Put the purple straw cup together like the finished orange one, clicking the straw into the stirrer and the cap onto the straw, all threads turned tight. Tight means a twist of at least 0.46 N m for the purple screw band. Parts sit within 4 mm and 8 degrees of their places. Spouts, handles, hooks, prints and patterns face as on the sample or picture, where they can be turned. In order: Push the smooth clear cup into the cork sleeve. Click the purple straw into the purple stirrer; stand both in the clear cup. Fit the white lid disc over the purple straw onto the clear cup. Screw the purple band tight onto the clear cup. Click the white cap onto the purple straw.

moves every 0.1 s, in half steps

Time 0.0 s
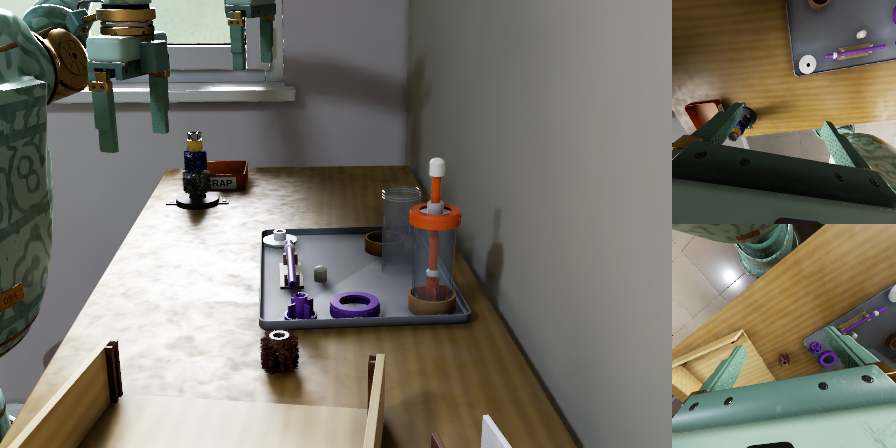C518 R441554490500600500530500595110e416493423 L467543598501600501470501404110e397486615

hold
hold
L499502504498500499500
L496506511496498499500e493516515
L496510518495496496500e489530526
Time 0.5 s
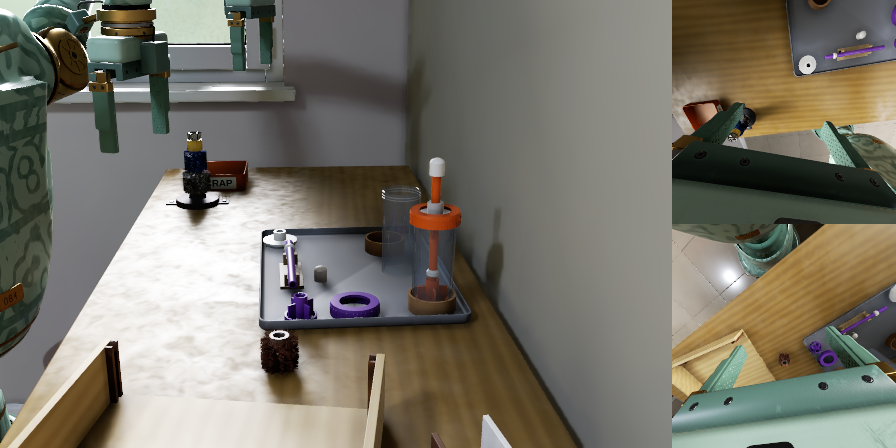C518 R442555490499600500530500595110e416493423 L467544599501600499471499404110e397487617

R497498501 L496516524493494496500e488542534
L498524525491494495500e488552540
L500532523489494494500e492564544
L505538516487496494500e498576544
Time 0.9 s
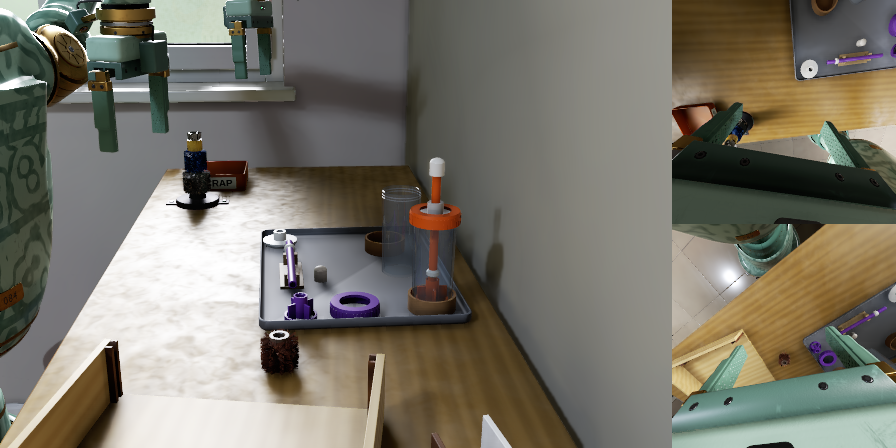C518 R441554490500600500530500595110e416493423 L467549604506600492475494403110e394498625

L512544508487498494500e509586543
L522546497487500494500e521592539
L531546483490504492500e534594531
L540542469491508490500e548592521
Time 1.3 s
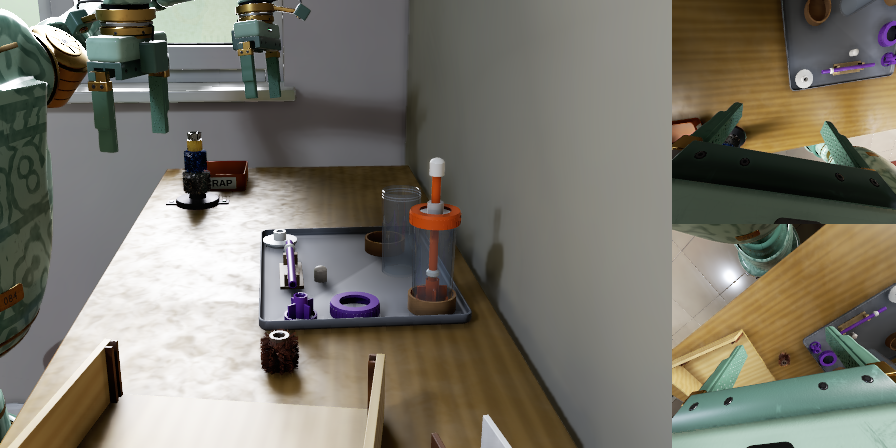C518 R441554490500600500530500595110e416493423 L473559602511598483473487405110e398516633

L550534454493510489500e562588511
L557524437498512489500e577578499
L561512421502516488500e591562487
L559500395501520490500
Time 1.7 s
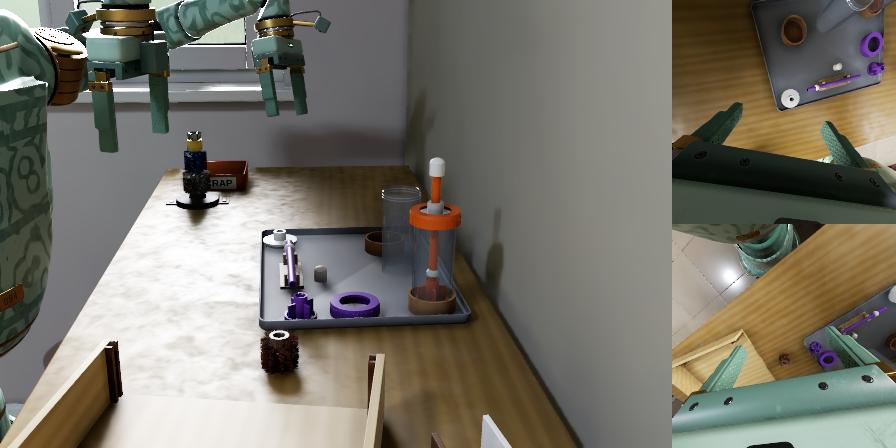C518 R441554490500600500530501595110e416493423 L485563588516597481462488408110e413533633

Re500500500 L544490365499526497500e615532455
L524486348497530503500e617516443
L509476349499532502500e607494433
L496472361504530501500e593484430
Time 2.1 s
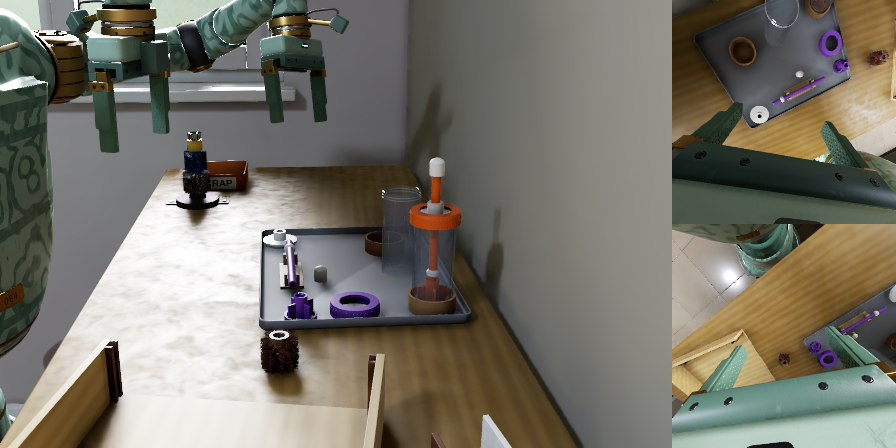C518 R442554490500600500530501595110e416493423 L490560557511597478444488418110e437537621

L489468378507528498500e581476428
L485470396510526497500e564472435
L483474412510522497500
L482476428510518497500
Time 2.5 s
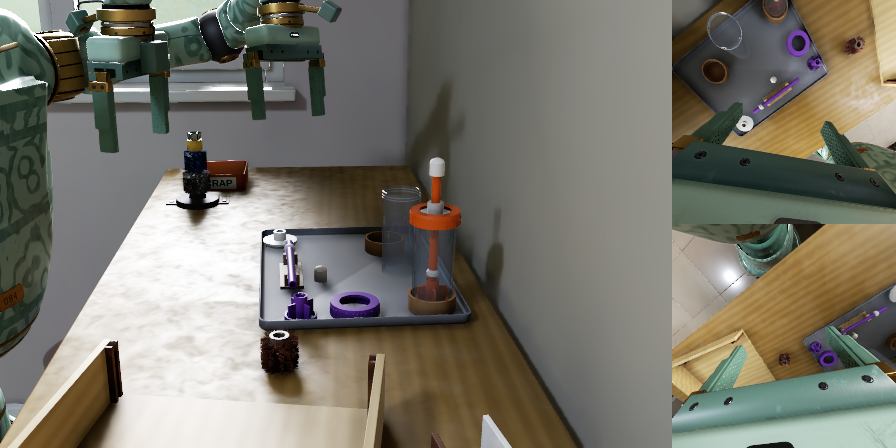C518 R441554490499600500530501595110e416493423 L487554537510598484430495428110e452531607

L483480446508512496500
L486484461506510496500
L491492478503506497500
L495496490
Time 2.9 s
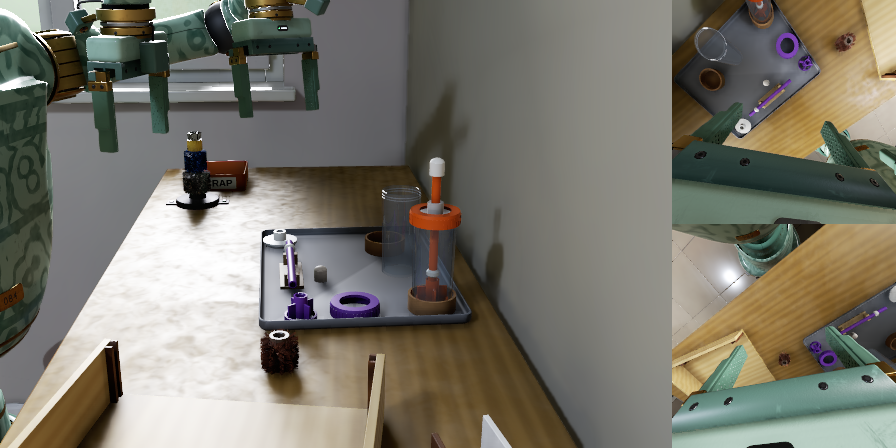C518 R441554490500600500530501595110e416493423 L485551529512598487426500433110e456527600

L499498497
hold
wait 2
B502501506
B506502521
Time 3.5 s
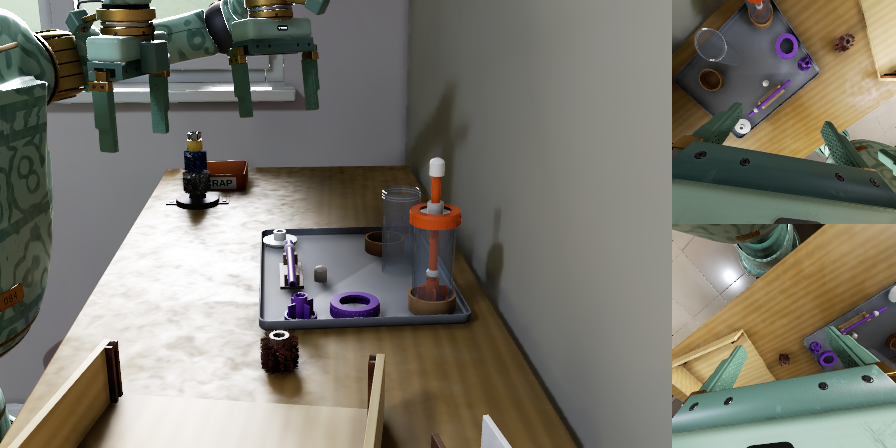C518 R442554490500600500530500595110e416493423 L485551530512598487427500432110e456526600

B511504540
B515505555
B517506563
B518507566
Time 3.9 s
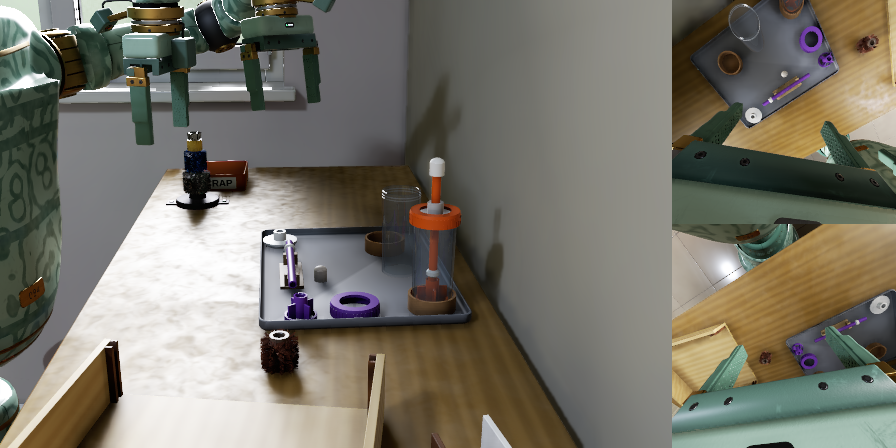C518 R449554503500600500516500599110e433493433 L486551548513598489437500422110e448527613

B517507561
B514505549
B509503532
B504501513
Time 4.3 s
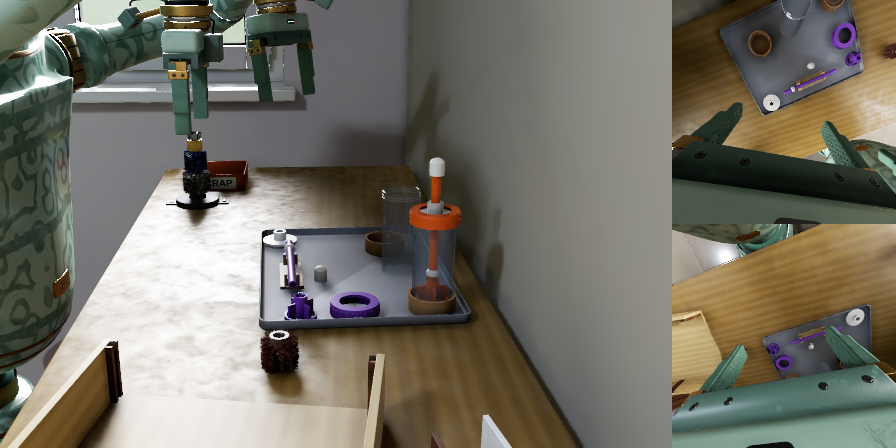C518 R454555517499600499502501600110e449493446 L485551567515598490448499415110e437527626

R496498495
hold
hold
hold
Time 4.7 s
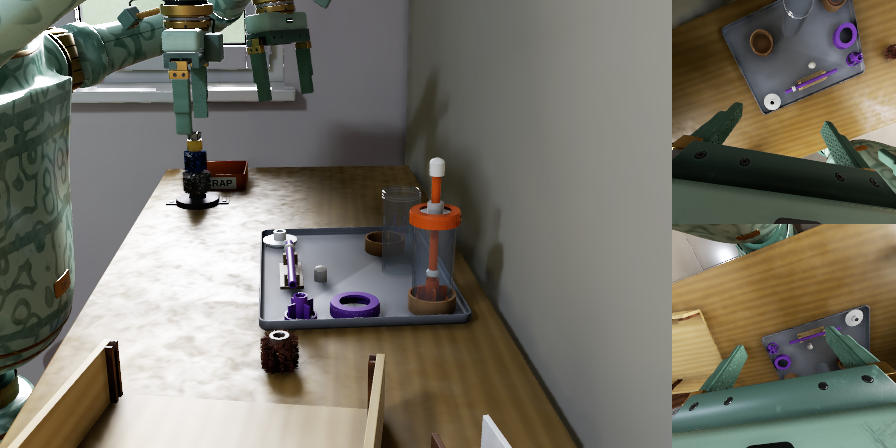C518 R455554517500600500501500600110e449493446 L485551567515598491449500414110e437527626

hold
hold
E497500
E479500
E450500
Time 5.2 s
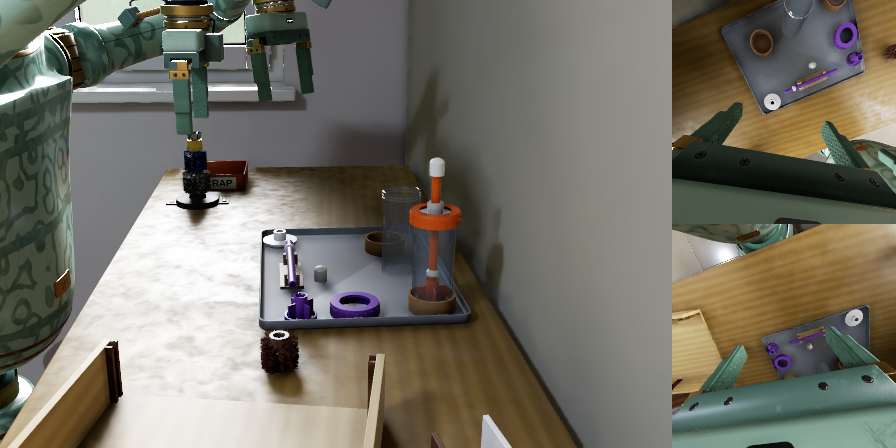C518 R455554517500600499501501600110e449493446 L485551568515598491449500414110e437527626

E423500
E412500
E424500
hold
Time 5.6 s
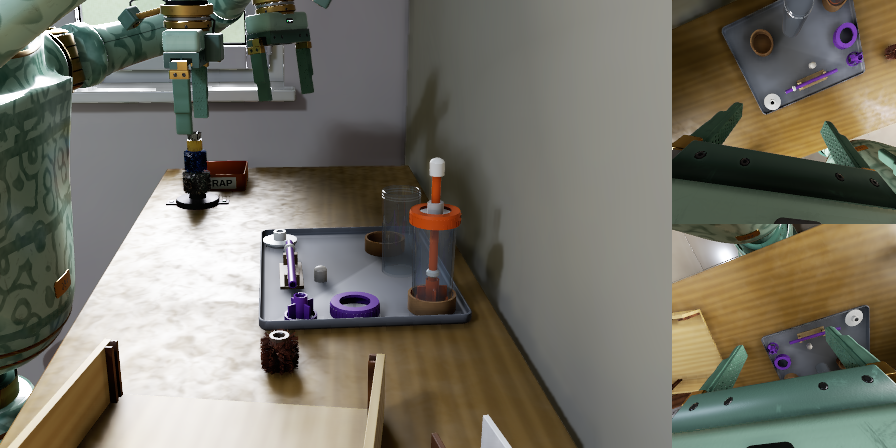C518 R455554517500600499501501600110e449493446 L485551568515598491449500414110e437527626

hold
hold
hold
hold
hold
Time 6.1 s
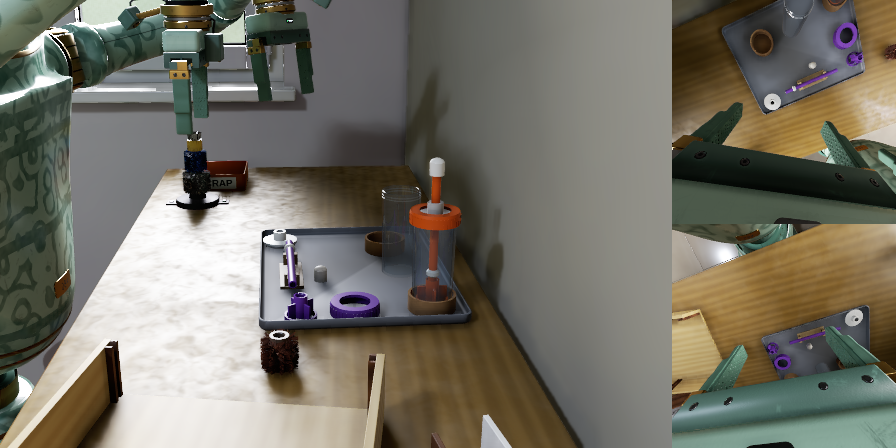C518 R455554517500600499501501600110e449493446 L485551568515598491449500414110e437527626

hold
L509502494500496500500
L521508486502492502500
L542516476503486505500
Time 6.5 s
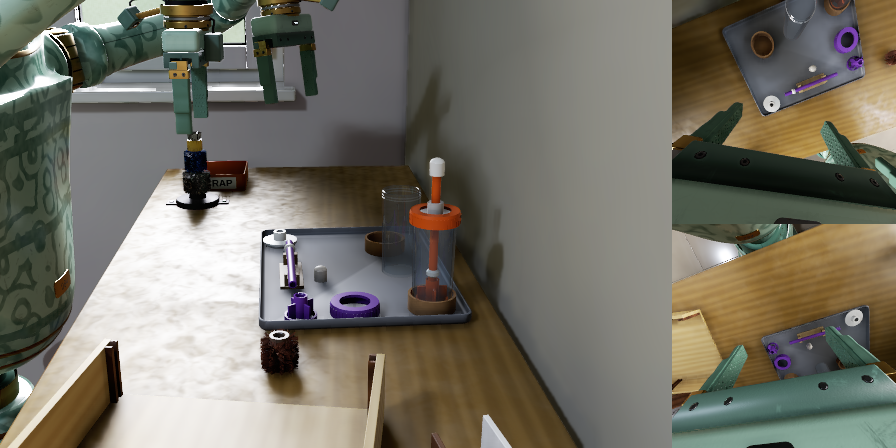C518 R455554518500600499501501600110e449493446 L487552566514599491451499413110e439526625

L560522467505480507500
L574526458505476507500
L581528454505474507500
L584528452503472507500
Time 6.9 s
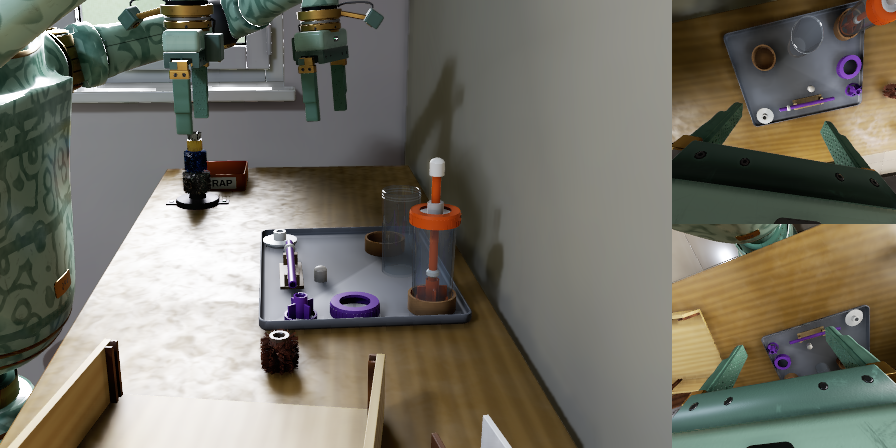C518 R455554517500600499501501600110e449493446 L504557557509600497468500405110e450526612

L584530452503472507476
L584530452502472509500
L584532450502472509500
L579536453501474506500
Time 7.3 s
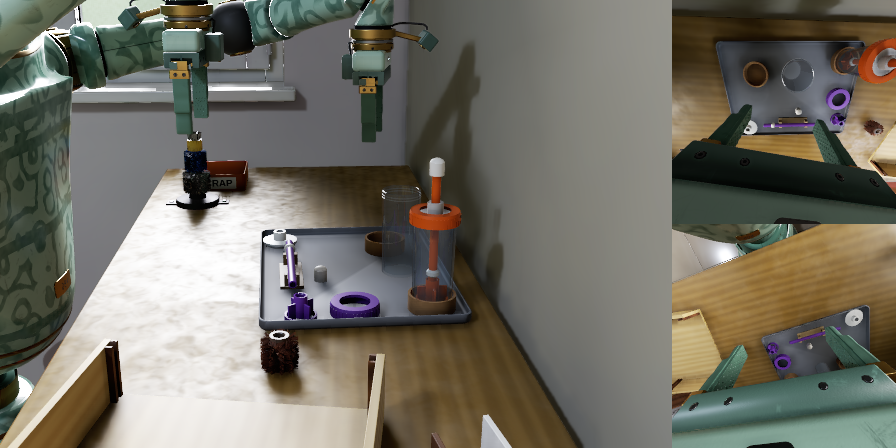C518 R455554517500600499501501600110e449493446 L521564548502600500488500401086e460526591

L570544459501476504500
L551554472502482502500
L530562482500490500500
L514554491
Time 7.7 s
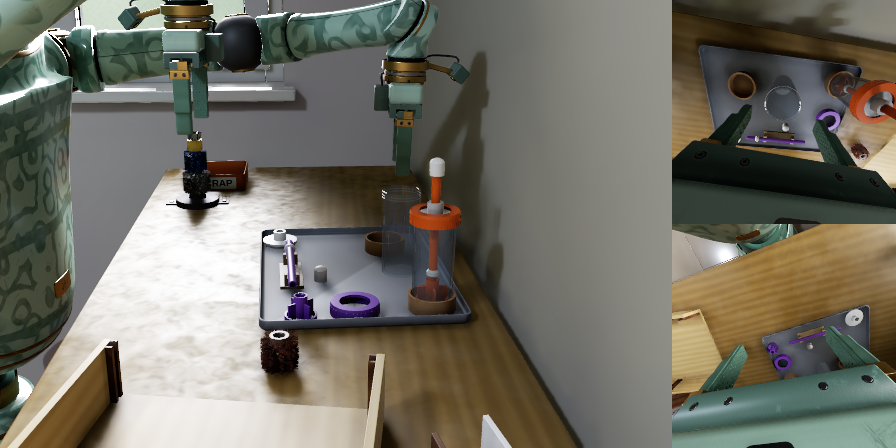C518 R455554517500600499501501600110e449493446 L530575542499600500498500400086e465531572

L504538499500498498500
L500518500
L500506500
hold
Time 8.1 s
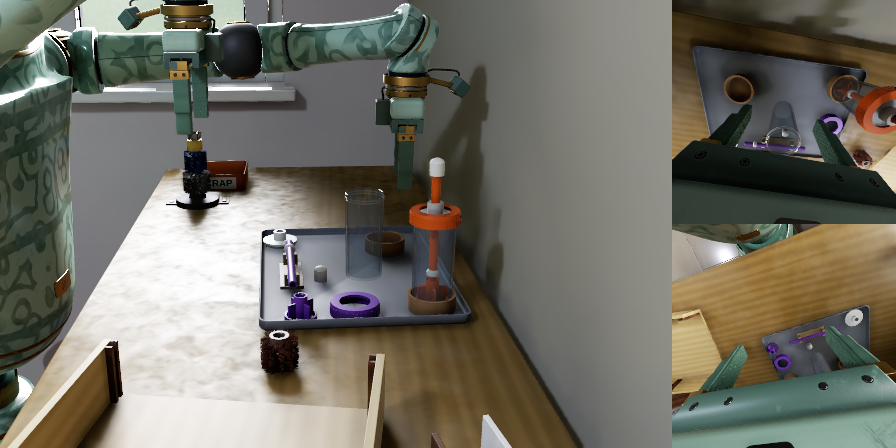C518 R455554517500600499501501600110e449493446 L530579542500600500499500400086e465534572

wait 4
L498498500
hold
hold
L498484500
L498470500
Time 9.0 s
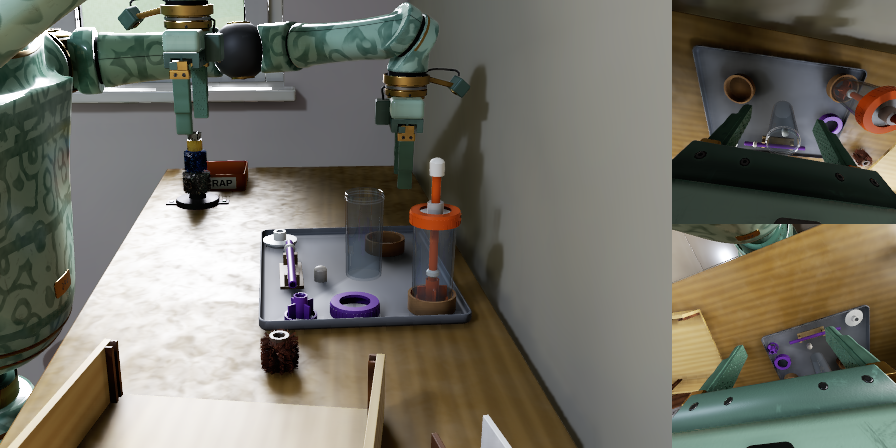C518 R455554517500600499501501600110e449493446 L530578542500600500499500400086e465533572

L492456498500498500500
L486452497500494500500
L473470494500486500500
L457498491500478502500
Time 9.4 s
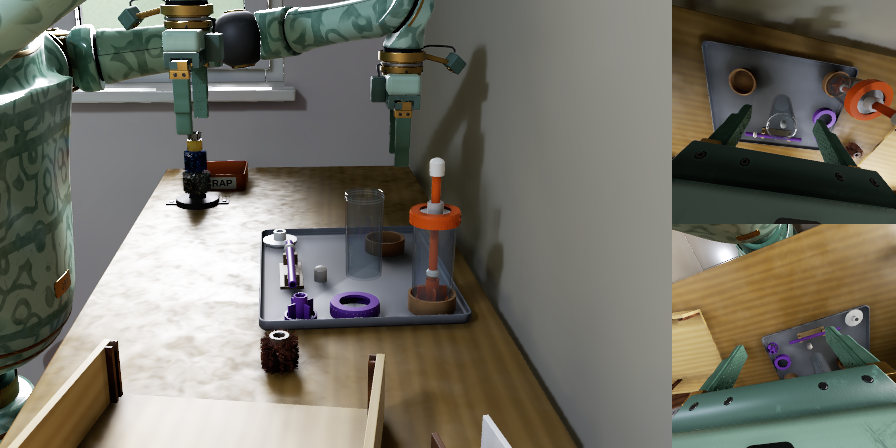C518 R455554517500600500501500600110e449493446 L527570541501600500504500400086e464529575

L445528491500472502500
L443544490500472502500
L453540492500478502500
L466526495500486502500
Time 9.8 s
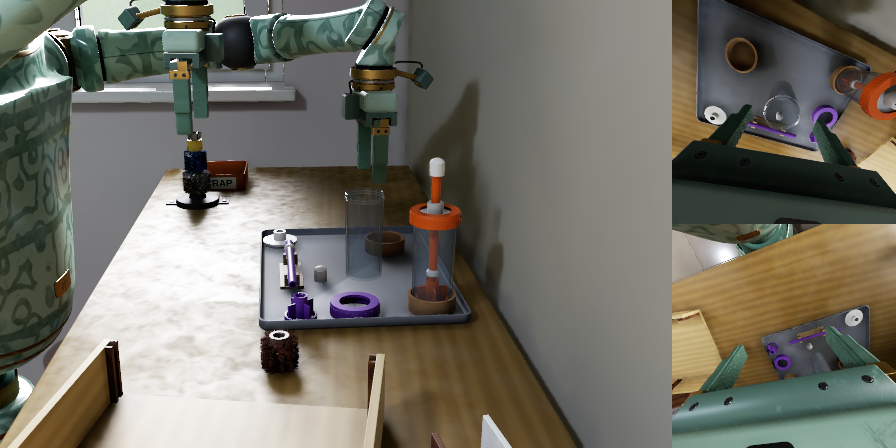C518 R455554517500600500501500600110e449493446 L517577540501600500522500402086e462532587

L482512496500492502500
hold
hold
hold
hold
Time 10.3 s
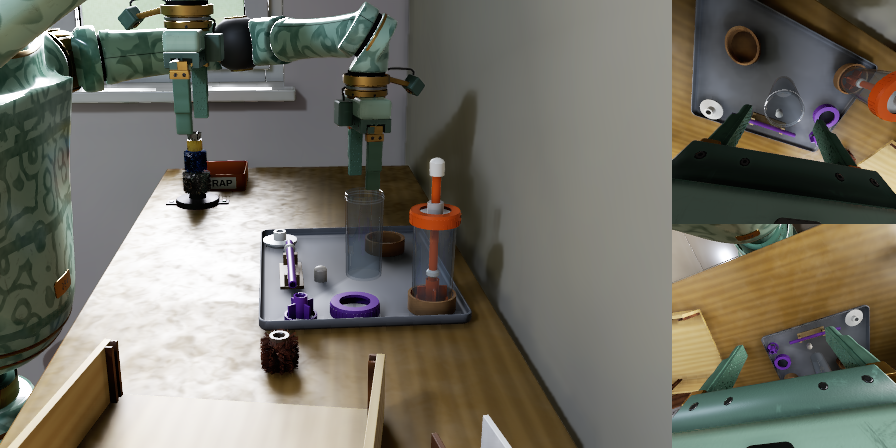C518 R455554517500600499501501600110e449493446 L515579539500600500525500403086e462532588

L500506500
L500514500
L502530500
L502544500
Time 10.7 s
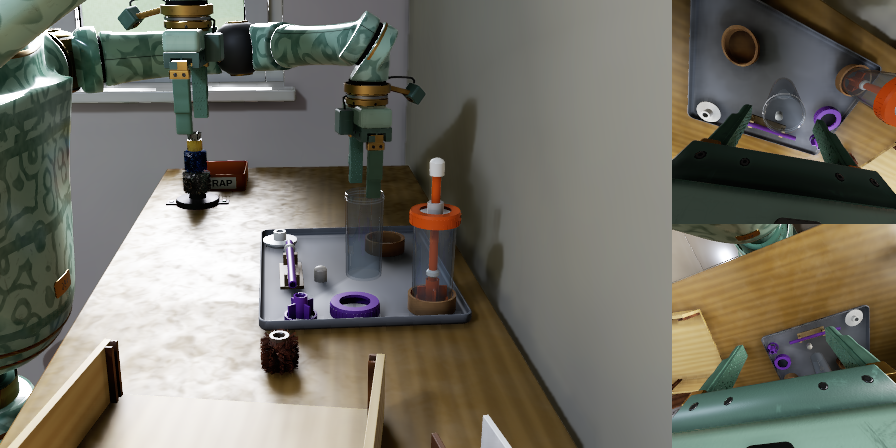C518 R455554517500600499501501600110e449493446 L516583539500600500525500403086e462534588

L500552500
L500548500
L498534502
L498518500
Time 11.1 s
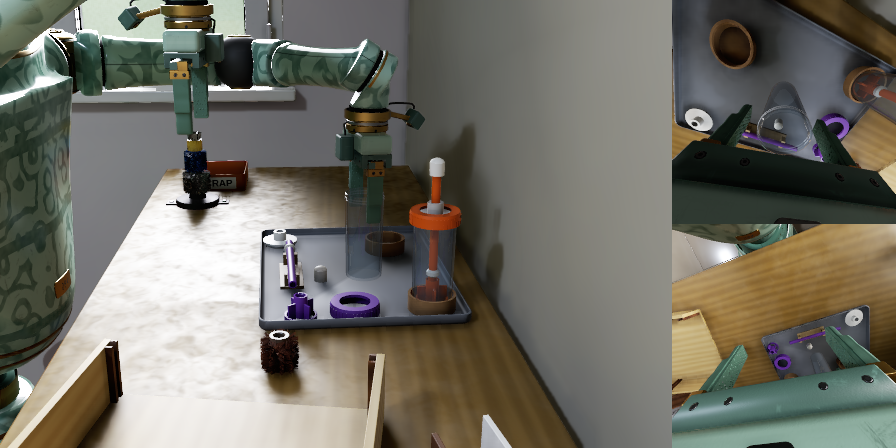C518 R455554517500600499501501600110e449493446 L516592539500600500525500403086e462540589

L498506500
hold
hold
L500500500500500500464
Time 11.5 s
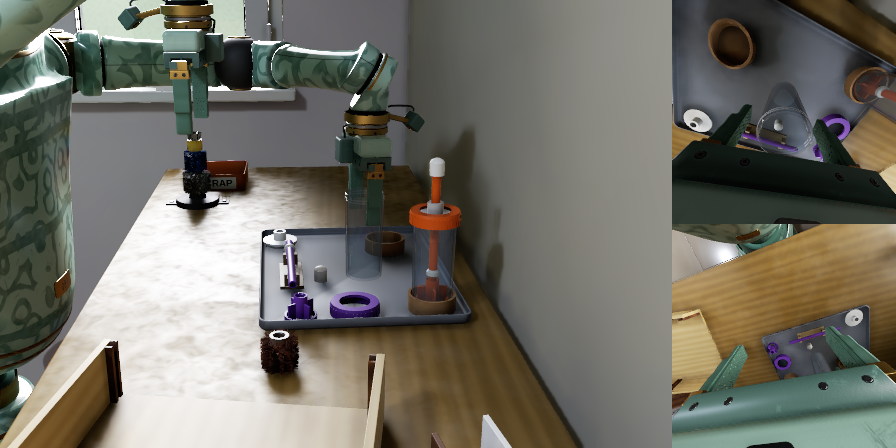C518 R455554517500600499501501600110e449493446 L516593539500600500525500403082e462541589

hold
hold
hold
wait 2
L498490500
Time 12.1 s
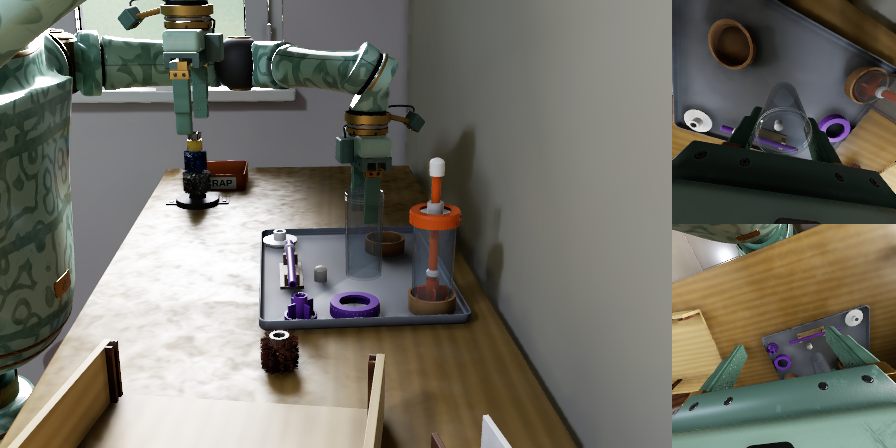C518 R455554517500600499501501600110e449493446 L516593539500600500525500403060e462541588

L500480502500502500500
L503464513500504500500
L507454526500506500500
L515448544500510500500
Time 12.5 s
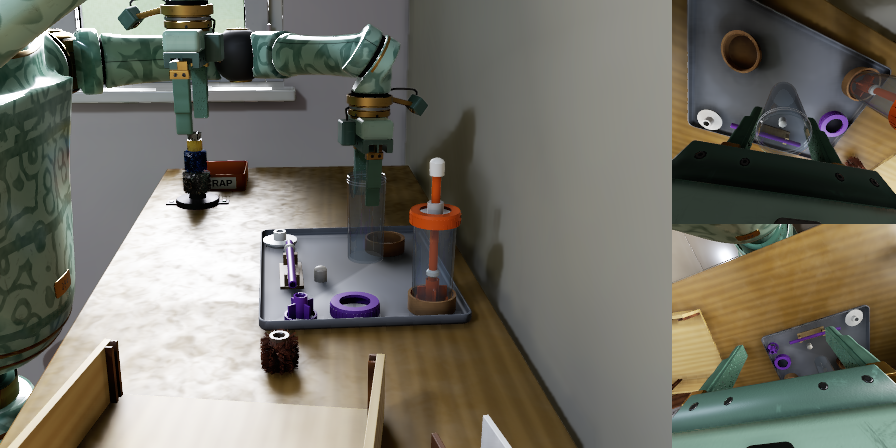C518 R455554517500600500501500600110e449493446 L517585543500600500522500402060e462537590

L520452559500516500500
L522462570500520500500
L525474577500520498500
L525486577500520498500
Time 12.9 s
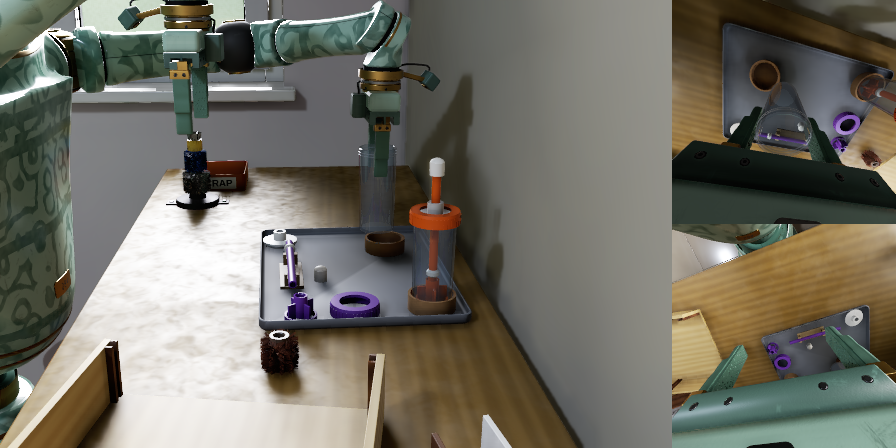C518 R455554517500600500501500600110e449493446 L521579556499600500510500400060e460534594

L524494572500518500500
L517500555500514500500
L511500535500508500500
hold
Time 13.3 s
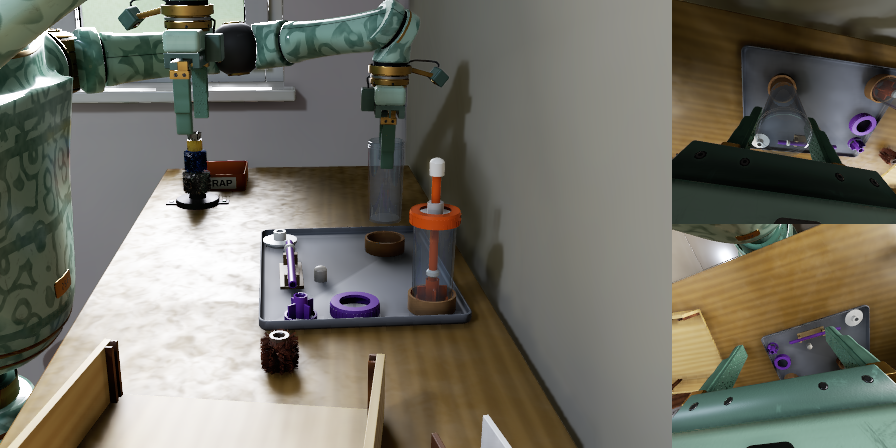C518 R455554517500600499501501600110e449493446 L525578568499600500499500400060e460535596

L501498504
hold
L498498500
hold
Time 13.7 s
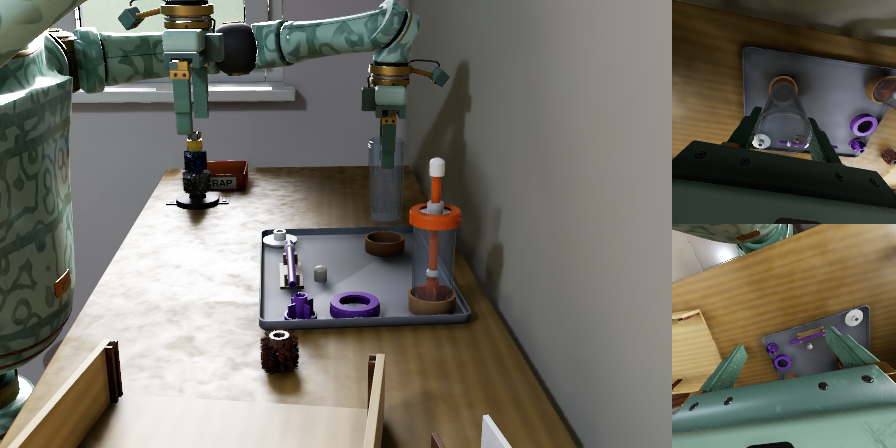C518 R455554517500600499501501600110e449493446 L525578568499600500499500400060e460535596

hold
hold
L500504500500502498500
L500510500
L498522500500500498500
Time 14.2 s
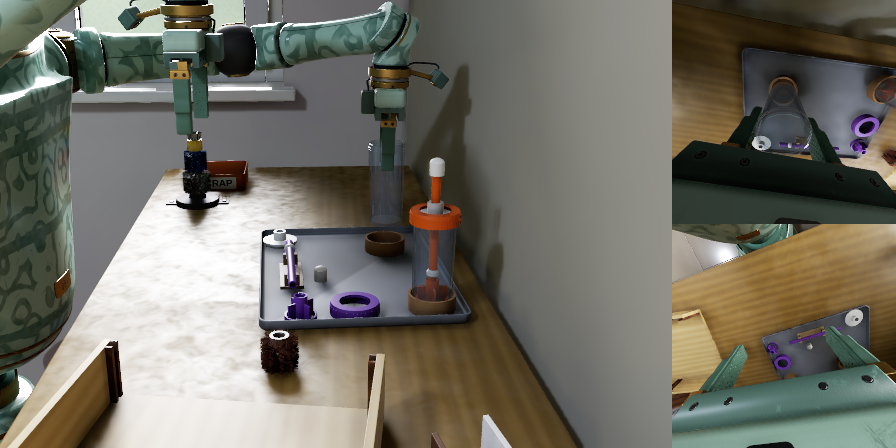C518 R455554517500600499501501600110e449493446 L526580568500600500498500400060e460536596

L498532498502498498500
L498536498502500498500
L498536500
L496532501500500498500
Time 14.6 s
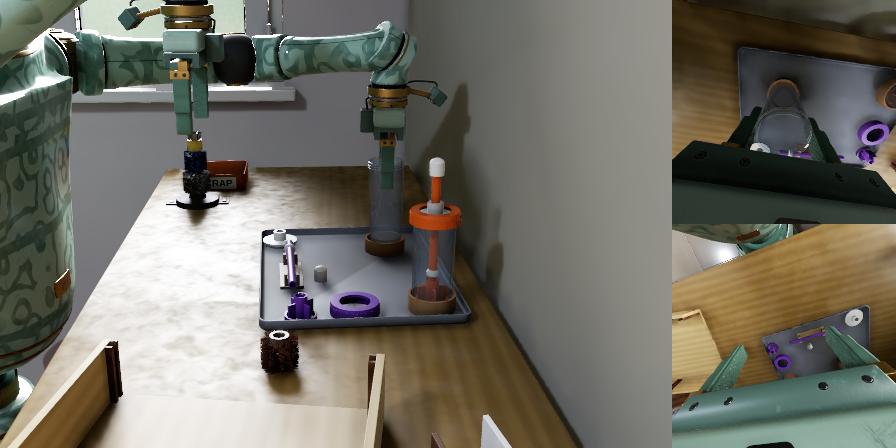C518 R455554517500600499501501600110e449493446 L525587568500600501498501400060e459540597

L498526500
L498520500
L500524500
hold
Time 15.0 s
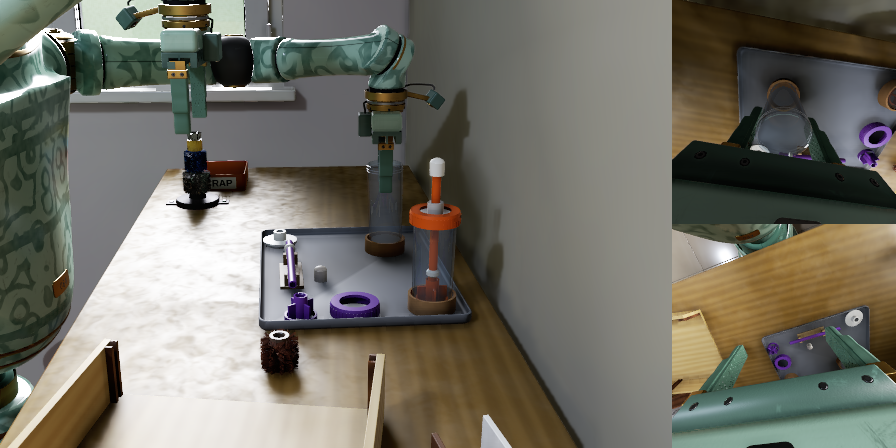C518 R454554517500600500501500600110e449493446 L525589568502600502499502400060e459541598

hold
hold
hold
L500520502500500500516
hold
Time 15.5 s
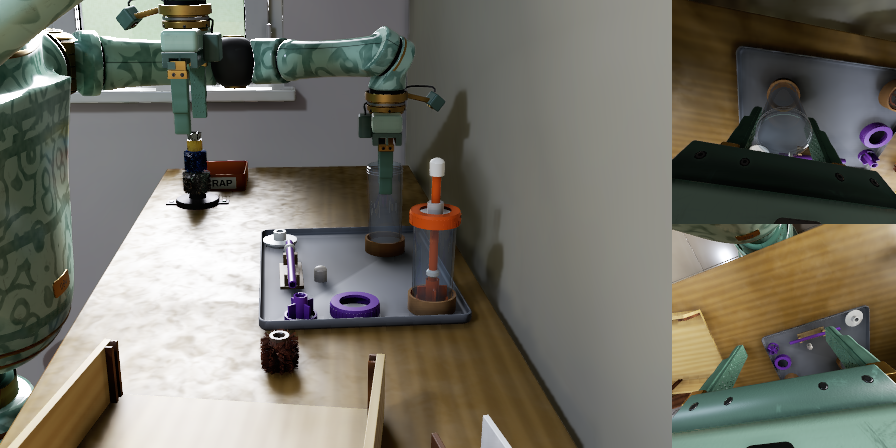C518 R454554517500600500501500600110e449493446 L525590568501600502499502400074e459542598

L502510500
hold
L496498497
L498508500
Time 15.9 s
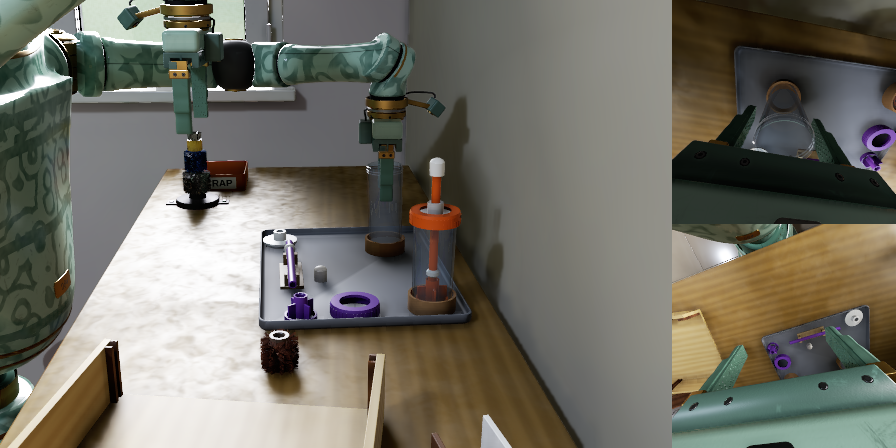C518 R454554517500600500501500600110e449493446 L525591568501600502499502400076e459543598

L500522502498500502500
L500532500
L500538498498500502500
L498540500
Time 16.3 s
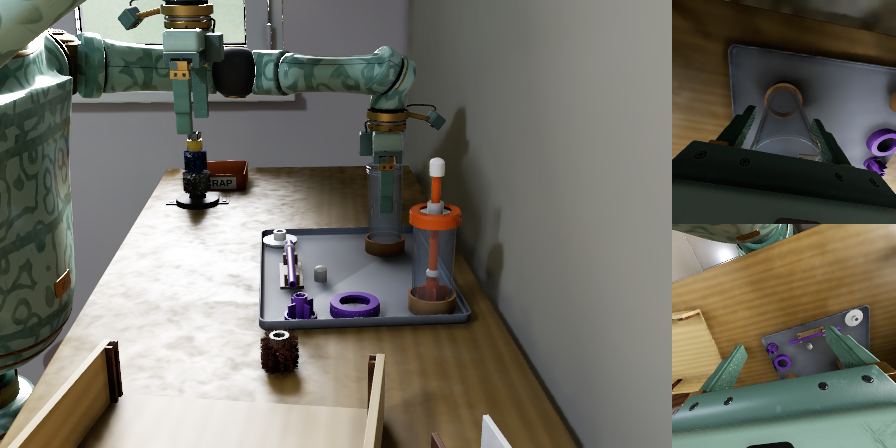C518 R455554517500600499501501600110e449493446 L525598568500600500498500400076e459546597

L500540500
L500534502
L498544502499500504500
L500548500
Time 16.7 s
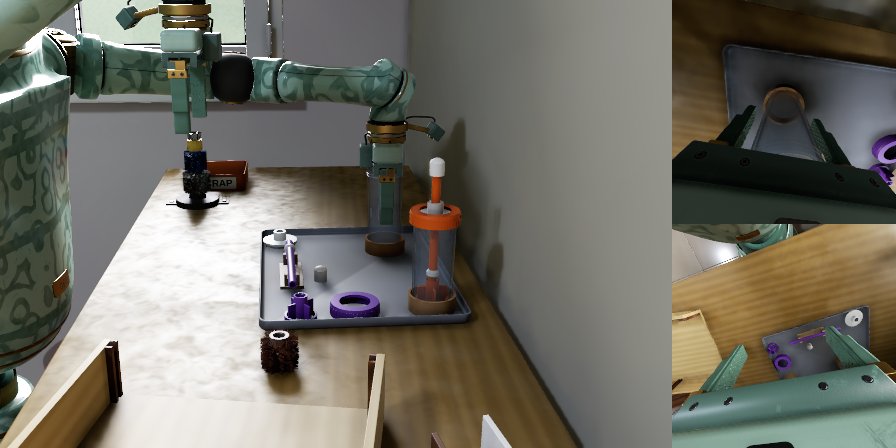C518 R454554517500600500501500600110e449493446 L526602568501600500499500400076e459549596

L500544500
L496544499
L496546499
hold
hold
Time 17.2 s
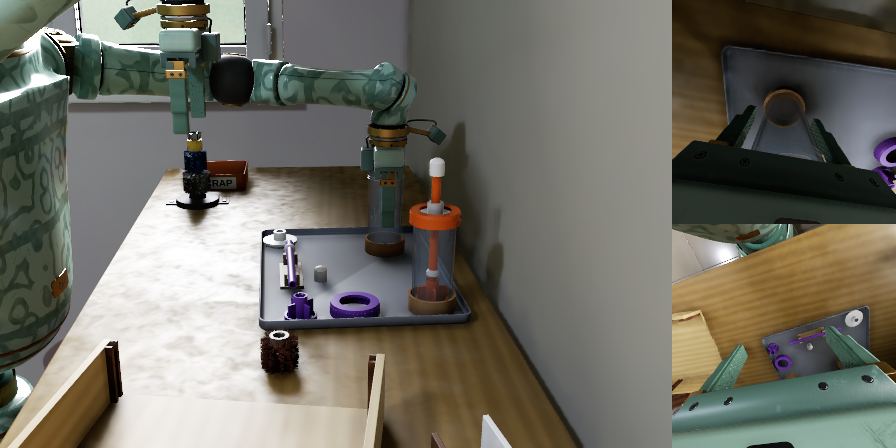C518 R454554517500600500501500600110e450493446 L526603568501600501499501400076e459549595

L496536499
L496522499
L494494499
R504500501 L494460499498500502500
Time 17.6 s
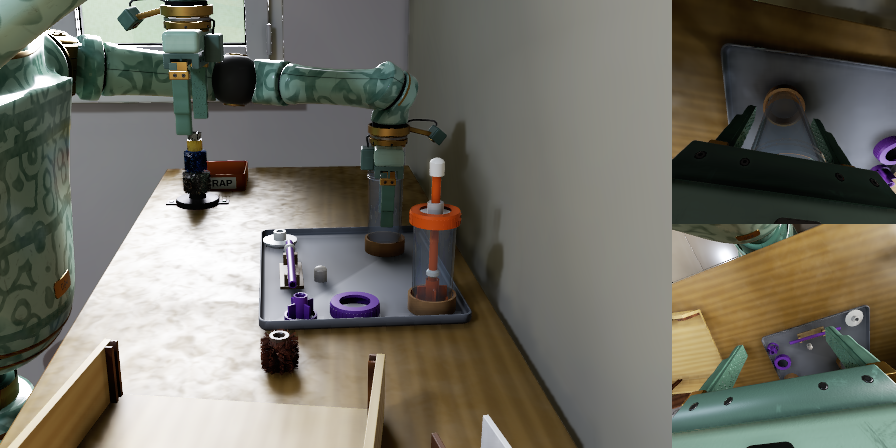C518 R455555517500600499501501600110e449493446 L526603568499600501499501400076e459549596

R504506501500506502500 L496420499
R506516499501516504500 L494396499
R516534499502528511500 L489398502
R531550500505540515500 L481408504
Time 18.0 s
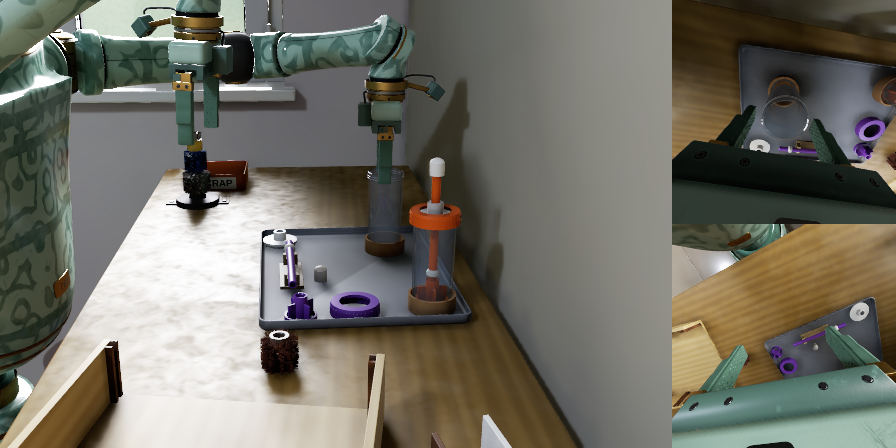C518 R457558517496600500512500599110e451495446 L525584568500600500499500400076e459540598

R536562501505550517500 L461426512
R538566502507554518500 L439440518
R538566504509554516500 L424452523
R540568504511556517460 L417456526
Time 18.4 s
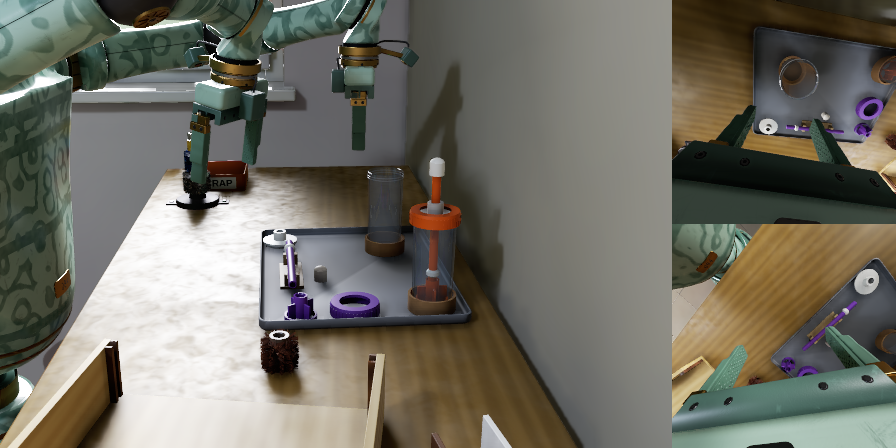C518 R466573518484598510552500585110e456504444 L512570572501600500499500400076e453532609

R542568503513556515460 L415460525
R544568505513556515460 L415460525
R544566505516556513460 L415460525
R543566507516556511500 L415460527
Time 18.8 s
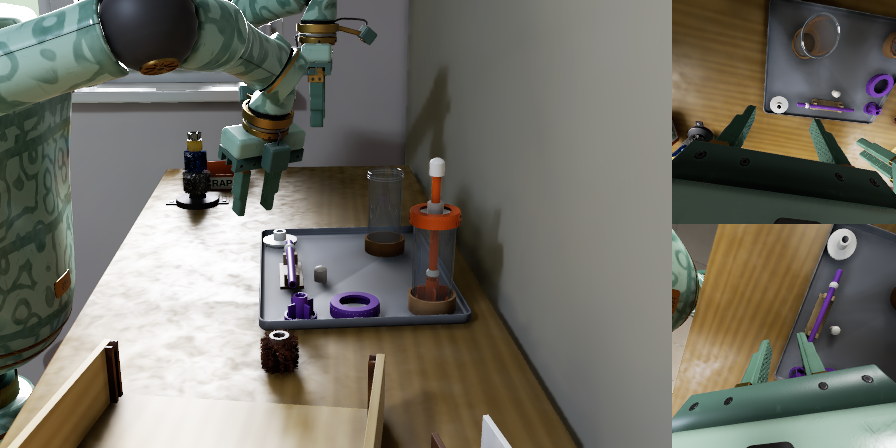C518 R474586519480595525579500562036e460514440 L497563577501600500499500400076e442527622

R544566505517556508500 L419462524
R546564505519554506500 L428466520
R544560505519550506500 L448476516
R542554503518546504500 L465486511
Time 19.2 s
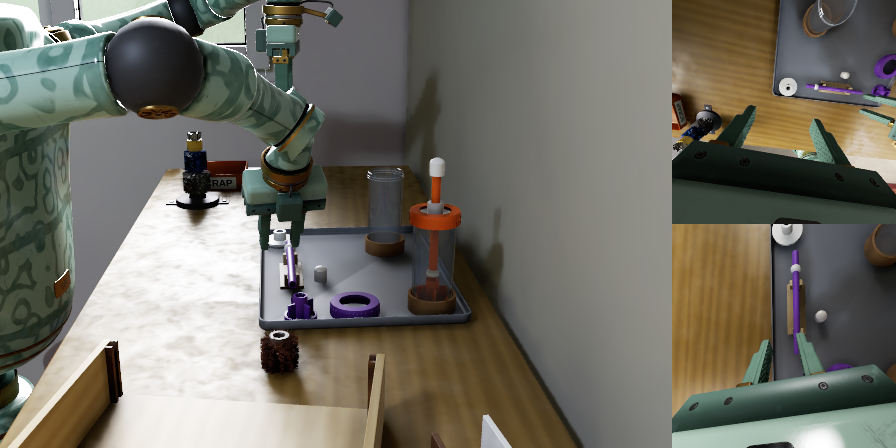C518 R483600520488590542596500527034e462524435 L483556581501600500499500400076e432523630

R532540503512534500500 L483494505
R520524502508522500500
R508510502504512499500
hold
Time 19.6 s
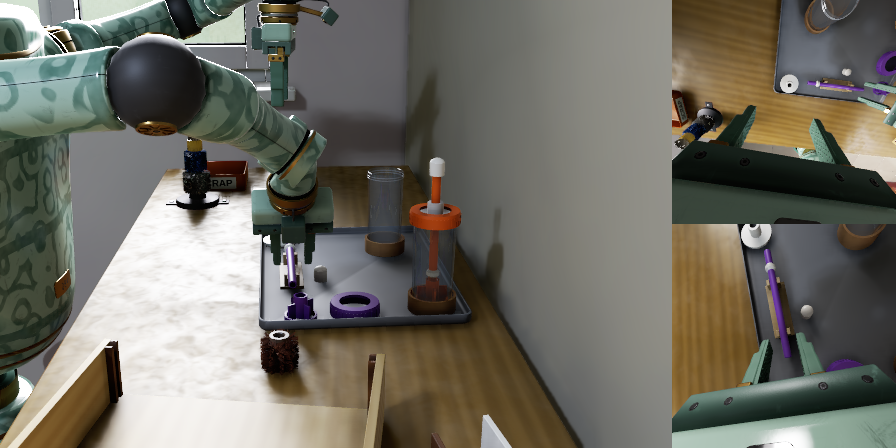C518 R488606520495587550600500509034e462528434 L481556582500600500499500400076e430522631

R500498500500500500500
hold
hold
hold
R498504502
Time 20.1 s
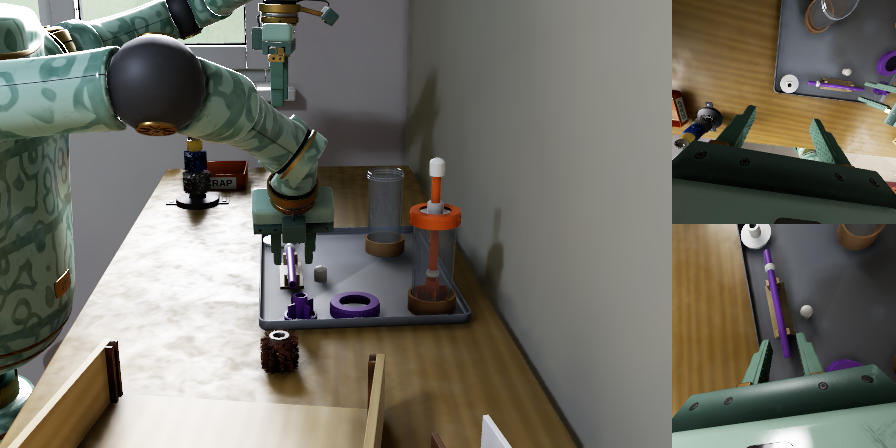C518 R488606520495587550600500509034e462528434 L481556582500600500499500400076e431522631

R498510502
R498522500
R498532500
R498538500
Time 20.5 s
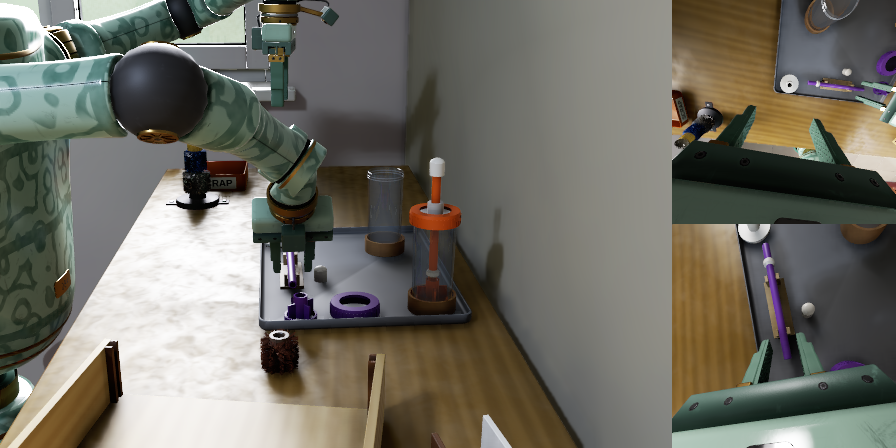C518 R488609521495587550600500509034e462531434 L481556582500600500499500400076e431522631

R498534500
R498526500
R498514500
R498506500
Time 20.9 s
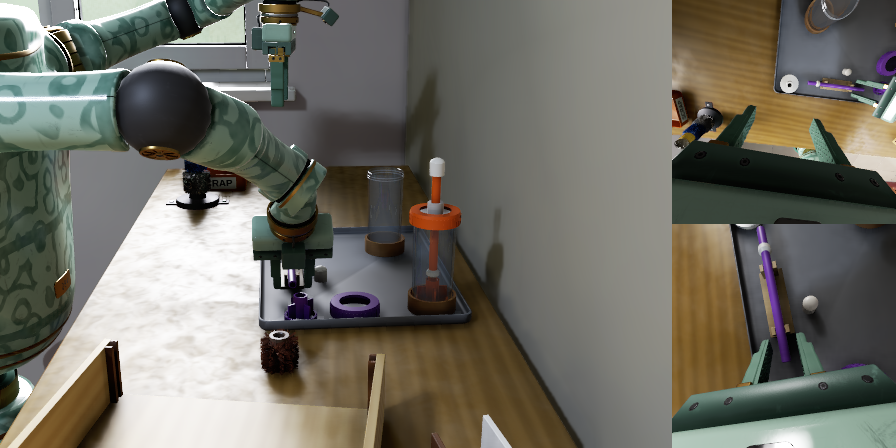C518 R488616521495587550600500509034e463534435 L481556582500600500499500400076e431522631

hold
hold
R500498500500500500465
hold
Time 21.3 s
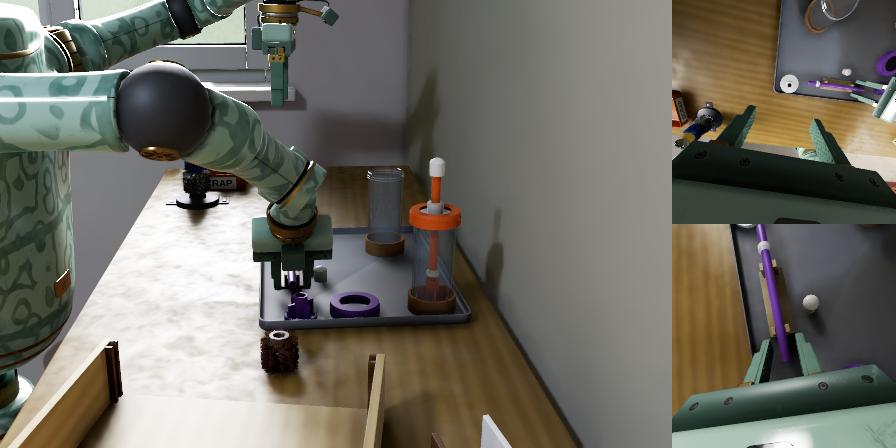C518 R488616520495587550600500509032e463534435 L481556582500600500499500400076e431522631

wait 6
R498498500
hold
hold
hold
R498492500
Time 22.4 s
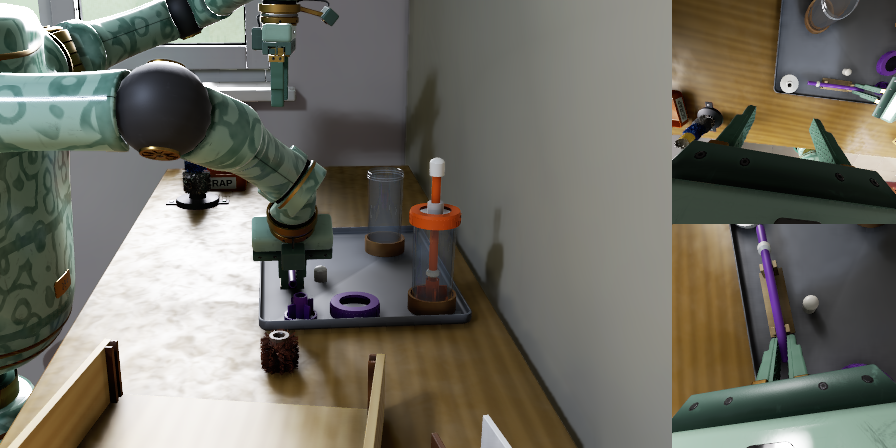C518 R487616520495587550600500509011e463534435 L481556582500600500499500400076e431522631

R498482498498498500500
R497466495494490499500
R498454491488480498500
R497446485481466494500
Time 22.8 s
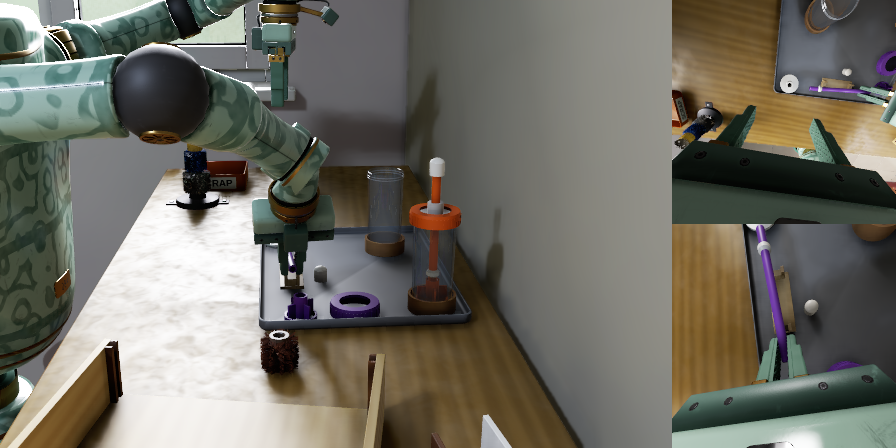C518 R487608519492589544598500519011e463530435 L481556582500600500499500400076e431522631

R498446479475456493500
R499452475471450490500
R501456474470448486500
R501462474471446484500
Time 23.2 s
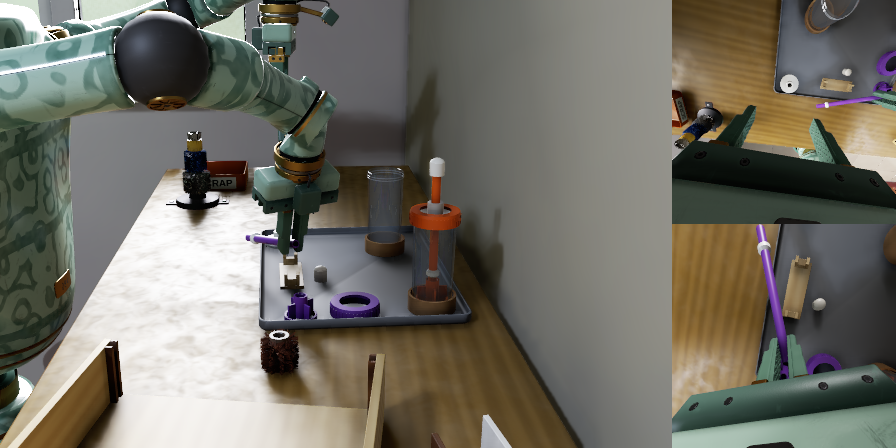C518 R487599514488597522585499552011e462523441 L481556582500600500499500400076e431522631

R503462474472446480500e492458531
R503464476474448478500e490458527
R505464477476446477500e489460516
R507464477481446476500
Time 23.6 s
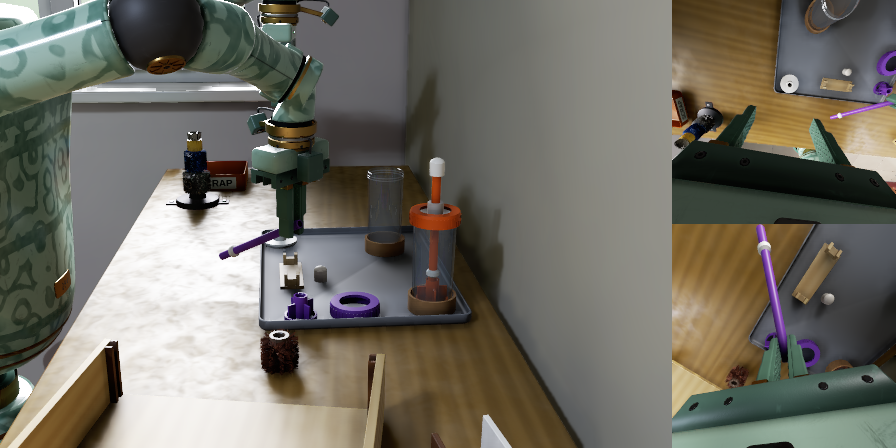C518 R489591509499600501559499581011e460515446 L481556582500600500499500400076e431522631

R508462479483448472500
R508462479486448470500
R510462484488448469500
R510462484490448469500
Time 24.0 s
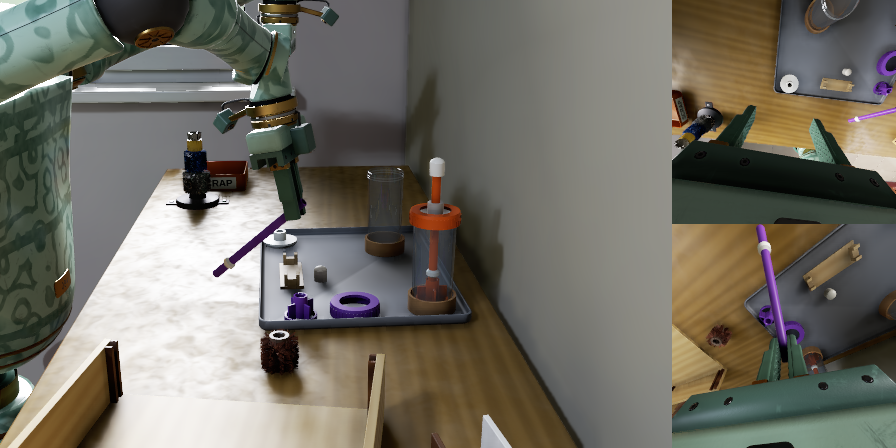C518 R491584505522597496524499597011e458508443 L481556582500600500499500400076e431522631

R509462486494448468500
R509458486498448469500
R509458488501448467500
R508458489505448468500
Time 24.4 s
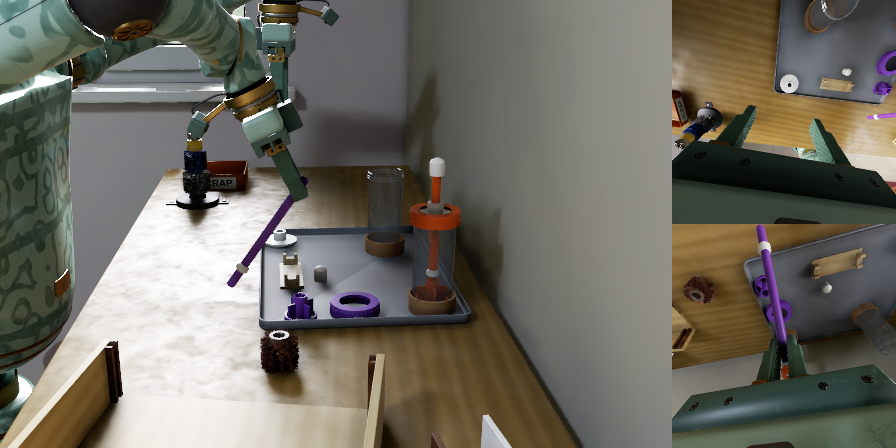C518 R493575503543590507485499599011e455506432 L481556582500600500499500400076e431522631

R506460491507448469500
R506460491510448469500
R504460491512448470500
R502464492516446471500
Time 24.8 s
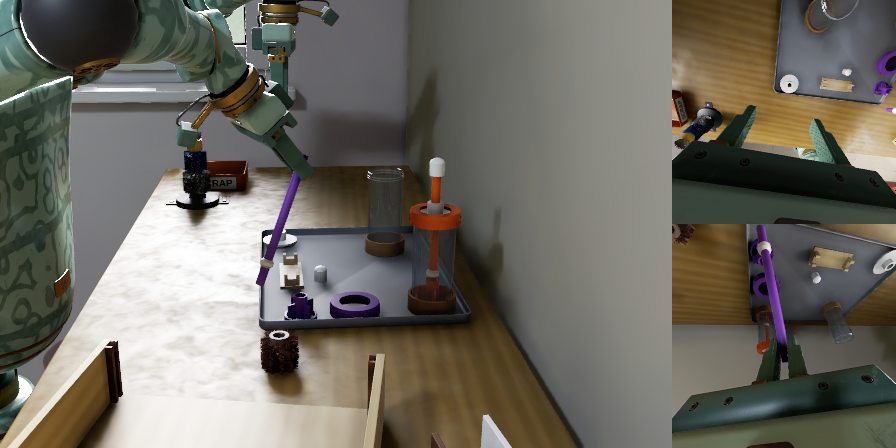C518 R494567501554578532449499586011e452511415 L481556582500600500499500400076e431522631

R502472492518446473500
R499484494521446476500
R497492493523448478500
R495502493523450480500
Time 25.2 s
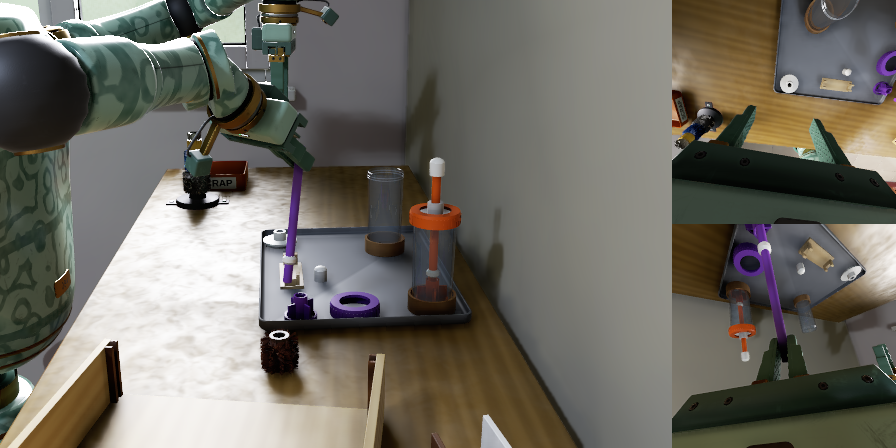C518 R494564500547561563421499561011e445525398 L481556582500600500499500400076e431522631

R497506493522456482500
R497506495517468487500
R498504498512478492500e489516485
hold
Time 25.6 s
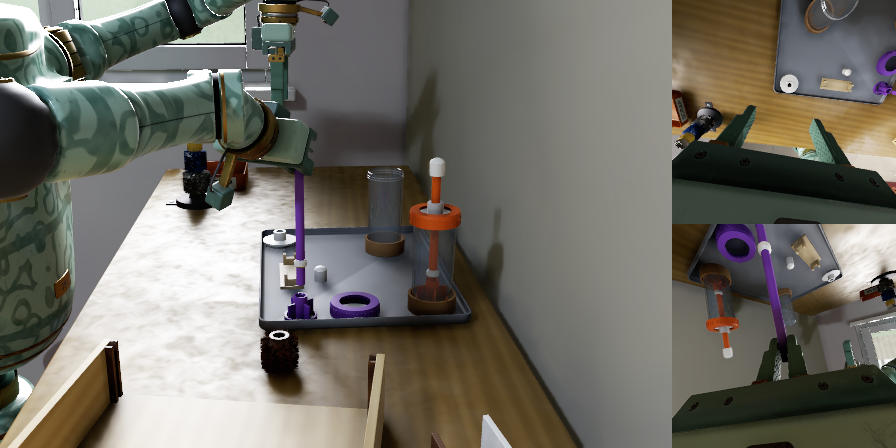C518 R493566499537550578410499543011e441532392 L481556582500600500499500400076e431522631

R498500500500496498500
R498498500
hold
hold
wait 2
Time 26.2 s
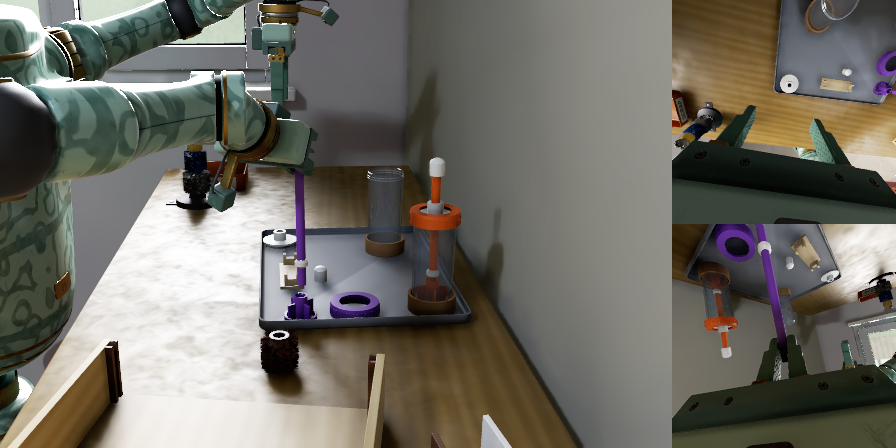C518 R493565499536550578409500542011e441532391 L481556582500600500499500400076e431523631

R498502500
R498504500
R500508502
R500512502
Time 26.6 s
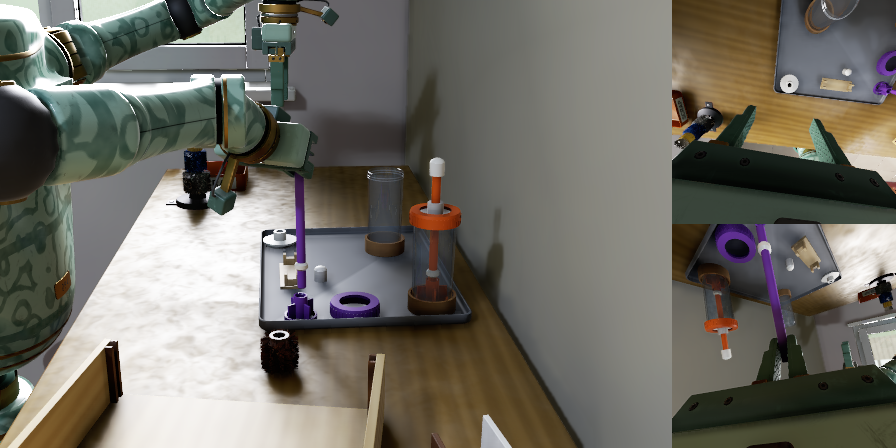C518 R493567499536550578409500542011e441533391 L481556582500600500499500400076e431523631

R498516502
R498518502
R498520500500500502500
R498518500
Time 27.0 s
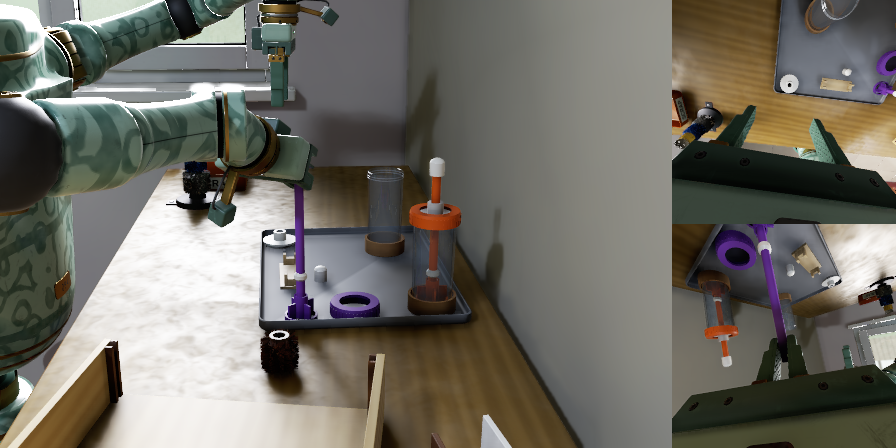C518 R493570499536551578409500542011e441535392 L481556582500600500499500400076e431523631

R498512500
R500508500
R500504500
hold
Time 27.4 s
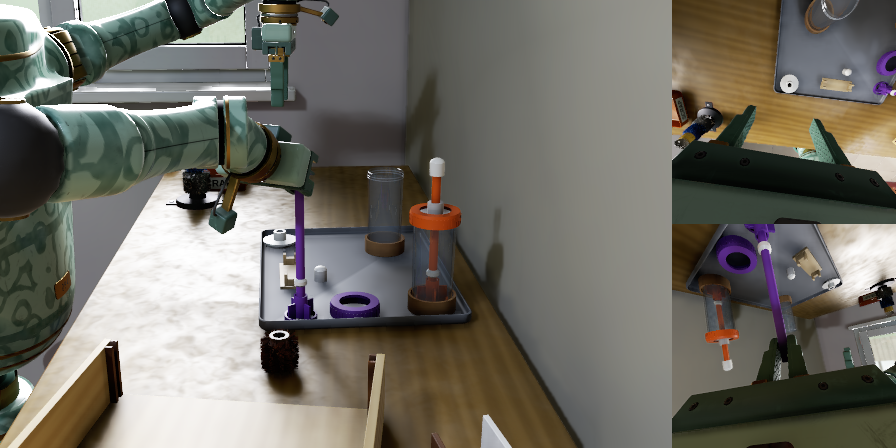C518 R493573499536551578409499542011e441536392 L481556582500600500499500400076e431523631

hold
R498502500
R498506500
R500514500
R502520502
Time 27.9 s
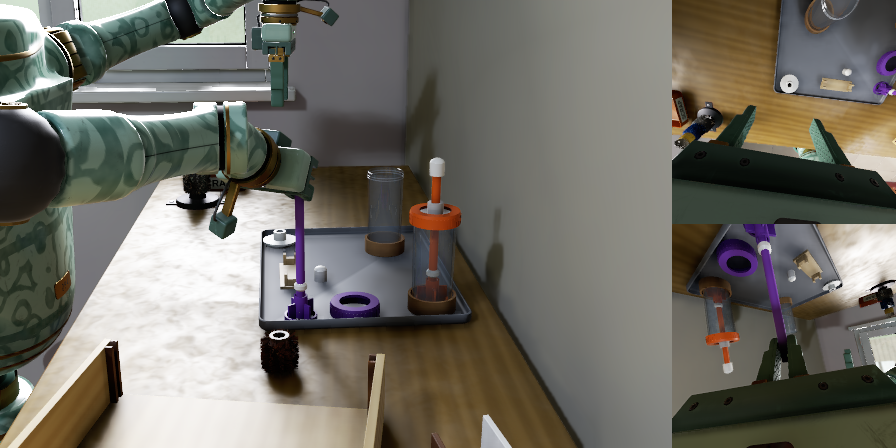C518 R493575499536551578409499542011e441537392 L481556582500600500499500400076e431523631

R502522502498500502500
R502526502497500504500
R504530503
R504534503497500504500
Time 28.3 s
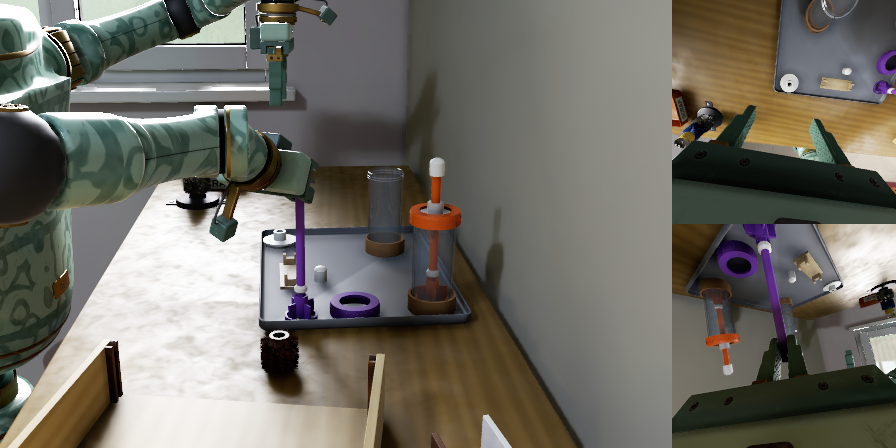C518 R493575499536551578409499542011e442537392 L480555582500600500499500400076e431523631

hold
hold
R502526502
R502516502497500504500
R503494507498500502500
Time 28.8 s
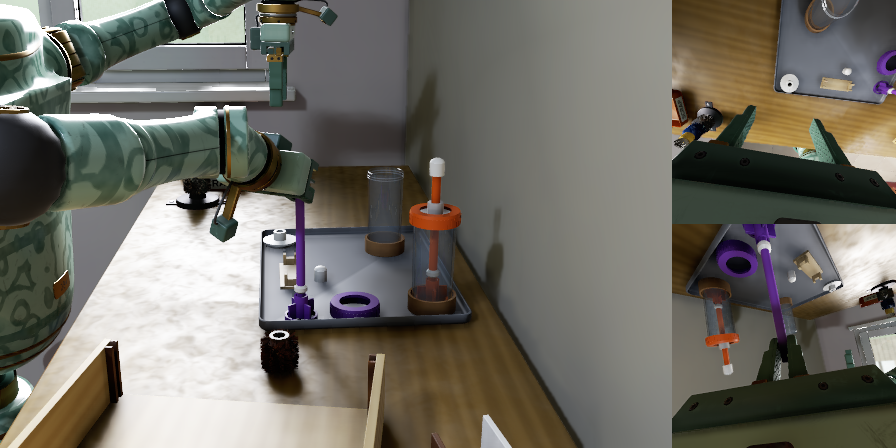C518 R493575500536551578409499542011e442538392 L480556582500600500499500400076e431523631

R505470515498502500500e510476512
R513442535500504498500e523464529
R520430551500506498500
R527434567500508498500
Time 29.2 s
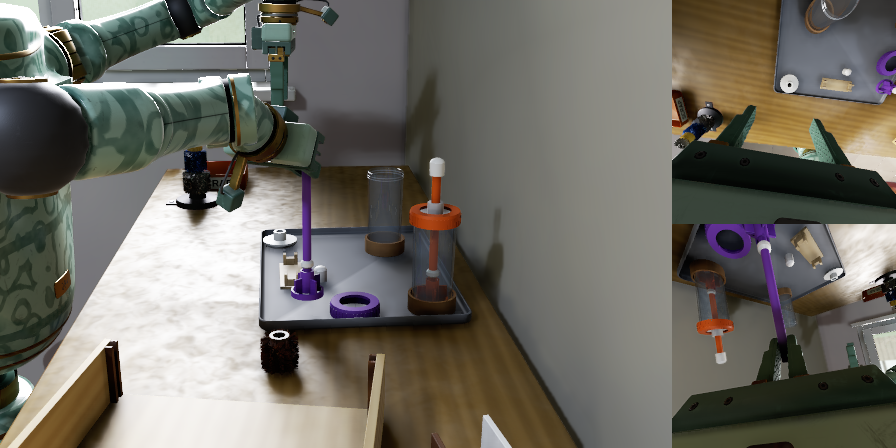C518 R496566506538551577410500544011e446532398 L480556582500600500499500400076e431522631

R536440575500508498500
R539444580502508500500
R536446581502508500500
R536446581502510498500
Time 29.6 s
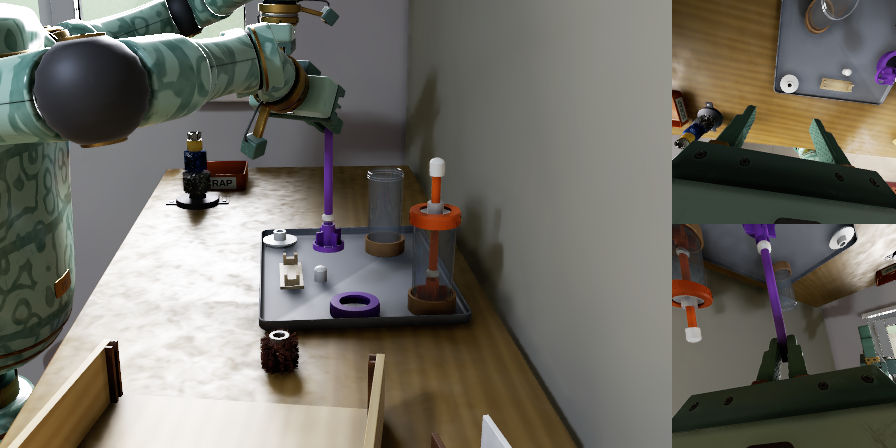C518 R503556520542551575413500549011e455525413 L481556582500600500499500400076e431522631

R538446581500510498500
R538448581500510500500e521462594
R536446581500510500500e513462593
R536446581502510498500e510468598
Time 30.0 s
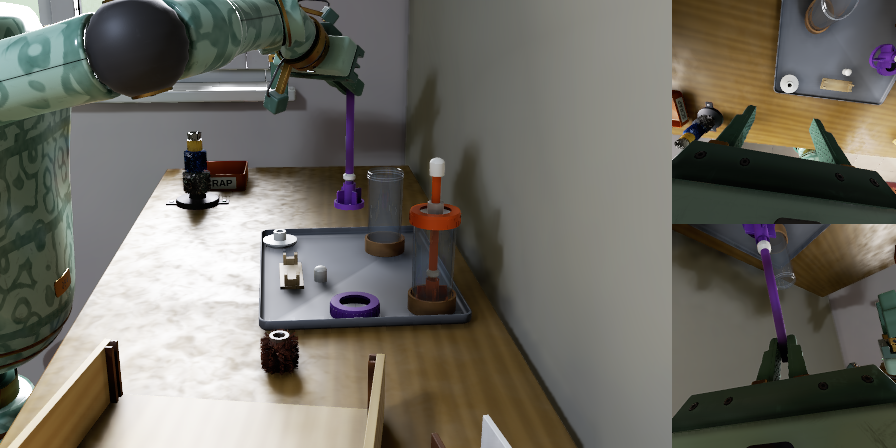C518 R512544539547551572416500555011e460518432 L481556582500600500499500400076e431522631

R538450581502510498500
R540456582500510498500
R540466584500510500500
R538482581500508498500
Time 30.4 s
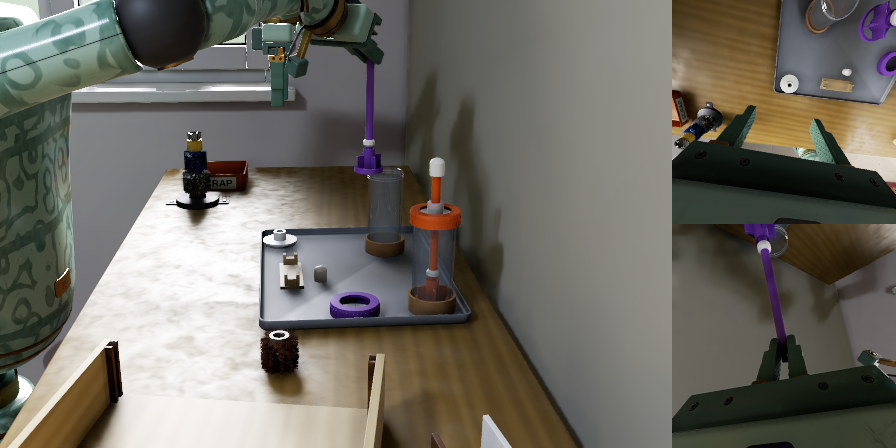C518 R519536554552551569420500560011e460515454 L481556582500600500499500400076e431522631

R536496575502508498500
R527506555502508498500
R517508534
R509504514
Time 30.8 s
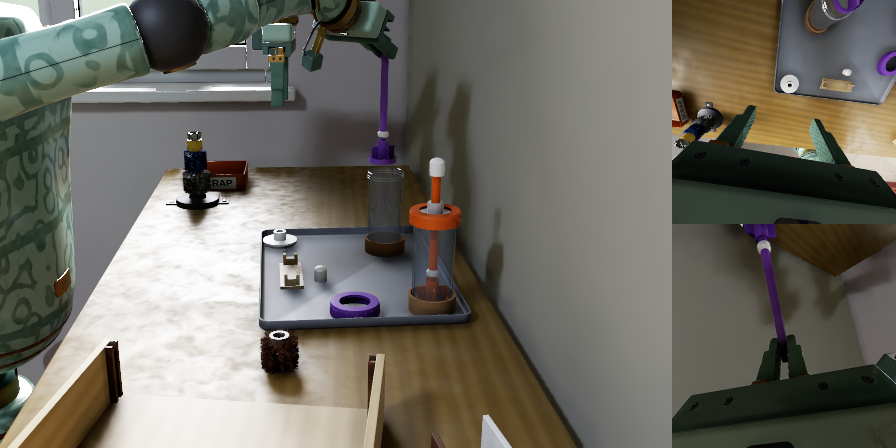C518 R526535569555550567423500564011e457518471 L481556582500600500499500400076e431522631

R504500503
hold
hold
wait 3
R500502500
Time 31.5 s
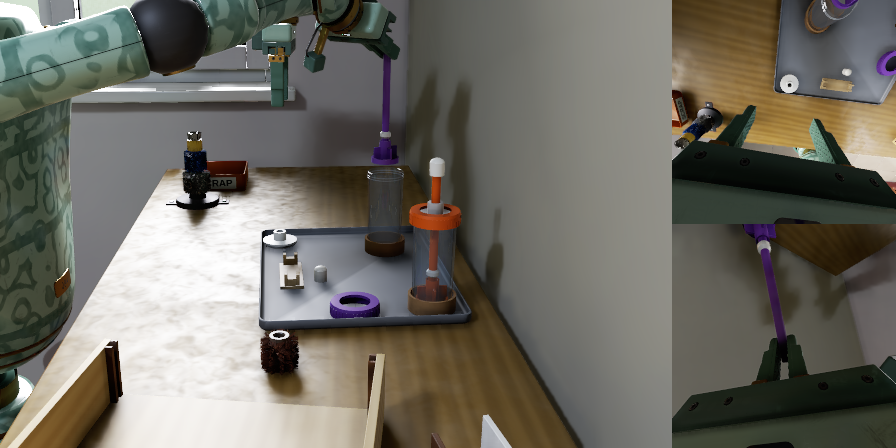C518 R526535569555550567423500564011e457519473 L481556582500600500499500400076e431522631

R500504500
R500512498
R499522496498500502500
R499542496
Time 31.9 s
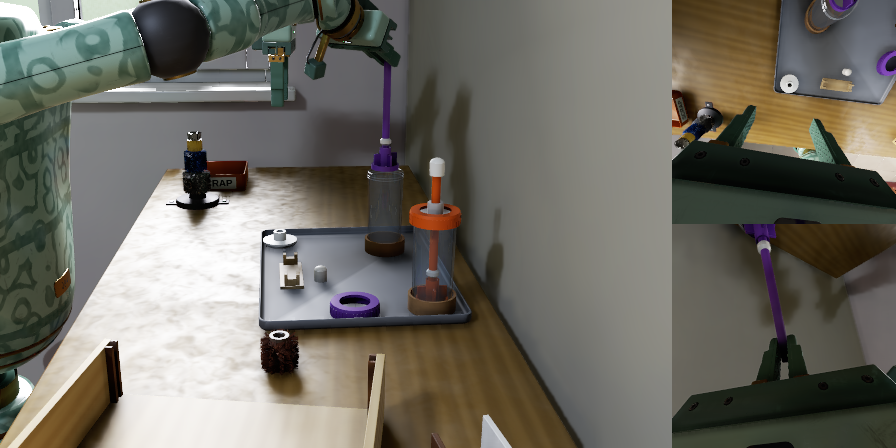C518 R527539569555551566423500564011e457520472 L481556582500600500499500400076e431522631

R500560498e508520491
R500584498e510528490
R500598498
R498600500
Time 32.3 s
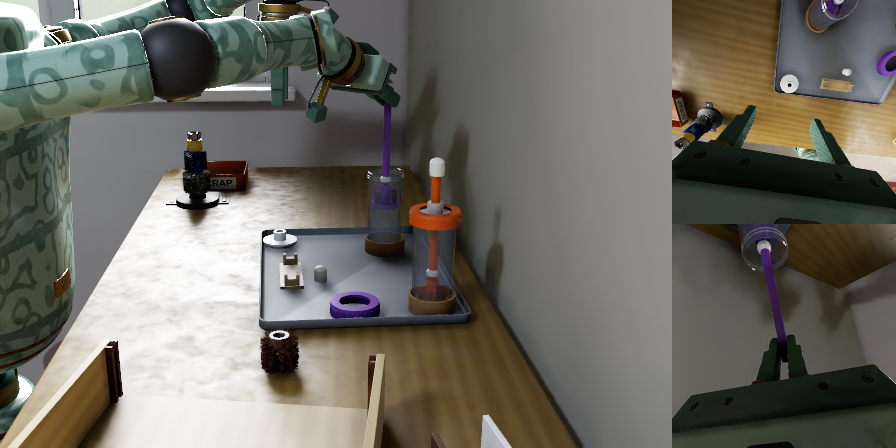C518 R527557569555551566423500564011e459526470 L481556582500600500499500400076e431522631

R498592500
R498574500
R498554500
R498530500
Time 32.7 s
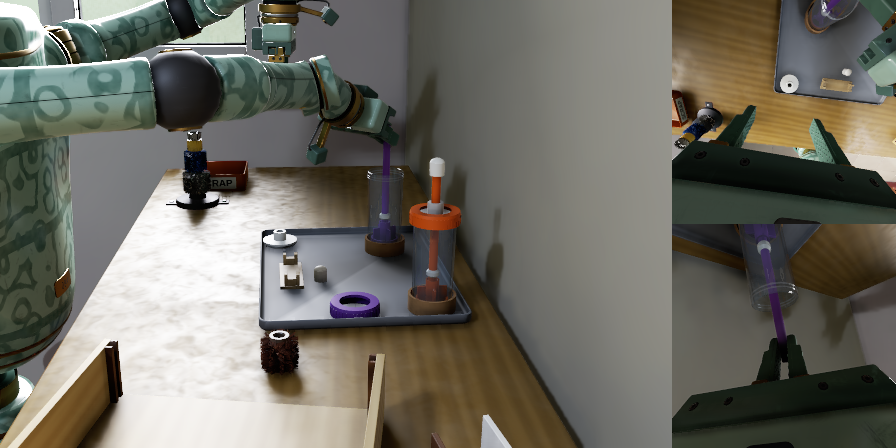C518 R527571569555551566423500564011e460535470 L481556582500600500499500400076e431522631

R498516500
hold
hold
hold
R498502500500500500522
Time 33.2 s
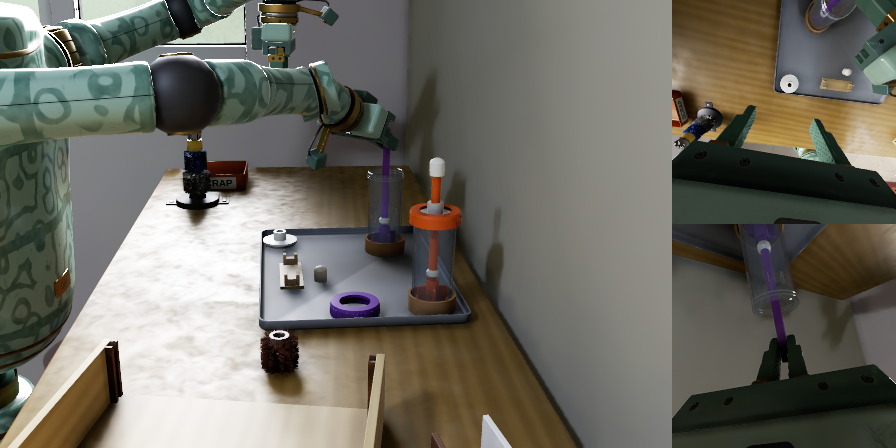C518 R527573569555551566423500564011e460536470 L481556582500600500499500400076e431522631

hold
hold
hold
R500494500
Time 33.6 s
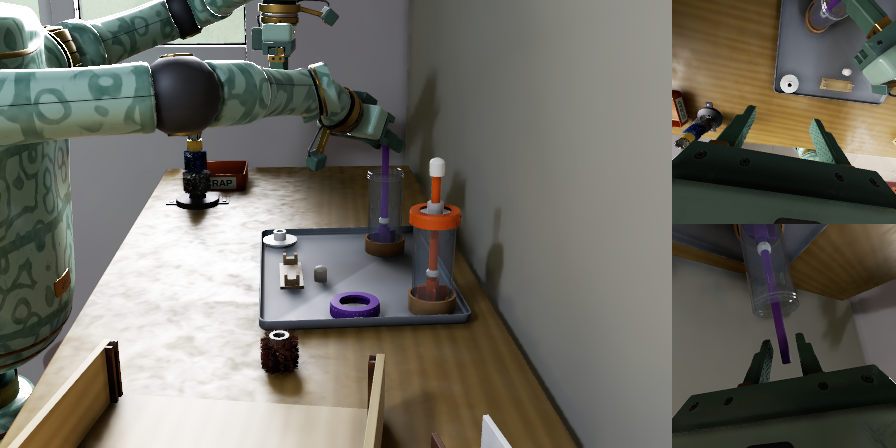C518 R527573569555551566423500564033e460536470 L481556582500600500499500400076e431522631

R500484500e500484502
R498472498 L500500500
R494454491498500502500 L498510498502498500500
R490442478495500503500 L499522496502496500500
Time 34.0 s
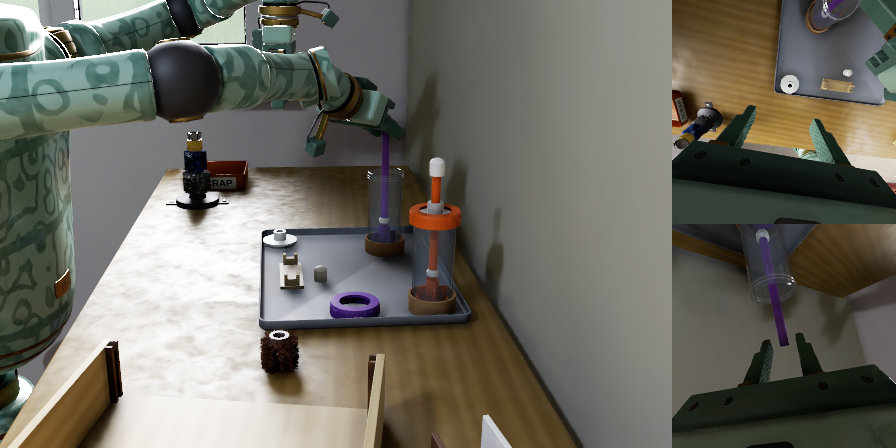C518 R526566568555552566423500564033e460532469 L481557582500600500500500400076e431523630

R481452453491500506500 L497546493500494500500
R472468429487500512500 L498566491500490500500
R465484411485500515500 L496582489500488500500e500548508
R462494400480500516500 L496588489500486500500
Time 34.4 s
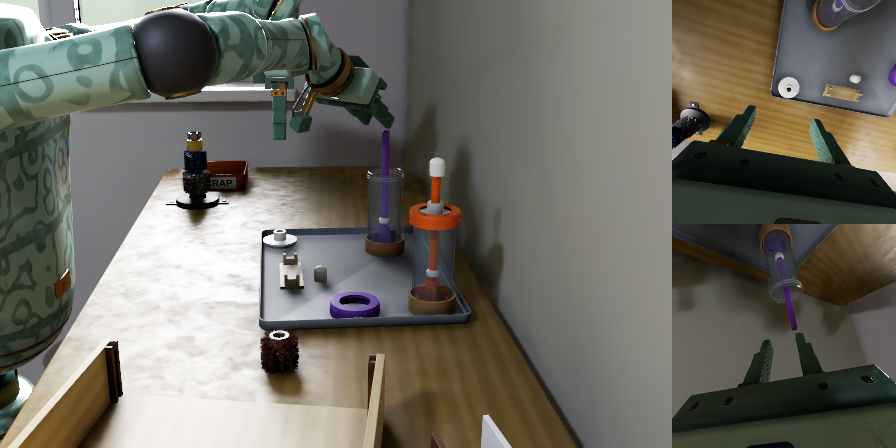C518 R520560552551562560423500564033e462523456 L480572580500600500507500400076e431529631

R460500396478500516500e495458417 L496592489500486500500
R458500397480500518500e490460422 L496592489500486500467
R458500395480500518500e487464426 L496592489500486500500
R458500395478500518500 L496590489500486500500
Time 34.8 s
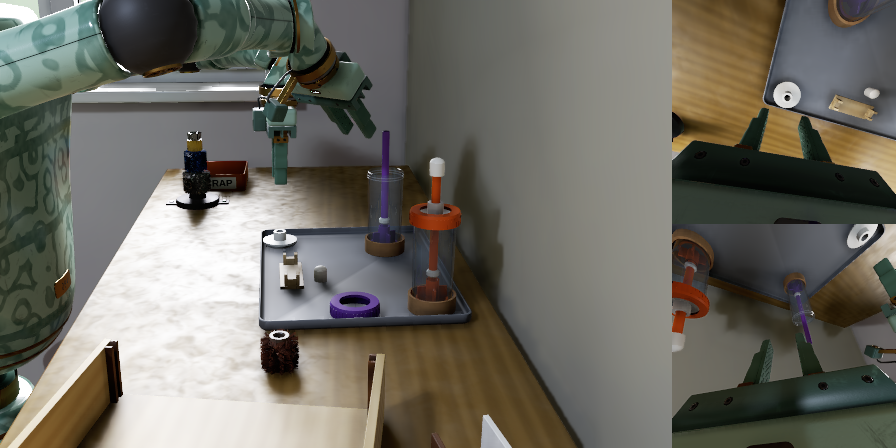C518 R512560531543575550424500565033e460515439 L480591578499600500517500401043e432539632

R458500395478498518500 L496586489500488498500
R458500395478500518500 L496576491500488498500
R458500395478500518500 L497556493
R457500393478500518500 L499536496500494500500
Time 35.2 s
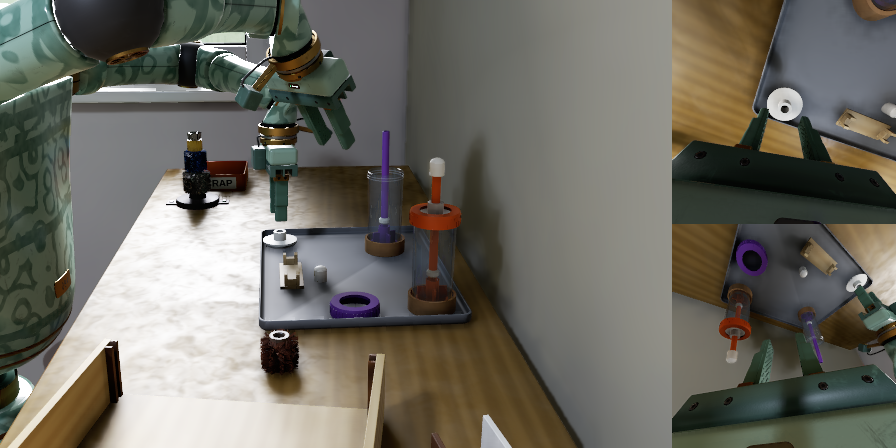C518 R505560513534585540423500564033e455510425 L480605576500600500523500403043e432546631

R457500393480500518500 L498516498
R459500393480500518500e466478446
R459498393478500518500
R457498393478500518500
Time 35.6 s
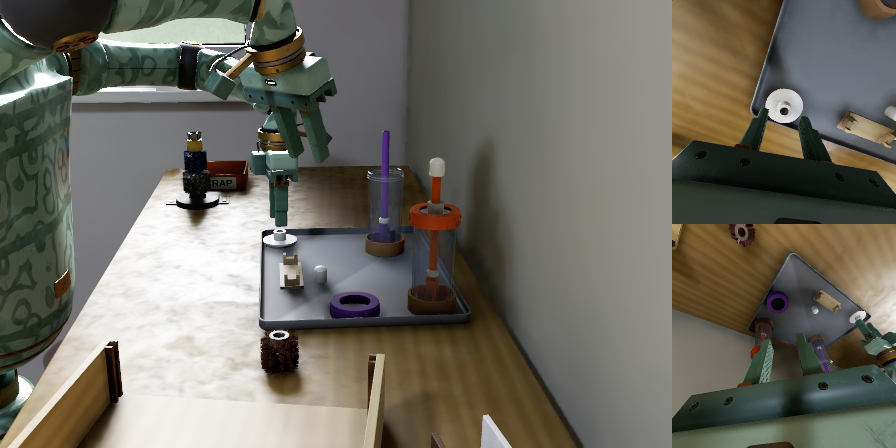C518 R495559488522594526423500564033e448506412 L480607576500600500525500403043e433547631

R456498395478500518500 L500498500
R459498393478500518500
R459496393478500518500
R459496393478500518500
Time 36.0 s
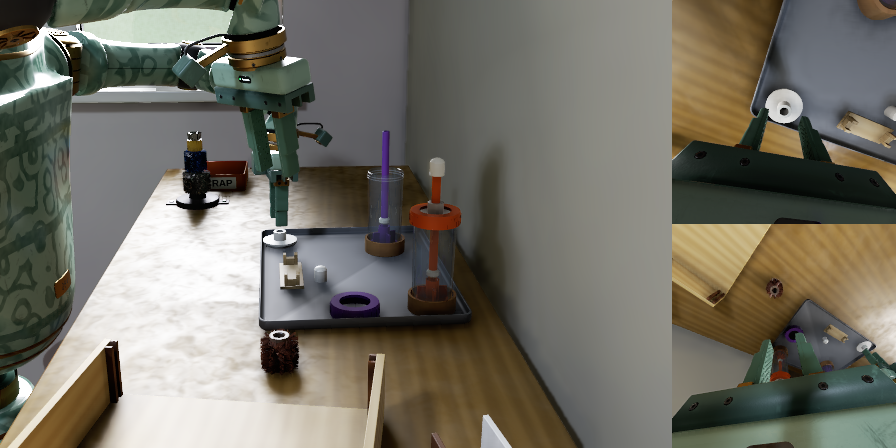C518 R487559469512598514423500564033e440504402 L480607576500600500525500403043e433547631

R460496400480500518500
R463498411482502517500
R473498433485502511500
R483498456490500508500
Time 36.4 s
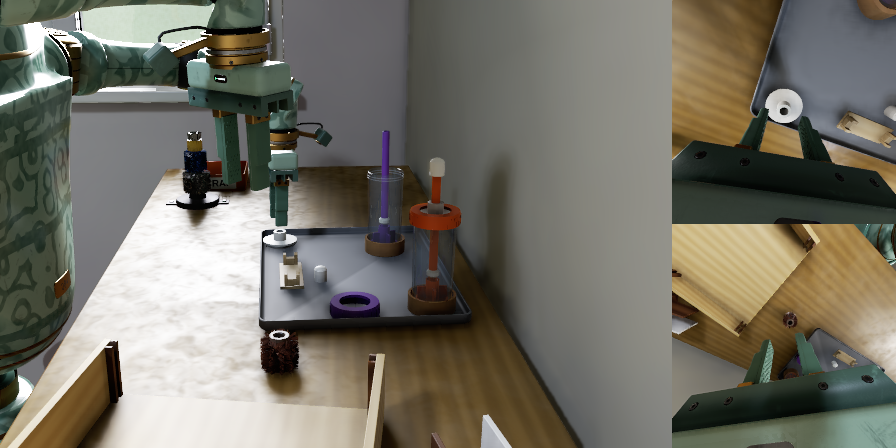C518 R480558452502600503423500564033e433504395 L480607576500600500525500403043e433547631

R492500478493500505500
R497500493
hold
hold
hold
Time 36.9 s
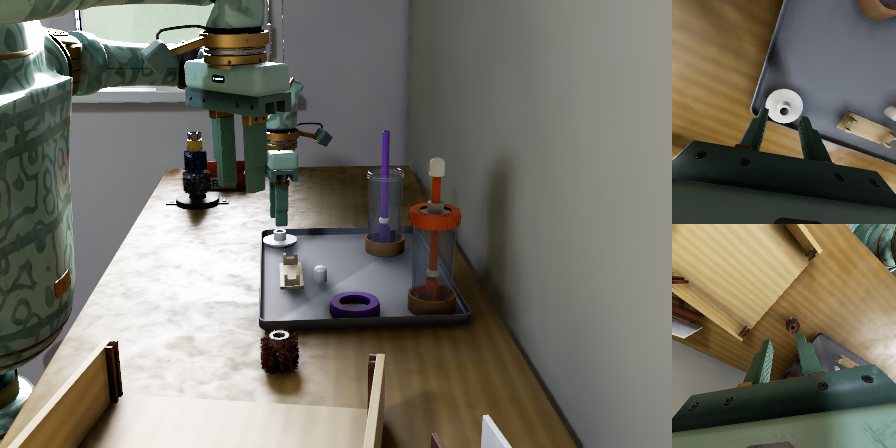C518 R479558449500600500423500564033e432504394 L480607576500600500525500403043e433547631

L500502500
L500508500
L500518500
L500524500
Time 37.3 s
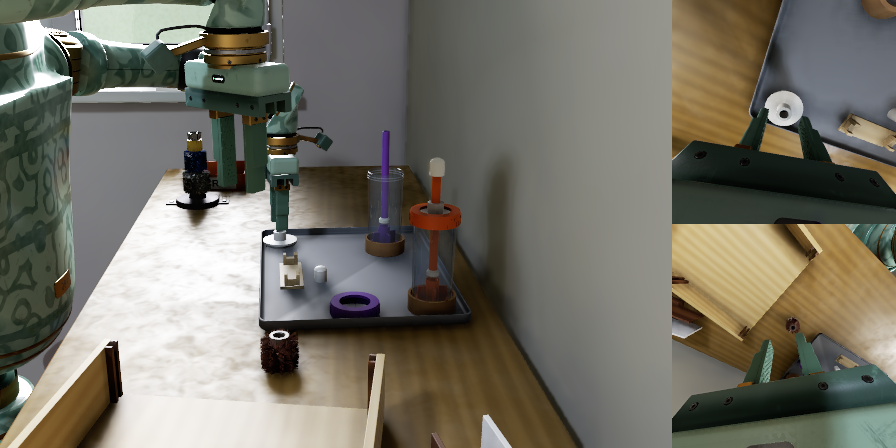C518 R479558449500600500423500564033e432504394 L480610576500600500525500403043e433547630

L500526500
L500526500
L498520500
L498512500
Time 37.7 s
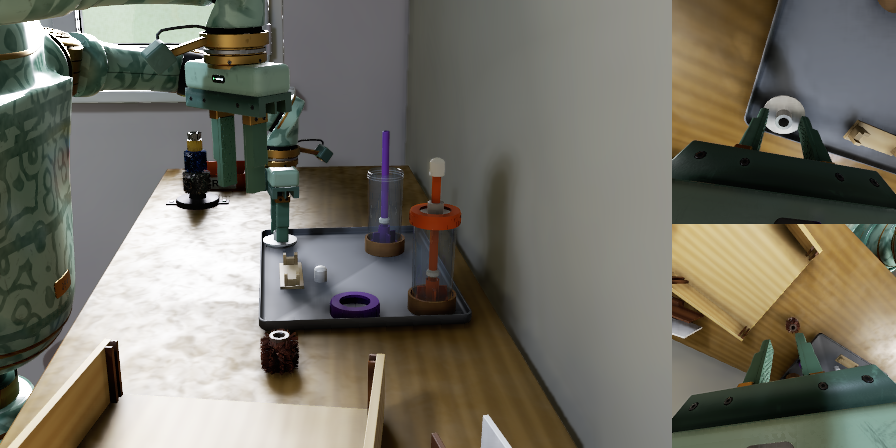C518 R479558449500600500423500564033e432504394 L480614576499600500525500403043e433550630

hold
hold
L500498500500500500470
hold
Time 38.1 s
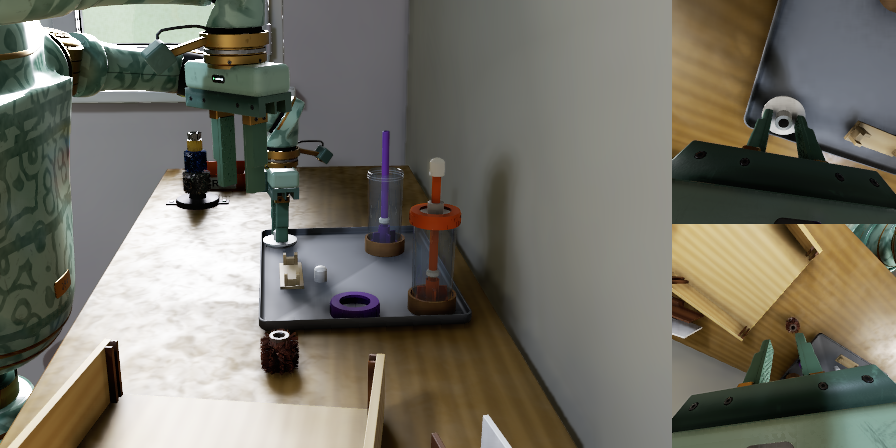C518 R479558449500600500423500564033e432504394 L480615576500600500525500403032e433550630

hold
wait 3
L500490500
L502478500
L511458498500502500500
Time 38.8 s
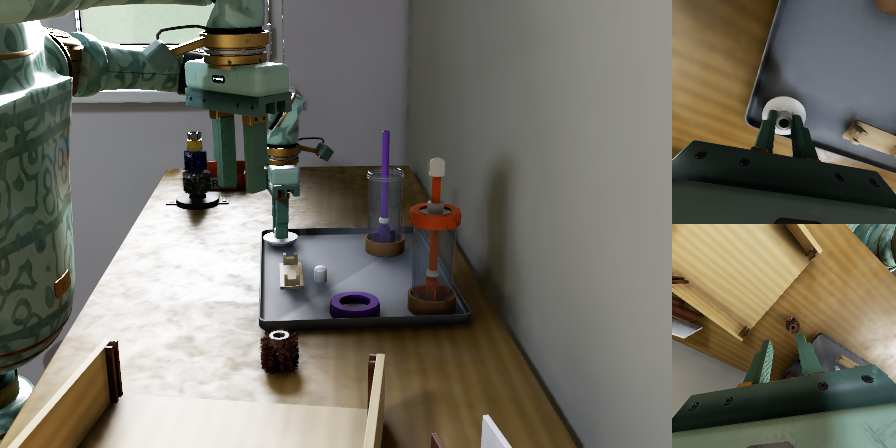C518 R479558449500600500423500564033e432504394 L480613576500600500525500403021e433549630

L522440494500504500500
L539424492500506500500
L551416490500508500500
L560412488498510500500
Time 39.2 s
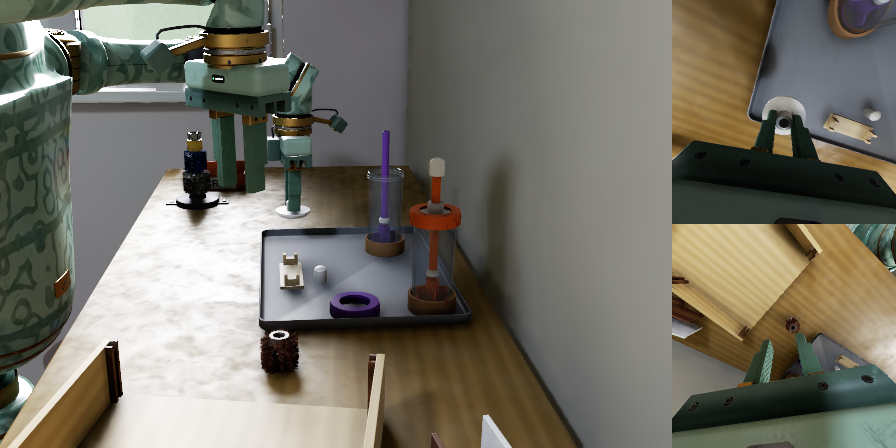C518 R479558449500600500423500564033e432504394 L488598574500600500521500402021e438543627

L562410488498512500500
L562412488500510500500
L562410488500510500500
L562410488500510500500
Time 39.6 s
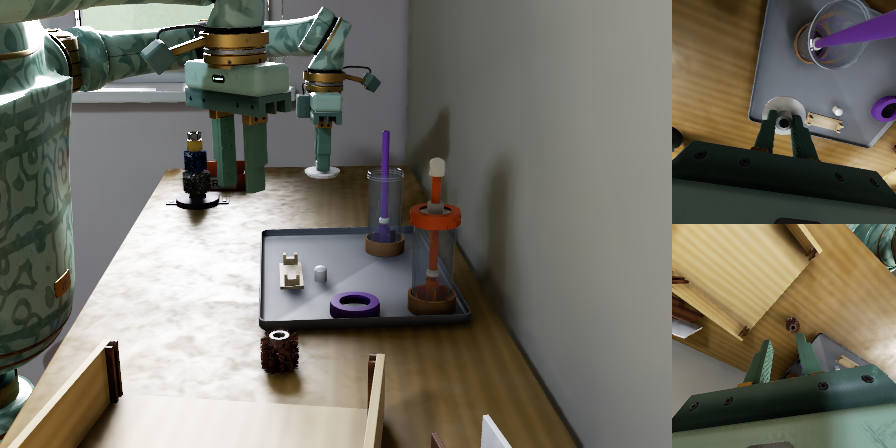C518 R479558449500600500423500564033e432504394 L500580572499600500513500401021e446534619

L562412488500510500500
L562416488500510500500
L564422489500512500500
L570440488500512498500
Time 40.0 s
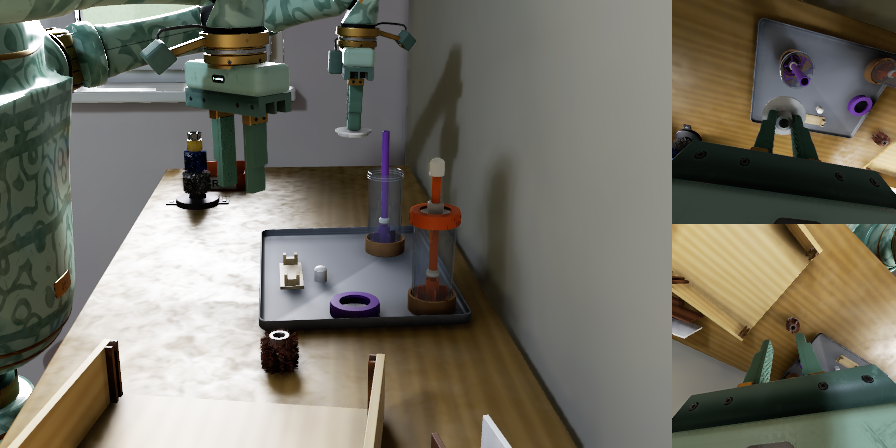C518 R479558449500600500423500564033e432504394 L513562570497600500506500400021e454524606

L570460488500510498500
L555482491500508498500
L538496494500506498500
L519502498
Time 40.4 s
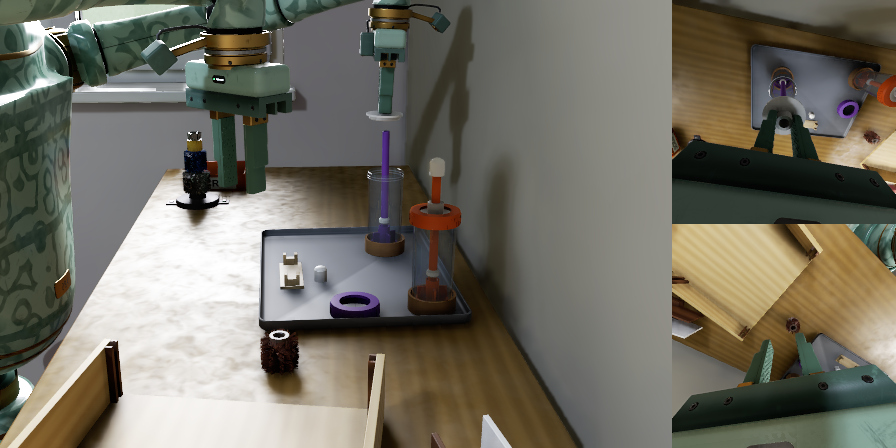C518 R479558449500600500423500564033e432504394 L525556567497600500499500400021e460522590

hold
R498498500
hold
hold
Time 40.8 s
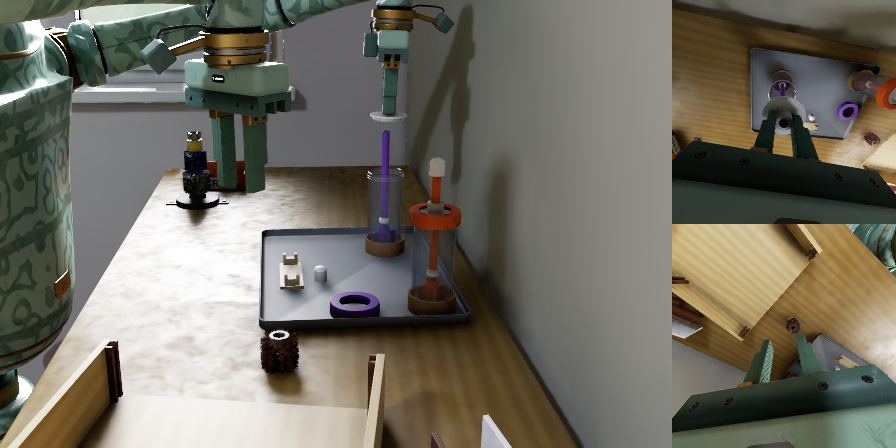C518 R479558449500600500423500564033e432504394 L526557567498600500499500400021e460522589

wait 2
L498500500
L498504500
L496508501502500498500
L496512501
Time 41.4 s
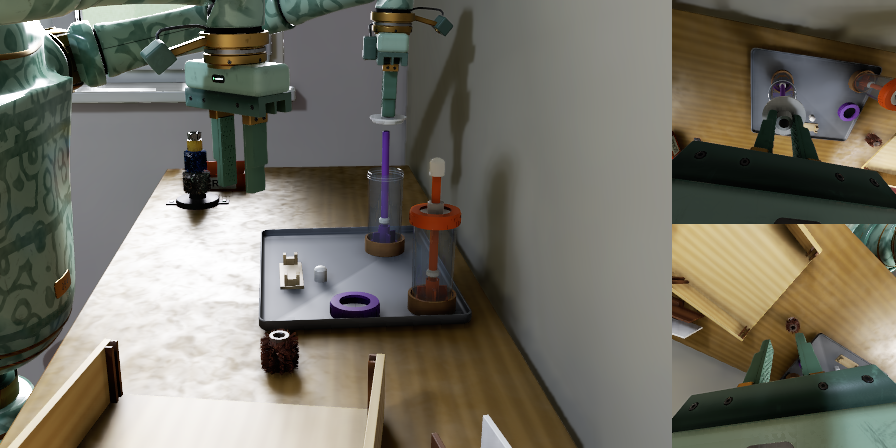C518 R479558449500600500423500564033e432504394 L525558567498600501499501400021e460523590

L495516503502500498500
L496522501
L496532501502500500500
L498540502
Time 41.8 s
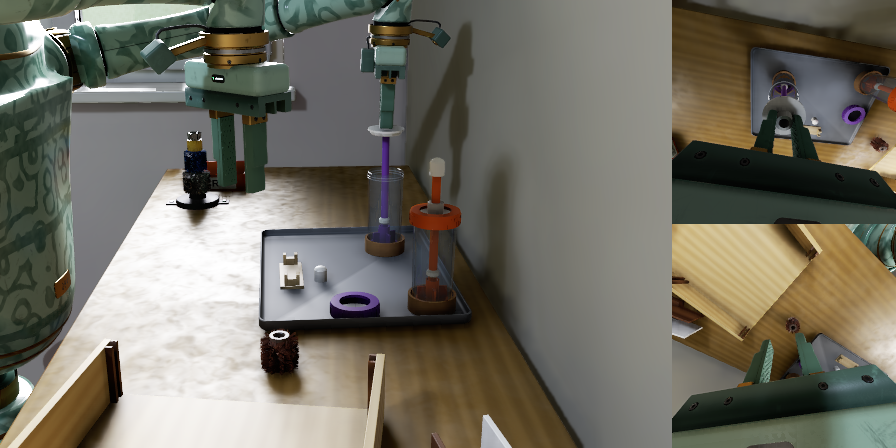C518 R479558449500600500423500564033e432504394 L525564568498600502499502400021e460525593

L498550502
L498554500
L498554500
L500548500
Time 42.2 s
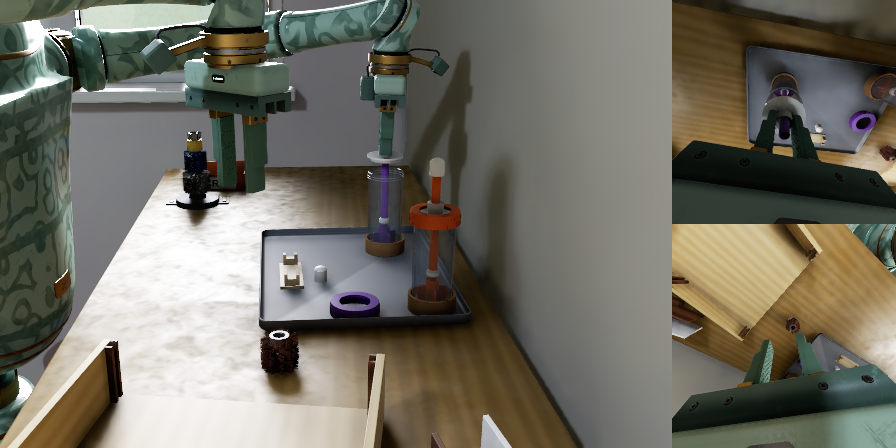C518 R479558449500600500423500564033e432504394 L525575568498600502499502400021e460532595

L500536500
L498528500
L498516502
L498510502
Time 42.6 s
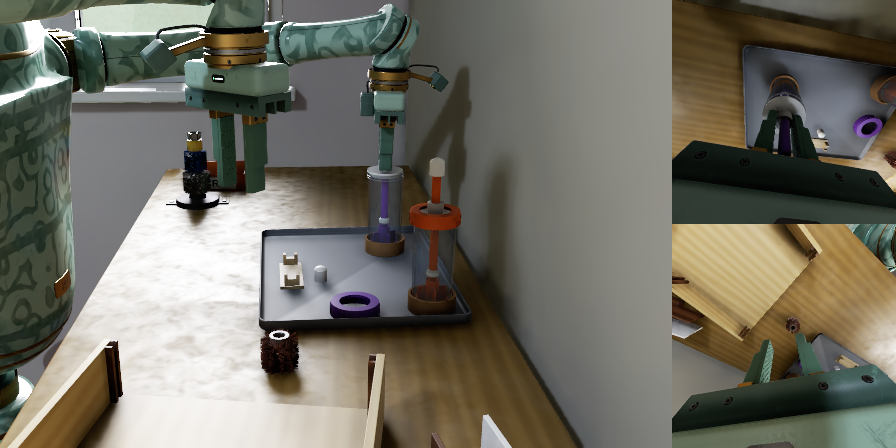C518 R479558449500600500423500564033e432504394 L525580568499600502499502400021e460535596

hold
hold
hold
L498502500502500500522
hold
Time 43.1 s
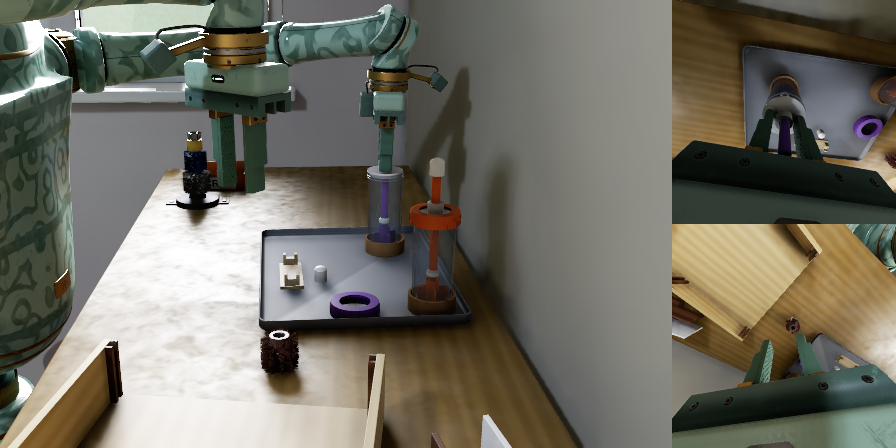C518 R479558449500600500423500564033e432504394 L525581568499600503499503400042e460535596

hold
hold
L500492500
L500480500498500500500
L500460500
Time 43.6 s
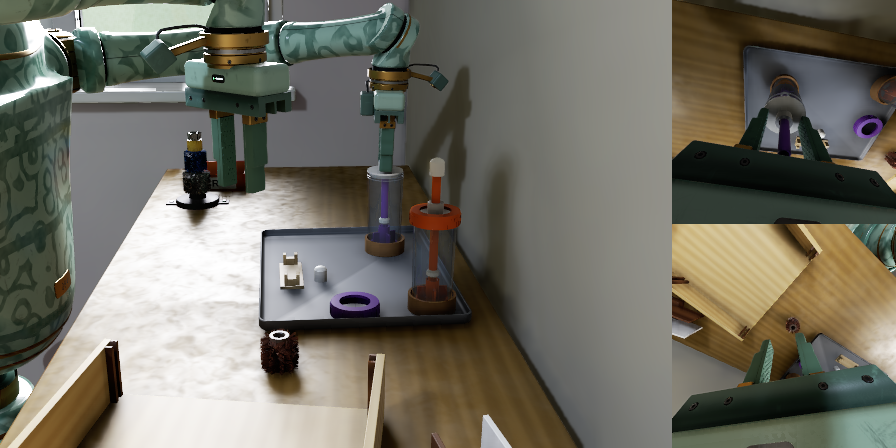C518 R479558449500600500423500564033e432504394 L525579568499600502499502400043e460535596

L498436500498500500500
L496422489498496500540
L495422476498488502540
L491440457498474502539
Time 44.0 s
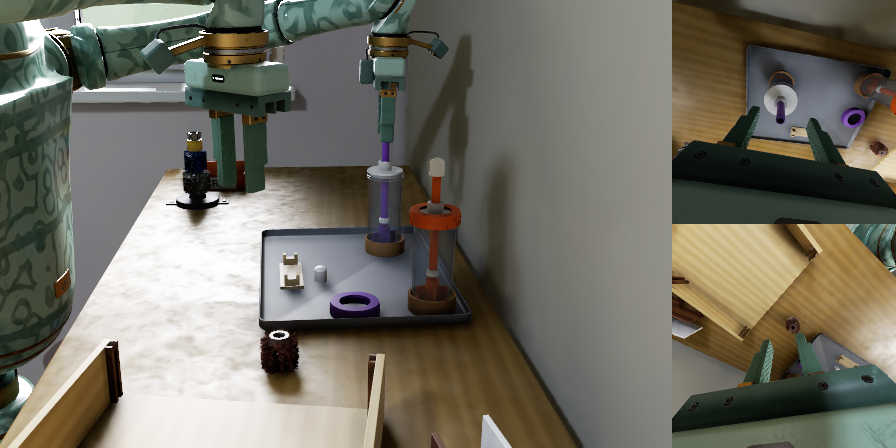C518 R479558449500600500423500564033e432504394 L524565566499600500503501400082e460527593

L485466434500462500500
L481494416502452500500
L479516406502446502500
L477532403500444502500
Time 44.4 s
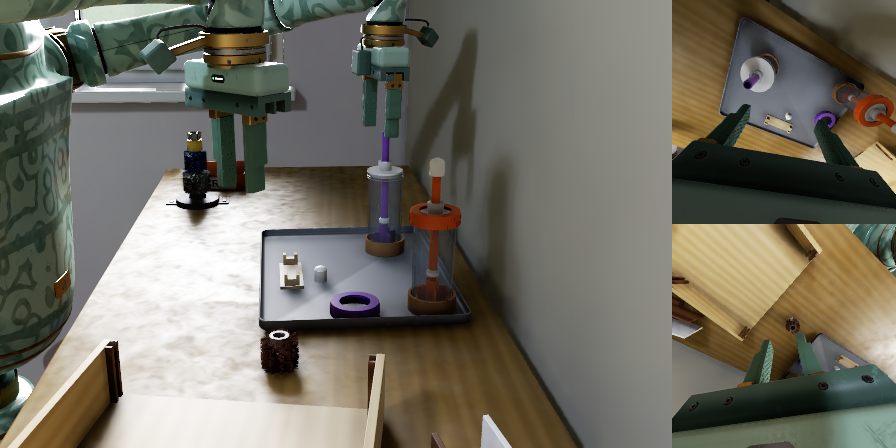C518 R479558449500600500423500564033e432504394 L521562550499600500534501406090e461522587

L477540403500444500500
L477544405500444500500
L477544403500444502500
L477546403500444502500
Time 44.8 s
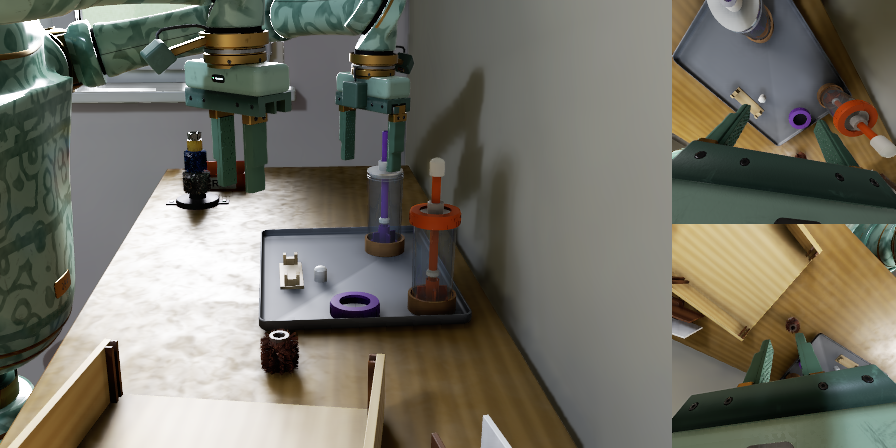C518 R479558449500600500423500564033e432504394 L517570532500600500565500424090e463523578

L479546404502444500500
L479554412502448500500
L481562423500454500500
L484576438500464500500
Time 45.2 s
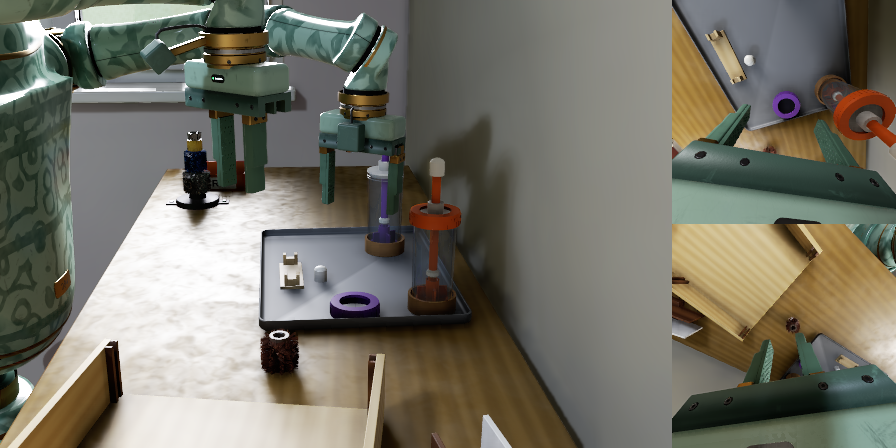C518 R479558449500600500423500564033e432504394 L513583511499600500591501458090e464526565

L489584453500472500500
L490588469500480500500
L492586480500488500500
L496570491
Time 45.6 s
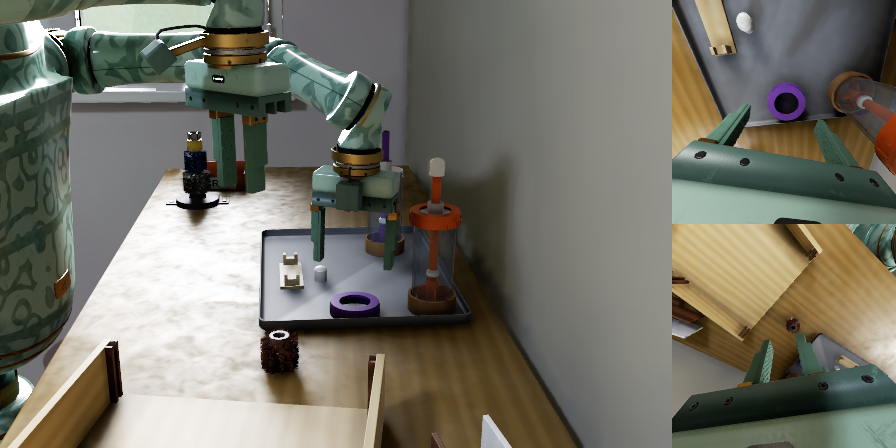C518 R479558449500600500423500564033e432504394 L511599504499600501596501472090e464536558

L497548495498498498500
L500526500
hold
hold
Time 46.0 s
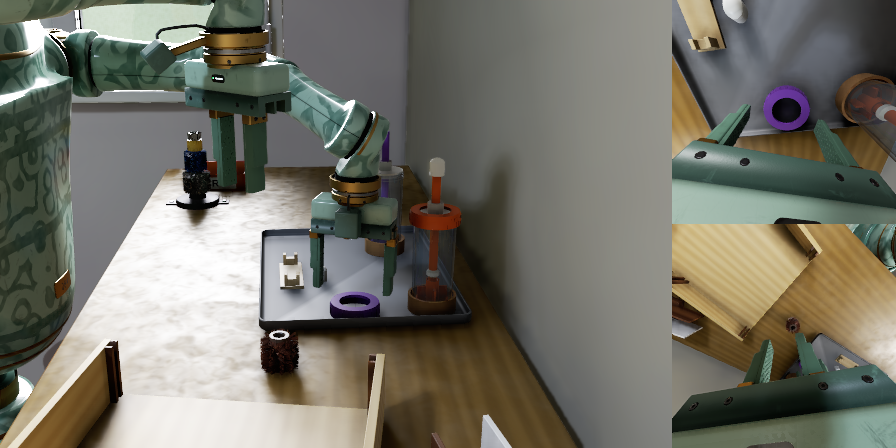C518 R479558449500600500423500564033e432504394 L511608503500600500596500473090e464540557

L498498500
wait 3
L500502500
L502508500
L502518500
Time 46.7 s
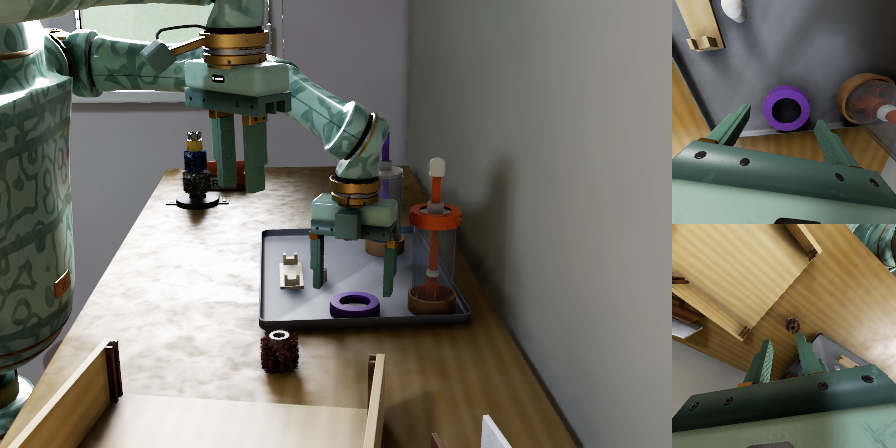C518 R479558449500600500423500564033e432504394 L511609503500600500596500473090e464540557

L504526503
L502528502
L500528502
L500520500500500500500
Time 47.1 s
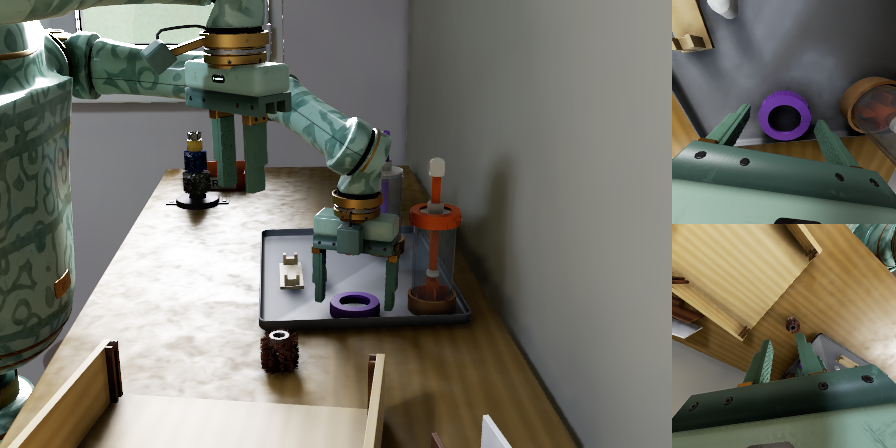C518 R479558449500600500423500564033e432504394 L512614503500600500596500473090e464544556

L500512500
L500504500
hold
hold
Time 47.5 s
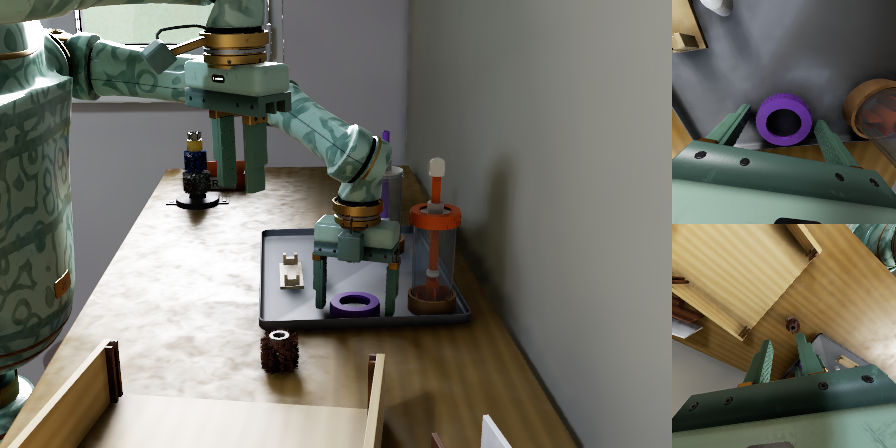C518 R479558449500600500423500564033e432504394 L512616503500600500596500473090e464545555

L498498500500500500471
hold
hold
hold
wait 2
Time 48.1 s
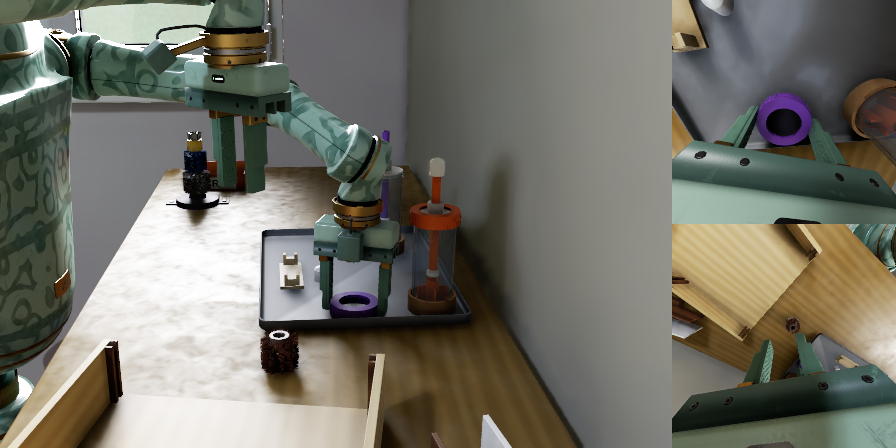C518 R479558449500600500423500564033e432504394 L512616503500600500596500473069e464545555

L500490500
R500500502500498500540 L500478500
R500502508498492502540 L500458500
R503508517493484505540 L500438502
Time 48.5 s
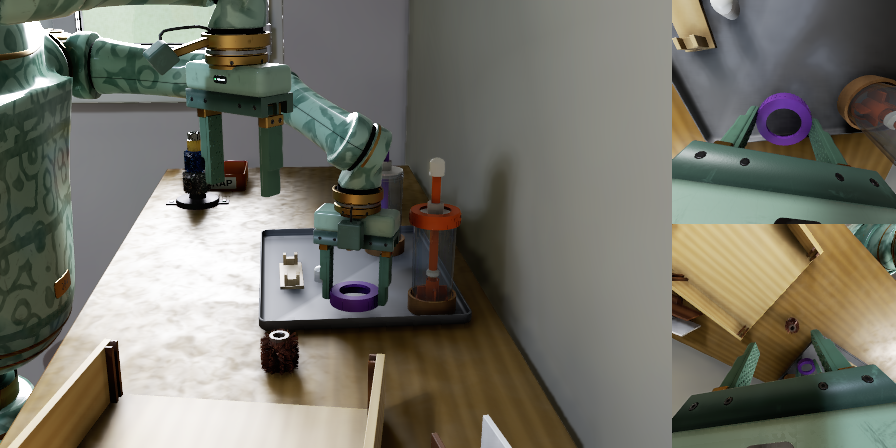C518 R479559450499600499421500561086e432504395 L512610503500600500596500473069e464543556

R506514530488470508519 L501418506
R511522543482456508500 L501410513
R513526554478446510500 L505416527
R517528557476442509500 L509424545
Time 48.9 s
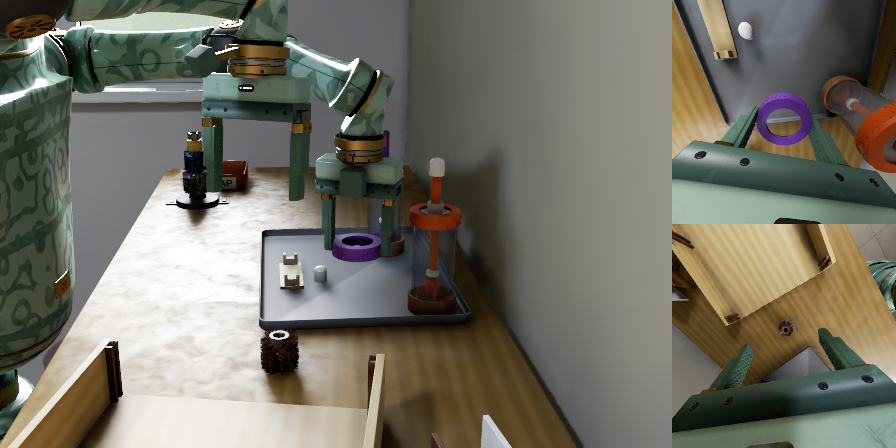C518 R482563457495599487407501538092e442503406 L513595506500600500596500473069e465533560

R518526559474442507500 L512434562
R520528559473440503500 L515440575
R522526560472440498500 L517444583
R522526560472440496500 L517444583498500502500
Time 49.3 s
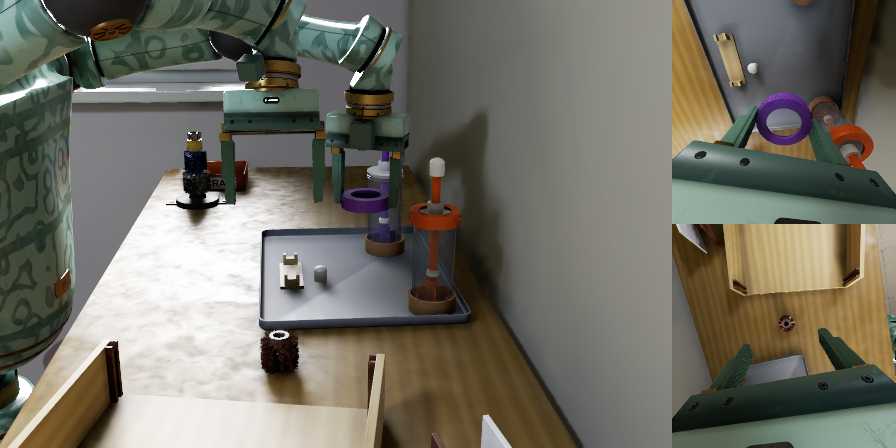C518 R486569469502594467400501495092e453505424 L516582520500600500596500473069e464526572

R524526560473440494500 L516444581
R526528561473440490500 L515444583
R528526563476440487500 L517446583
R528524563477440485500 L517446583500500500500
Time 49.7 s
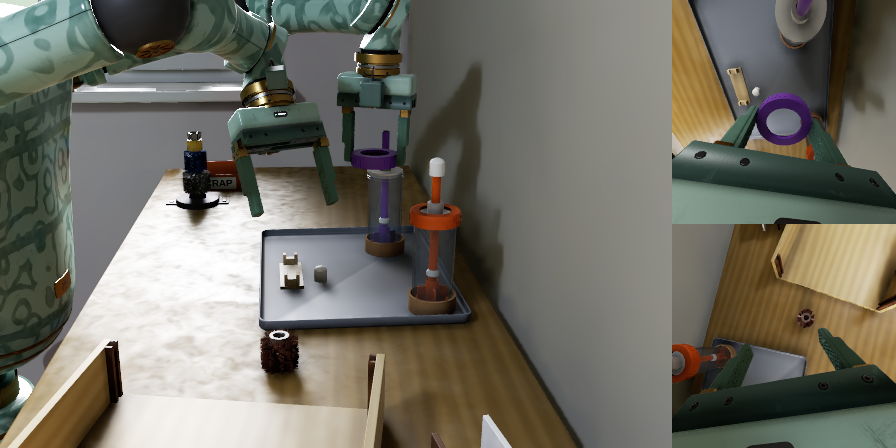C518 R493575484528584454414500449092e458510440 L520569540499600499596500473069e462521582

R527524565479440483500 L518446581
R527524567480438479500 L518446581
R529524569482438478500 L517456583500500500500
R529524569484440476500 L516468581
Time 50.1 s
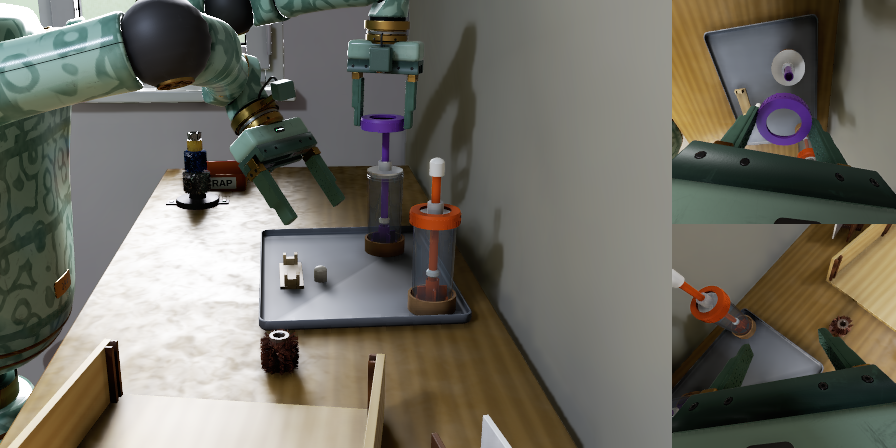C518 R499580498557572461444500417092e461519449 L523559557499600498596501473069e459517588

R528524571489440475500 L514492570
R528524573491438474500 L511514555500500498500
R525524575494438470500 L507538534
R525522575496440471500 L501552516
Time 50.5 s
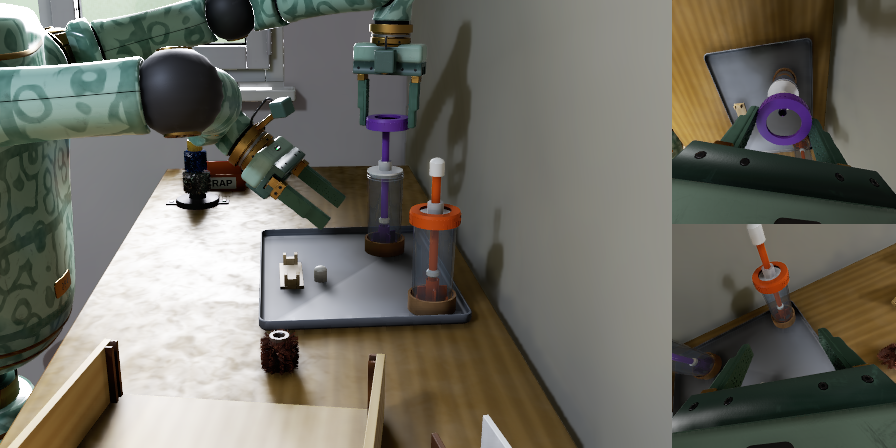C518 R504585514581557487484500401092e464533451 L526564567499600498596500473069e459520593

R523522576500438471500 L499558506
R521522576502438470500 L498552502
R519522577506438471500 L498538500
R518522579510438471500 L498522500
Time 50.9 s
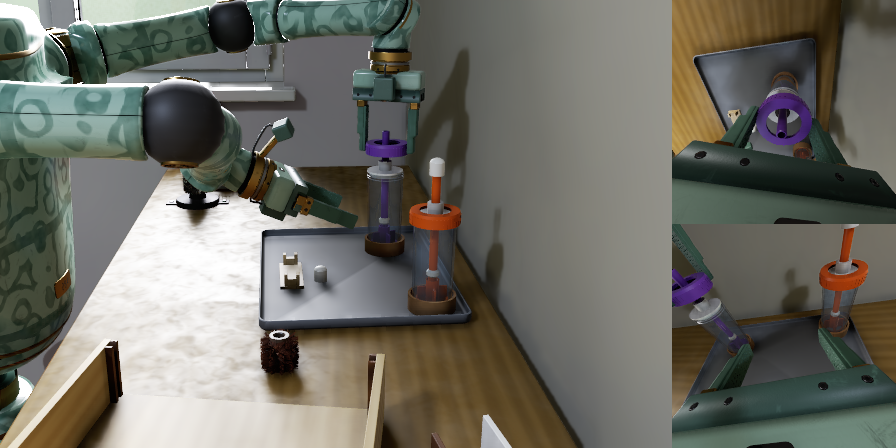C518 R508590528589542520522500402092e464540450 L525573568500600498596500473069e459525596

R516522579512436474500e499510494 L498510498
R513522576514438474500e498514498
R513520574515442479500
R516522573514446482500
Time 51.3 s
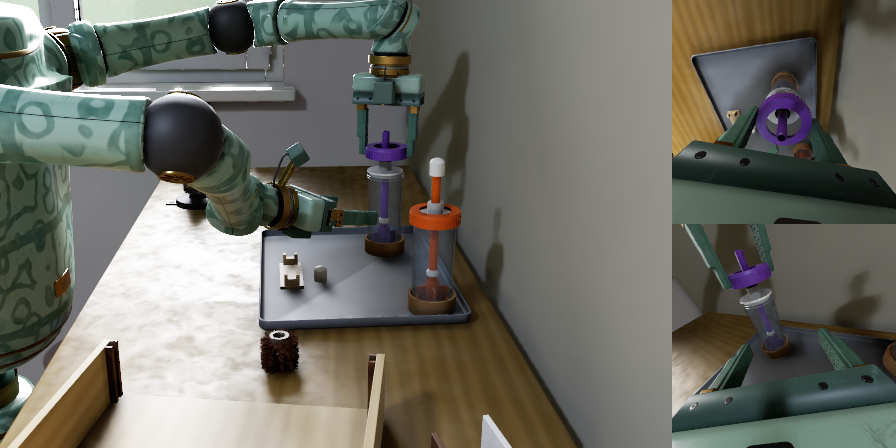C518 R512595547575521563564501423092e463544451 L525574567500600498596500473069e459526596

R526522571511458486500
R535520567508472491500
R544516564503486496500
R551514560
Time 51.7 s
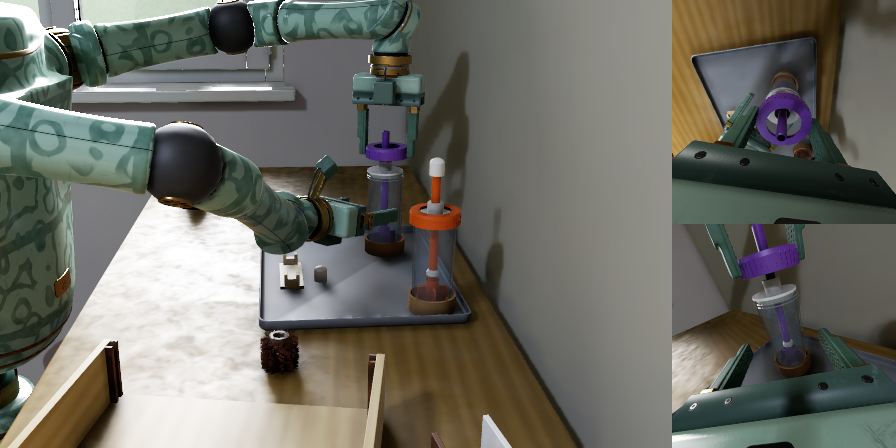C518 R520598561564514576577499436092e461554460 L526574567500600498596500473069e459526596

R547510551
R539508541
R526504522
R516504510
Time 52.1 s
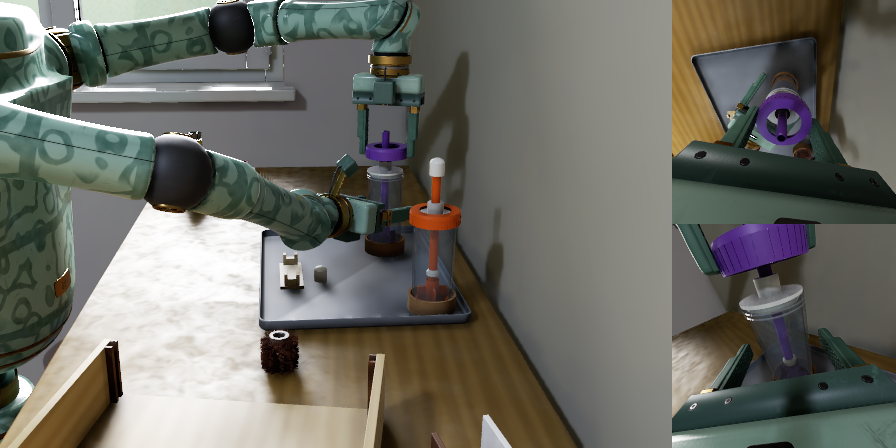C518 R526600569563514576577499436092e456560473 L526574567499600498596500473069e459526596

Re495514505
R504500499500500500460
R500500498500500500460
R500498498500500500468
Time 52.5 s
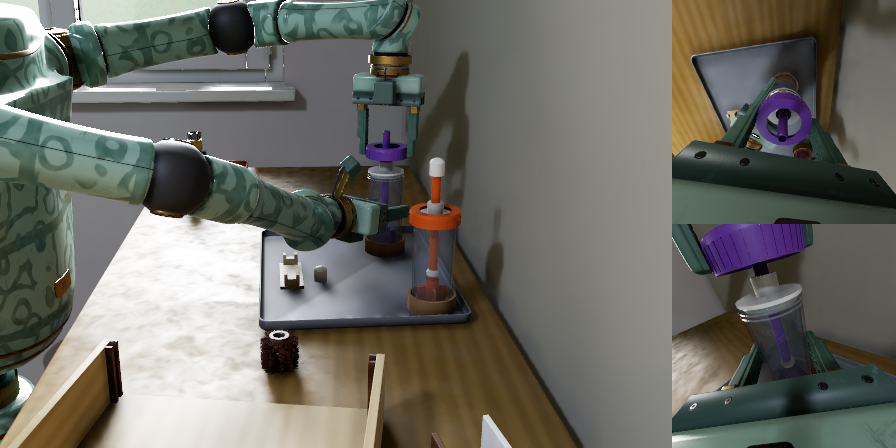C518 R527600570563514576577500436058e455561474 L526574567499600498596500473069e459526596

hold
hold
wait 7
L498502500
L498506500
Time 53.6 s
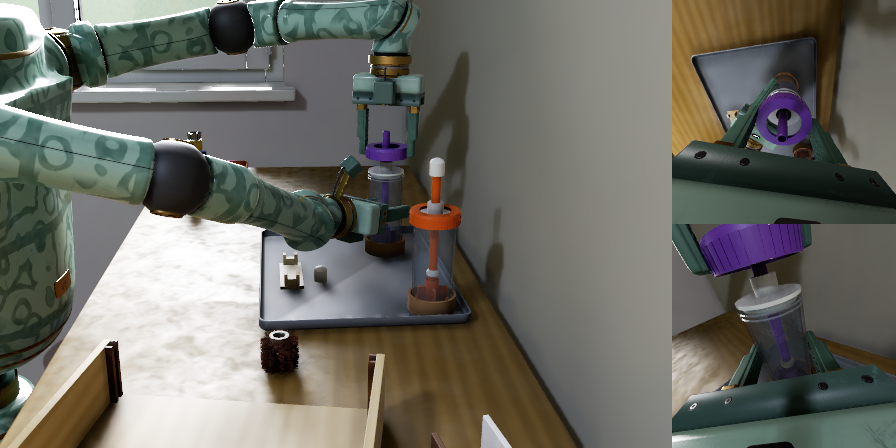C518 R527600569563514576577500436058e455561474 L525575567500600498596500473069e459526596

L498512500502500500500
L498518500
L498522500502500500500
L498522502502500500500
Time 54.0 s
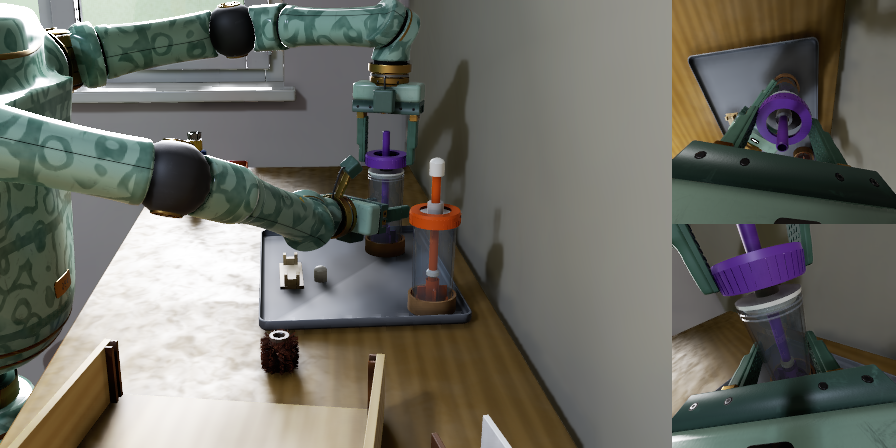C518 R528600569563514576577500436058e455561474 L525578567499600499596501473069e459528596

L498520502
L498518500
L498512500
L498508500500502500500
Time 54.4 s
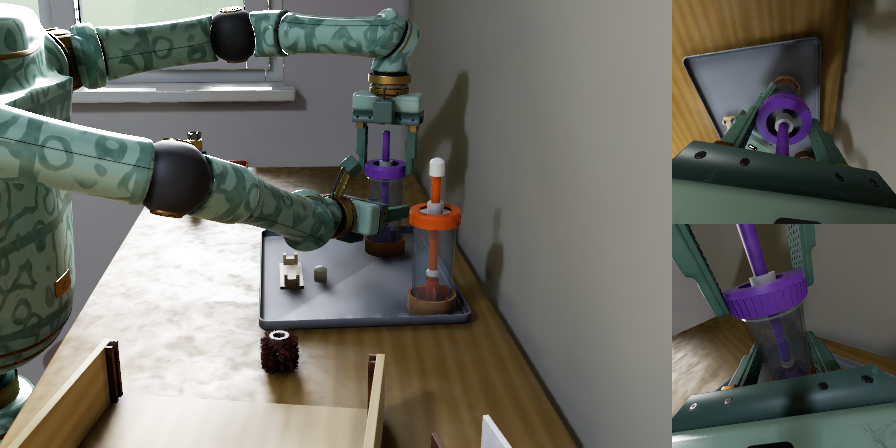C518 R527600569563514576577500436058e455561474 L525582567499600500596501473069e459529596

L498504500500512500500
L500504500500528500500
L500504500500552500500
L498504500498574500500e500508500
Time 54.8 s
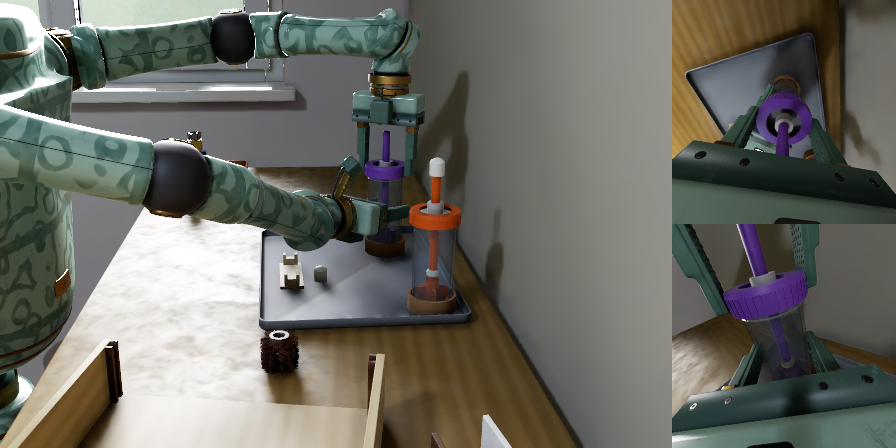C518 R527600569564514576577500436058e455562474 L525582567499600500592501460069e459531596

L498504500496592497500
L498504500496602497500
L500506500496606497500
L500506500496606499500
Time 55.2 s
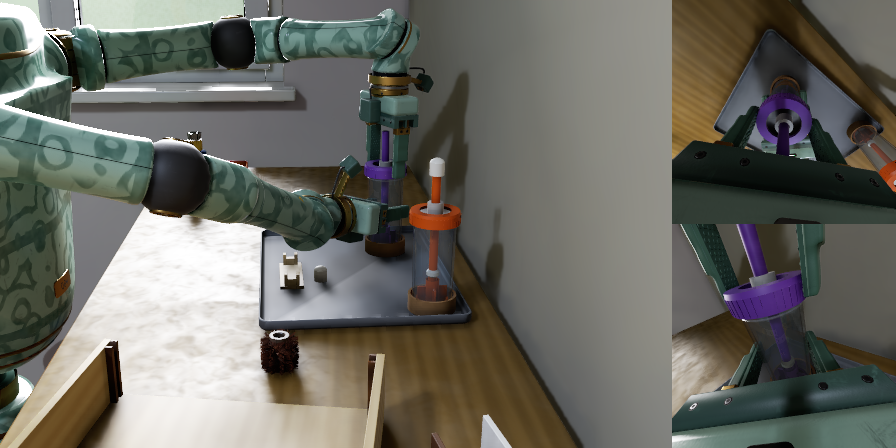C518 R527600569563514576577499436058e455561474 L525582568499600501539502408069e460533596

L500504500494606499500
L498504500494606499500
R498498500 L498506498492606498500
L498506498492606498500
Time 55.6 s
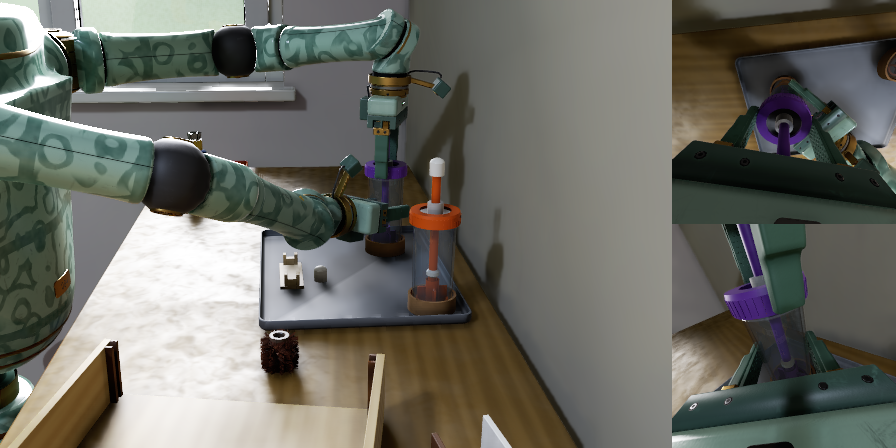C518 R527600570563515576577499436058e455561474 L525582568499600502475502403069e460537596

L498506498492606500500
L498506498492606500500
L496506497492608500500
L496506497494606501500
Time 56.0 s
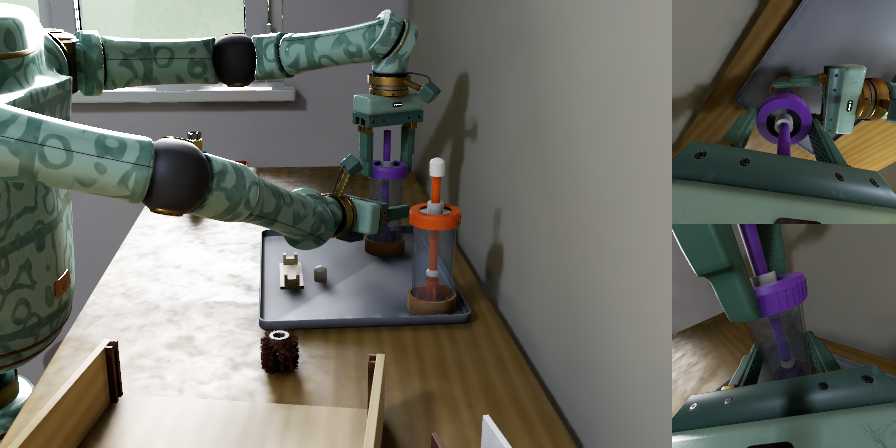C518 R528600569564515576577499436058e455561474 L526582568501600502411501455069e460541596

L496506497493606503500
R498498500502500500500 L496506499495606503500
L496506499495606503500
L496506499495608503500
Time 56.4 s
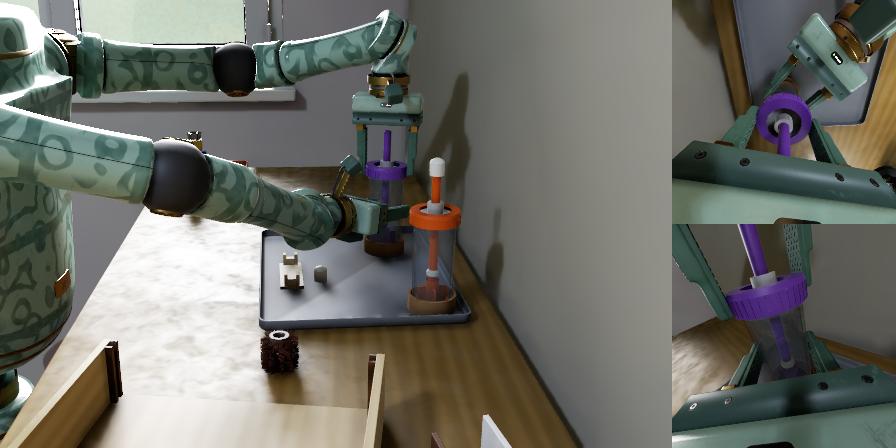C518 R527600569564515576577500436058e455561474 L526582567501600501404501528069e460545595

L496506501498606502500
L496506501498608502500
L496506501498606502500
L496506501500606502500
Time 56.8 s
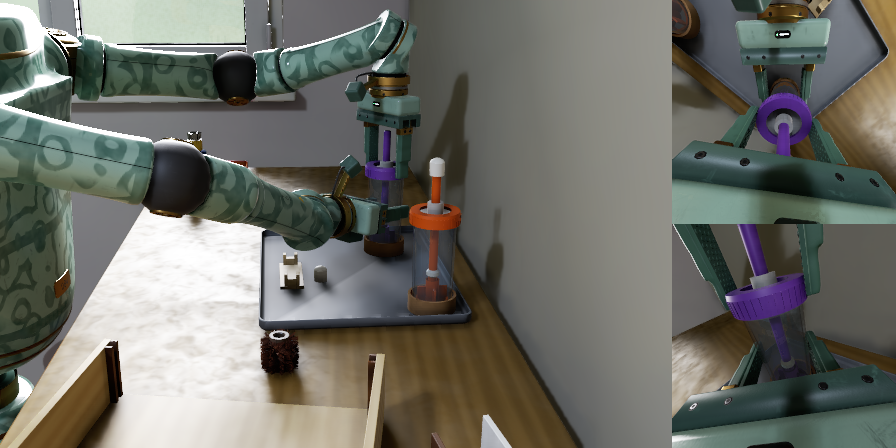C518 R527600569564514576577500436058e455561474 L526583567500600499449501586069e460548593

L496506501500606500500
L498506502500606500500
L498506502498608500500
L498506502498604500500e501506494
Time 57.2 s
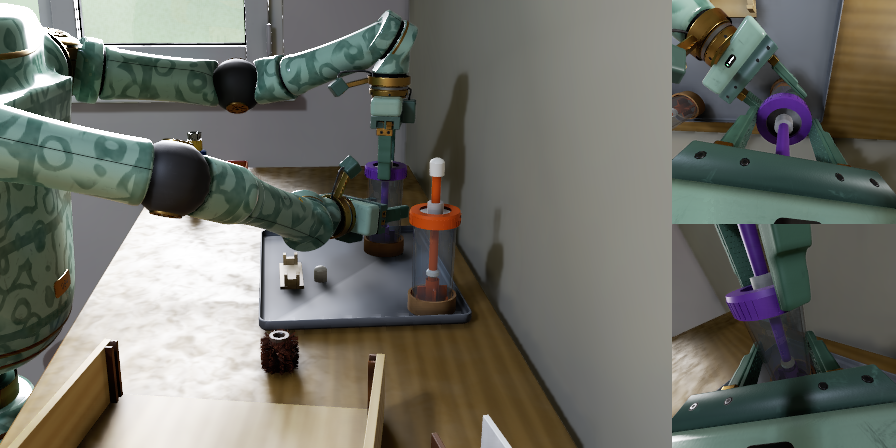C518 R527600569564514576577500436058e455562474 L525583567500600499513501599069e460551591

L498506502500598500500
L498506502500588500500
L498506502500566500500
L498506502500544500500
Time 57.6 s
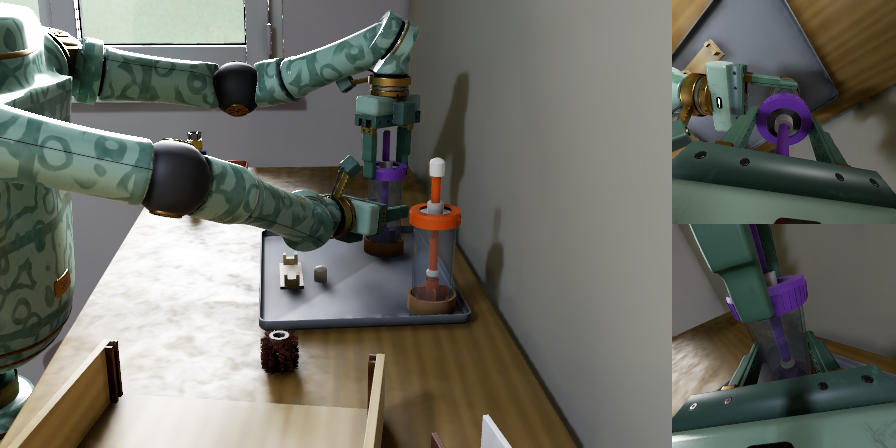C518 R527600569564514576577500436058e455562474 L525583567499600500574501567069e461552590

L498506502500522500500
hold
hold
hold
hold
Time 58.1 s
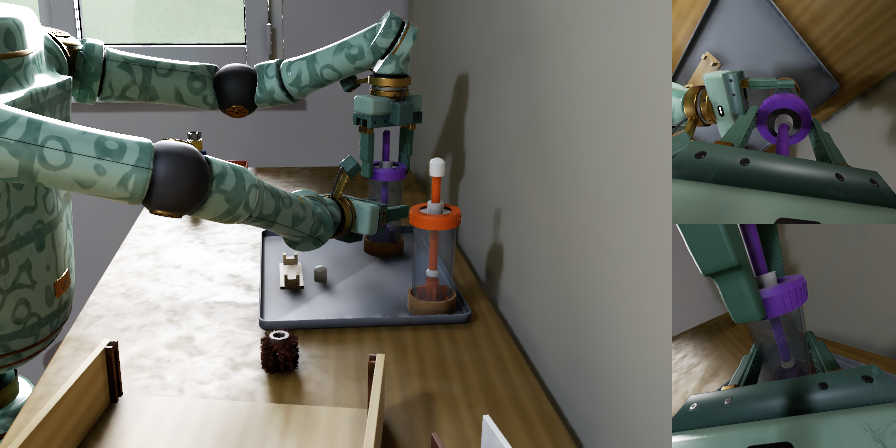C518 R527600569564514576577500436058e455562474 L525583567499600500580501560069e461552590

L498504502500500500516
hold
hold
hold
L498498500500494500500
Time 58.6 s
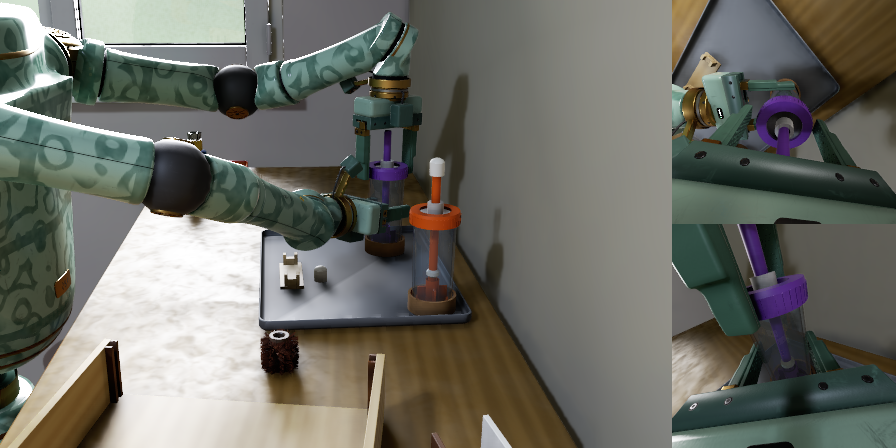C518 R528600569564514576577500436058e455561474 L525583567499600500580501560085e460553590

L500500500502482500500
L500500500502460500500
L498498498502436502500
L498496500502416502500
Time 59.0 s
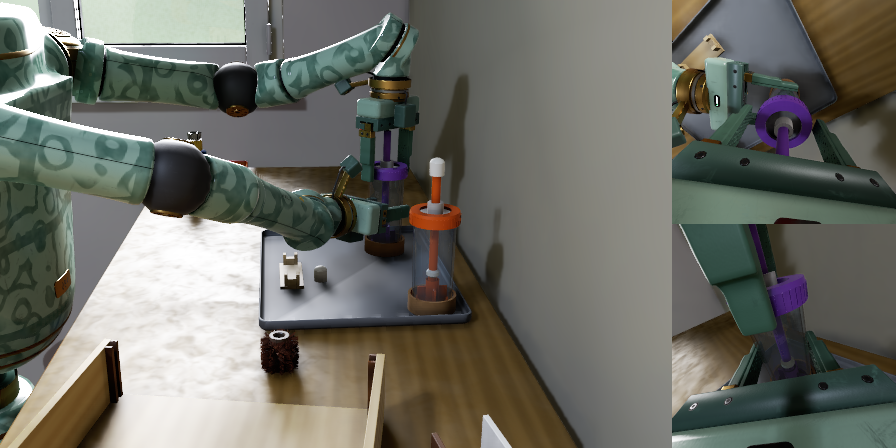C518 R527600569564514576577500436058e455561474 L525584567499600500567501575085e461552590

L498498500502404502500
L498500500502396500500
L500498500504392501500
L500498500504392503500
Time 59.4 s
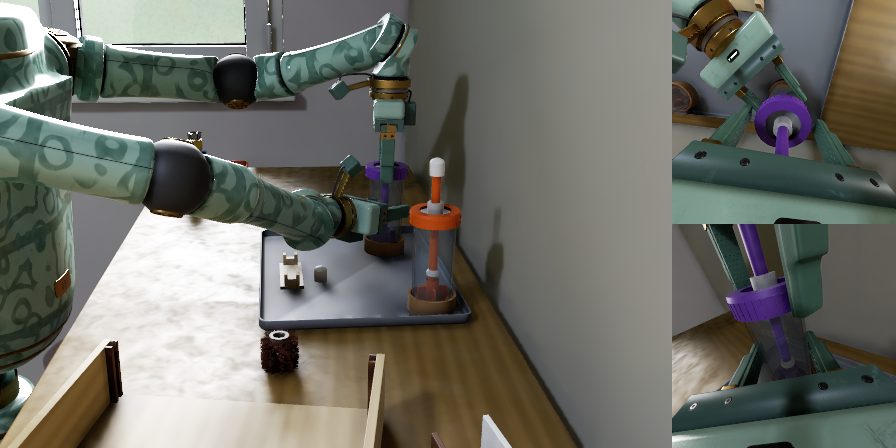C518 R527600569564514576577500436058e455561474 L525584568499600500493500600085e460548593

L498498500502394502500
L498498500502394502500
L498498500502394502500
L498498498502394502500
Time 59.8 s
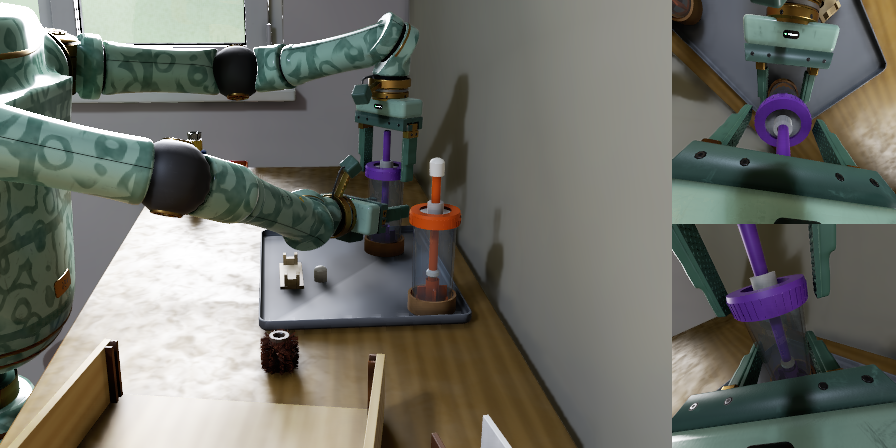C518 R527600569564514576577500436058e455561474 L525584568499600500432499574085e460545595

L498498500504394503500
L498498500504394503500
L498500500502394502500
L500498500502394502500
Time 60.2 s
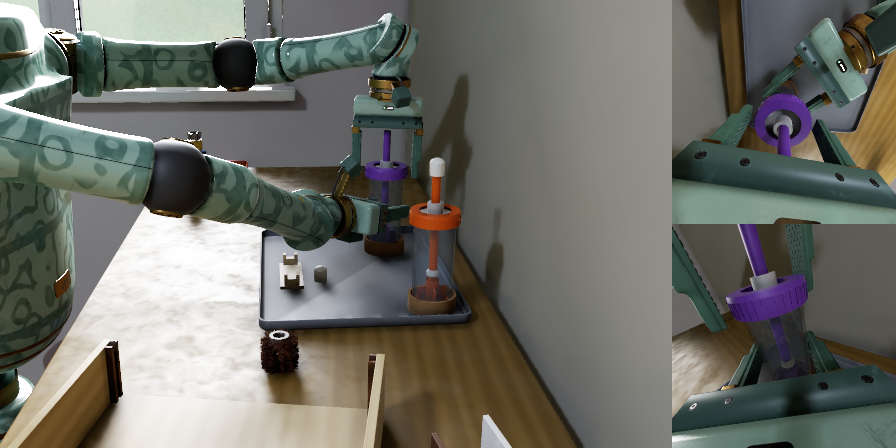C518 R527600569564514576577500436058e455561474 L525584567499600500400499497085e460542596

L500498500504392503500
L498498498504394503500
L498500498502394502500
L498498500502394502500
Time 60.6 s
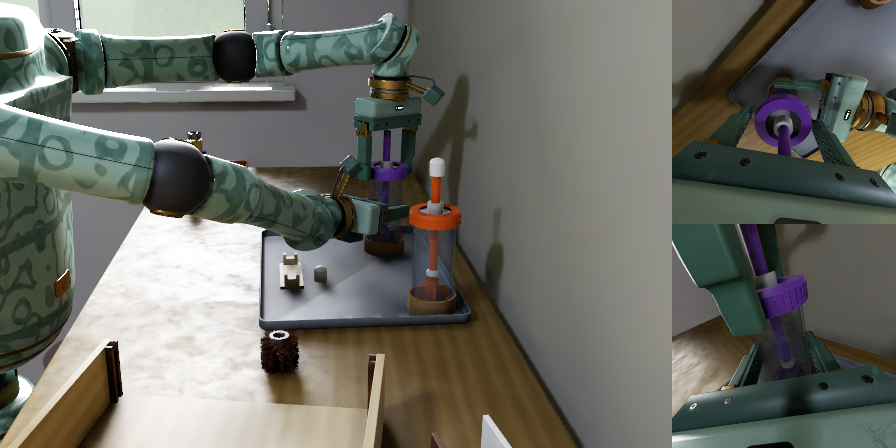C518 R527600569564514576577500436058e455561474 L525584567499600500424499435085e460538596

L498498502504394503500
L498498500504394503500
L500498500502392502500
L498498500502392502500
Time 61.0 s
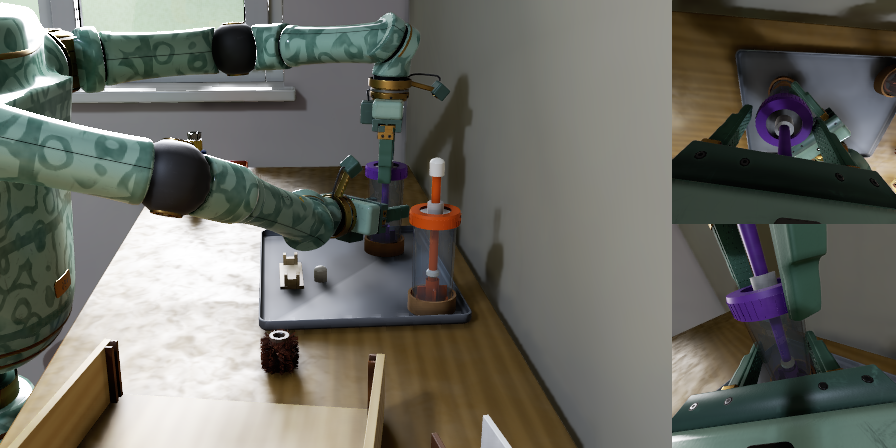C518 R527600569564514576577500436058e455561474 L525584567498600500500500400085e460535596

L498498500502394502500e498476502
L498498498504394503500
L500498498504394503500
L500500500502398500500
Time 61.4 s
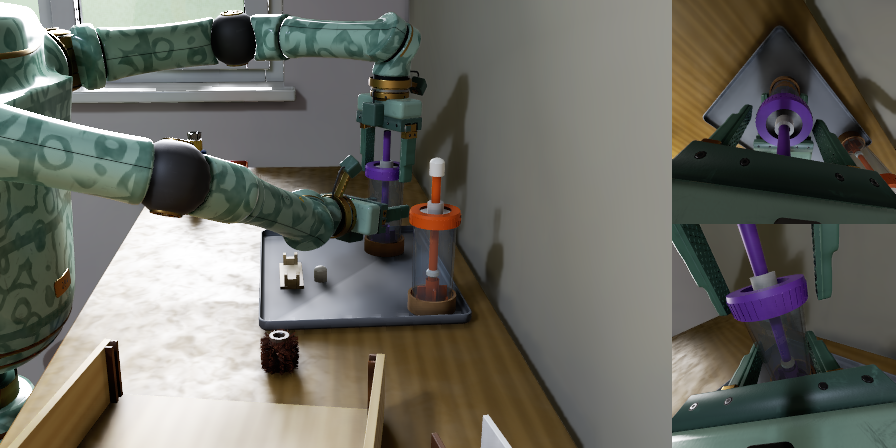C518 R527600569564514576577500436058e455561474 L525583567498600500569501428085e459530596

L498500500502406500500
L498498500502422502500
L498498498502446502500
L498498500500470500500
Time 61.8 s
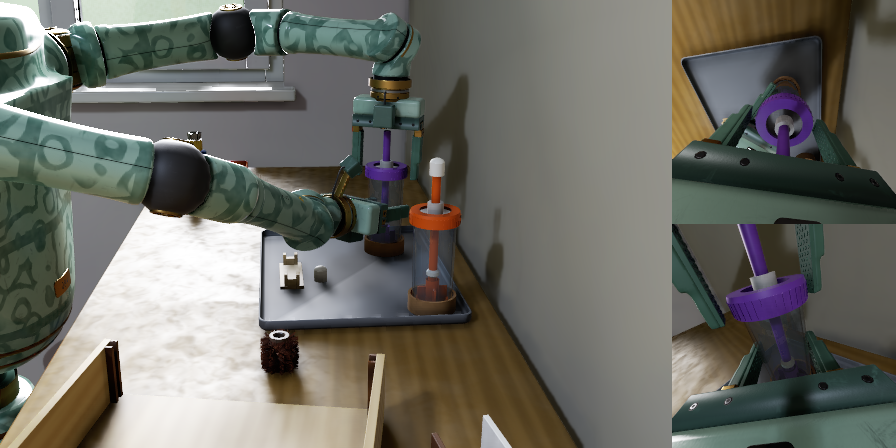C518 R527600569564514576577500436058e455561474 L525584567498600500597502476085e459528596

L498498502500488500500
hold
hold
hold
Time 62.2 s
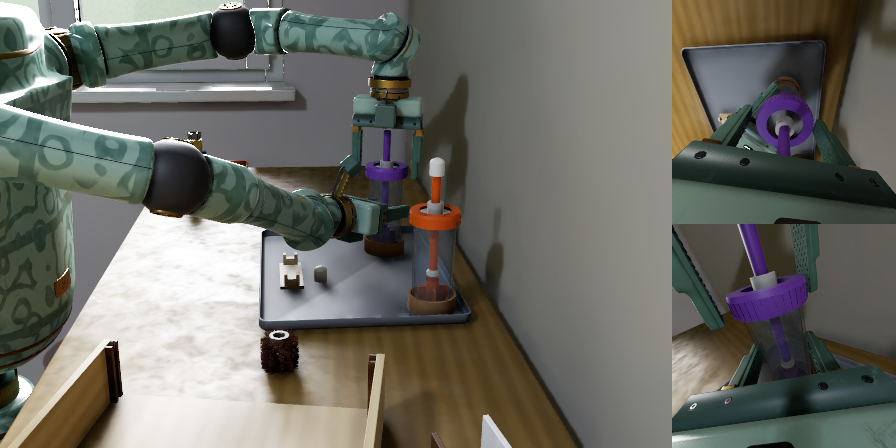C518 R527600569564514576577500436058e455561474 L525584568498600500598502481085e459528596

hold
L500498500500500500475
hold
hold
hold
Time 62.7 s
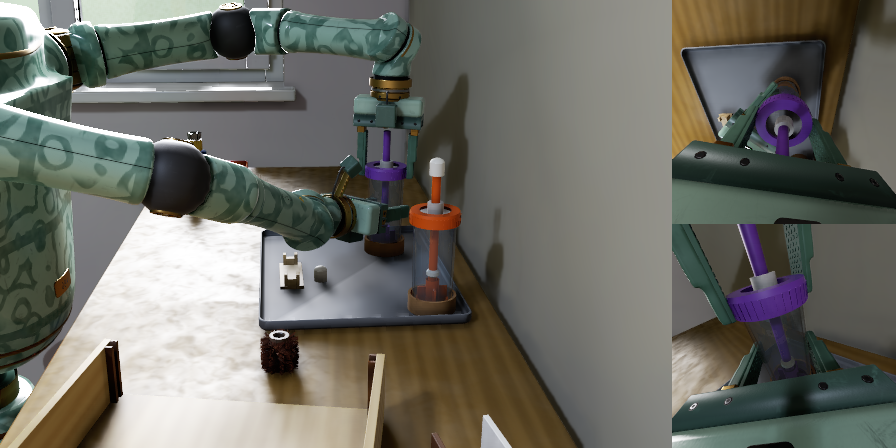C518 R527600569564514576577500436058e455561474 L525583568498600500598502481069e459528596

L498500500500502498500
L498500500500512498500
L498500500500528500500
L498500500498552500500
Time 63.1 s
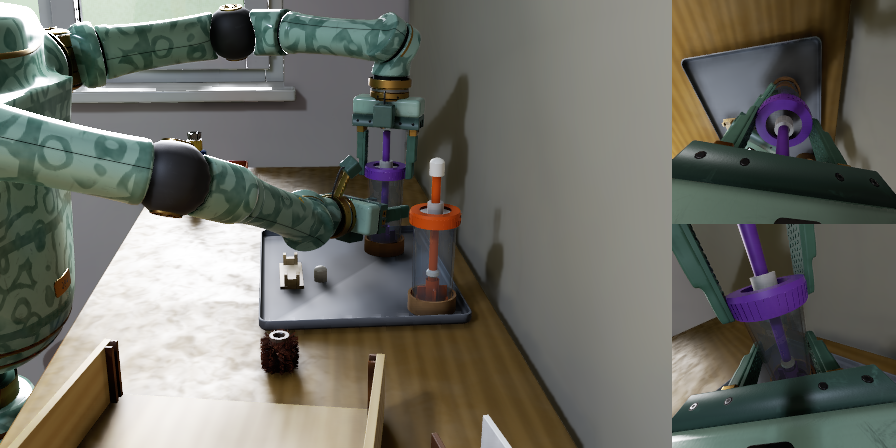C518 R527600569564514576577500436058e455561474 L525584568498600500595502468069e459528596

L498500500498574498500
L498500500496590497500
L498500500496600497500
L498500500496604497500
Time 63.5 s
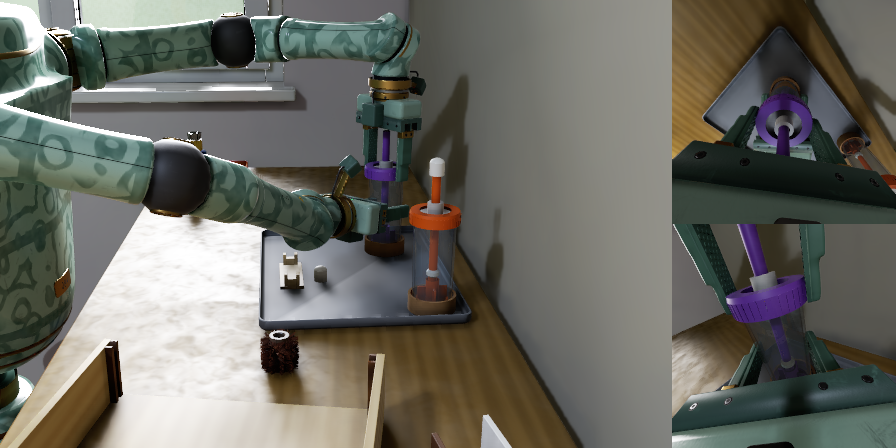C518 R527600569564514576577499436058e455561474 L525584568499600501555501416069e459532596

L498500498496604497500
L498500498496606497500e499512504
L498500498496606499500
L498500500494604499500
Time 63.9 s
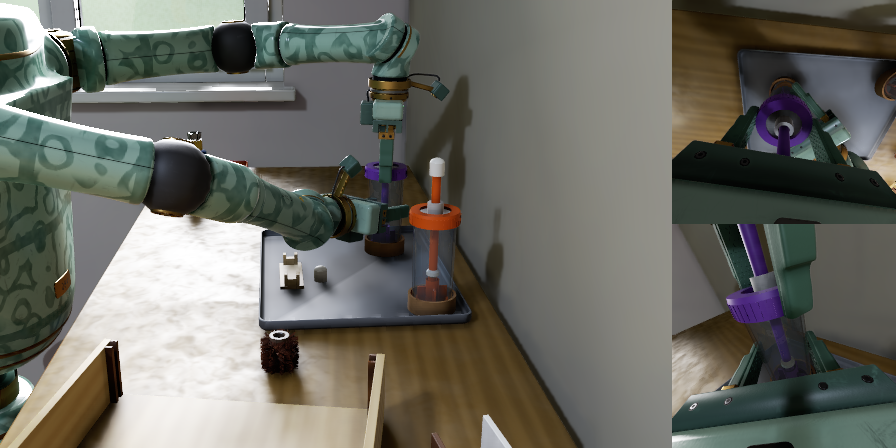C518 R527600569564514576577499436058e456561474 L525584568499600502492502400069e460535596

L498500500494604499500
L498500500494606499500
L498500498494606501500
L496500497494604501500
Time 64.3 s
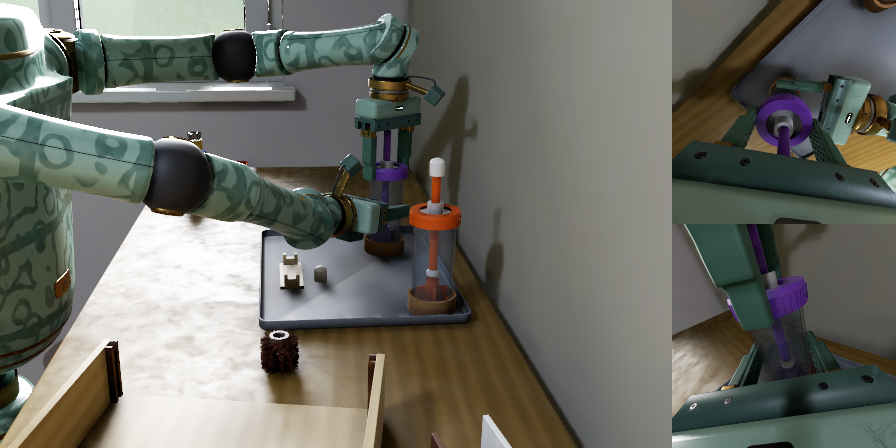C518 R527600569564515576577499436058e456561474 L526584568500600501426501433069e460538596

R498500500 L496500497494606501500
L496500497496606501500
L496500499496604501500
L496500499496604501500
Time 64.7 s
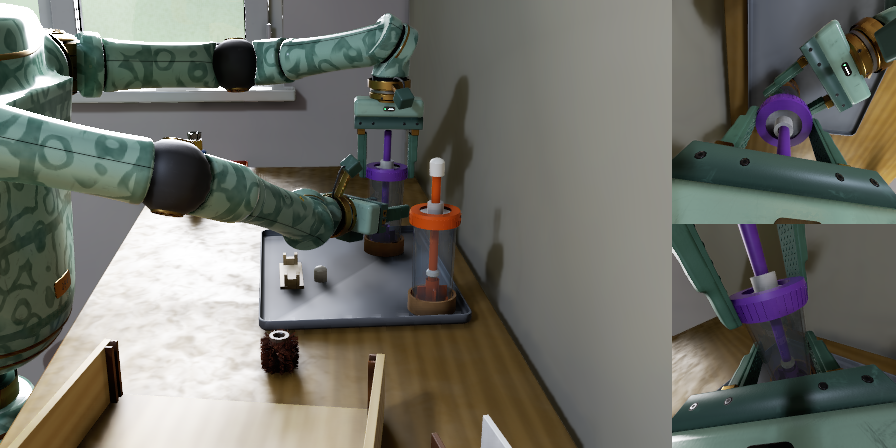C518 R527600569564514576577500436058e456561474 L526584568500600501401500511069e460542596

L496500499496604501500
L496500499496606501500
L496500499498604502500
L496500499498604502500
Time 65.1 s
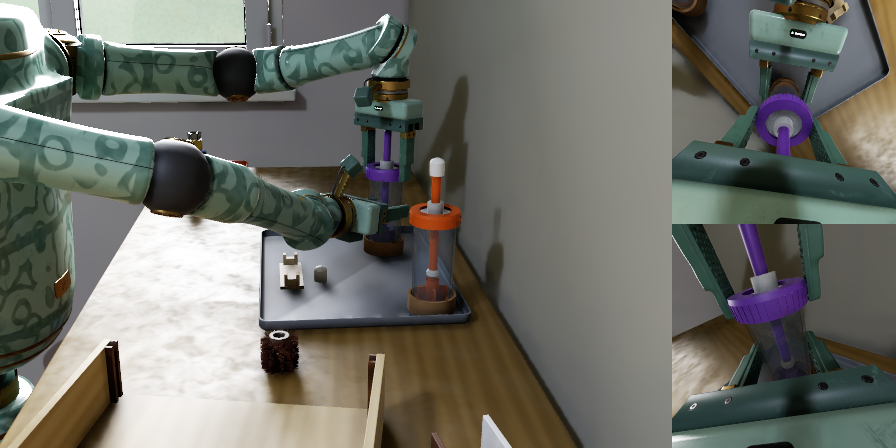C518 R527600569564514576577500436058e456561474 L526584567501600500428500570069e460546595

L496500499498604502500
L496500501498606502500
L496500501500606502500
L496500501500598500500
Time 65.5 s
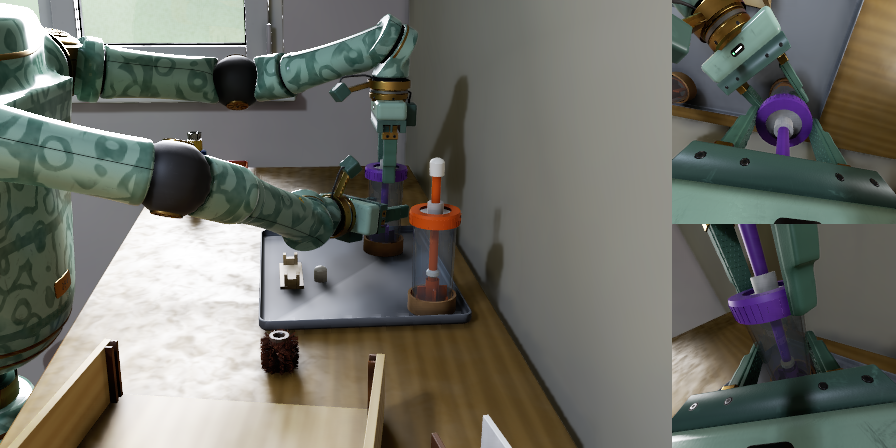C518 R527600570564514576577501436058e456561474 L526584567500600499504501600069e460549593

L498500502500586500500
L498500502500564500500
L498500502502542500500
L498500500502522500500
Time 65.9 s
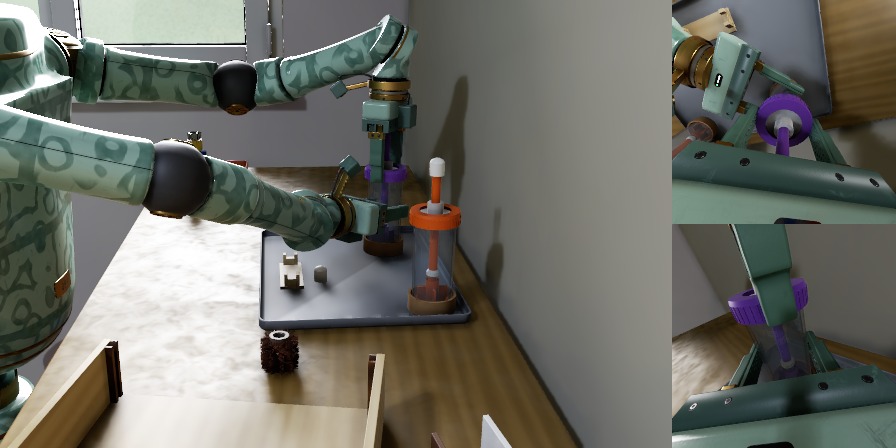C518 R527600570564513576577500436058e455562474 L525584567499600499544501590069e460551592

hold
hold
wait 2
L498500502502506500500
L498500502502514500500
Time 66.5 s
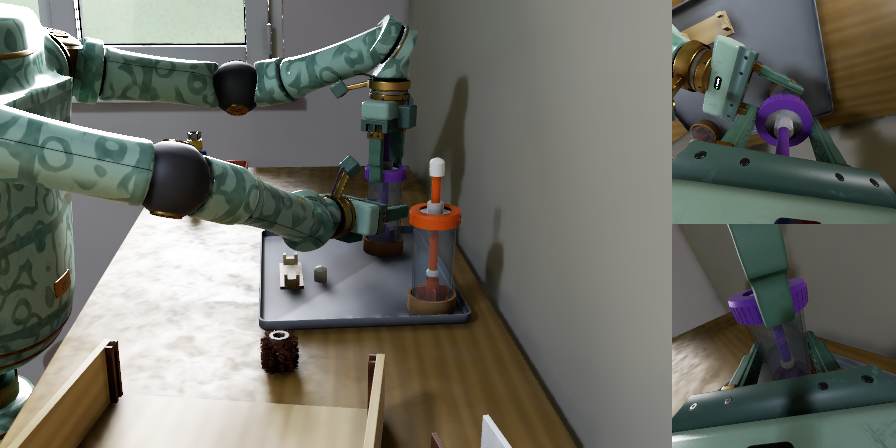C518 R527600570563513576577500436058e455562474 L525584567499600499546501589069e460552592

L498500502502524500500
L498500502502530500500
L500500502502526500500
L500500502502520500500
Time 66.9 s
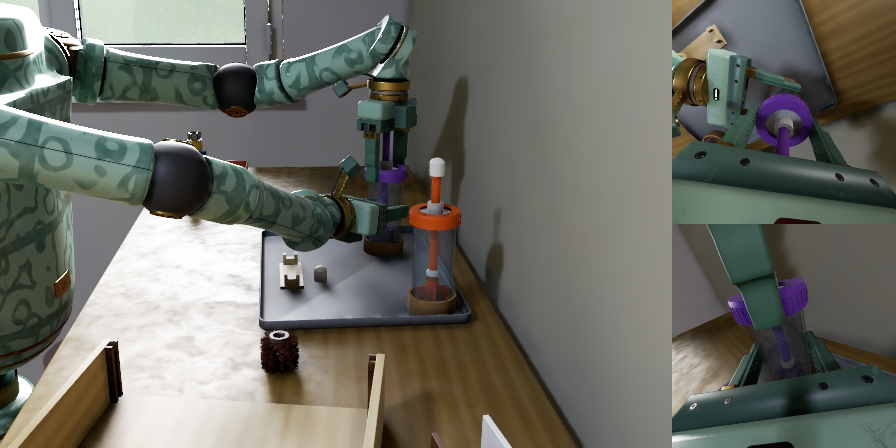C518 R527600570564513576577500436058e455562474 L525584567499600499560501580069e460552591

hold
hold
L498500500502504502500
hold
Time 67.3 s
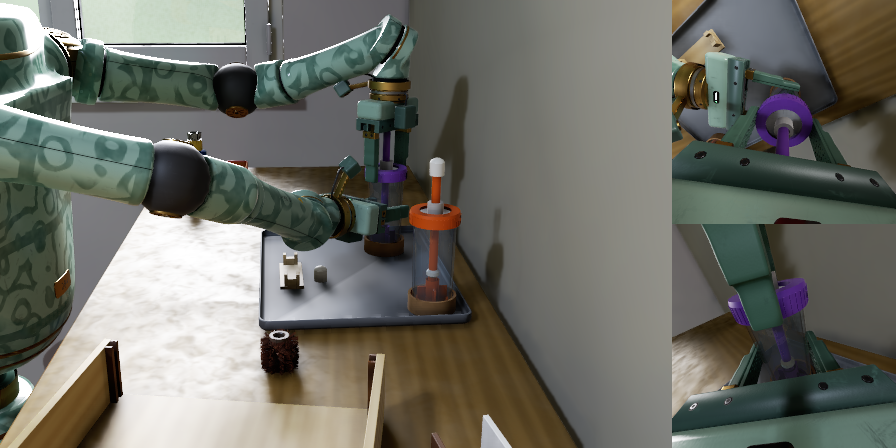C518 R527600570564514575576500435058e455562474 L525584567499600499564501577069e460552591

hold
L498500502500510500500
L498500502500516500500
L498500500500524500500
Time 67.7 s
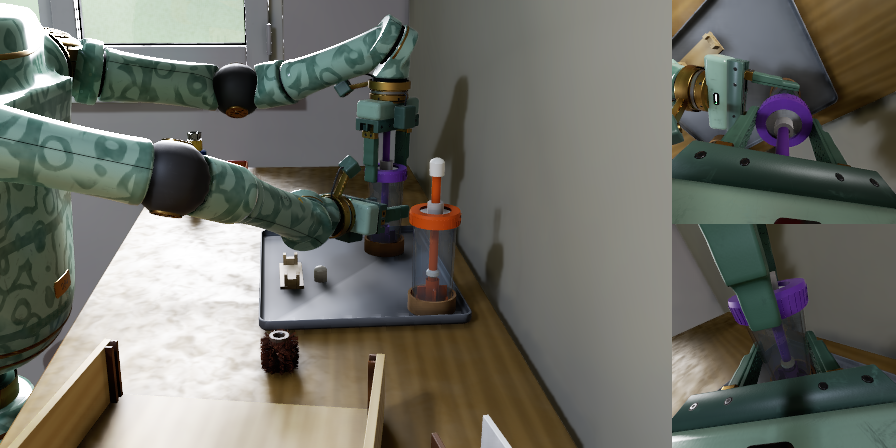C518 R527600570565514575576500435058e455562474 L525584567499600499567501574069e460553591

L498500500500530500500
L498500500500530502500
L498500502502524502500
hold
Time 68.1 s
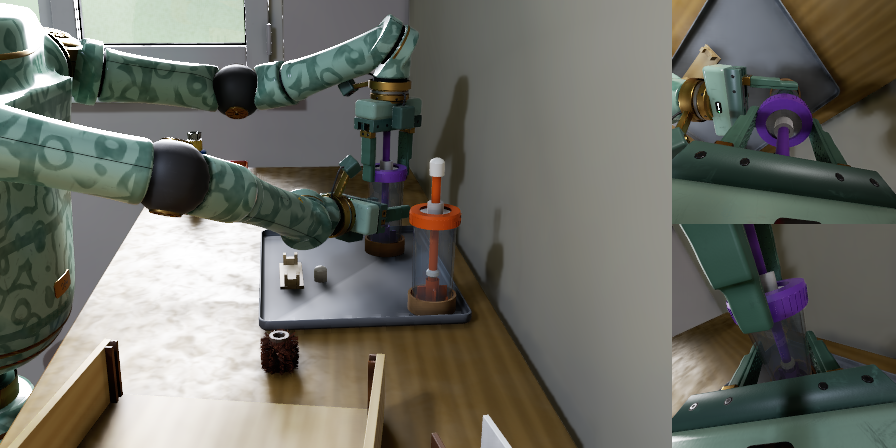C518 R528600570566514574575500434057e455562475 L526584567499600500576501564069e461553590

hold
L498500502500510500500
hold
hold
R496498499500496500500
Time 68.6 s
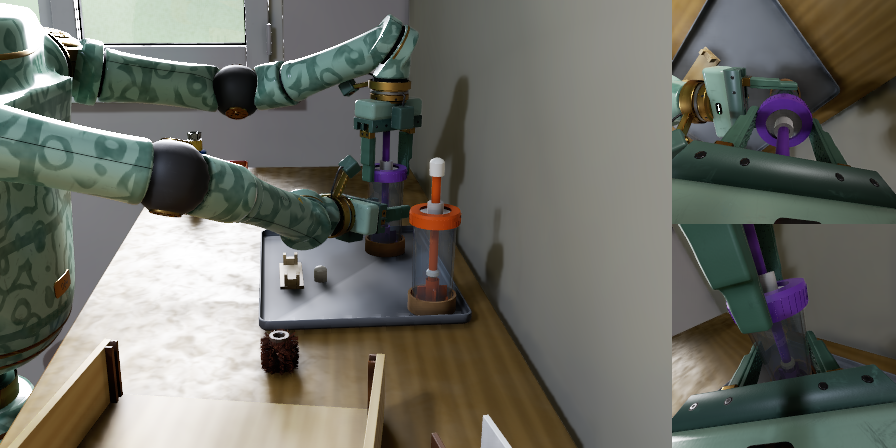C518 R528600570566514574575499433057e455562475 L525584567499600500577501563069e461553590

R498498500500500500529 L498500502500508500500
L498500502500502500500
L498500502500498500519
R489494494 L498500500500496500500
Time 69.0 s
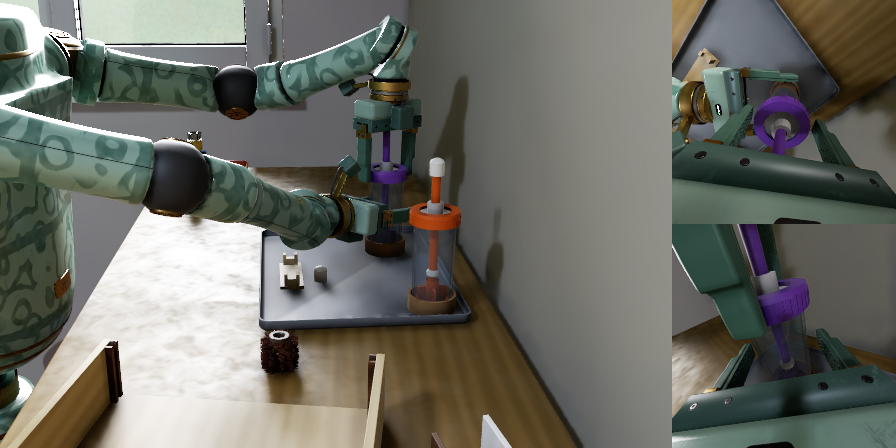C518 R528600570567514573574499433086e455562475 L525584568499600500578501563083e460553590

R478492479 L498498500
R460490459 L498486498
R445486440 L496472497
R438482426497502504500e528458404 L486454499e497466522
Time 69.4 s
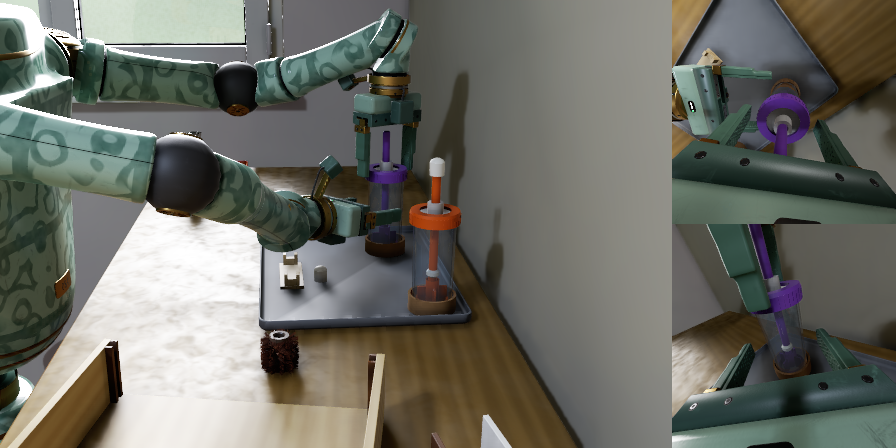C518 R519598560566514573574500433086e460557462 L525581567499600500578501563088e461552591

R439478418494504507500e523446409 L469440500e491450543
R448474414487510514500e517428420 L449432502e481438563
R458470408482514519500e511410429 L431434498500498500500e473434572
R467468405476518526500e502392443 L424452490500492502500e468444565
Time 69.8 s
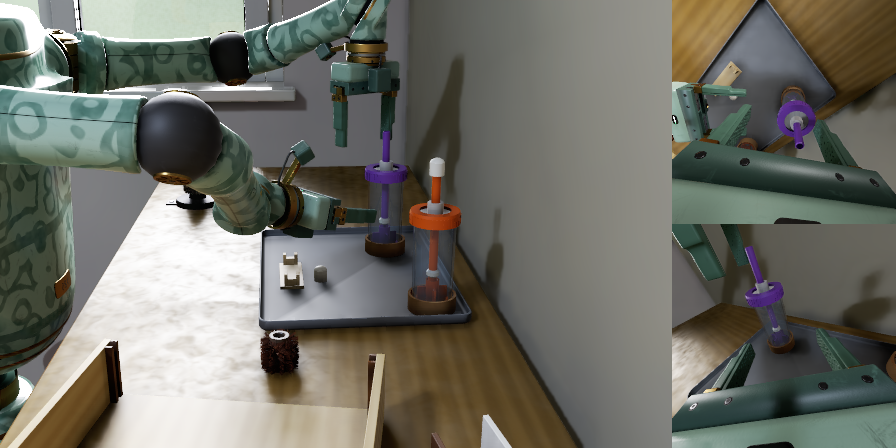C518 R509593541570528566569500427086e464543445 L514568567501600501577499564088e457540602

R471468402474520529500e493382454 L430480481500482502500e474466546
R472466400473520531500e482376459 L446514466500470502500
R471468402475520532500e472376468 L463544453499458504500
R471468402477522532500 L477564444499450504500
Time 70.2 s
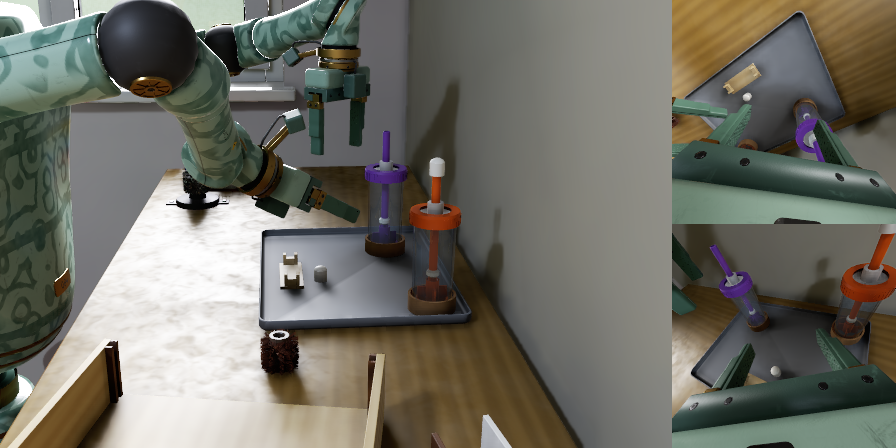C518 R504587523570551551559501419086e460519435 L505571561500600500563500577088e453537608

R470466400477522534500 L480574439502446502500
R470466398479522534500e443392472 L482580439502446500500
R472462400479522534500e443418458 L484576439500446500460
R470462400480524537500e449448442 L482578439500446500460
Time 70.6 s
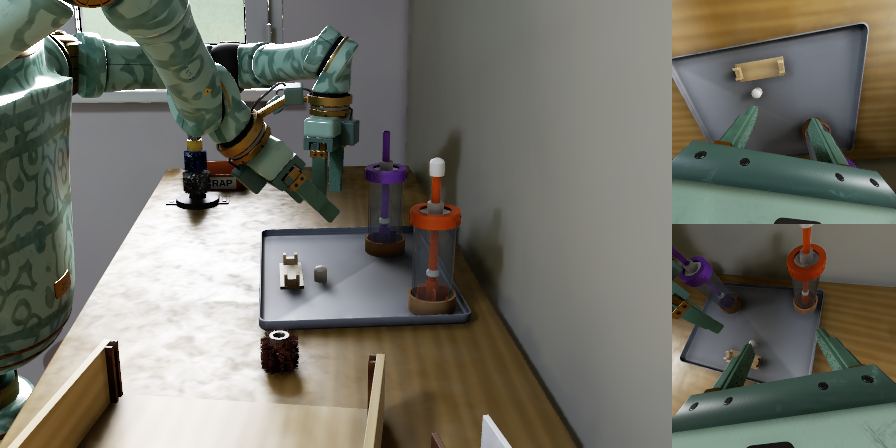C518 R498579500560575529544500410086e450499428 L501589547500600500524500597056e456544604

R468458399482524537500e452464435 L484574438500446500466
R463464400484522538500e455478433 L484572441500450500500
R463462400486520538500e453482441 L486564450500456500500
R465462403488522538500e459496440 L489546465500468500500
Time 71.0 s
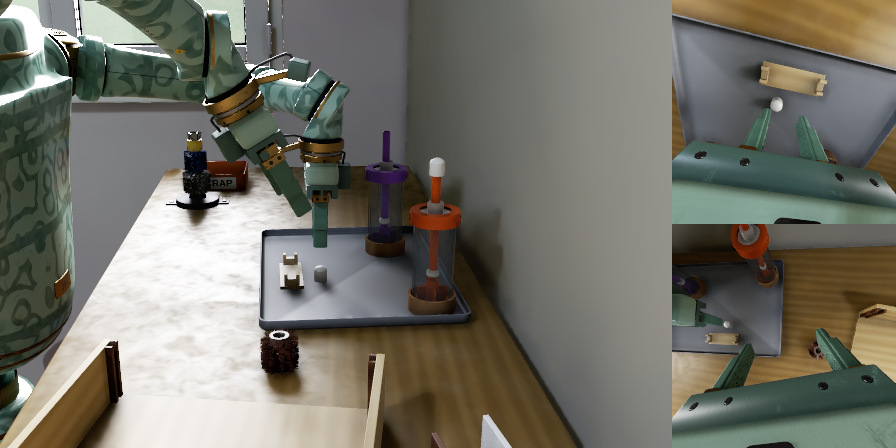C518 R490571480542590513529501404086e440493414 L498604536500600500490500600037e458551597

R465458403488522540500e463502443 L492528478500480500500
R463458402490522541500e468512446 L496512489500490500500
R462458406492520539500e472518449
R465462411492520537500e476516458
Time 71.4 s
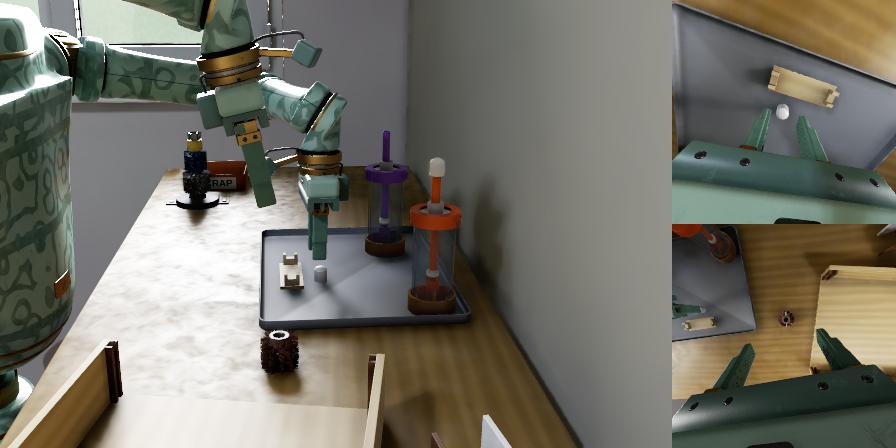C518 R483562460517599504515501401086e433495402 L498607534500600500484500599037e459553595

R468464420493518535500e480514467
R475474442495514525500e488514477
R485482462496510518500
R494490480
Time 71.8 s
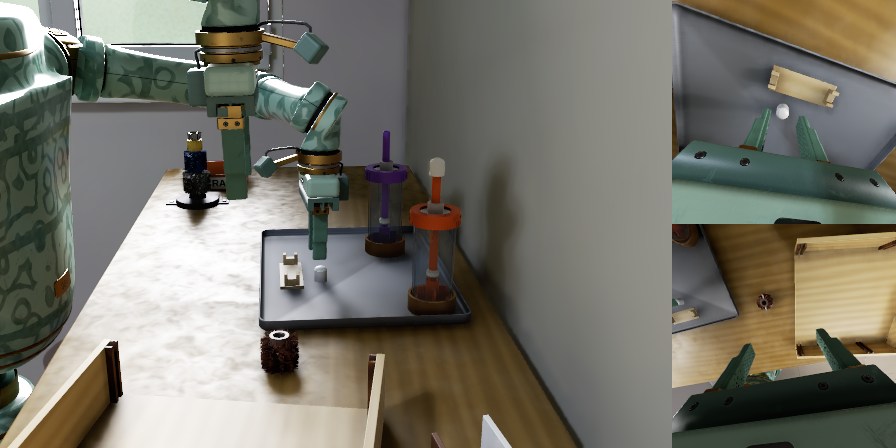C518 R478558449501600500506500400086e429498396 L498606534500600500484500599037e459553595

R497496493499502504500
hold
hold
hold
L500504500
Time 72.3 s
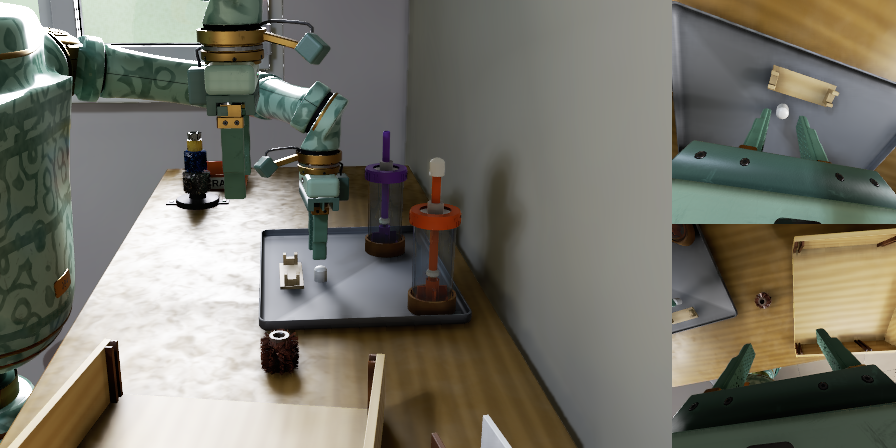C518 R478557449500600500506500400086e429498396 L498606534500600500484500599037e459553595

L502510500
L504520499
L506530499
L502536498
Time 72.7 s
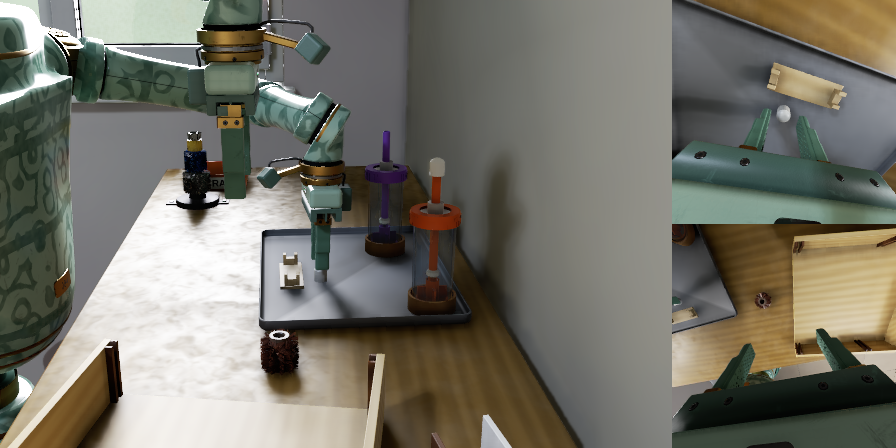C518 R478557449500600500506500400086e429498396 L499611534500600500484500599037e458555594

L502534500
L500524500
L498514500
L498506500
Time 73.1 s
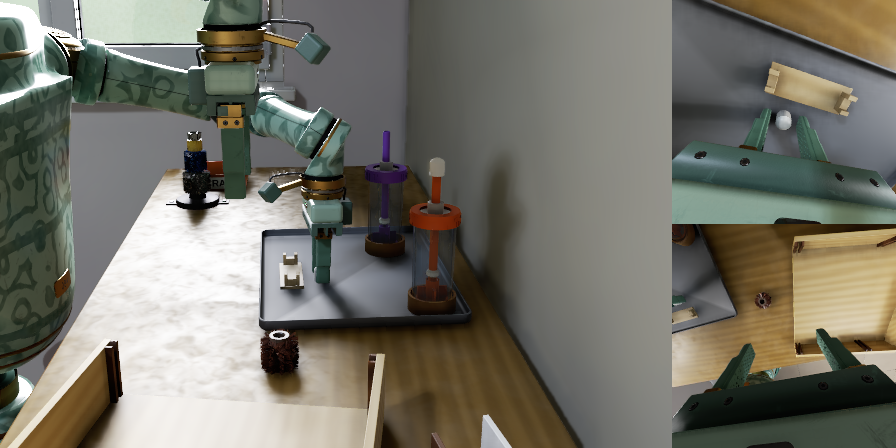C518 R478557449500600500506500400086e429498396 L499616534500600500484500599037e458559594

hold
hold
L500498500500500500474
hold
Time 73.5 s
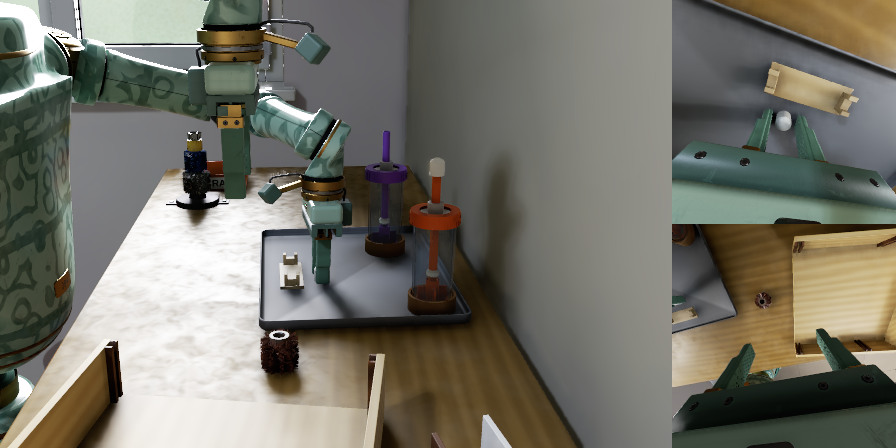C518 R478557449500600500506500400086e429498396 L499616534500600500484500599033e458559594

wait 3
L498500500500500500491
hold
hold
L500490502
L502480502500498500500
L506462509500494500500
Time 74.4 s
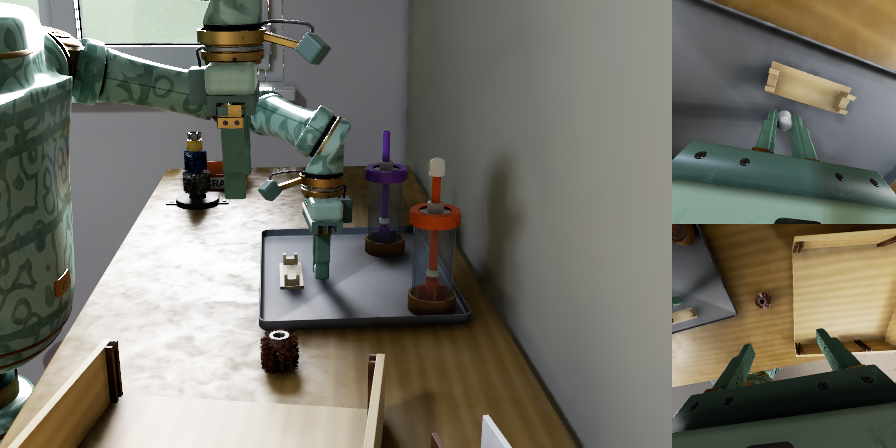C518 R478557449500600500506500400086e429498396 L499615534500600500484500599019e458558594

L513446517500488500500
L523428529500480500500
L531420537500474500500
L536414544500470500500
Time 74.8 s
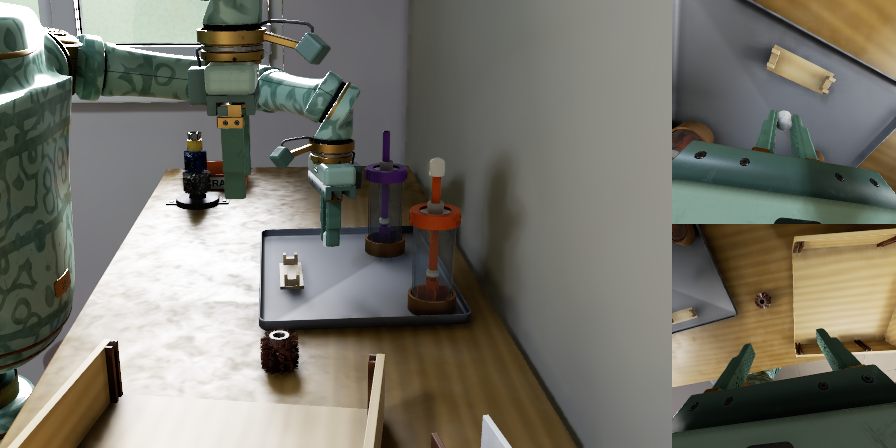C518 R478557449500600500506500400086e429498396 L504601539500600500471500596019e459549597

L537414547502468502500
L541412549502468502500
L541412549500468500500
L539414549500468500500
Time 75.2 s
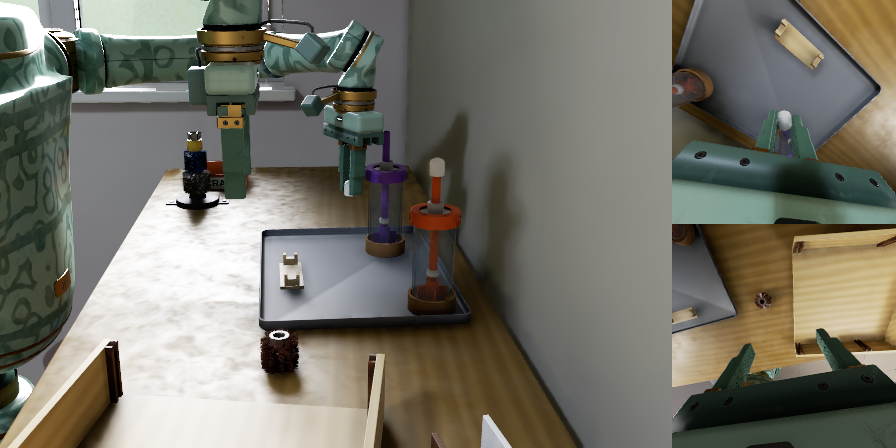C518 R478557449500600500506500400086e429498396 L511585548499600500452500588019e459537599

L539414549500466500500
L539416549502466500500
L539420547502468500500
L537434547500470500500
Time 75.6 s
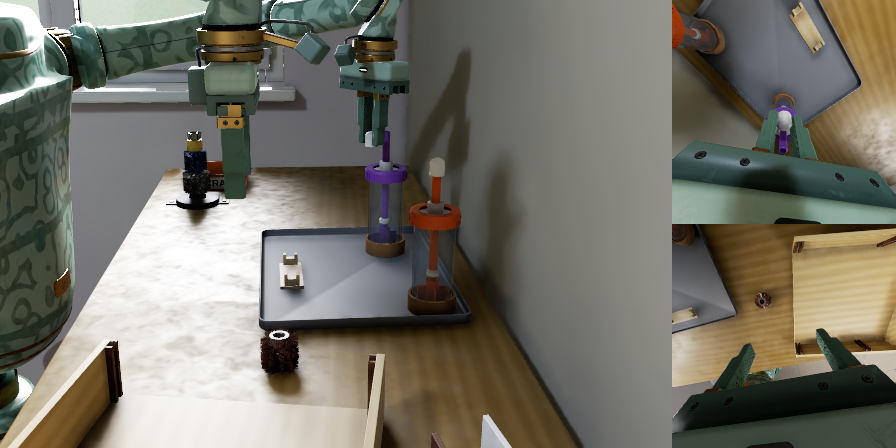C518 R478557449500600500506500400086e429498396 L520566560499600499430500572019e459526596

L534456544500472500500
L527478536500476500500
L518492522502484498500
L508500510
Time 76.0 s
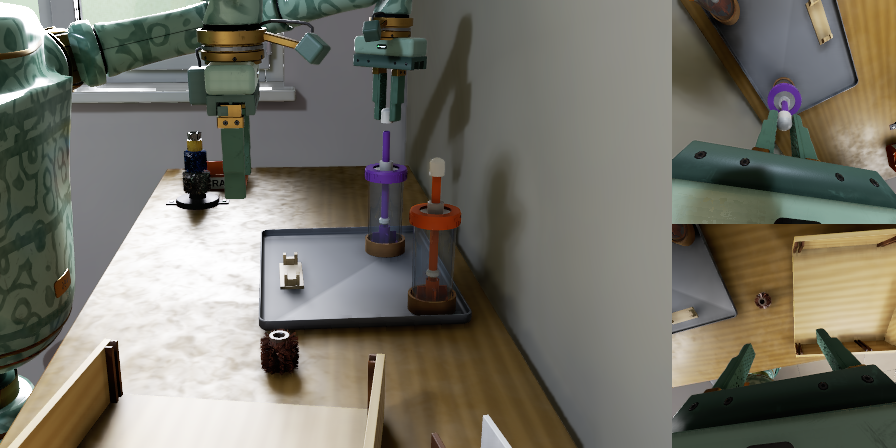C518 R478557449500600500506500400086e429498396 L525560566499600499420500560019e460523592

hold
L498500500500500500500
hold
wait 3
L500502502
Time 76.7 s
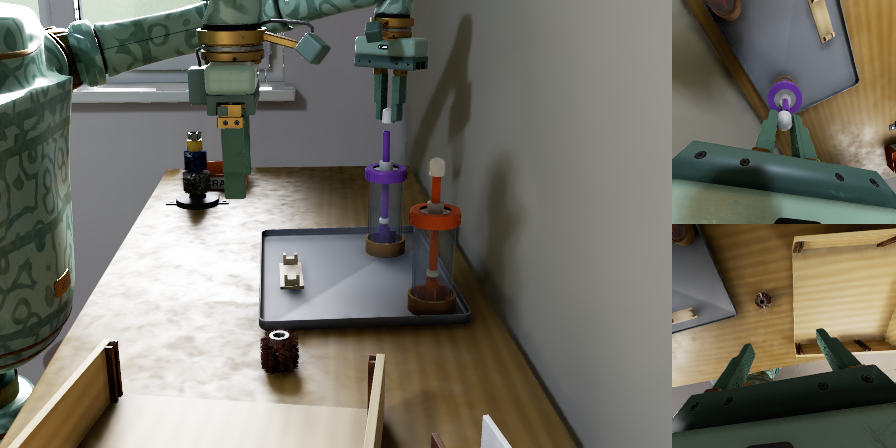C518 R478557449500600500506500400086e429498396 L526560567500600499419500558019e460523591

L498504502
L498508502
L496512499
L496518501
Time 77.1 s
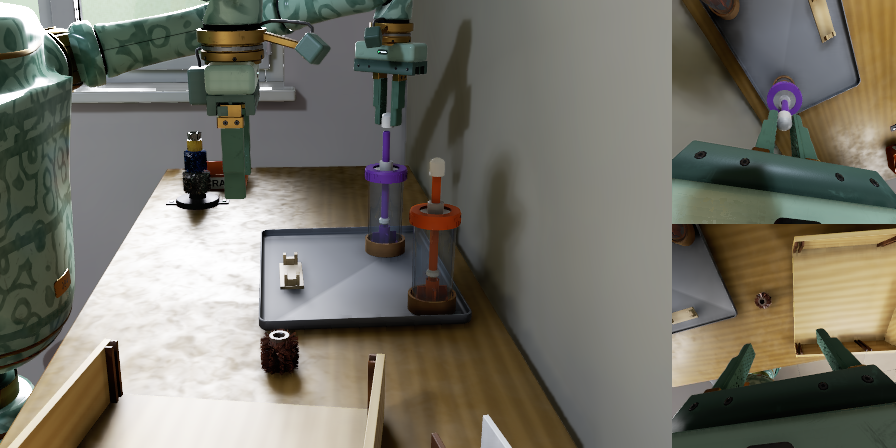C518 R478557449500600500506500400086e429498396 L526562567500600499419500558019e460524592

L496524501502500500500
L498530502
L500534500
L502532500
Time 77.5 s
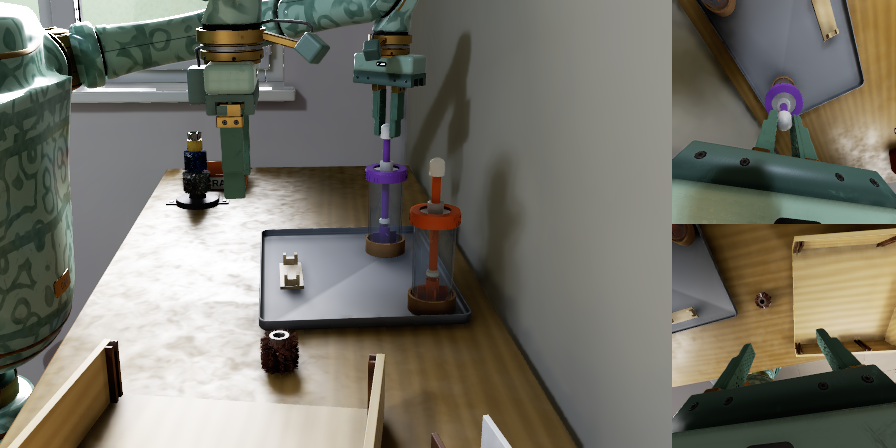C518 R478557449500600500506500400086e429498396 L525566567500600500419500558019e460527594

L502540502500500502500
L504546503
L503548505
L503546505
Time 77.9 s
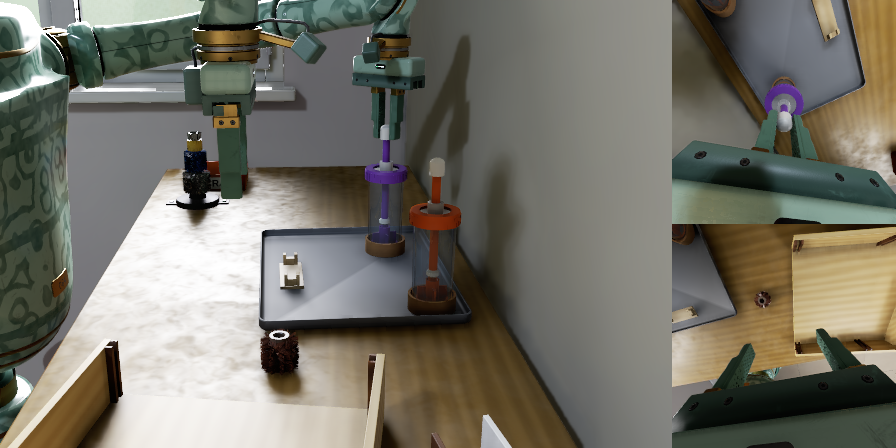C518 R478557449500600500506500400086e429498396 L525568567500600499419500558020e460528594

hold
hold
hold
L504526503
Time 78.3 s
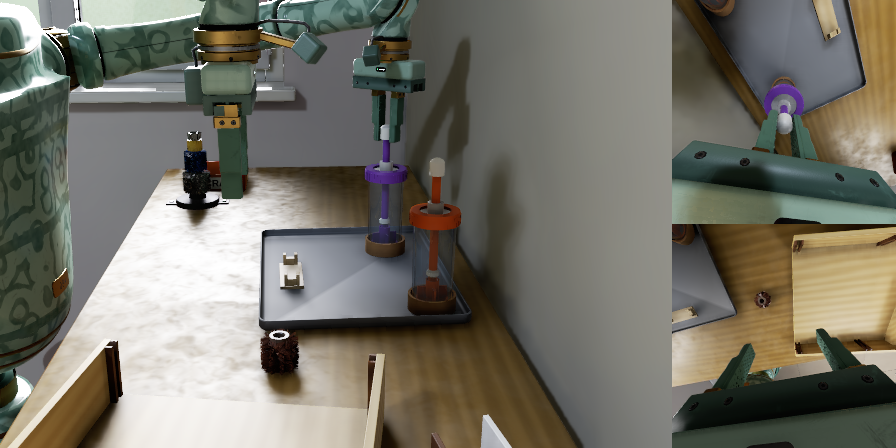C518 R478557449500600500506500400086e429498396 L525568567500600499419500558019e460528594

L502516502
L500508502502500500500
L500500502502500498523
L500498502
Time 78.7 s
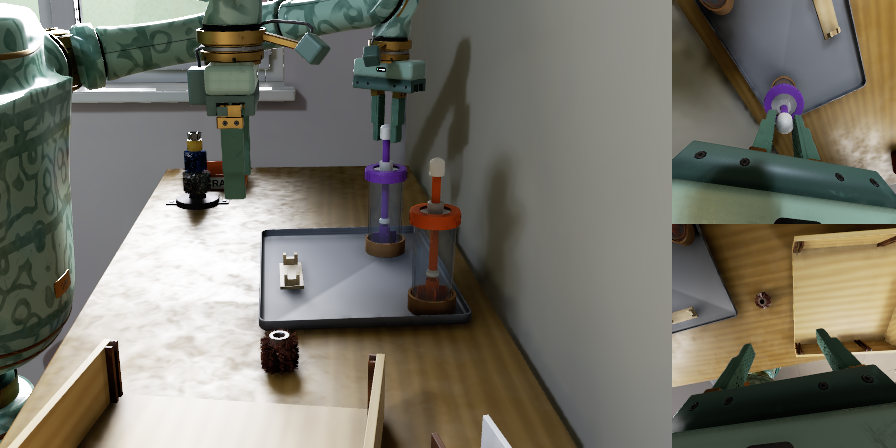C518 R478557449500600500506500400086e429498396 L525568567500600500419500558039e460528595

L498498502500500500500
L498498500
L498496500
L500486500
L498474500
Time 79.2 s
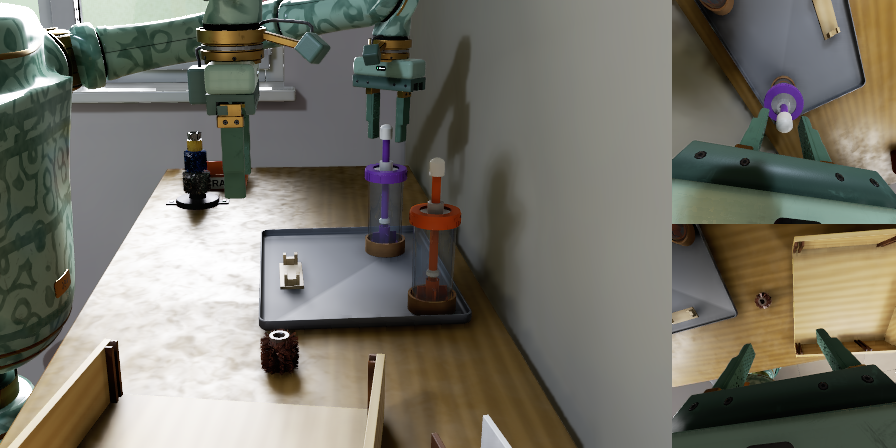C518 R478557449500600500506500400086e429498396 L525567567500600500419500558042e460527594

L487458501
L473446503500500500538
L445448507e471462549
L422458510
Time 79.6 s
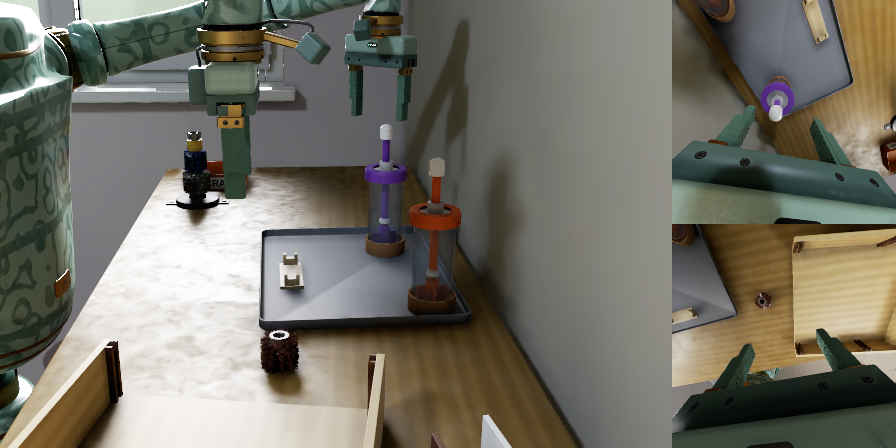C518 R478557449500600500506500400086e429498396 L522559568500600500419500558077e456521599

L410472512
L412482510
L431488508
L454492505
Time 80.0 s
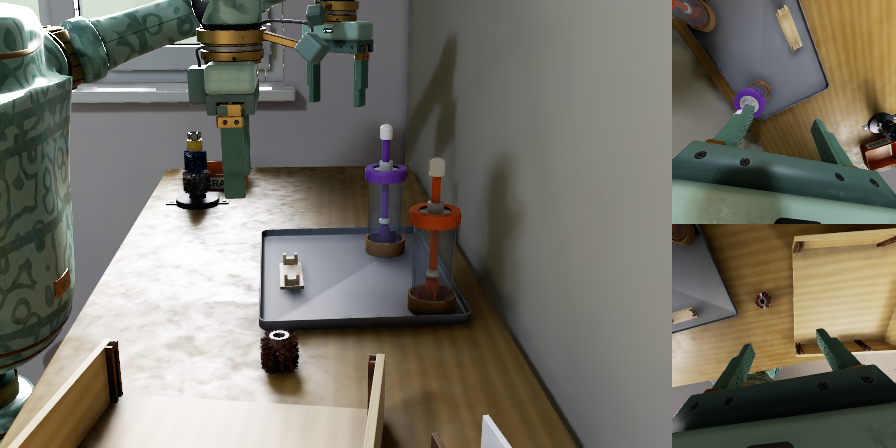C518 R478557449500600500506500400086e429498396 L503554570501600500419501558080e447518613

L477498501
L492500500
hold
hold
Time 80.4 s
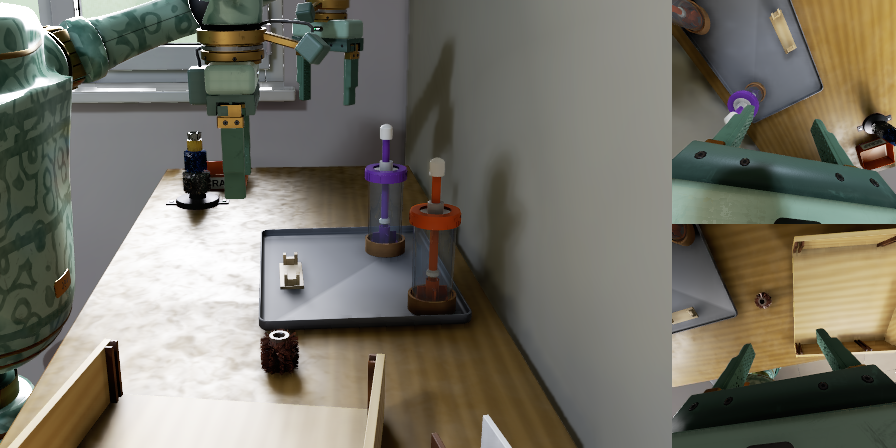C518 R478557449500600500506500400086e429498396 L501553570500600500419500558080e446517615

hold
hold
hold
hold
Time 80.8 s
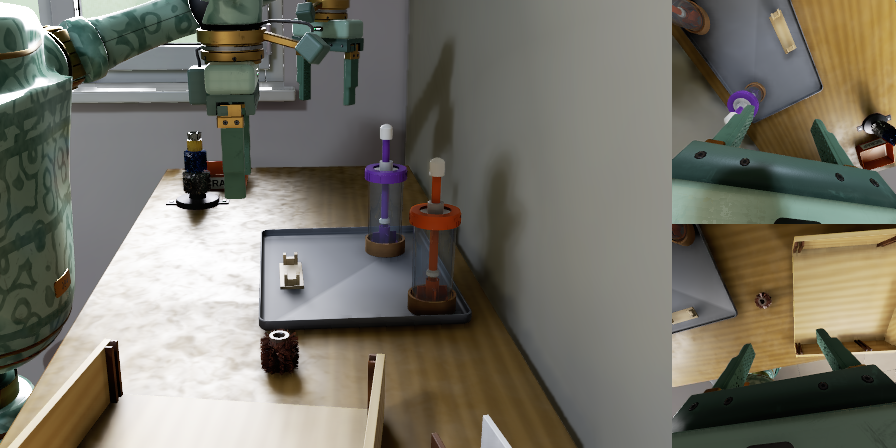C518 R478557449500600500506500400086e429498396 L501553570500600500419500558080e446517615

hold
hold
hold
hold
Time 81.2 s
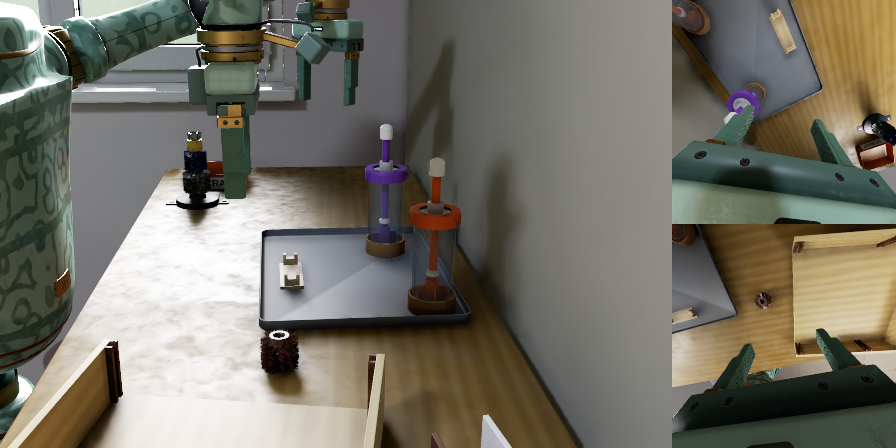C518 R478557449500600500506500400086e429498396 L501553570500600500419500558080e446517615

done
